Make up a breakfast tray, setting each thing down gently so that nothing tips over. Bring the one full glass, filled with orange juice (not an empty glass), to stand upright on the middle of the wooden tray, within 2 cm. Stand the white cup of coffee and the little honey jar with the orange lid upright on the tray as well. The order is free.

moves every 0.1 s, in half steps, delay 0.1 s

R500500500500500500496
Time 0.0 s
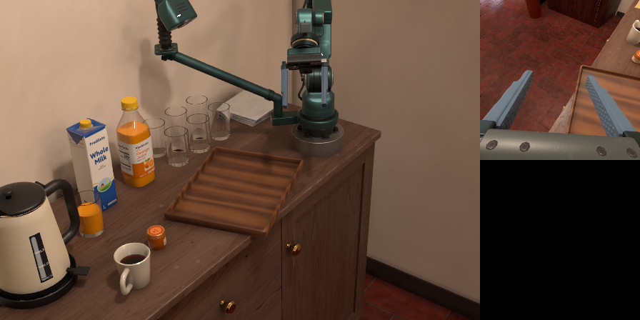C530 R535673610494559420401509514080

R498504494502500499500
R493508486506502500488
R485522469515506499500
R476540451523508500487
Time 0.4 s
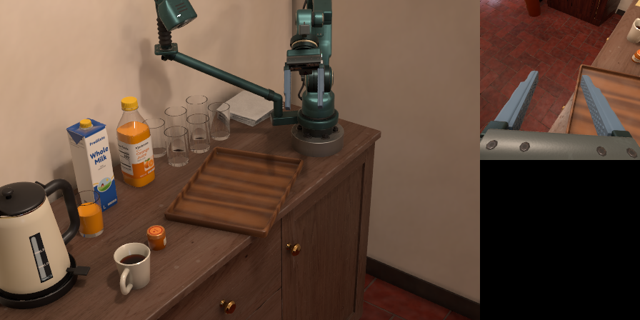C530 R533675607493563422402508516064

R468562437532510499500
R462580431535512498488
R456592433535512498500
R456602439533512496497
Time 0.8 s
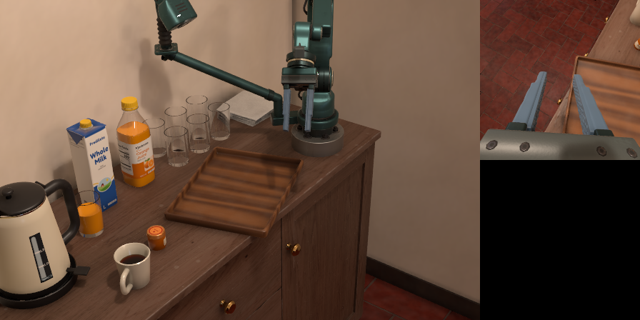C530 R527688596489578438403505524039

R459608451531512497500
R462614461531510497500
R464612471528508496500
R469608479524508495500
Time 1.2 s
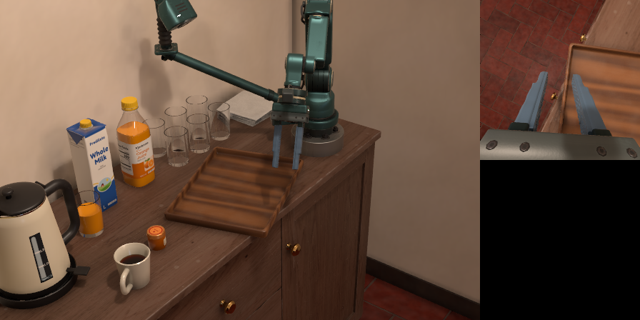C530 R520708588487589455405502530036

R476588487518506498500
R485562493513504500500
R490534497508502499500
R496516500
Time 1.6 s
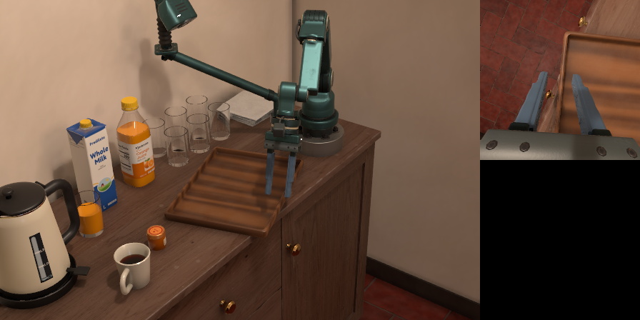C530 R517720586487593464406500533036

hold
hold
hold
R500510500
R500522500
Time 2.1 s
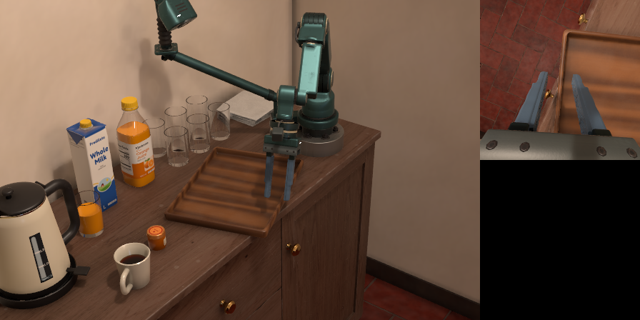C530 R517721586488593465406500533036

R498540501500502500500
R498550501
R498548501
R497538499
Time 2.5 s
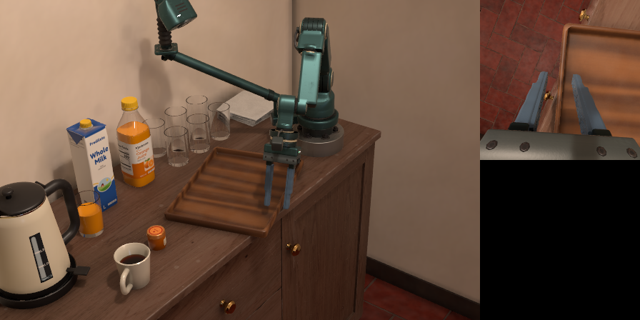C530 R516729586487593465406500534036

R499522498
R500510500
hold
hold
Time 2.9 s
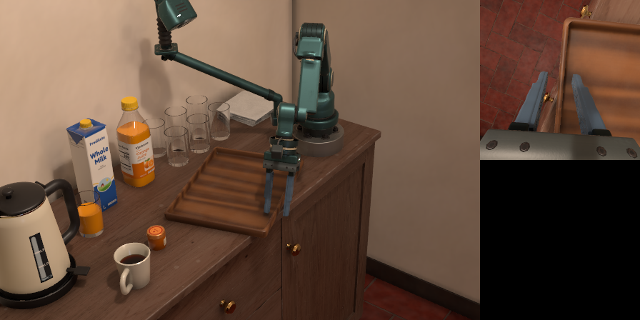C530 R516732586487593465406500534036

hold
R500500500498500501464
hold
hold
hold
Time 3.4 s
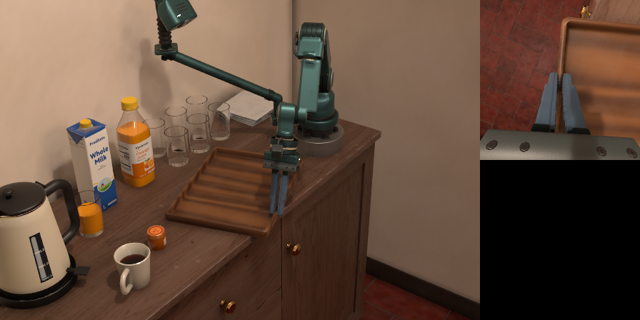C530 R516732586487593464406500534008

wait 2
R497498492502506499500
R496498482502512499500
R494498472500524500500
R491500465500532500500
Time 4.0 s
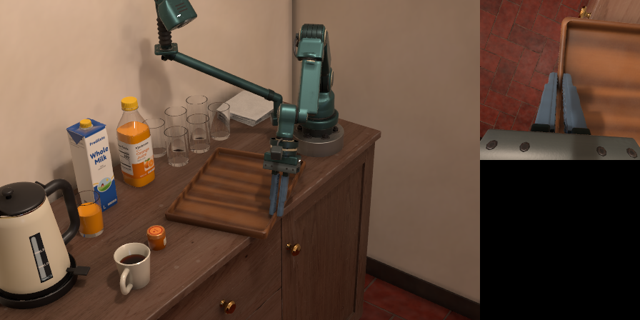C530 R516732584486593465407500538008

R488498462500540500500
R486498461500544500500
R484498463500546500500
R484498463500546500500
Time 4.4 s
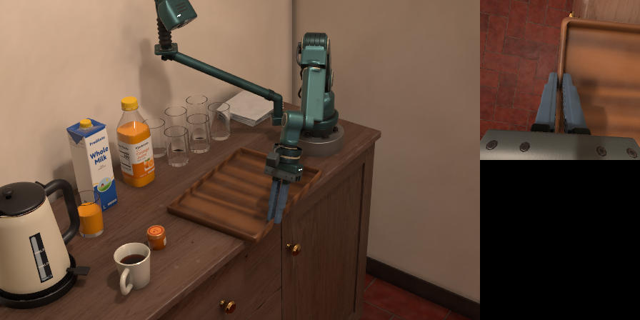C530 R514732577477593471420499561008

R482498468498546501500
R481498473498546501500
R481498477498546501500
R482500479499546498500
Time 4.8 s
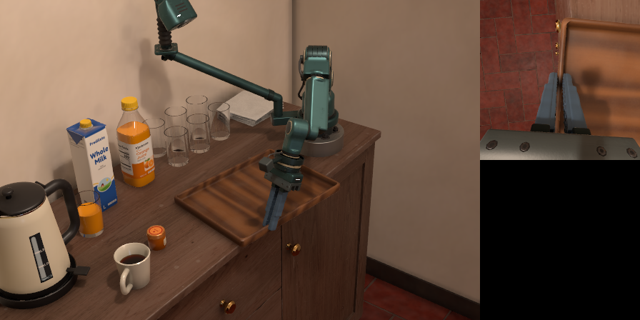C530 R511732572471593477437500578008

R481500483500544500500
R483498487500544500500
R485498493500540500500
R490500495500532500500
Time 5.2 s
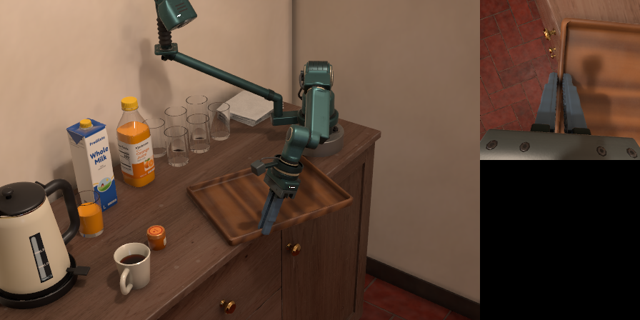C530 R508732569466593485460499591008

R493500498500518500500
R497498499500510500520
hold
hold
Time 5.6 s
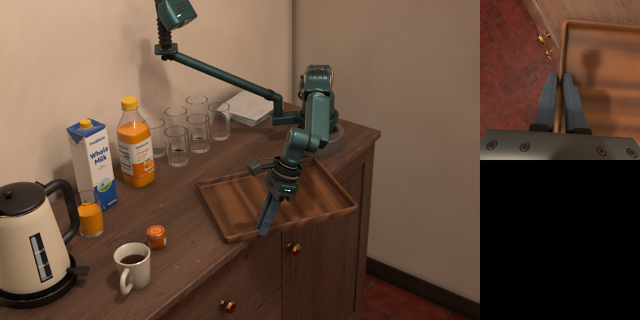C530 R506732568464593489470500595028

R500500500500500500500
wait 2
R500488500
R501474502
R506456504505496502500
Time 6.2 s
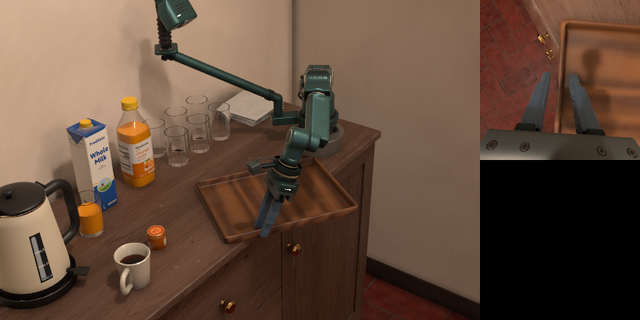C530 R506731568464593489470500595028

R516448509512490509500
R533458520526480518500
R548476531538472527503
R561490539545464535500
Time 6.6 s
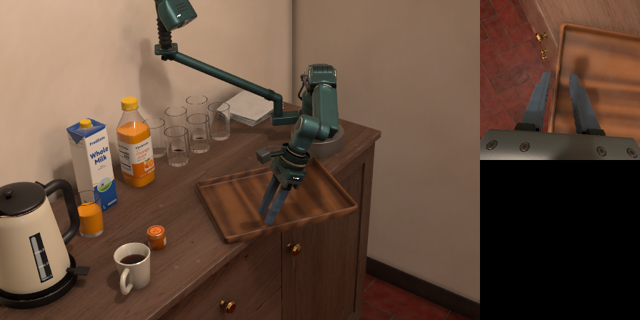C530 R511723571456590497461484591028

R569494543547460540505
R582488544545458541500
R594484546542460540503
R598482553537464536500
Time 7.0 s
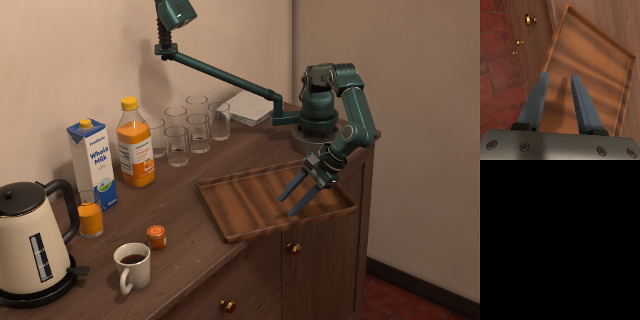C530 R523721578437577506450453573036

R600482563533468533504
R595486574531470533500
R591490579533468537503
R590492582535462536500
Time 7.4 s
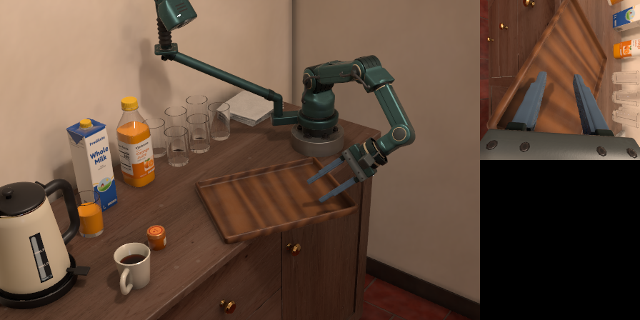C530 R543718592418557504451426546043

R589494580537456536500
R581498577538454533500
R572504569535456532503
R556514560530462529500
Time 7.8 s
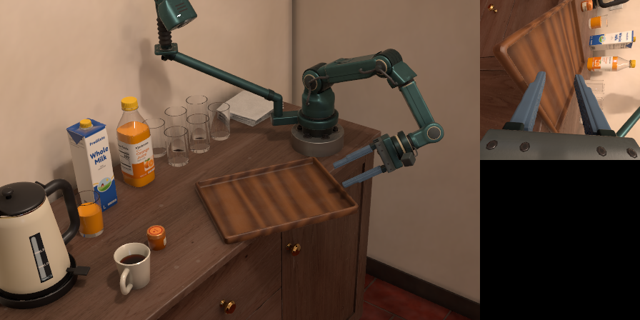C530 R558717605408538489461409515046

R540524551524468530500
R522538543516474532500
R509546537511480534500
R494556530503484537500
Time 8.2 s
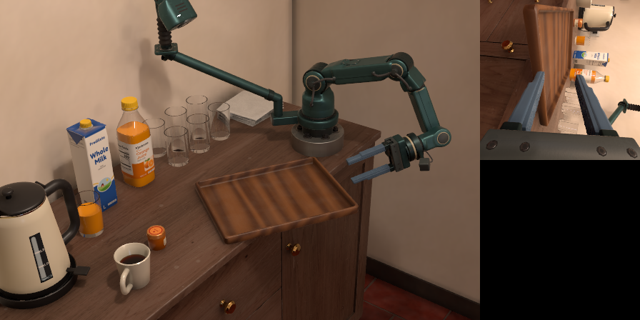C530 R563722614405520475480402499046

R484560525498486535500
R479550518497488527500
R483536511498492518500
R489520504499496509500
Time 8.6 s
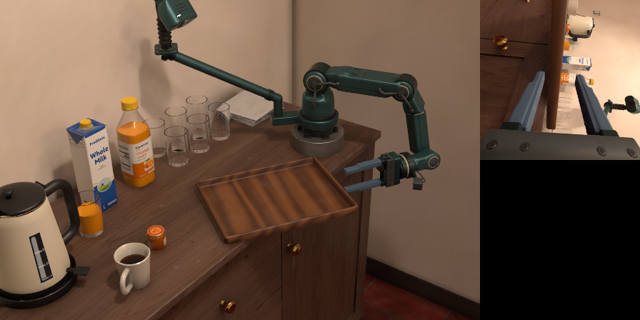C530 R560731617406502467498400499046

R496508501
hold
hold
hold
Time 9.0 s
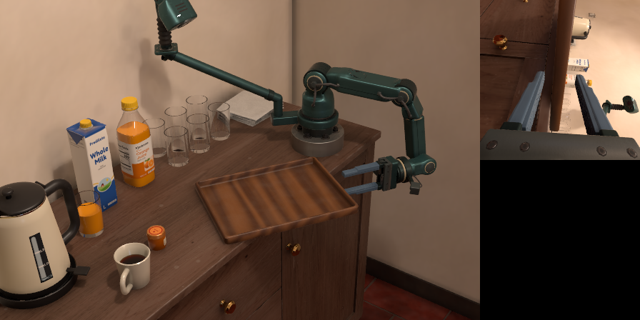C530 R560732617406500467500400500046

R491500499
R482500498
R466500493
R454500491
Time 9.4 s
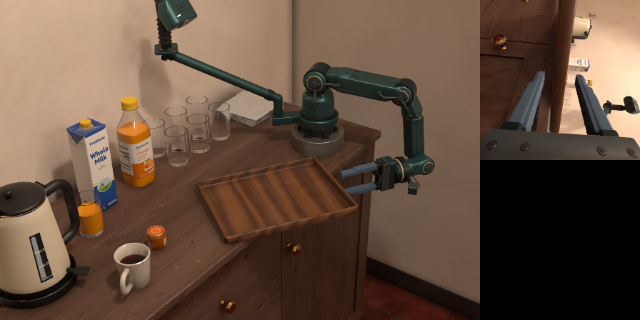C530 R557732617406500467500400500046

R445502490
R443502489
R443500489
R445500488
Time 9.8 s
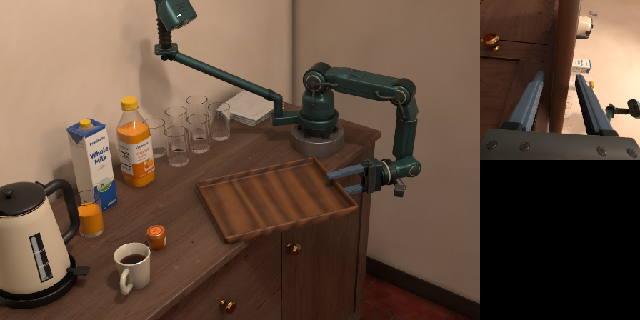C530 R548733615406500467500400500046

R454500491
R468500493
hold
R493500498
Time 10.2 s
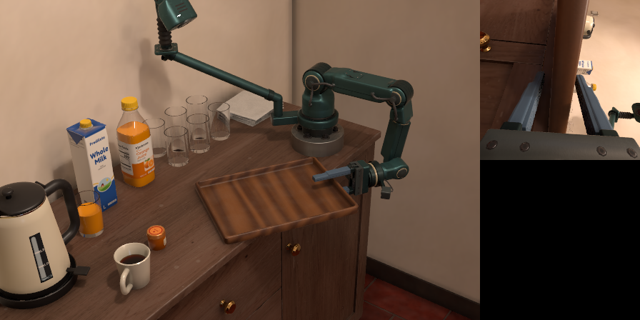C530 R540733613406500467500400500046

hold
R500500500
hold
R500500500500500500460
R500500500500500500460
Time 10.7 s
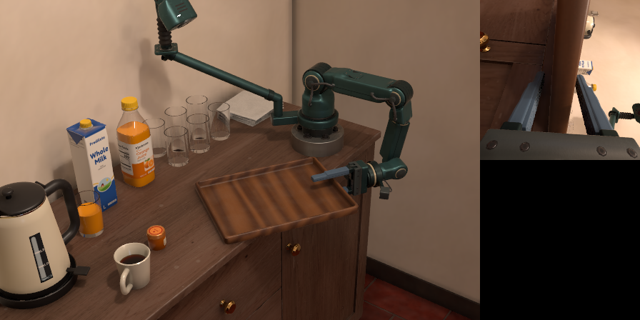C530 R540733613406500467500400500046

R500500500500500500460
R500500500499502498479
hold
hold
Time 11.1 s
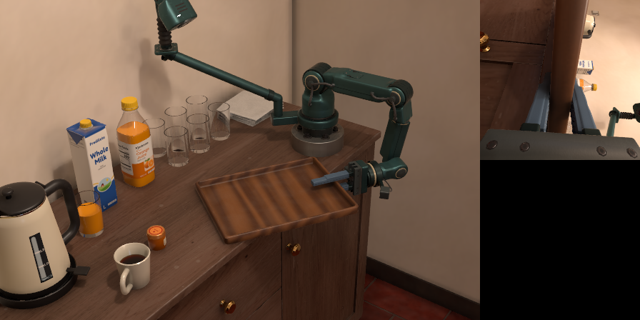C530 R540733613406501467499400500022

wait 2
R500490500499498503500
R501478497
R508458493499496503500
R518444485501494502500
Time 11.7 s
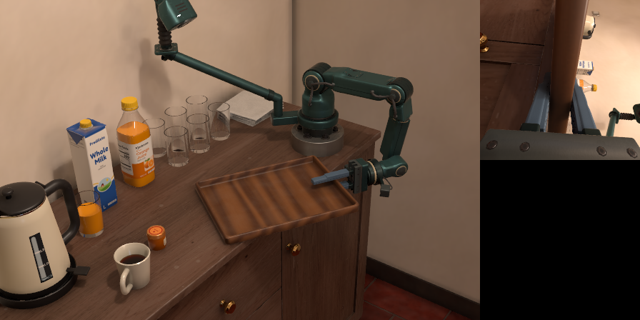C530 R540731613406502466498400500022

R538434469501488497500
R559434453502482493500
R580434441503476490500
R595436435507472489500
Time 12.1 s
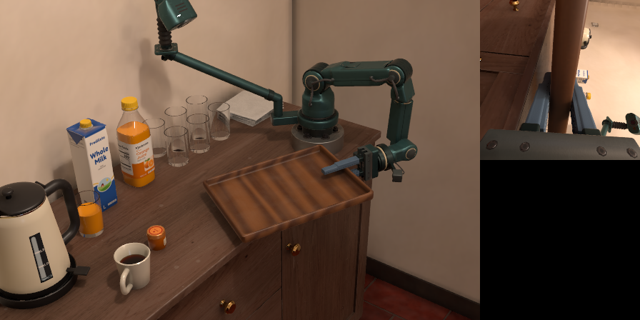C530 R548720607409507459493400497022

R602436437508470486500
R606434442510470486500
R609434449511472483500
R608436458514476480500
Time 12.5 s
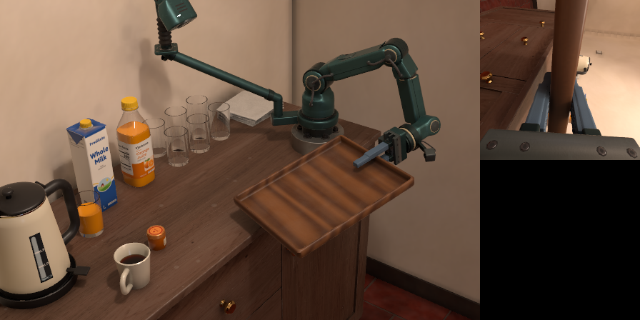C530 R567709596419520444484402488022

R598448472517480477500
R584460484520486473500
R566476493522490473500
R551488498523496470500
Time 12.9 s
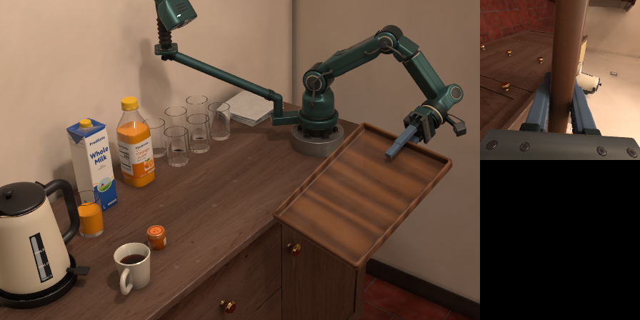C530 R585700592432544441467410471022

R537500501525500469500
R527506505525504469500
R520510508525506469500
R514514510523508470500
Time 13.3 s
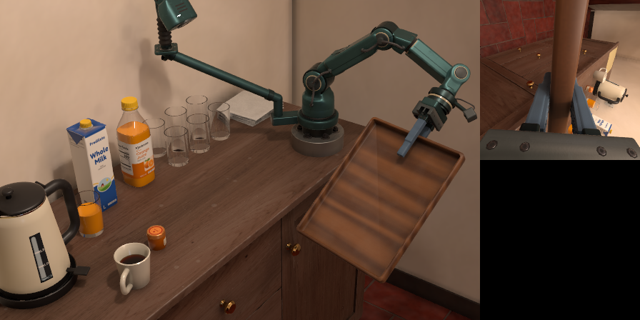C530 R590700592442564450451423458022

R512516510523510470500
R510516511523510470500
R509516512522512468500
R508514510521514469500
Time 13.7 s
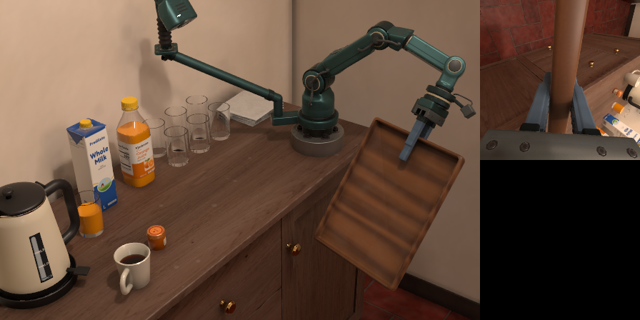C530 R593704594455582466434443450022

R508512510521516469500
R508510510521516469500
R510508509518516468500
R511504507517516466500
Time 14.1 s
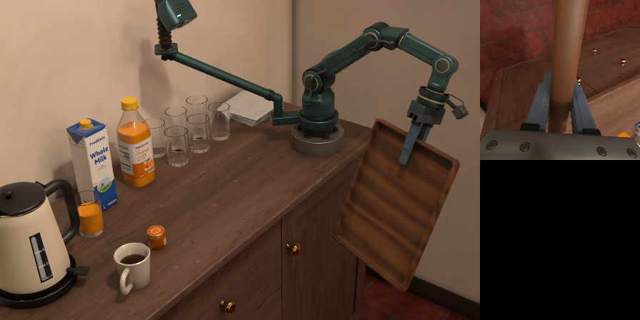C530 R594706596471594483420466451022

R511502507515516467500
R510498505516516469500
R510496503513514472500
R509494501509516478500
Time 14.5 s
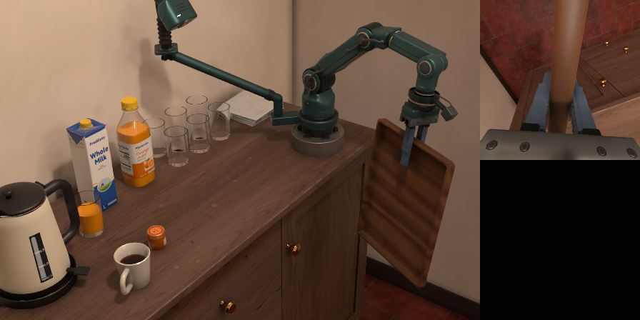C530 R596707598493600497410493458022

R506496500503532486500
R502496499500554496500
R500498500500582500500
R498498501500602500500
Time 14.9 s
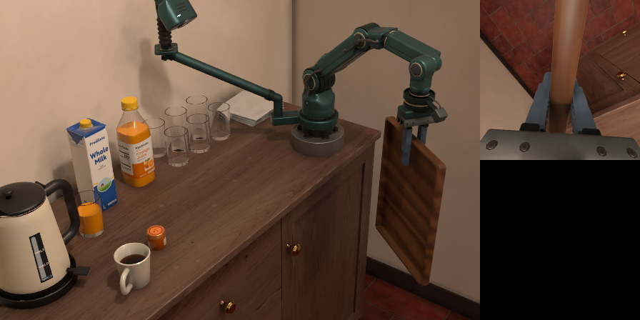C530 R597707597499600499402499480022

R500498500499614498500
R500498500499618498500
R500496500500618500500
R500498500500616500500
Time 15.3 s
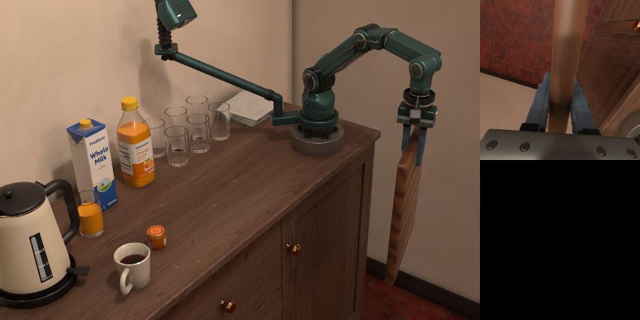C530 R597707598499600500412499548022

R500498500500610500500
R501498502498596501500
R501498502500564500500
hold
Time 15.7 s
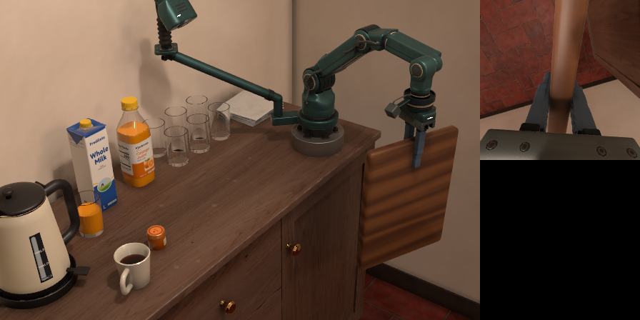C530 R597707598499600500460499592022

hold
hold
hold
R491492488495502498500
R481488477490506495500
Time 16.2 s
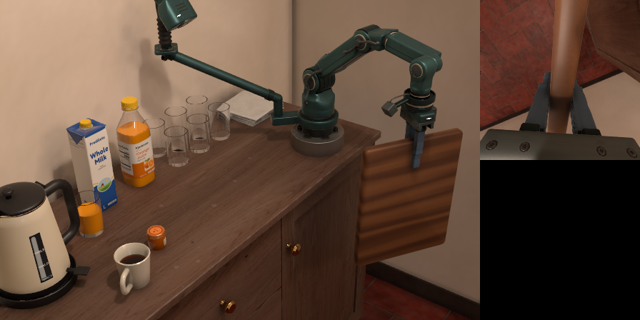C530 R597707597499600500467500594022

R470484464485510495500
R462480454483512494500
R446474439478516493500
R430466426472518493500
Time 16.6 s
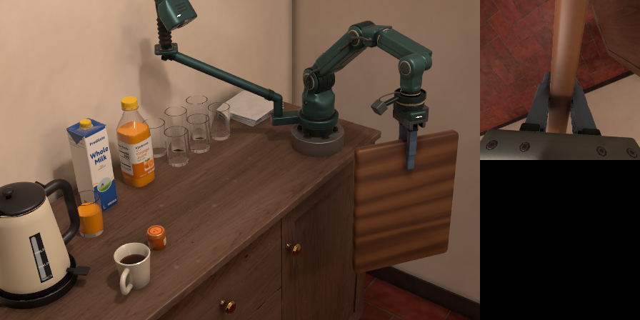C530 R592704591503600491473509596022

R415460420466522495500
R406456419464522496500
R401452423463522497500
R397448429463520497500
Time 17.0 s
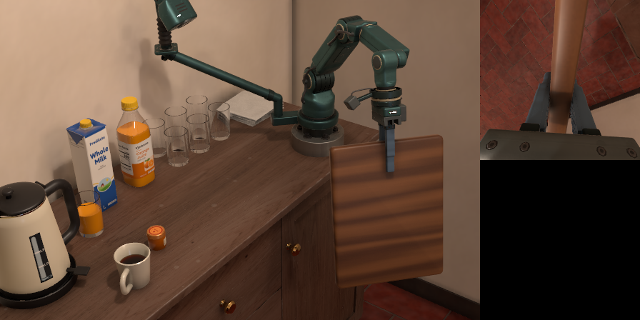C530 R577698576505596471486529595022

R394446439461520497500
R393444446459518498500
R394444454460518500500
R396444461458516503500
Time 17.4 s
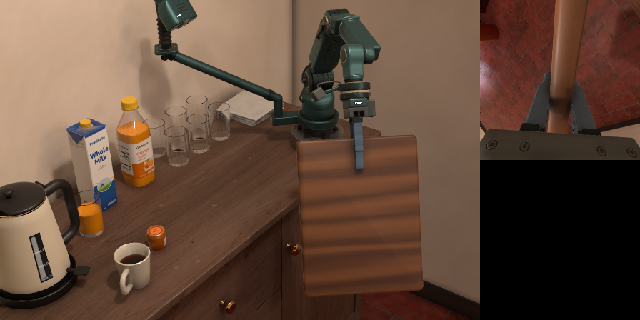C530 R558688565502586449498551586022

R398446471458514503500
R403446480456512503500
R409450491456510503500
R417454501457510505500
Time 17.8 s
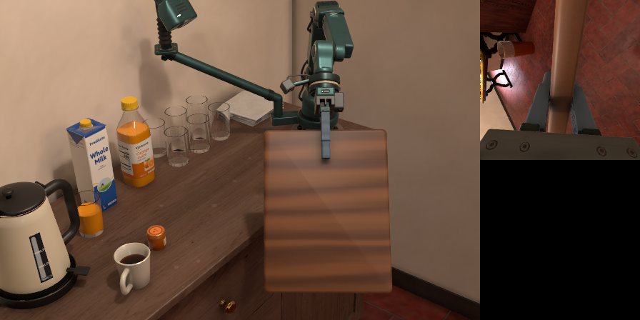C530 R540679560496570429504571570022

R427462510459510504500
R436468517461510504500
R434474524463512505500
R432476529464514507500
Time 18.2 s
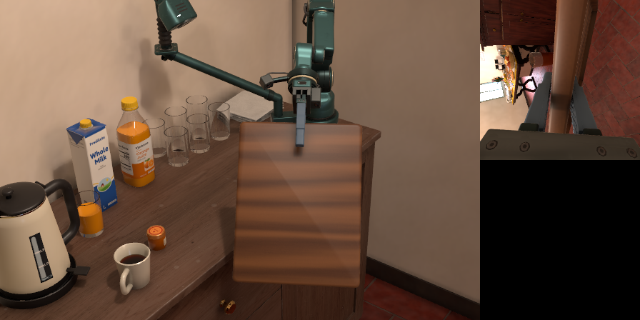C530 R527673562490551414506586550023

R427482540468518505500
R415482548470524507500
R402484559472530506500
R393482567475534507500
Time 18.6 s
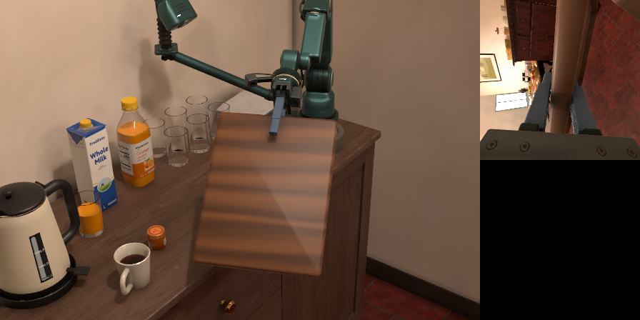C530 R510670571474531409508595530023

R388484571477536508500
R385484576480538509500
R389488579482538509500
R396490577484534508500
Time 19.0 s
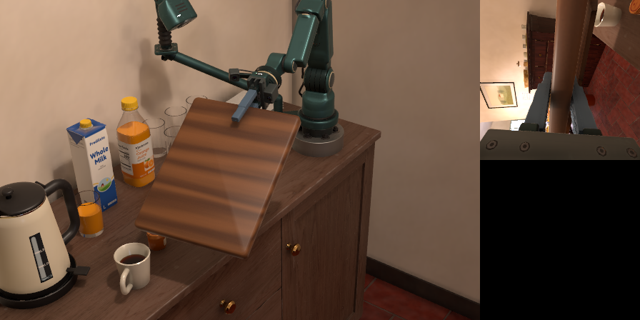C530 R490668585452519414509598517023

R408494570488528507500
R423500558491522505500
R438502546493518505500
R456506531
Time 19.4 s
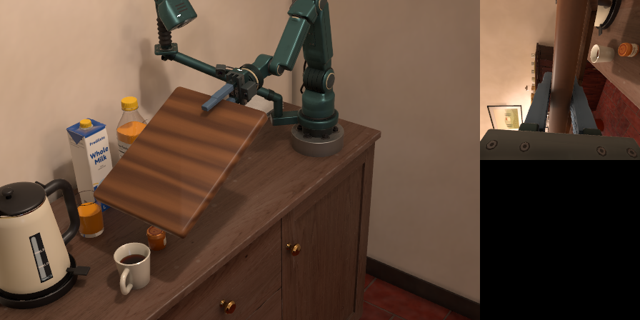C530 R476668595440514421508599511023

R471506519
R484504510496502501500
hold
hold
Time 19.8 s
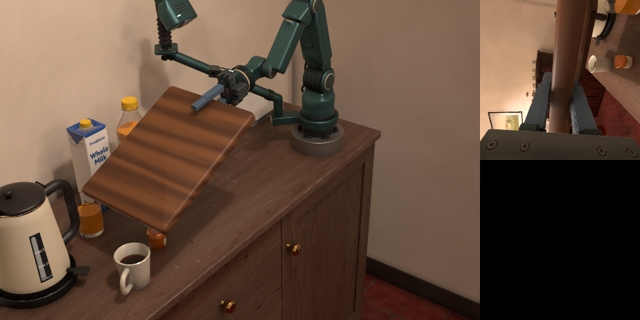C530 R471670599437513424508599510023

hold
hold
R499496498495500504500
R499494498
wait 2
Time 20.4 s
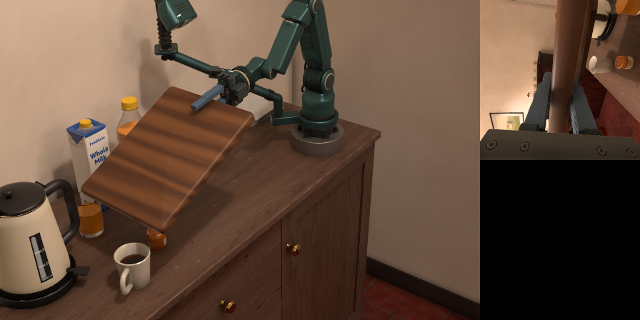C530 R471670598437512423508599509023

R496498501
R491504503497500503500
R482512504495502504500
R475520507494504507500
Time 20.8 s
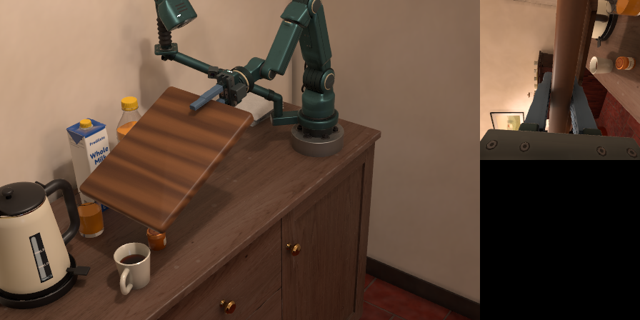C530 R470670599437512423507599509023

R468526512494506507500
R466528512494504507500
R466528512493504505500
R467526510493504505500
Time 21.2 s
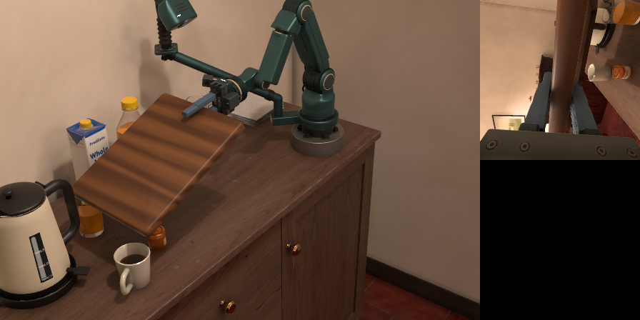C530 R463676601434507425504600505023

R476520509495504504500
R483512506
R491504503
hold
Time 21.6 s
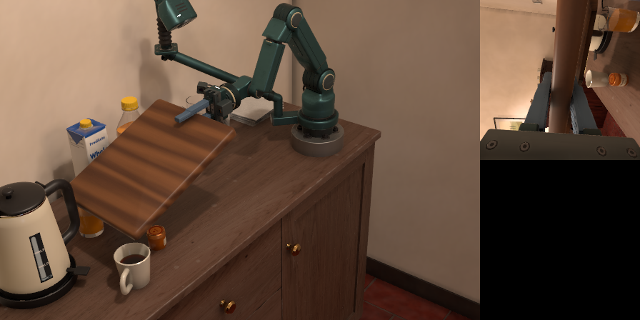C530 R460679602433506426504600504023

hold
R500496500497500503500
hold
hold
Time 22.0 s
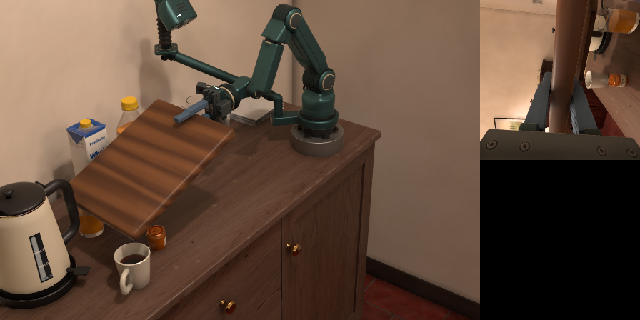C530 R460679602433505426504600504023

R499500498
R497504499
R496506500
R496506500
R496508500
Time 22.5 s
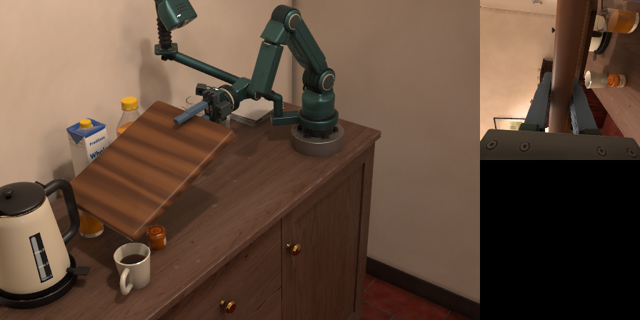C530 R459680602433505426503600504023

R498512501
R498512501
R500510500
R500508500
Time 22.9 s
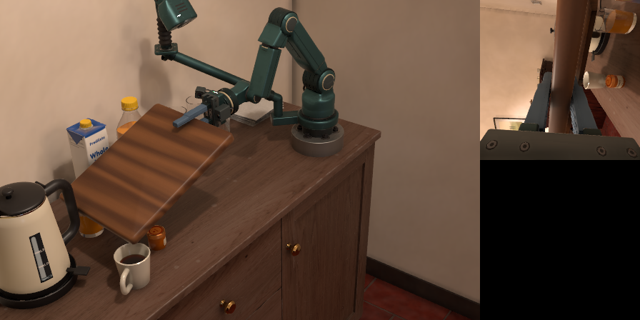C530 R459683602433505426503600504023

R500506500
hold
hold
hold
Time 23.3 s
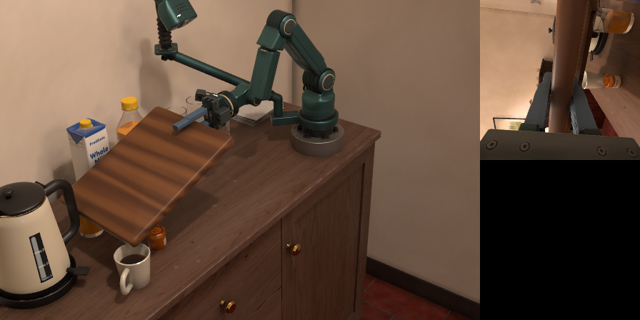C530 R459684602433505426503600504023

hold
R504498500
R508500504496502501500
R513500506
R515502507497500499500
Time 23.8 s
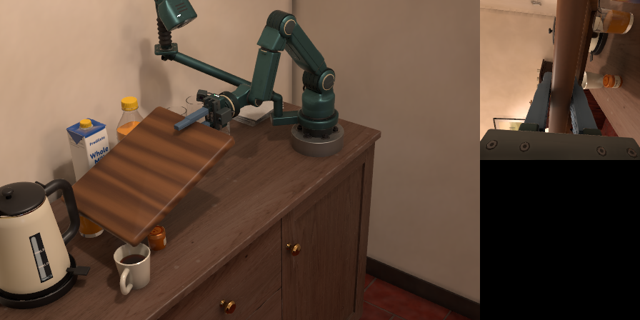C530 R460685602432504427503600503023

R515500505
R512502504
R508502504
R505502502
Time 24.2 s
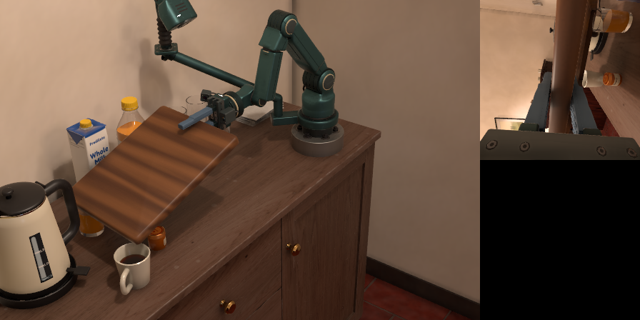C530 R462685603432504426502600503023

hold
hold
hold
R500500500
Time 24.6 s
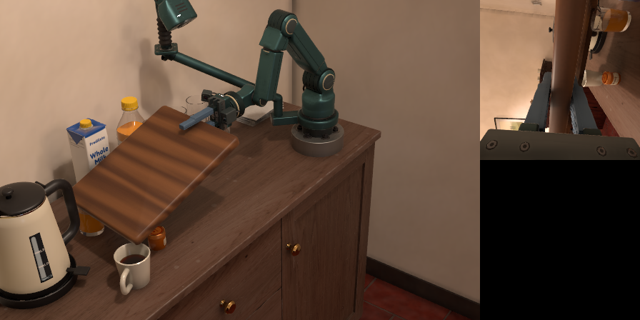C530 R462685603432504426503600503023

hold
R499502498499500496500
R497500497
R496498495
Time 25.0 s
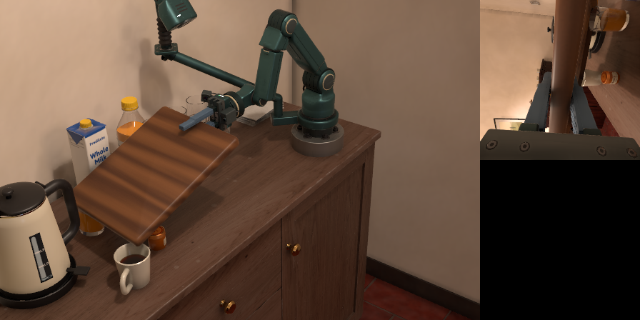C530 R462685603433505426505600503023

R495498493497500499500
R495500491497502497500
R494500489
R493502492497504497500
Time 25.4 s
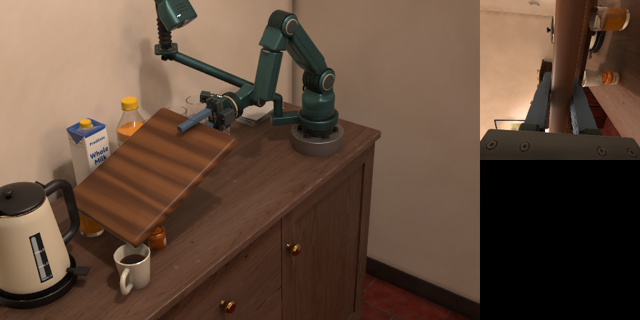C530 R461685602432506427506600503023

R493504494497502497500
R496504495495502498500
R499504496497500497500
R499504496
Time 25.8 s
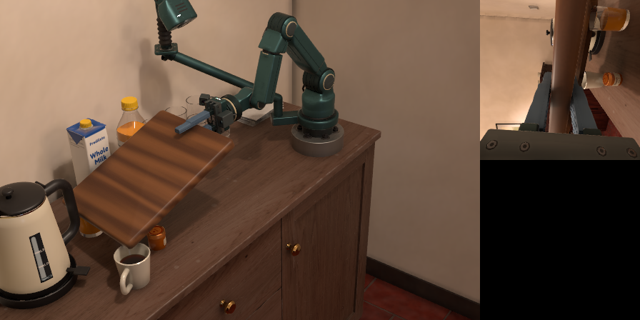C530 R460686601431505428507600501023

R497506499499500496500
hold
hold
R500500500
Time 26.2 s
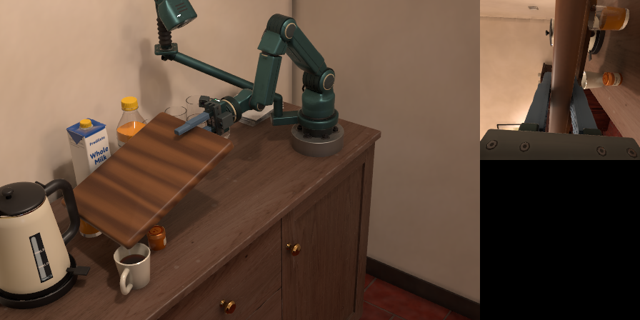C530 R460687601431505428508600500023

R500500500501500497500
hold
hold
hold
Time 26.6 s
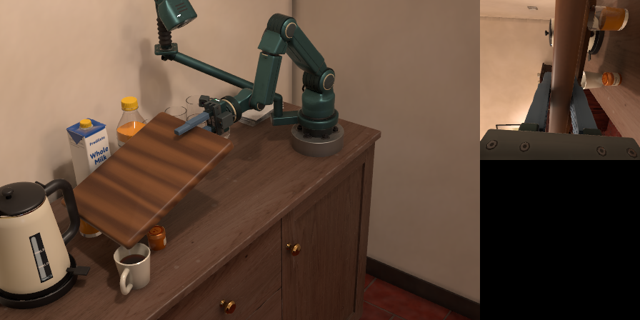C530 R460687601430506428508600501023

hold
hold
R500502500
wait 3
R505500502
R508498504
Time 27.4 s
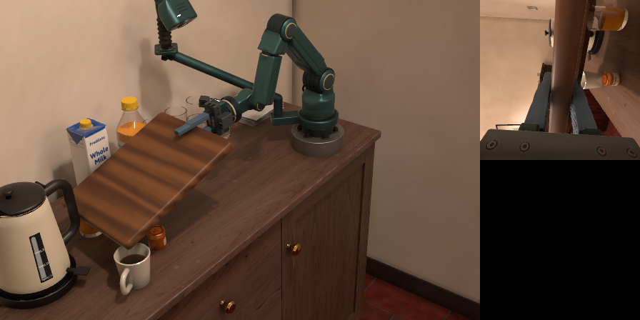C530 R460687601430506428508600501023

R512498504
R513498506
R513498506497500499500
R510498505
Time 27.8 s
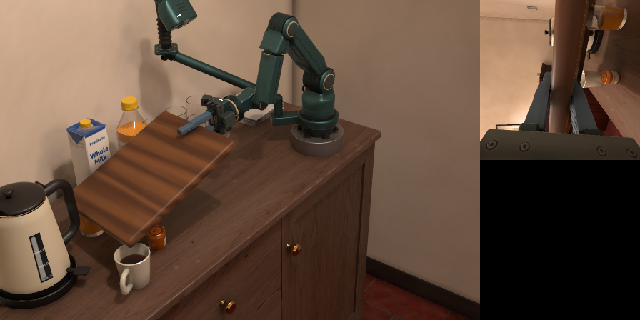C530 R461687601430506428508600501023

hold
R503498501499500498500
hold
hold
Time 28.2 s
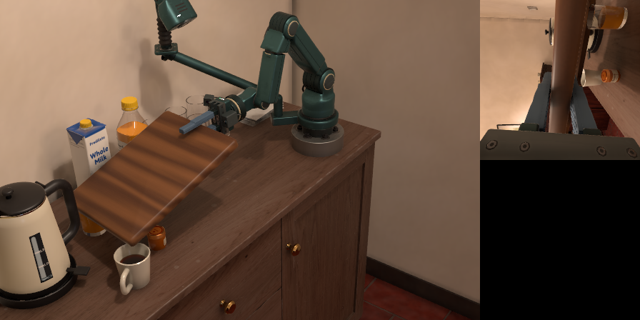C530 R462687602430506428508600500023

hold
R504500500500502500500
R508500499
R516498496498506501500
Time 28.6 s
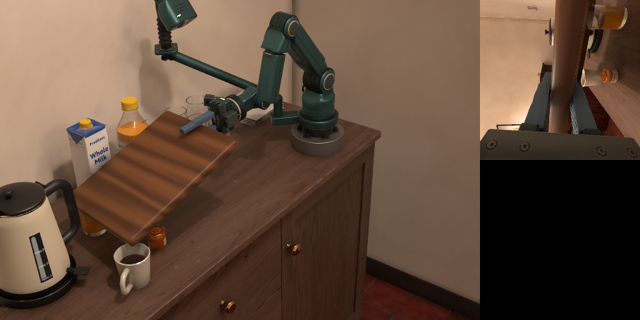C530 R463687602430506429508600501023

R523496492498508501500
R530496489499510498500
R532496488499512498500
R530496489499510498500
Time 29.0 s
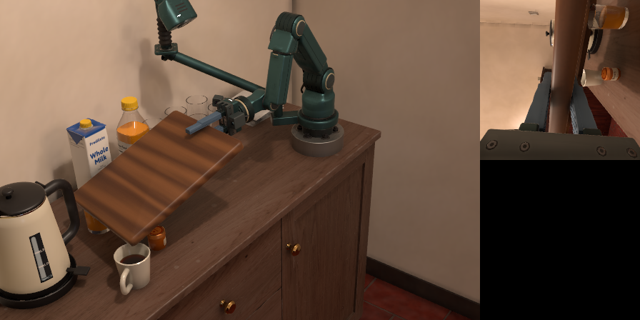C530 R468686600425506434508600500023

R528496490499510498500
R523496492
R517498494497504499500
hold
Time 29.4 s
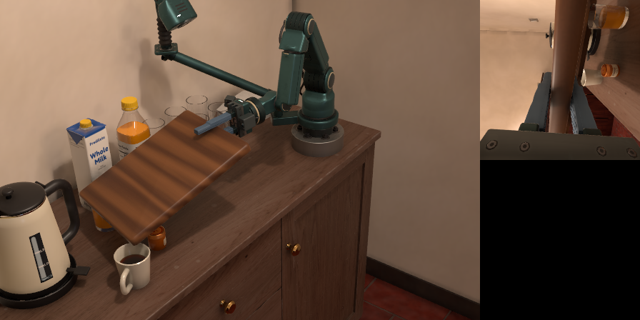C530 R472686599422506437509600499023

hold
hold
hold
R505498496499502498500
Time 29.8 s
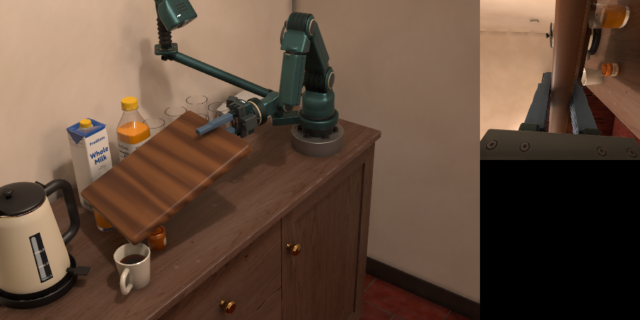C530 R472686599422506438508600499023

R510496492499506498500
R517496487499508498500
R524498485500510500500
R530498483500512500500
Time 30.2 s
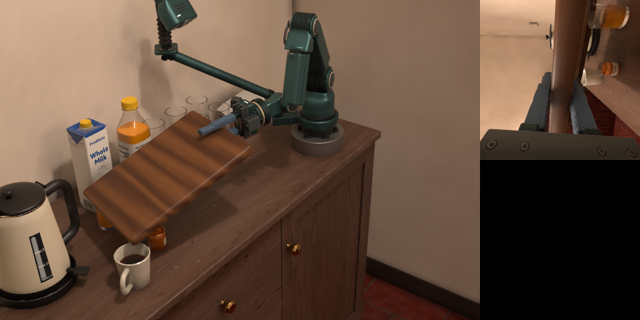C530 R474686597420507441509600499023

R532498482500512500500
R533500486499512498500
R534500488499510498500
R529500492
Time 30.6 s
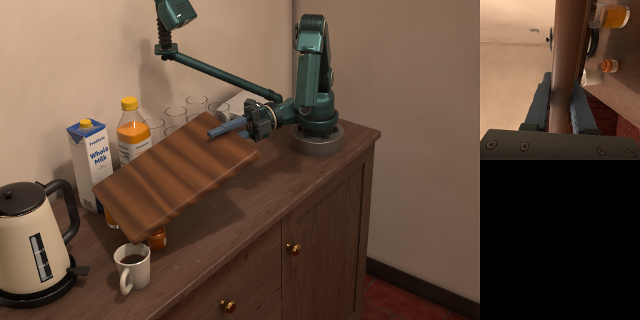C530 R480686594415507448509600499023

R521498494
hold
R504498500497500499500
hold
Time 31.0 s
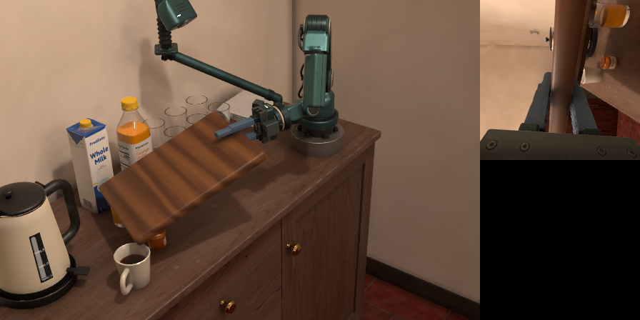C530 R483686593414507449509600498023

hold
R494494500500502500500
R488488502
R485474501
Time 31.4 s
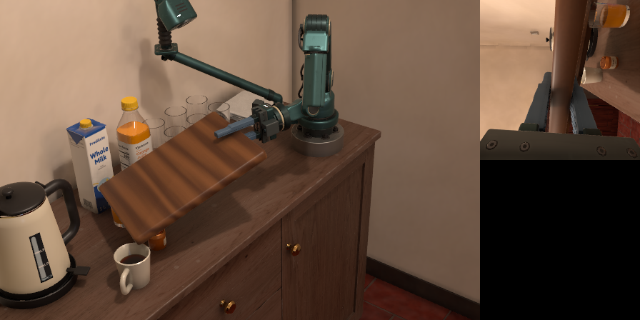C530 R482685594414507449509600499023

R491462499
R496450500497502503500
R497446497
R502458493496498508500
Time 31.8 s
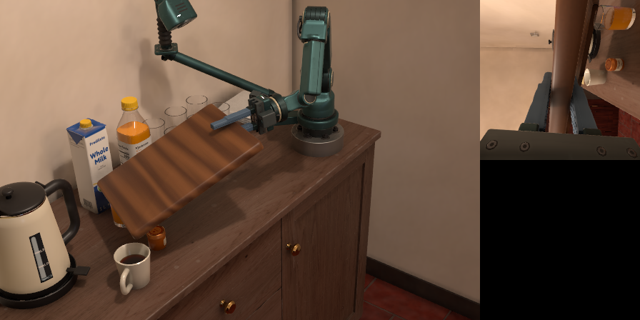C530 R481679594414508450511599499023

R508474486498494507500
R521488471500486506500
R534498453500478506500
R543504437501470508500
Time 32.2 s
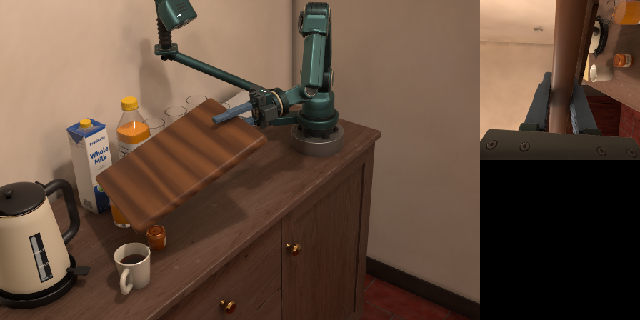C530 R484675589418507444508600499023

R548508429499468509500
R545512420499468509500
R536516412499470509500
R519526412499476509500
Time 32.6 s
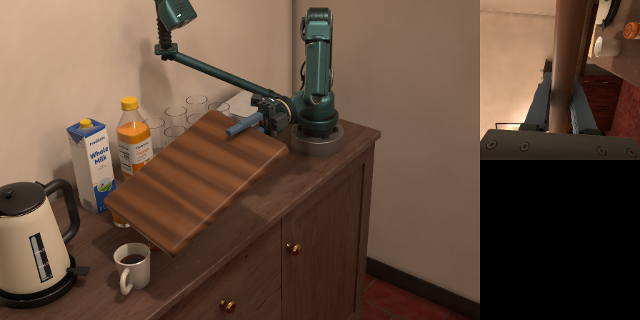C530 R491677577429504430505600501023

R504534418497484510500
R491538429496490508500
R484536440496494506500
R484528457
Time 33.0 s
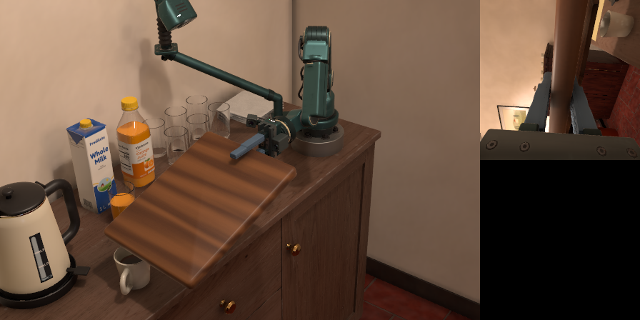C530 R492684561437501422501600501023

R485520471
R490510484497500503500
hold
hold
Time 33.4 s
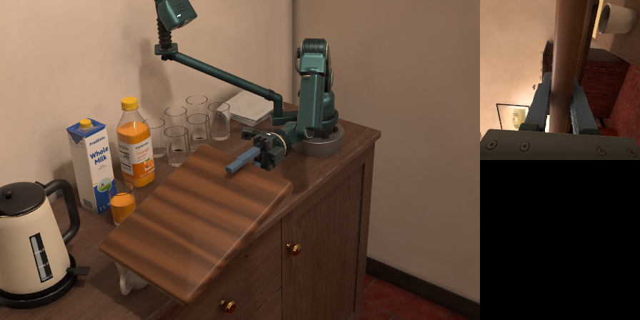C530 R490687557438500422500600500023

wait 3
R500494500
hold
hold
R499496498
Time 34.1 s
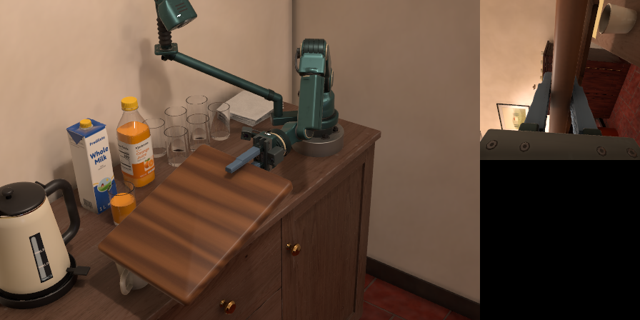C530 R490687557437500422500600500023

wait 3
R500502500497500503500
R501508502
R501516502
R501520502
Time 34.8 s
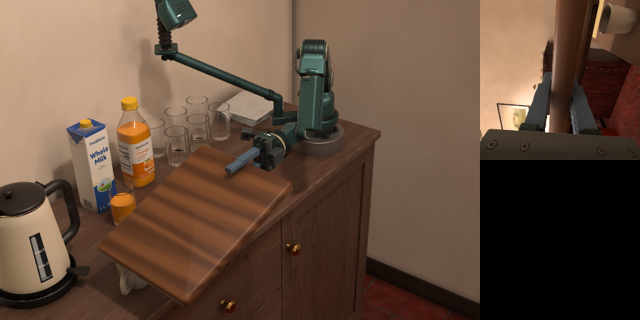C530 R490688557437500422500600500023

R501520502
R503518503
R507514506
R509510507
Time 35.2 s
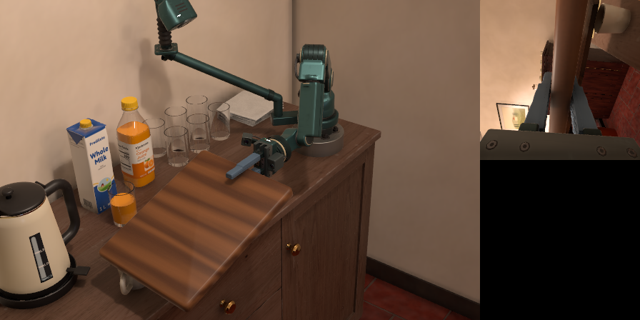C530 R490691558437500422500600500023

R511506507
R511504507
R509504507
R507502506
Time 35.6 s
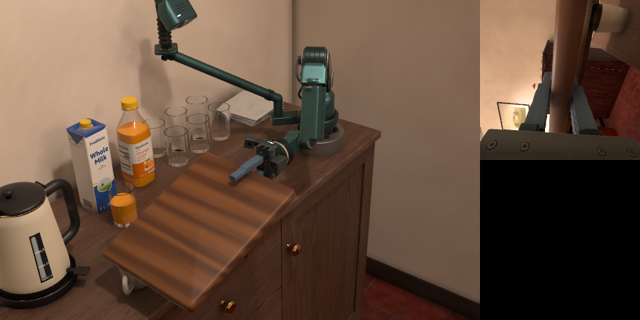C530 R492693559438499422499600499023

R504502505
hold
hold
hold
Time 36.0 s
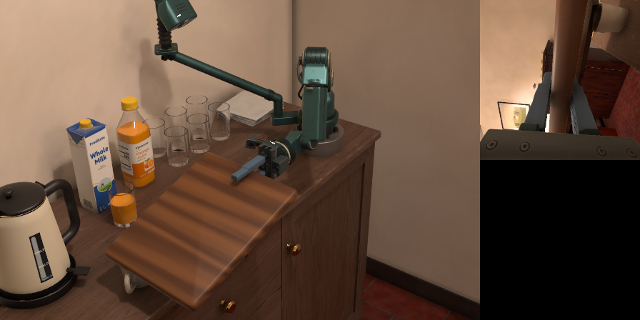C530 R493693560438498422498600499023

R505502502501500497500
R511506507502500495500
R522510513
R530512519
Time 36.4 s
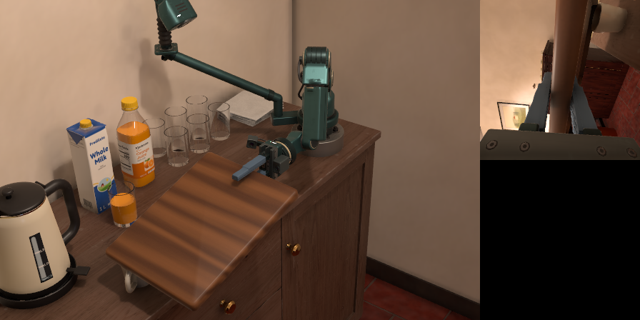C530 R494694560437499422499600500023

R536508523
R539504526
R540500528
R540500528
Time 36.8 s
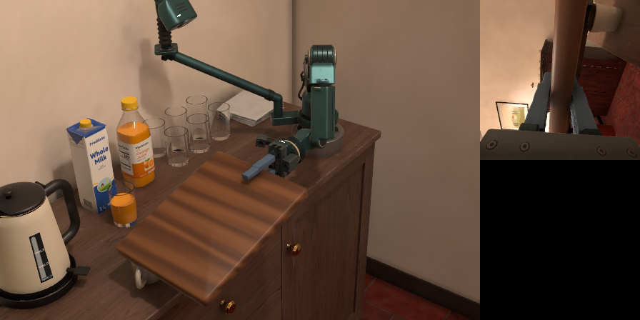C530 R500696565438501422500600500023

R542498527
R542498527
R542498527
R542498527501500497500
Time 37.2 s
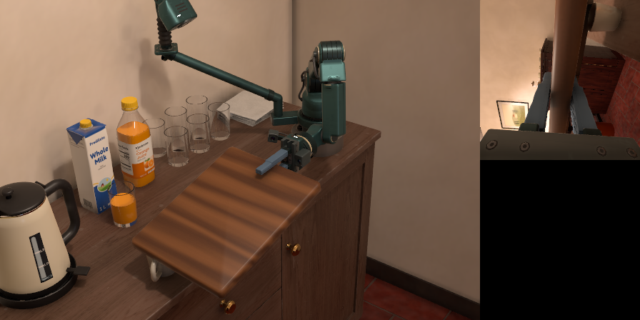C530 R507696569437501422501600500023

R539496526
R536496523
R528498518
R519496512
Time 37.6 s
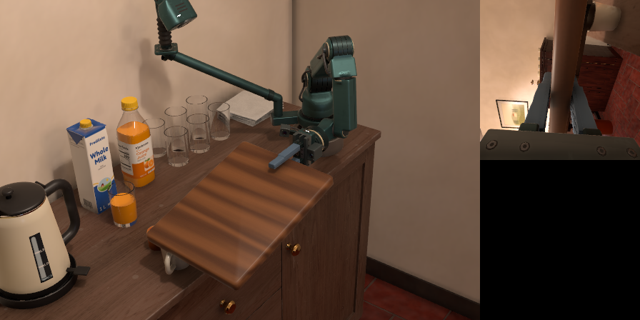C530 R514695574437502422502600502023

R511498507
hold
R500500500499500498500
R500500500
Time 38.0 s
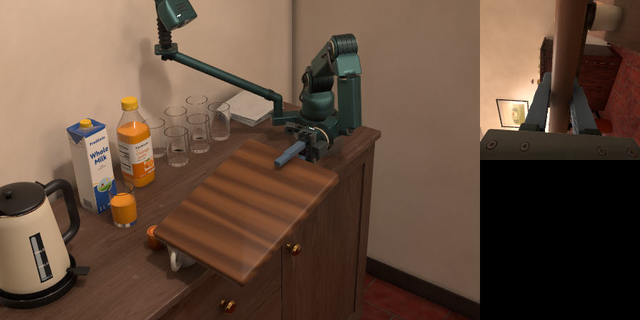C530 R517695576437502422501600501023

hold
R500500500502498499500
hold
R499494498
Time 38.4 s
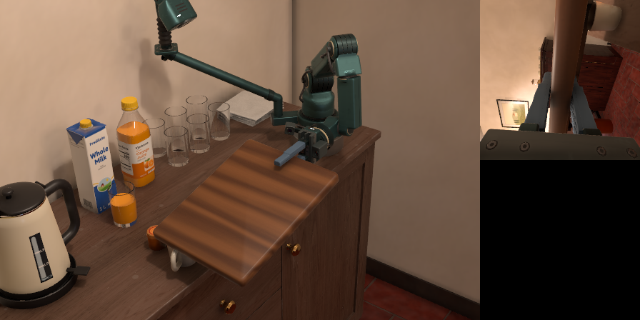C530 R517695576438502422502600501023

R499486496
R495468493
R490446489
R490434489
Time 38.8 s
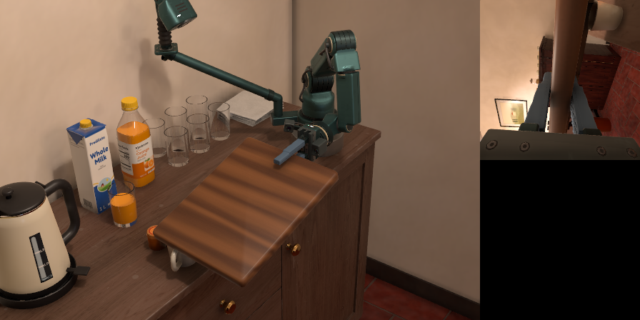C530 R516693575438504422502600503023

R495436491
R509444488497496503500
R527458481499488503500
R548476469502476499500
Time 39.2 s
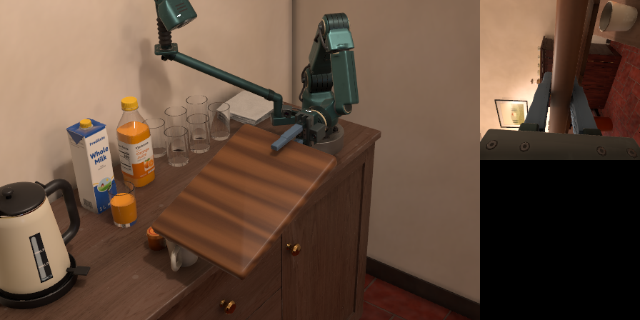C530 R515683573439505421503600504023

R562492460508468497500
R567506456511464496500
R570514457515462494500
R567522463517462494500
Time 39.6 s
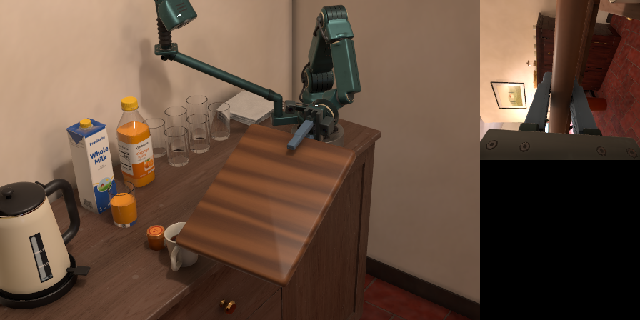C530 R527681566457513411506599512023

R567526467519462495500
R562530471522464496500
R559532476522466496500
R555534482525468497500
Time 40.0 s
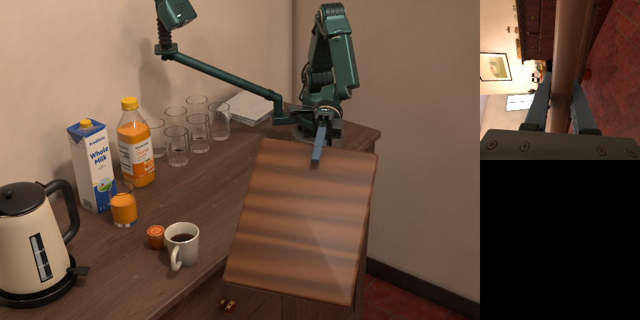C530 R538686561478526406506596526023

R551536488527470499500
R544536492530472500500
R540536498530474500500
R536536504532476501500
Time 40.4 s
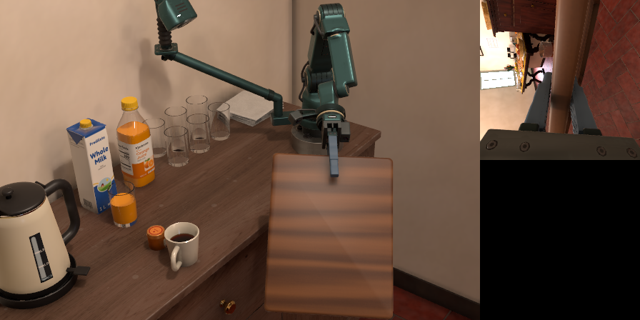C530 R548694558500547412500588547023

R531536508533478503500
R528536513536480506500
R528532518536482506500
R530532523537482508500
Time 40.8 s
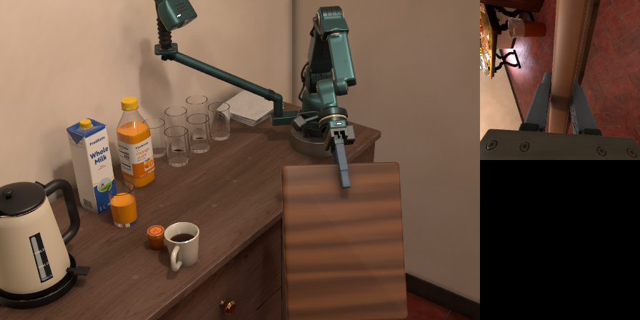C530 R553700559510564424492576564023

R531528527535482508500
R535526532535482508500
R540522534535484508500
R546520538536484510500
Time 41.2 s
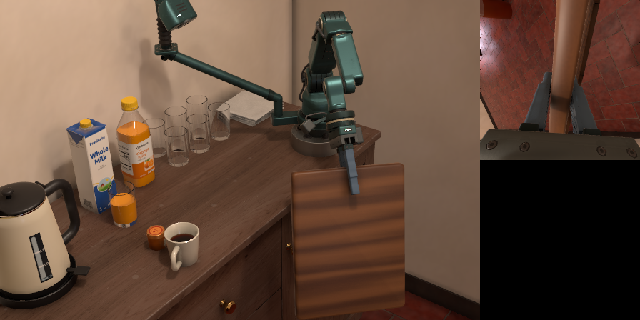C530 R559706564513582444480557579023

R552518543536484512500
R558514549536482512500
R564512553536480512500
R571510559535480513500
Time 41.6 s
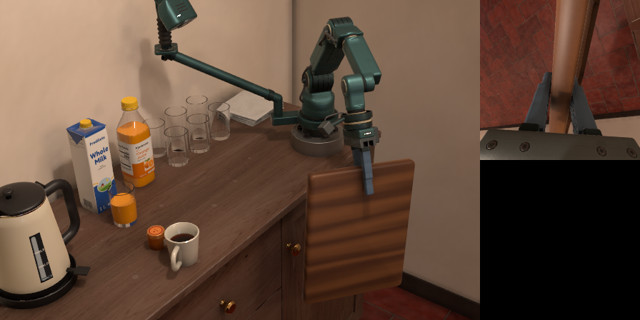C530 R569710573510595470466532588023

R577508565533478515500
R575506566531478514500
R570504562526480514500
R553502551521484509500
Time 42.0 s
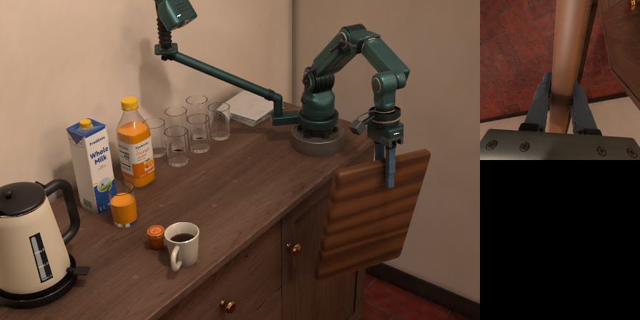C530 R581711584504599489454512588023

R538500539514488508500
R522500524508480505500
R510498511506460504500
R503498503503432503500
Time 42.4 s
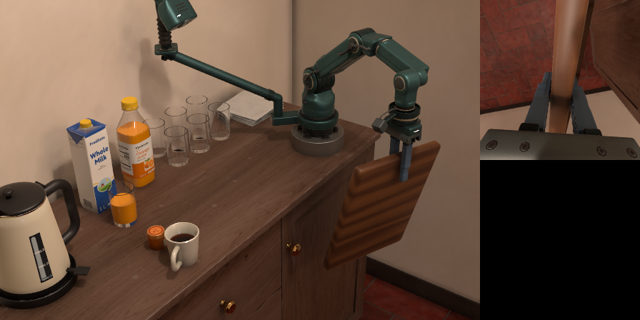C530 R589712591499600499442500582023

R500498500503406501500
R500498500502390499500
R500498500502384499500
R498498501501388502500
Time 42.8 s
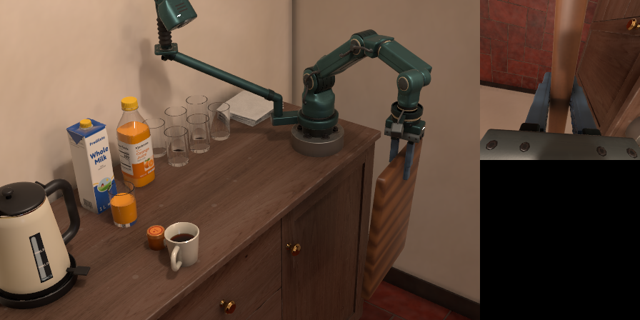C530 R589712591499600500410499544022

R499498498500394500500
R499496498500420500500
R500496500500454500500
hold
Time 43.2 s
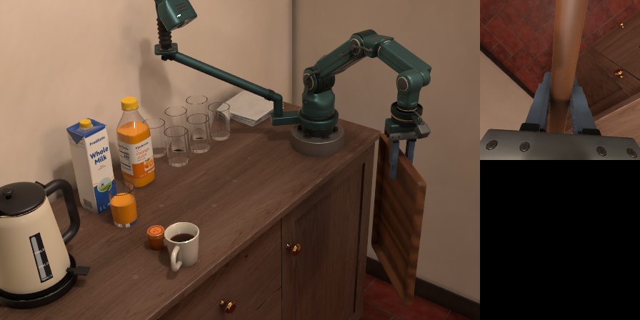C530 R589712592499600500403499477022

R500498500
hold
hold
hold
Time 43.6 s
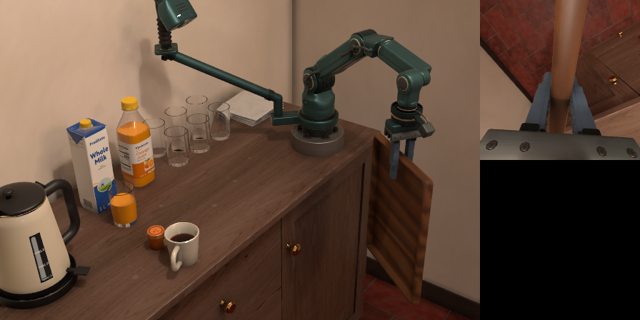C530 R589712592499600500404499474022

hold
R500500500
hold
hold
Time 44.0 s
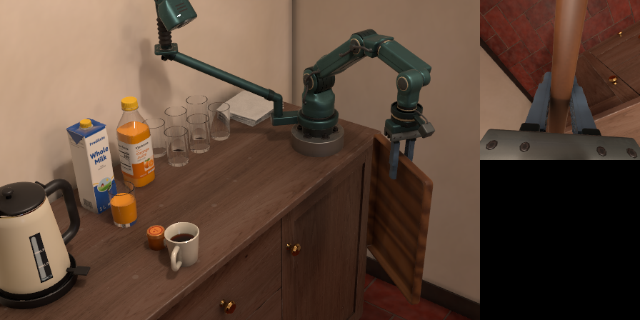C530 R589712592499600500404499474022

R500498500500498500500
hold
hold
R499498503498496505500
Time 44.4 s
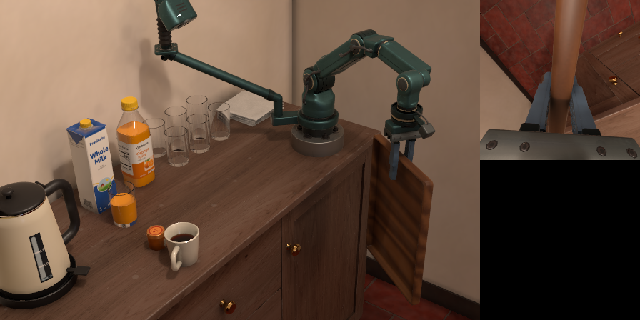C530 R589712592499600500404499473022

R497498503496492512500
R492498503493486522500
R490498502490484529500
R489494498487482535500
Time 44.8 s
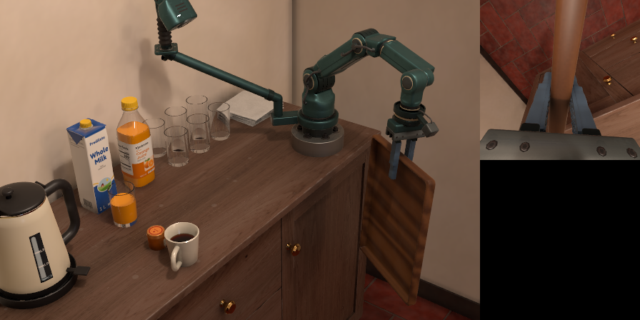C530 R588712592489599496406489468022

R490490497487480535500
R492486495486480533500
R491484493485482533500
R493480492483482534500
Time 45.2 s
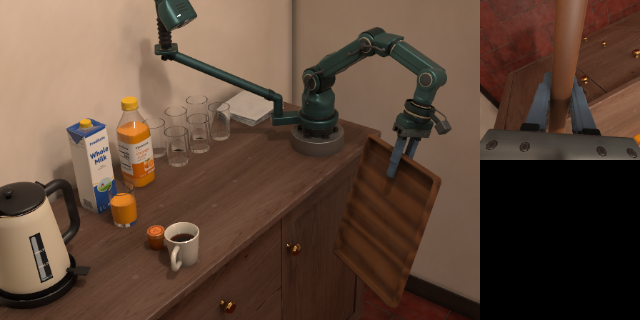C530 R587711591471595487414468460022

R495478491481484535500
R495474491480484533500
R495472491480484533500
R495470491478484534500
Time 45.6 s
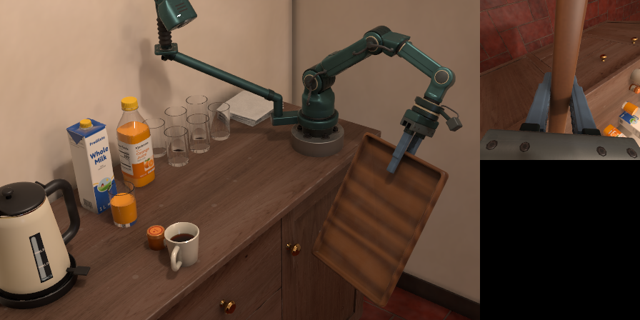C530 R585707590453583470430444456022

R495468491477486536500
R493468492474488535500
R491468493474492535500
R484472497474494535500
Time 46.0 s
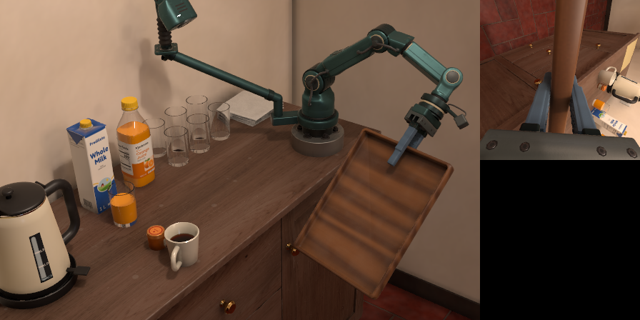C530 R584703588441568456445427460022

R477476502474498535500
R467486508474502535500
R454498513474508535500
R437518525476514534500
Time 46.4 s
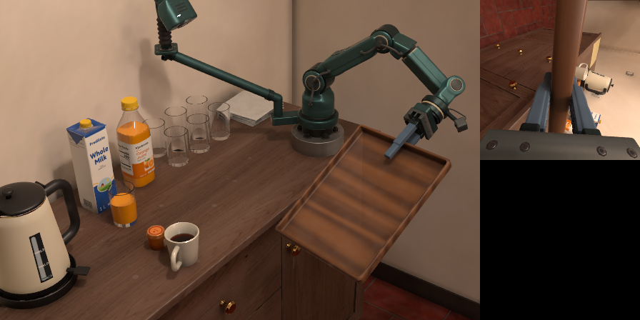C530 R580699588430546446463411472022

R422534537479520531500
R410550550482526528500
R402558559486530526500
R401560566487530524500
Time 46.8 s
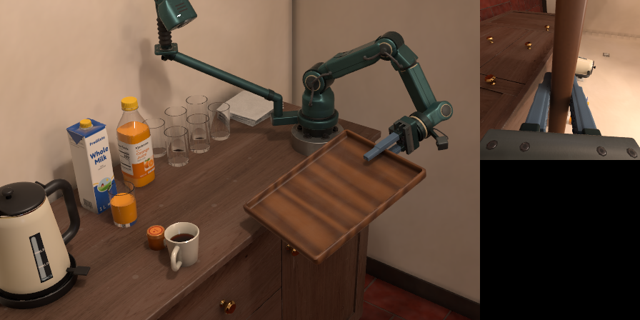C530 R567704594418525449479403487022

R404556569489530523500
R413552570491528522500
R424548566492526520500
R442544556494522517500
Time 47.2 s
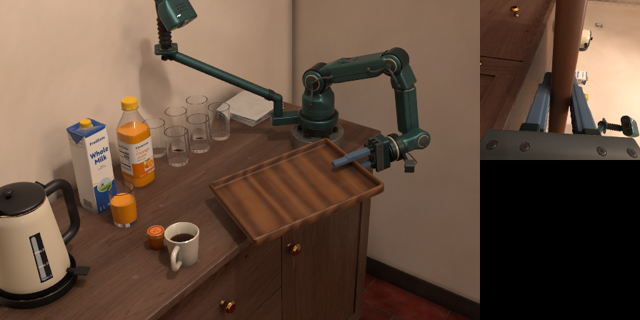C530 R548716607406508466492400497022

R456542542495516515500
R474536527497510510500
R486528514
R494514507
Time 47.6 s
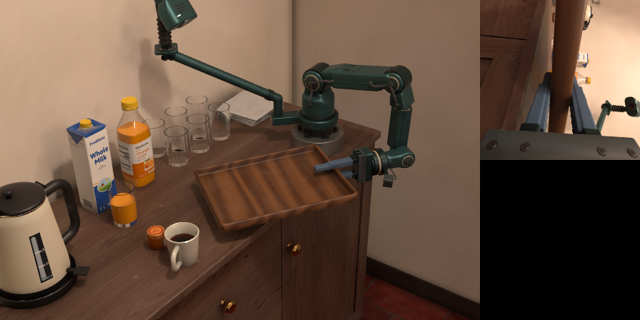C530 R541724614403502475498400500022

hold
hold
R500498500498500507500
hold
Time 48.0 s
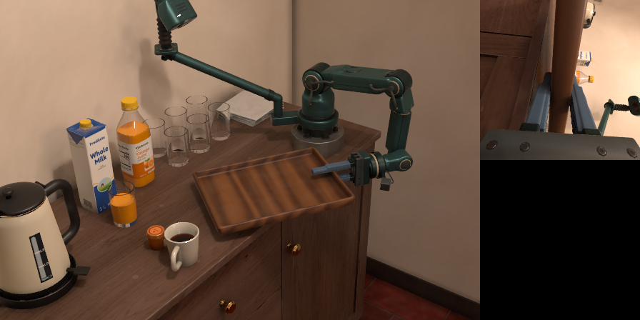C530 R540725615403502475498400499022

hold
hold
hold
hold
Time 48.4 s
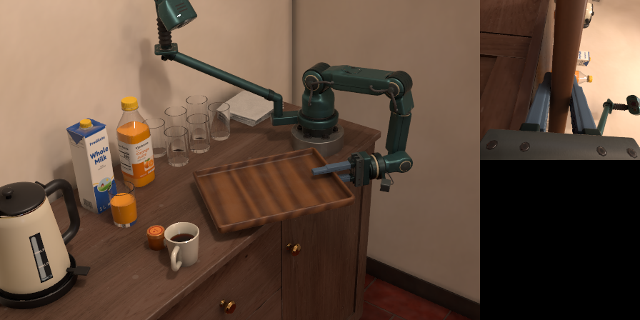C530 R540725615403501475499400500022

R500496500
R500496500498500505500
hold
R500496500
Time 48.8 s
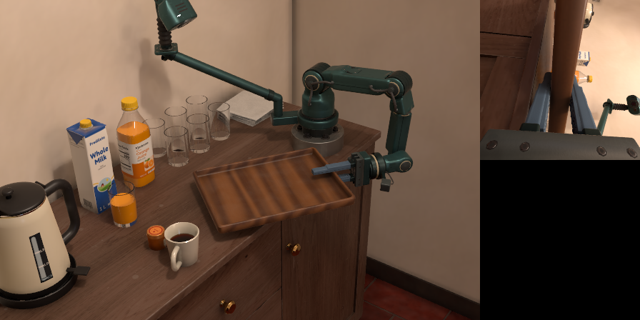C530 R540725615403501475499400500022

hold
hold
R503506501
R506514500
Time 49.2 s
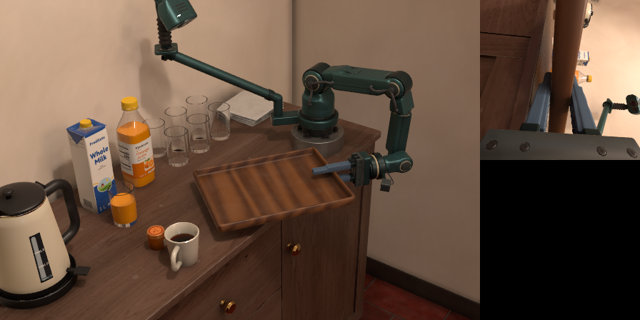C530 R540725615403500475500400500022

R506524500500498504500
R506528500
R504524500
R503518501
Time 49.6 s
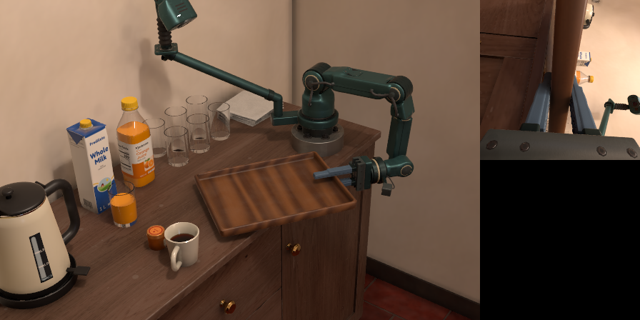C530 R542730615403500475500400500022

R500512500
R500508500
hold
R500500500500500500524
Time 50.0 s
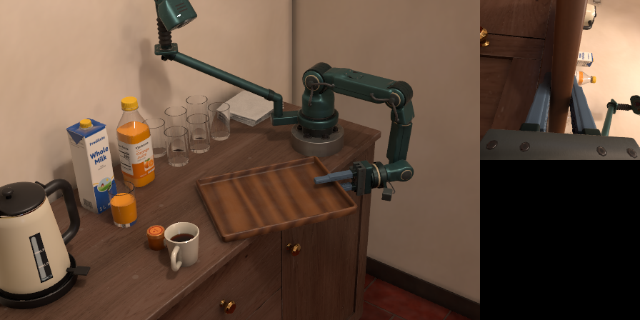C530 R542732615403500475500400500022

hold
hold
hold
hold
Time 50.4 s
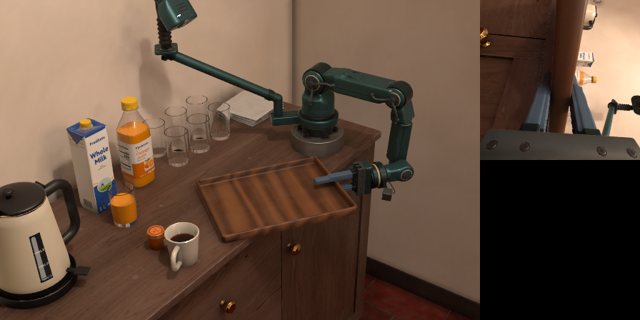C530 R542732615403500475500400500022

hold
hold
hold
hold
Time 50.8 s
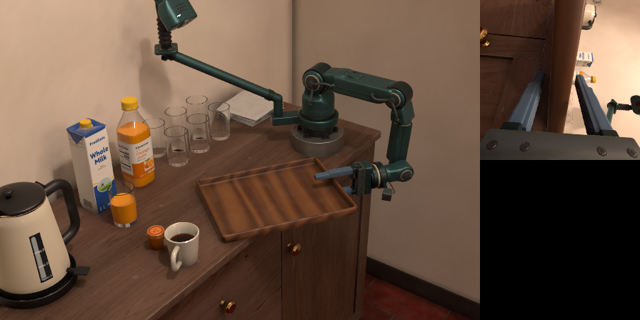C530 R542732615403500475500400500046

hold
hold
R500502500
hold
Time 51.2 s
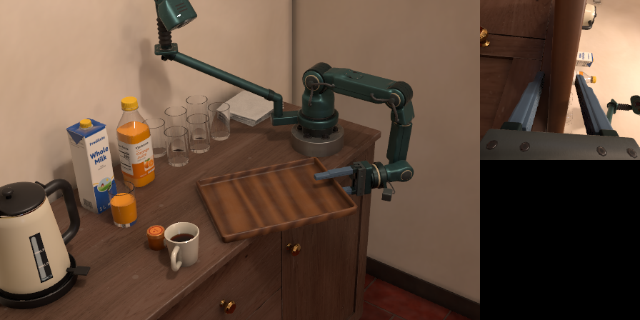C530 R542732615403500475500400500046

hold
hold
R512500504
R526500507
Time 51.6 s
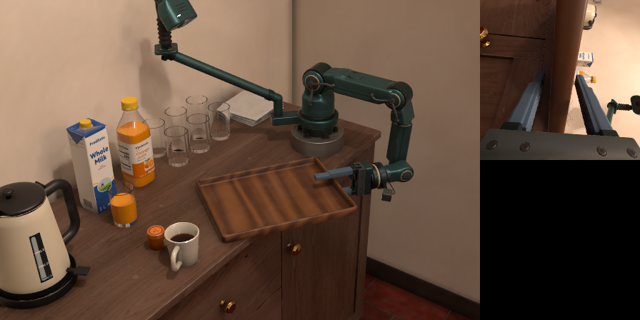C530 R542732615403500475500400500046

R550500514
R564500519
R572500522
R568498522499502498500
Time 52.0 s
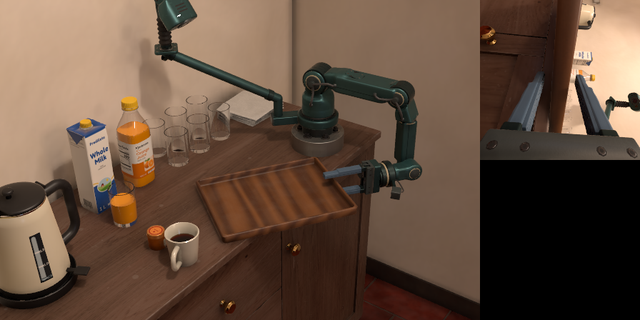C530 R551732617403500474500400500046

R554488514502504493500
R539472503503506486500
R531454493506508476500
R527444486505510468500
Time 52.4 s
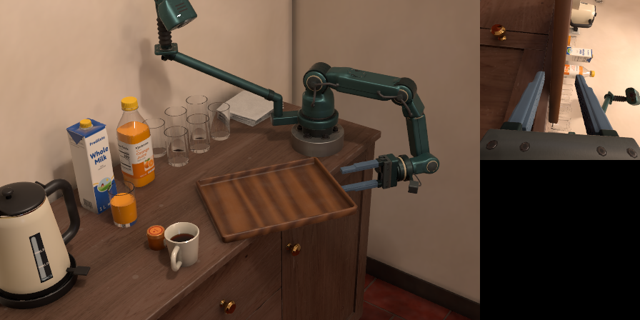C530 R560730620403504476496400499046

R517450481503514463500
R502462478499522458500
R487480471494530455500
R478492463488538451500
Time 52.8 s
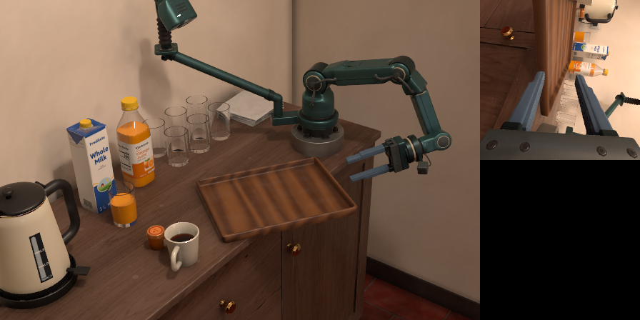C530 R563721616405530487470405499046

R469502456482542451500
R464506449478544451500
R456508444472546453500
R451504437468548452500
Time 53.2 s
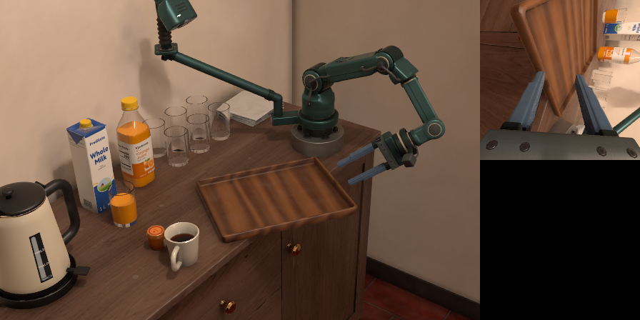C530 R558721609416554505447417516046

R440500430463550456500
R430496426460550459500
R419488423455550463500
R410482424452550467496
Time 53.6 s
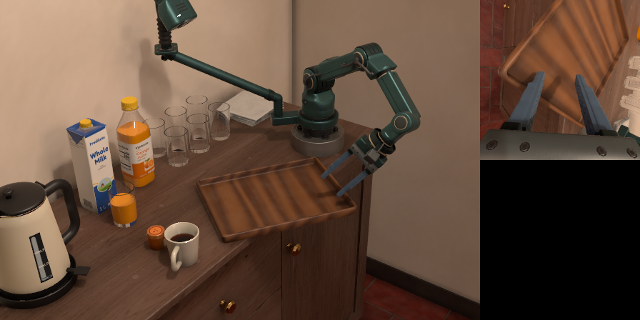C530 R548722597439578513437442551046

R401476428452548473500
R396472432454546479496
R390470438456542484500
R390472445457538488500
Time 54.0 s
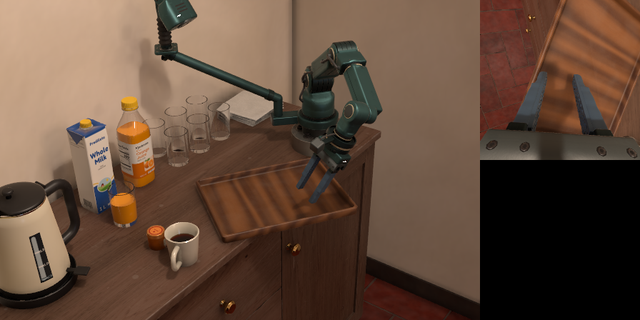C530 R529717582460591503451476584038

R399482452463530492500
R415494459473524495500
R436514464482514498500
R452530469491508499497
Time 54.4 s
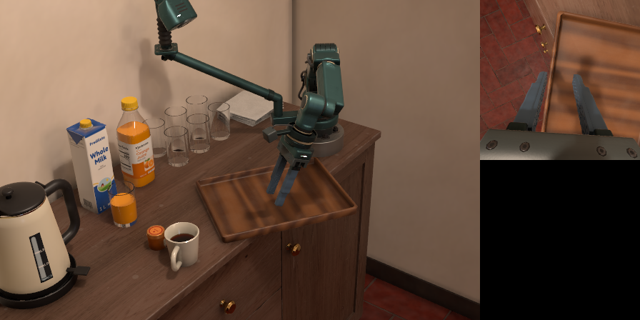C530 R511714574465593490468497595038

R469536475496504500497
R479534482498502501500
R490522489
hold
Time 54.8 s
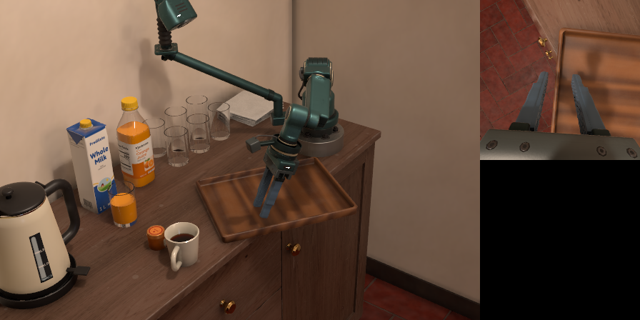C530 R506720570465593489470500595035

hold
hold
hold
hold
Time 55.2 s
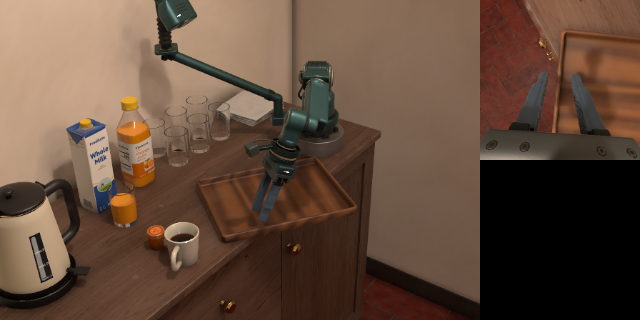C530 R506721569465593489470500595035

R500510500
R500522500
R498542501
R498552501
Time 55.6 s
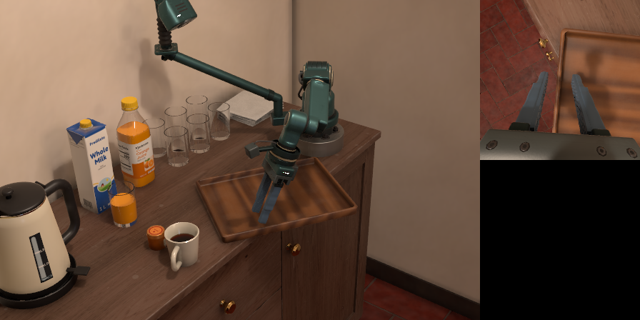C530 R506723569465593488470500595035

R498550501
R500538500
R500522500
hold
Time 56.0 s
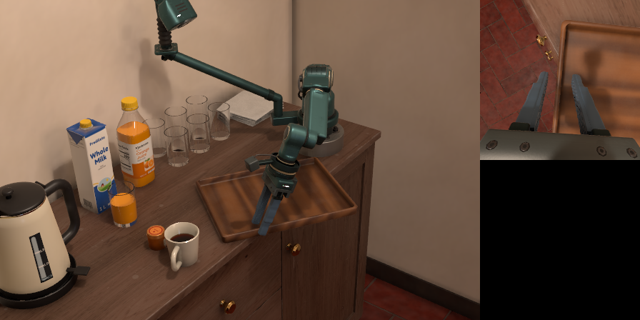C530 R505731569464593489470500595035

hold
hold
R500500500500500500465
hold
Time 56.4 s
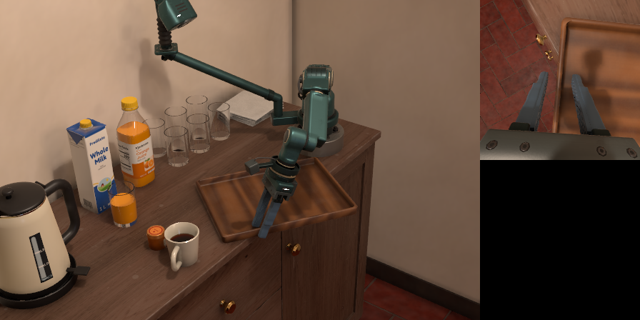C530 R505732569464593489470500595035

hold
hold
hold
hold
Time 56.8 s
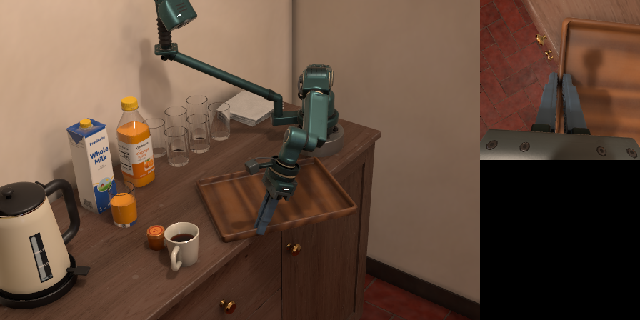C530 R505732569464593489470500595008

hold
hold
R502498499501492502500
R507500502501482502500
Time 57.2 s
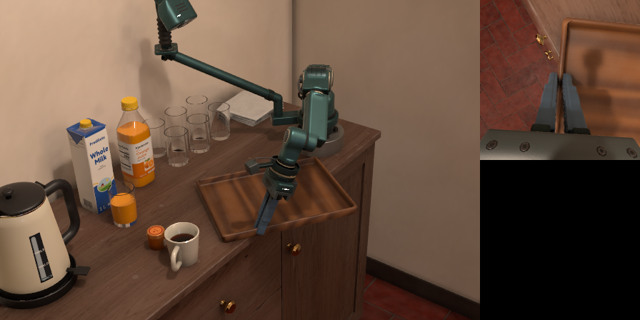C530 R505732569464593489470500595008

R514500503501470502500
R518500508502460499500
R521500511502454499500
R521498516500452500500
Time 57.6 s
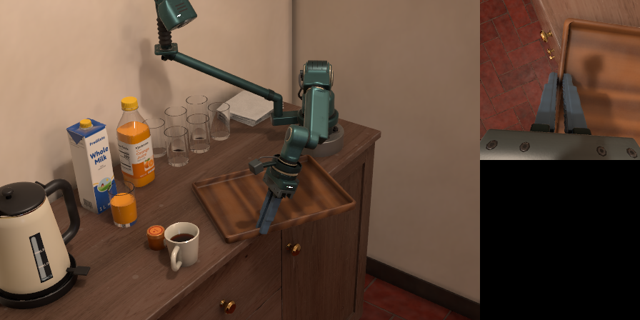C530 R507732570466592484458500591008

R522498520500452500500
R521498522500454500500
R520500527500454500500
R520500531500454500500
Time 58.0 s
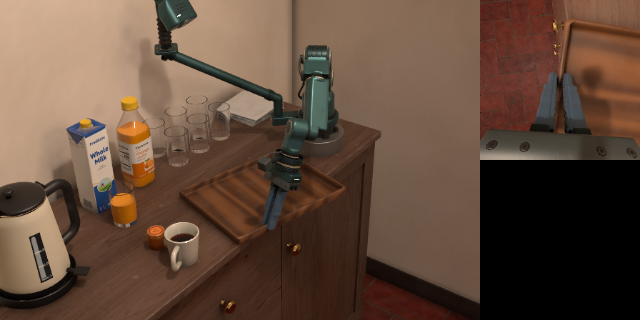C530 R511732573471593475434500576008

R518500536502454499500
R516500539502454499500
R514500539501456502500
R513500540501460502500
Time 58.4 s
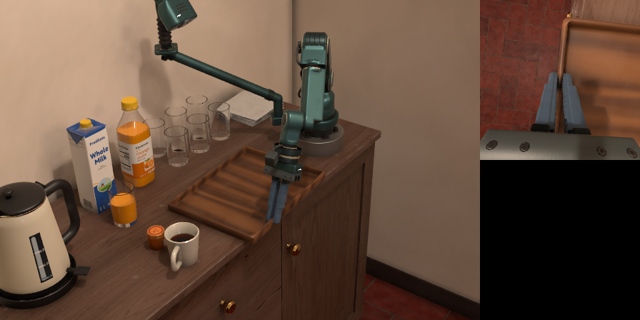C530 R514732580481593467415500552008

R510500533501468502500
R507500525503476501500
R505500513
R503500508500492500520
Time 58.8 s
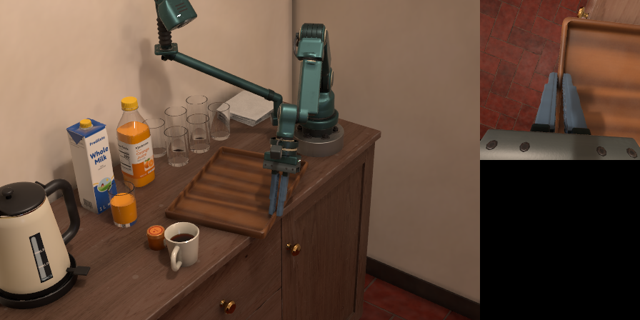C530 R516732586486592464407500536008

R501500504500496500500
R501500502
hold
hold
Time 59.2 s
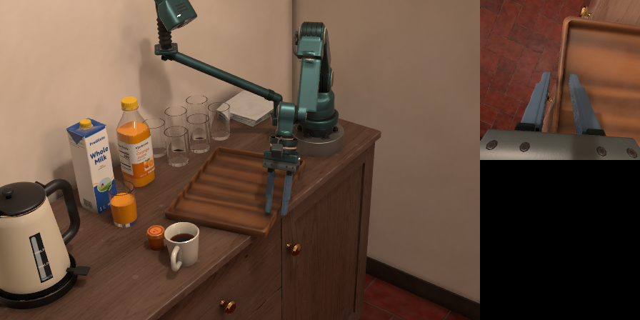C530 R516732586487592464406500534028

hold
R495494491
R487486481498502501510
R469470462493506505500
R455456446488510507509
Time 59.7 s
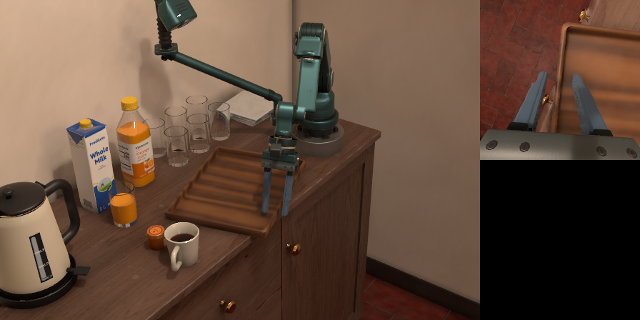C530 R514730583486592463406500535038

R438442431484514510500
R427438423483516511510
R417440420481518511500
R410446422477520513512
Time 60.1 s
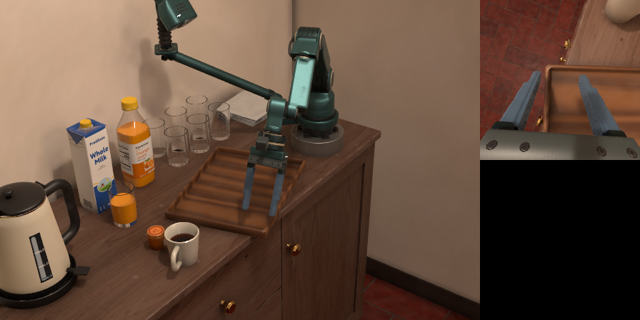C530 R502719570477587456410498544057

R400452426476522515500
R395458430475522518511
R390464438473524519500
R387472448473526519500
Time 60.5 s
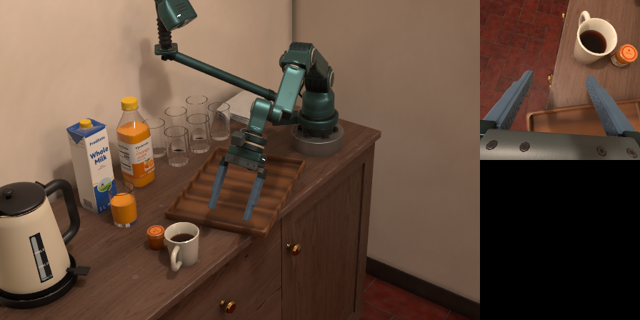C530 R486712558465578449416498554079

R391484459473526519500
R403498468475522518500
R427506476480516514500
R451510484486510509500
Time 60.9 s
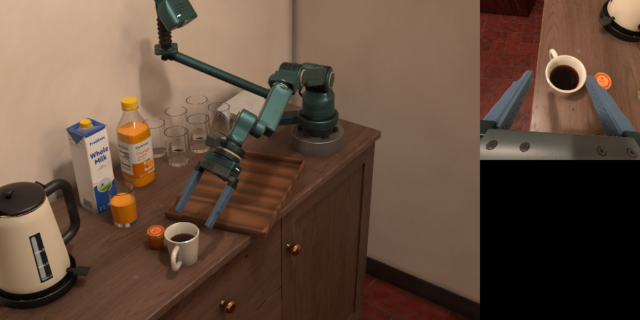C530 R468710551449565444425499567079

R475506490491504505500
R490504495
hold
hold
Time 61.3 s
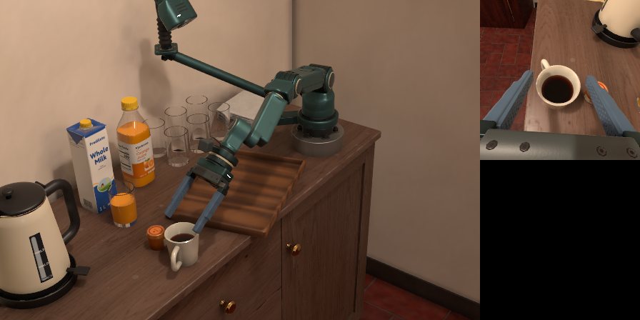C530 R463711550445561442427500569079

hold
R500508500
R500518500500502500500
R500528500
R500534500
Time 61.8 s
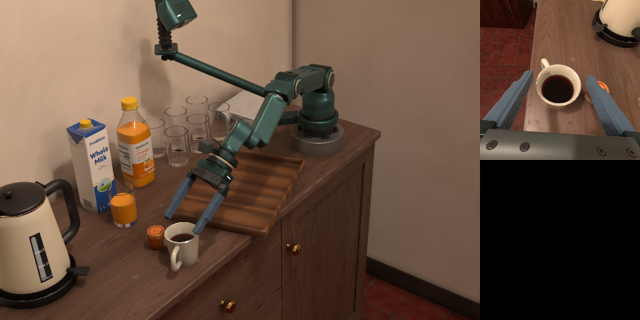C530 R463712550445561442428500569079

R497538497
R493536494
R488526491499500503500
R490518491
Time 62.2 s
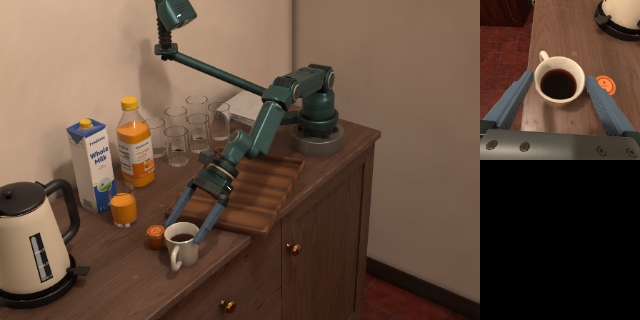C530 R463719549445561443428500569079

R491512493
R495508493
hold
R499502498501500497500
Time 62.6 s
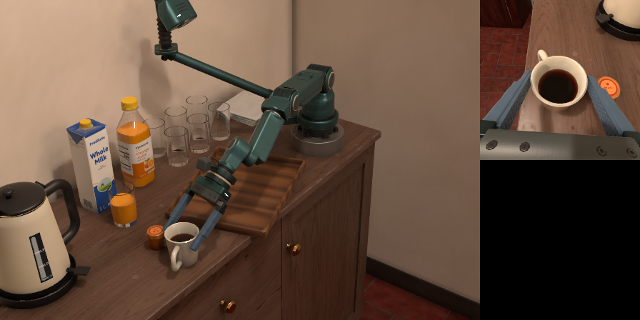C530 R461721548444560442428500569079

hold
hold
hold
R499500498500500500475
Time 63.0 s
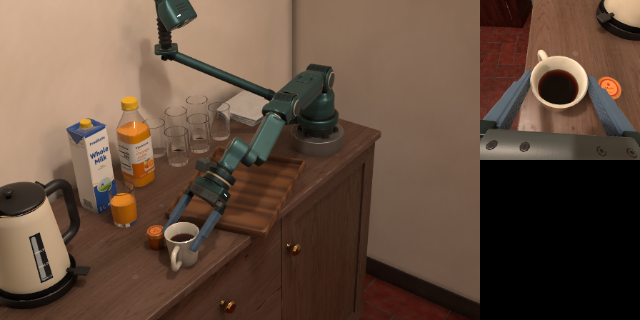C530 R461722548445560443428500569079

hold
hold
hold
R500498500
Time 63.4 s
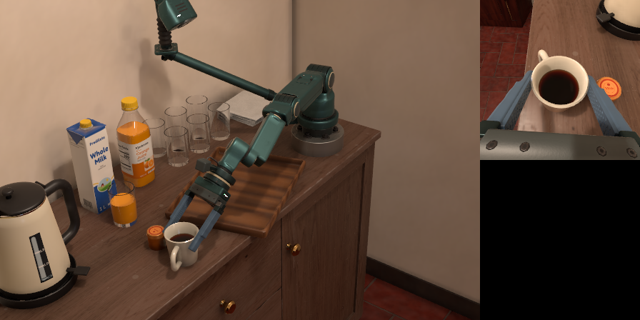C530 R461722547445560443428500569074

R500490500
R502480499
R505462502500504500500
R510454505500508500500
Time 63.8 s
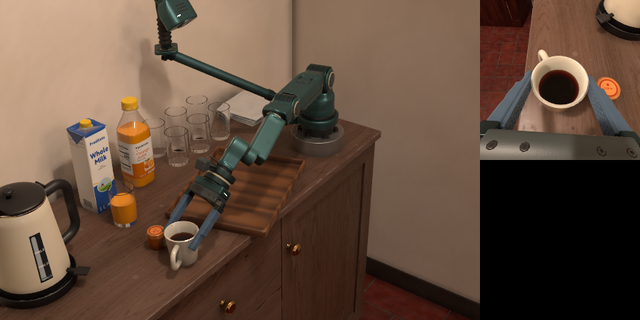C530 R461721548445561443428500570074

R512456509500510500500
R512466509498508501500
R508480505
hold
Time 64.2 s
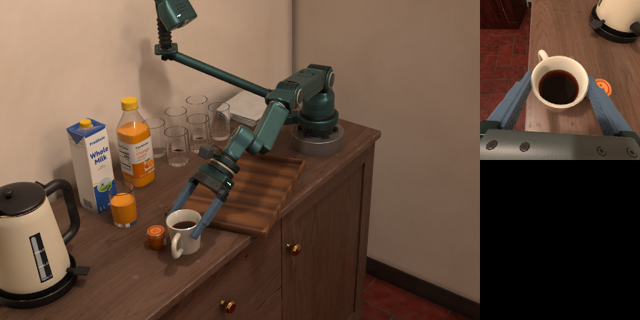C530 R463713549442560446432500573074

hold
hold
R503488503501504502500
R507478508501510502500
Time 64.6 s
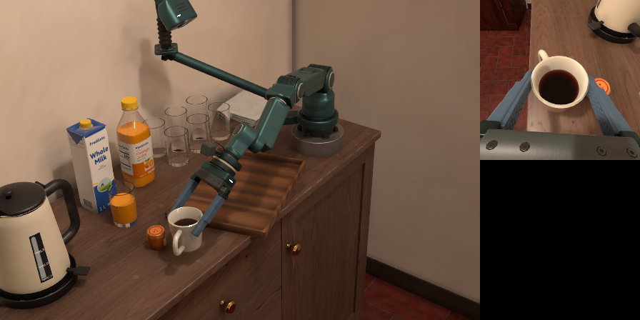C530 R464712549442560446432500573074

R521462518501518502500
R537452531500524500500
R551450545500530500500
R562456558500532500500
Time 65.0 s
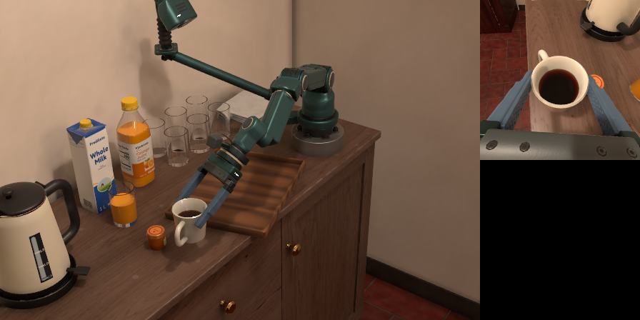C530 R467707552436560452439499580074

R571470572500534500500
R578486584500534500500
R581506594500534500500
R582524596500532500500
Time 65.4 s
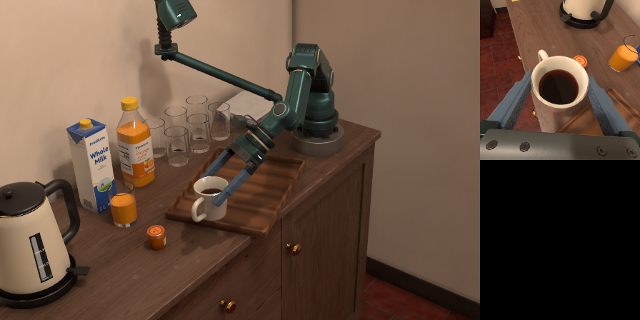C530 R481701566427560468459499591074

R574544592500528500500
R565558585500522500500
R552566571500516500500
R540564556501512497500
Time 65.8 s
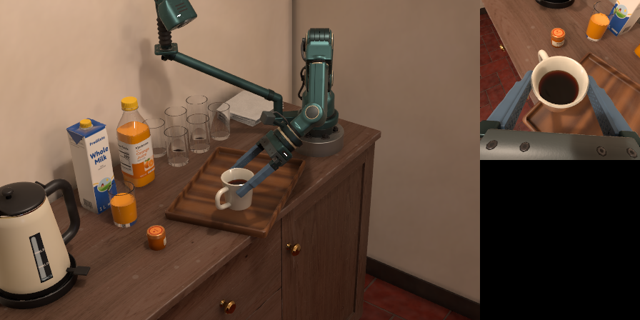C530 R494709582422559479474500597074

R526556537501508497500
R517544524
R509532512
R502522506
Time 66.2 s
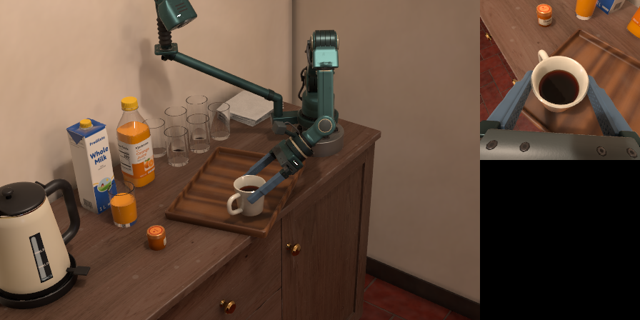C530 R498717588422560482478500598074

R500512500
R500506500500502500510
hold
hold
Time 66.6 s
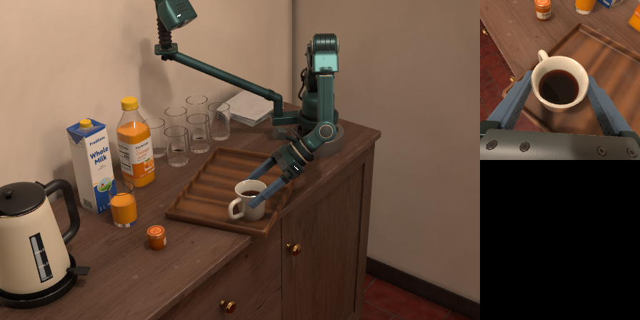C530 R499720589422560483479500598080

hold
hold
hold
R510492503
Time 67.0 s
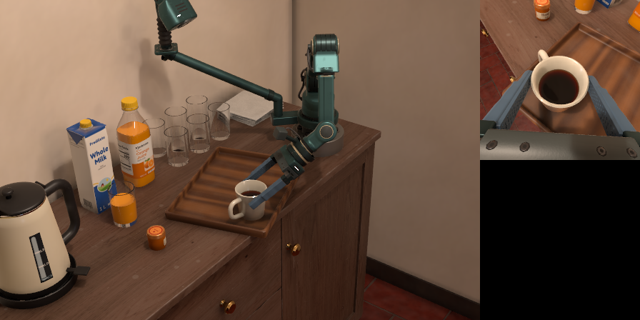C530 R499720589422560483479500598080

R520480503
R530462506
R532452505
R522454496498498501500
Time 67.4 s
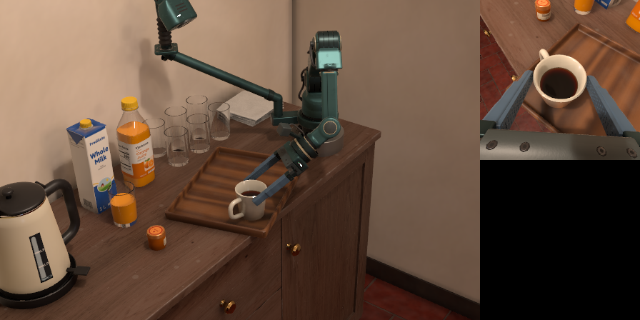C530 R502716589422560483479500598080

R504468482496494501500
R475480456492490501500
R452490433489484500496
R429496417487480500500
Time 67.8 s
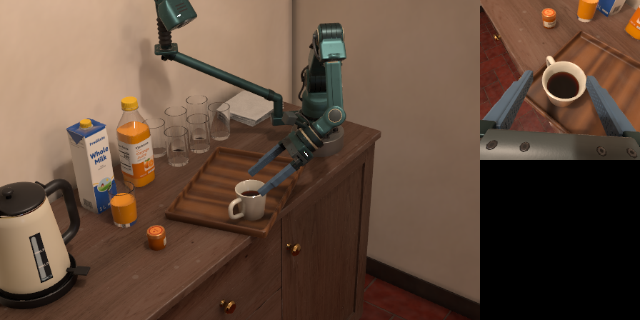C530 R502710585423559478475503597079

R413500413486476503493
R398504420489472506500
R389508434492470507493
R382516456498472507500
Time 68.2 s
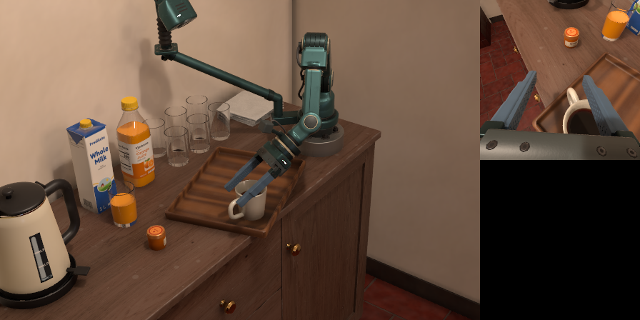C530 R486710570426556463461509592062

R379524478505472507500
R386532502509476507500
R397536516513480506500
R423532522512486504500
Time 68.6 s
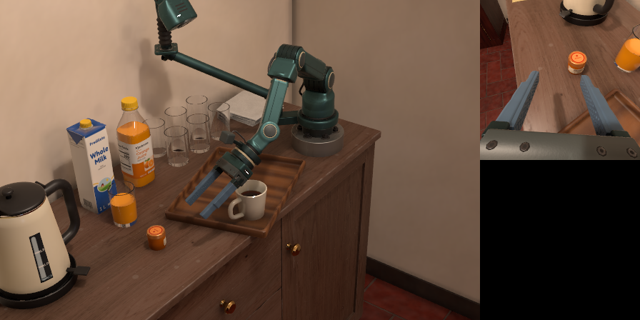C530 R467714566430554453448506585062

R450522521509490501500
R475512513
hold
hold
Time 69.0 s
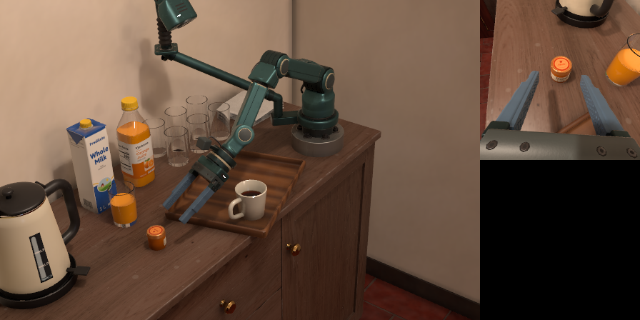C530 R456718569433556452442500581062

hold
R493508494
R485516488
R471532479
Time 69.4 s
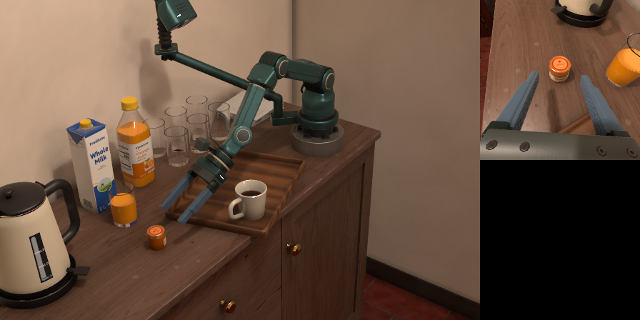C530 R455720568433556452442500581062

R461544474
R457548471501502502500
R460542472
R470532477
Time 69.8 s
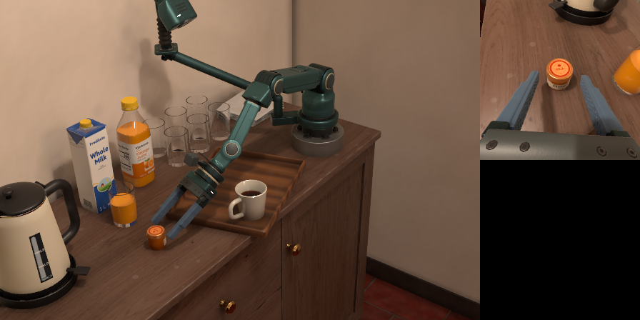C530 R448728563432556453442499582062

R479522482
R485514488
R488508491
hold
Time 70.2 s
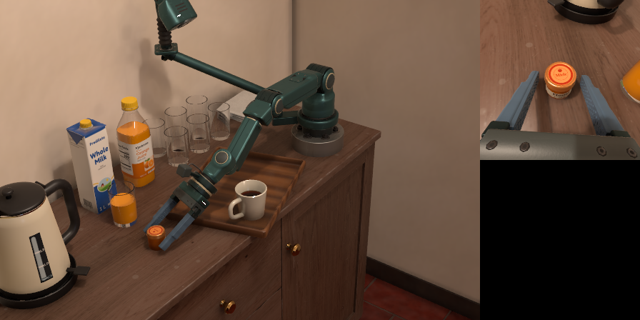C530 R445731561432556452442499582062

R499502496
hold
hold
hold
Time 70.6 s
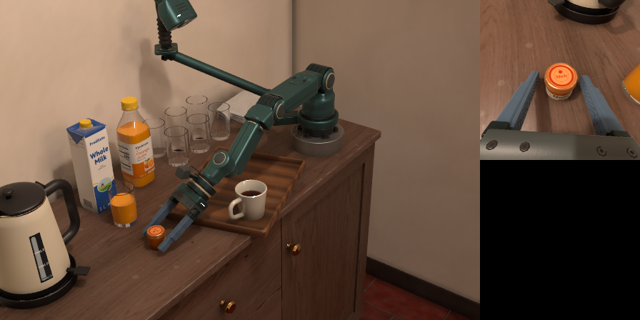C530 R445731561432556452442499582062

R500500500500500500466
hold
hold
hold
R498498501
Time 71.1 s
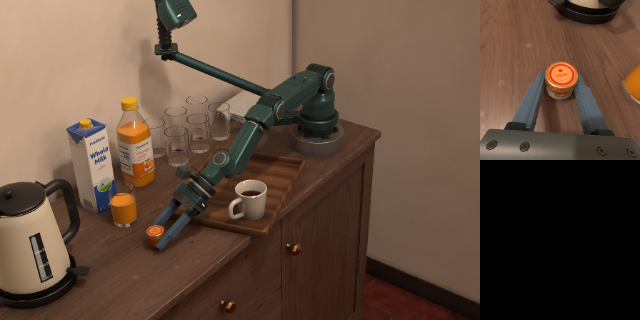C530 R445731561432556452442499582040

R498490501
R500480500
R504466505
R506456511500502500500
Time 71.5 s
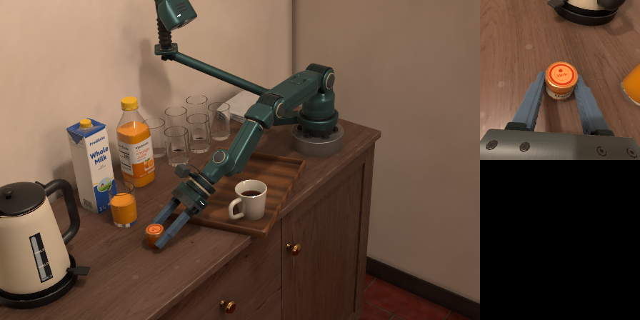C530 R444729561432556452442499582040

R505458513500504500500
R505470513
R503484509500504500500
hold
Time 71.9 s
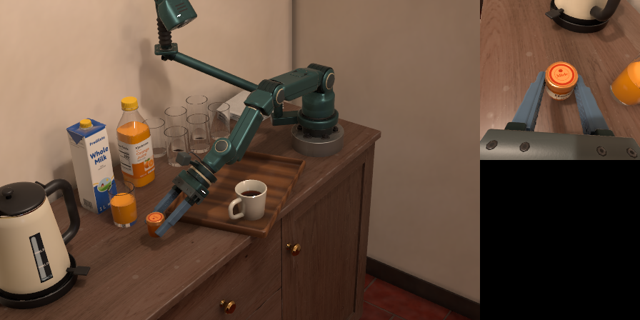C530 R445723562431556453444499583040

hold
hold
R502492506
R505484513499504498500
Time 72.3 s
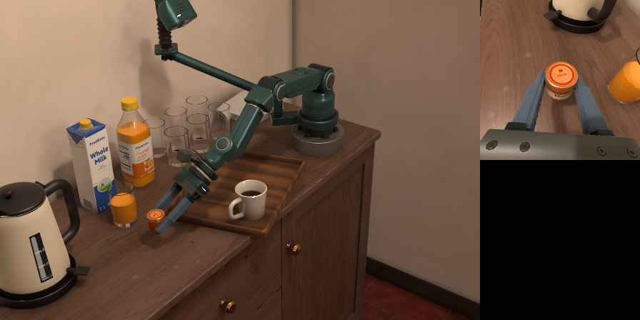C530 R446722563431556454445499583040

R514470531499508498500
R522462549499512498500
R530464570500514500500
R536476581500514500500
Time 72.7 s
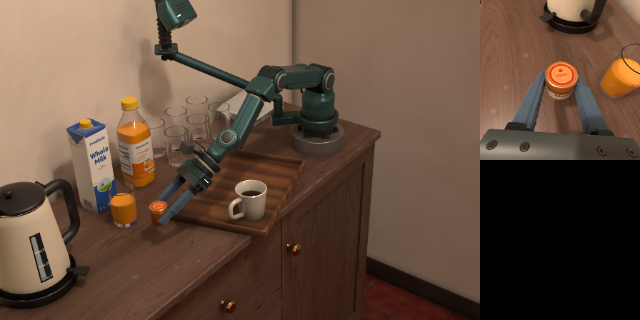C530 R448717569429556458449500586040

R542494591500514500500
R547510598500512500500
R550530601502510499500
R550544597
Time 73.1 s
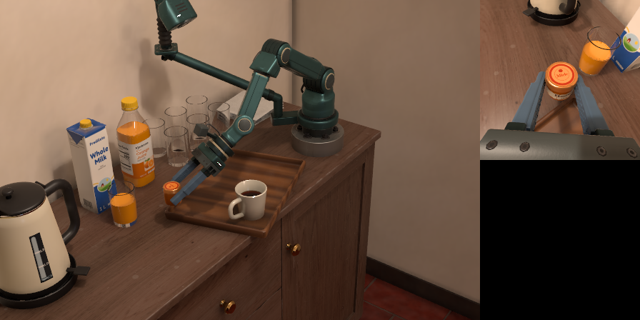C530 R456716586425555463456500590040

R545552582499504498500
R538552563
R526548542
R516542526
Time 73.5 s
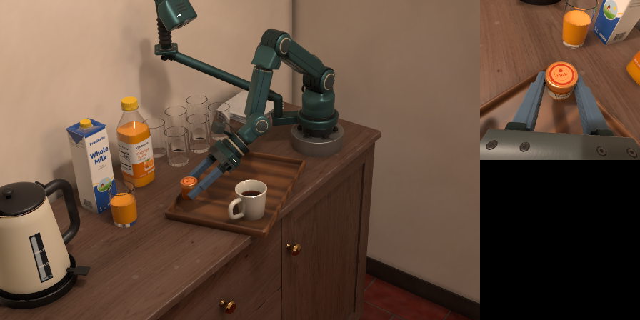C530 R463724599425556464458501591040

R507532512
R504524505502500499500
hold
R500504500500500500518
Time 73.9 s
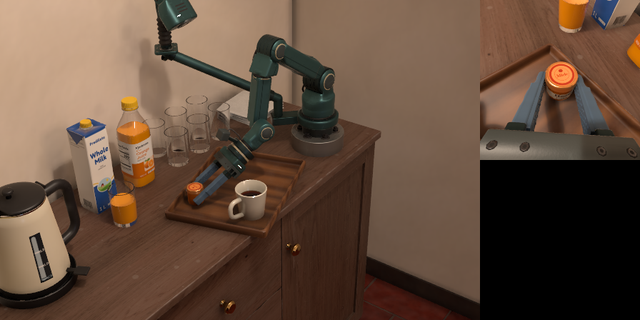C530 R465730602425556465458500591040

hold
hold
hold
hold
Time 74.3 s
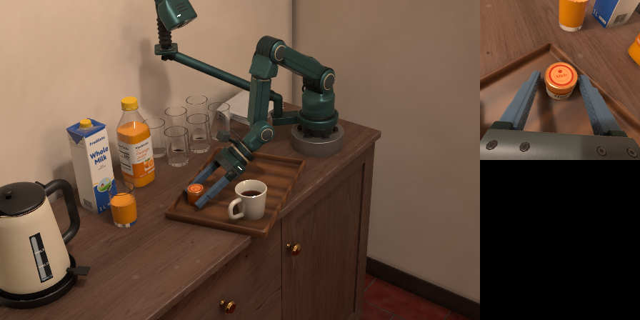C530 R465730602425556465458500591058

hold
R505490502
R512478504
R522462509
R528450511
R524450513
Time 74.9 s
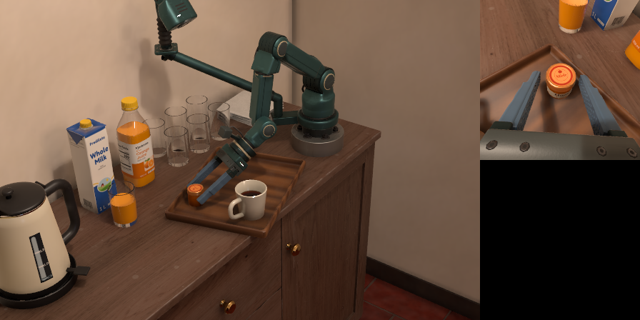C530 R467726603425556465458501591058

R512456510503502501500
R486466503505506502500
R457472494507508502507
R424474485507510502500
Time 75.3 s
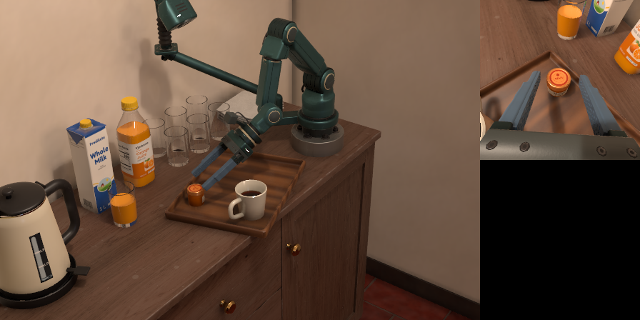C530 R469719604424556467459499591058

R403474480507510502512
R395472470504508500500
R395468464499504498503
R405464461496498500500
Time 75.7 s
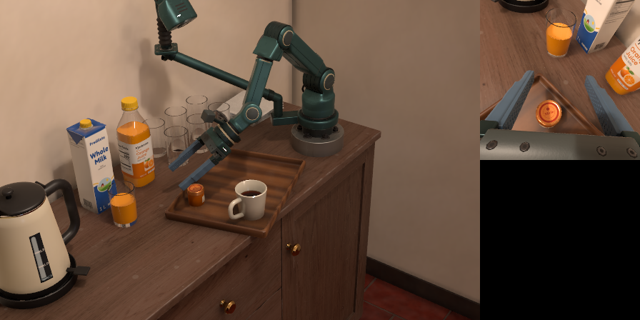C530 R451713600422557474465495594080

R417462460492494501500
R439468467492494501500
R459476477
R481486488496498501500
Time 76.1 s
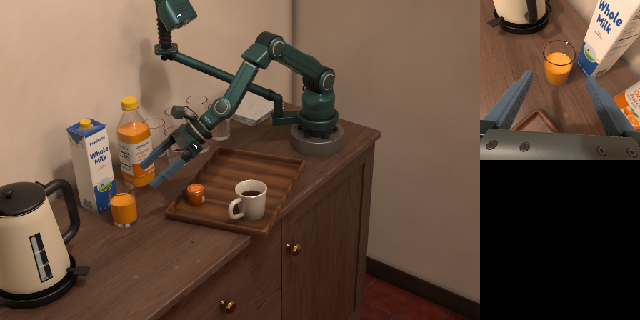C530 R438708594423557470463499593080

hold
hold
hold
hold
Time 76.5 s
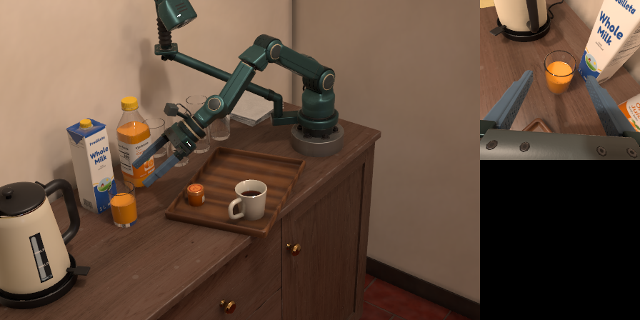C530 R436706592423556468462500592080

R492508496
R485516495
R471530490
R458540485
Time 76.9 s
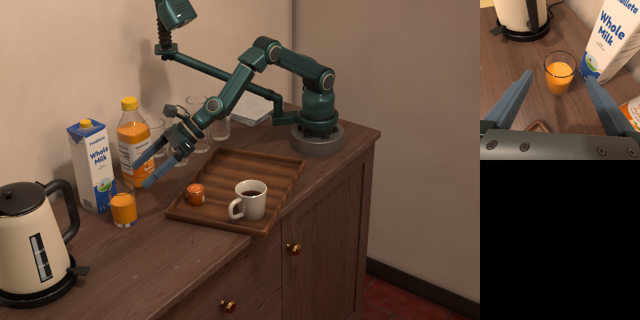C530 R434708592423556468462500592080

R451548482
R453546481500498500500
R460536483
R470526488
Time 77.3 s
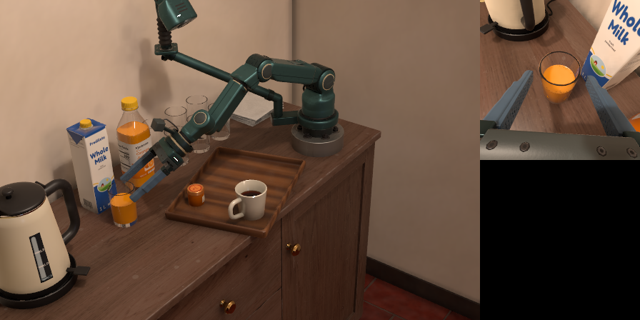C530 R426716589424556468461500592080

R478516491
R485512493
hold
R497504497
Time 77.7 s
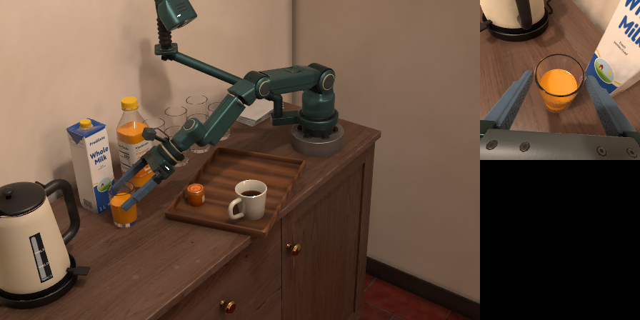C530 R422719587424556468461500592080

hold
hold
hold
R500498500500500500470
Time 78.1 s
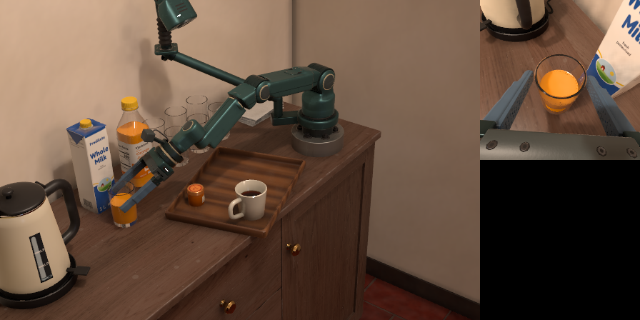C530 R422719587424556468461500592080

hold
hold
R498500501
R498498501
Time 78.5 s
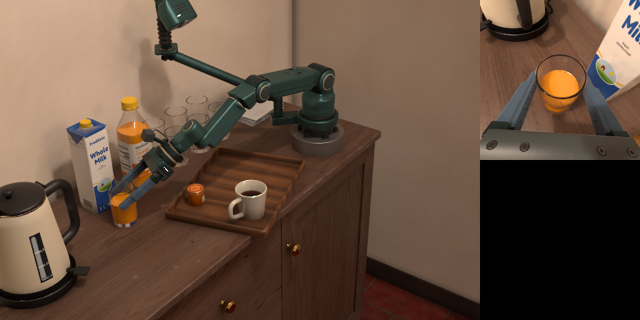C530 R422719587424556468461500592062

R498490501
R500480500
R509462501500504500500
R516454503500508500500
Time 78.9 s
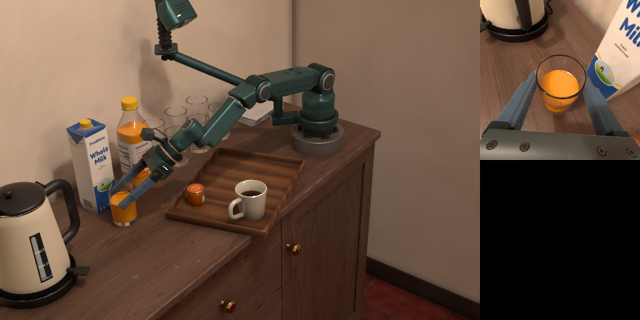C530 R422718587424556468461500592062

R518456502500508500500
R516468503501508502500
R509482501
R504490500
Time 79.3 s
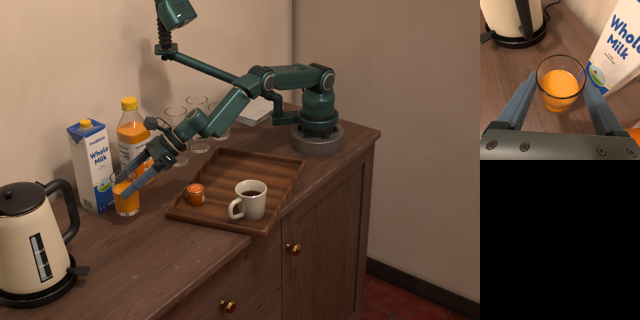C530 R425711588422556472466500594062

hold
hold
hold
R506490500498504501500
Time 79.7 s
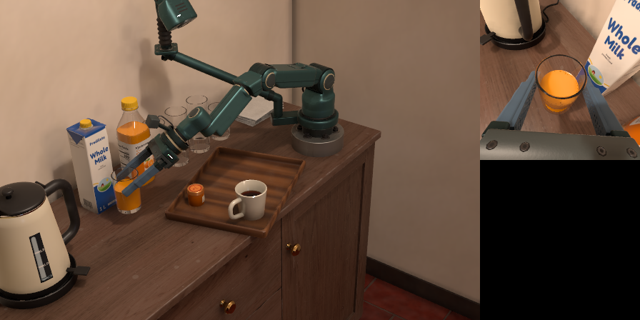C530 R425710588422556472466499594062

R518480502497508499500
R539464507497514499500
R559452515500522500500
R586448524500528500500
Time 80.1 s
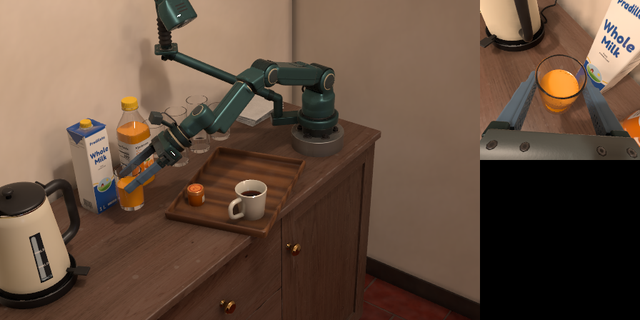C530 R428707588421556475470501596062

R604454534500532500500
R618468542500530500500
R622480547500526500500
R625490550500520500500
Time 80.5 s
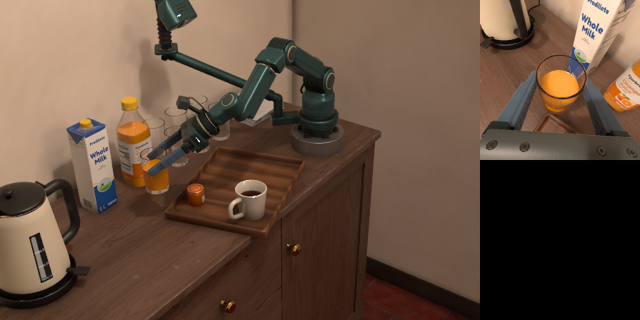C530 R445699593418556490488501599062

R624496554500514500500
R621510556
R615526558502506499500
R606548557502506499500
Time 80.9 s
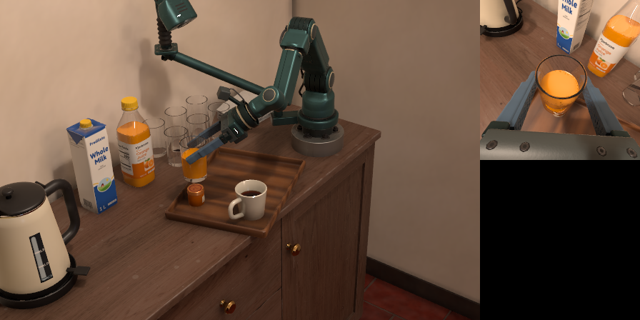C530 R468698603417555497497501600062

R597562554501508497500
R579568546501508497500
R561566537
R541558525500504500500
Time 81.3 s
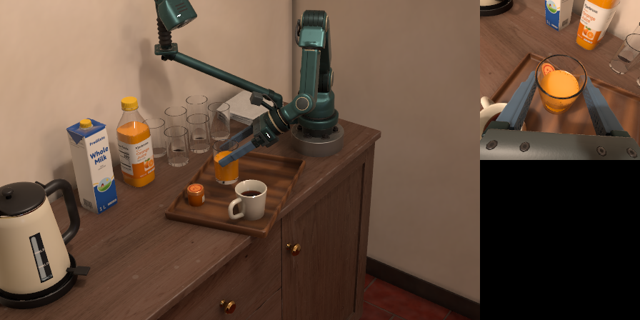C530 R487709613417556500501501600062

R525548516
R512534509
R506524504502502499500
hold
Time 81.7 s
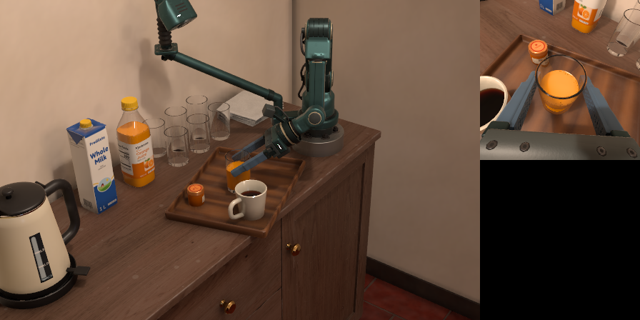C530 R491716616417556501502501600062

R500506500500500500516
hold
hold
R500500500
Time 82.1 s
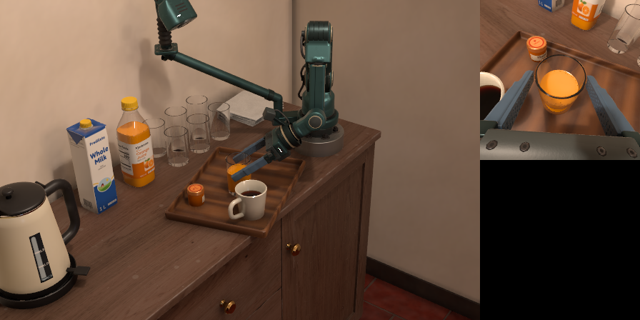C530 R491718616417556502503501600078

hold
hold
R506488500
R515474499
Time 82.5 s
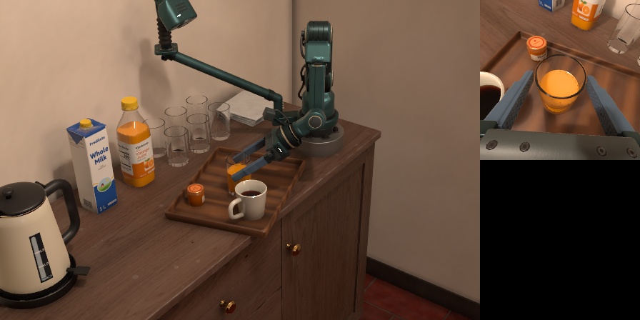C530 R491718616417556502503501600078

R525454497
R535438498
R539420496
R538408494499500503500
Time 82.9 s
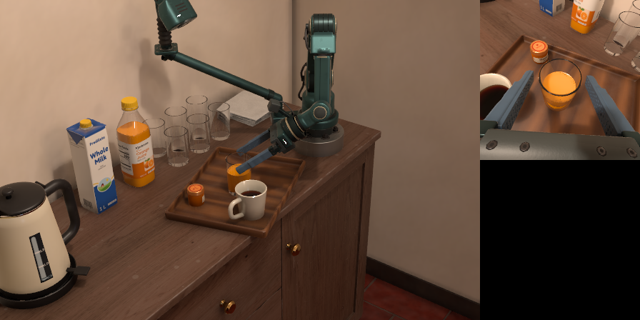C530 R496709615417556502502501600078

R533400496
R528400500501502502500
R520420503502502499500
R515444505
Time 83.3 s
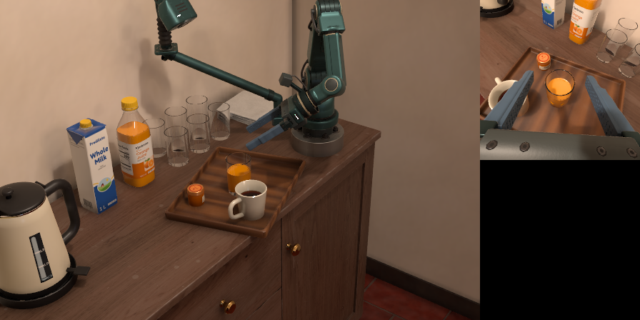C530 R502692615417555501503501600078

R508472504502500499500
hold
hold
R500498500
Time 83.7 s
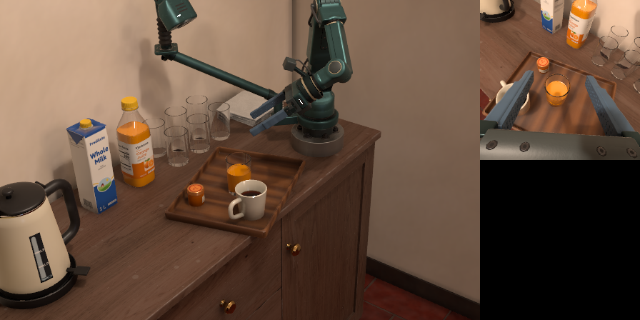C530 R503687616417556502503500600078

hold
hold
hold
hold
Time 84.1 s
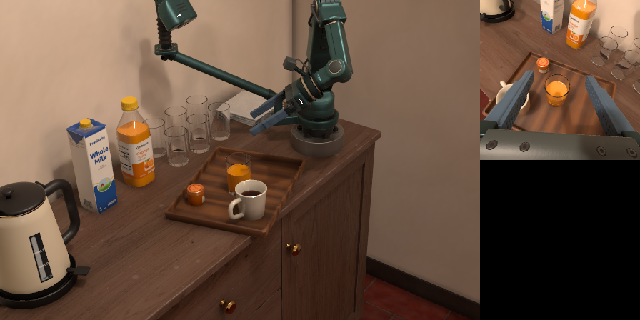C530 R503686616417556502503500600078

hold
hold
hold
hold
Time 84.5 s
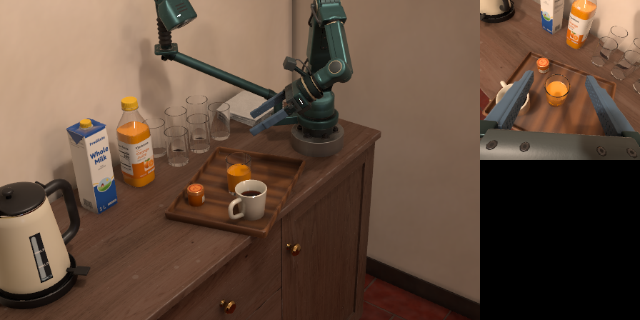C530 R503686616417556502503500600078

done
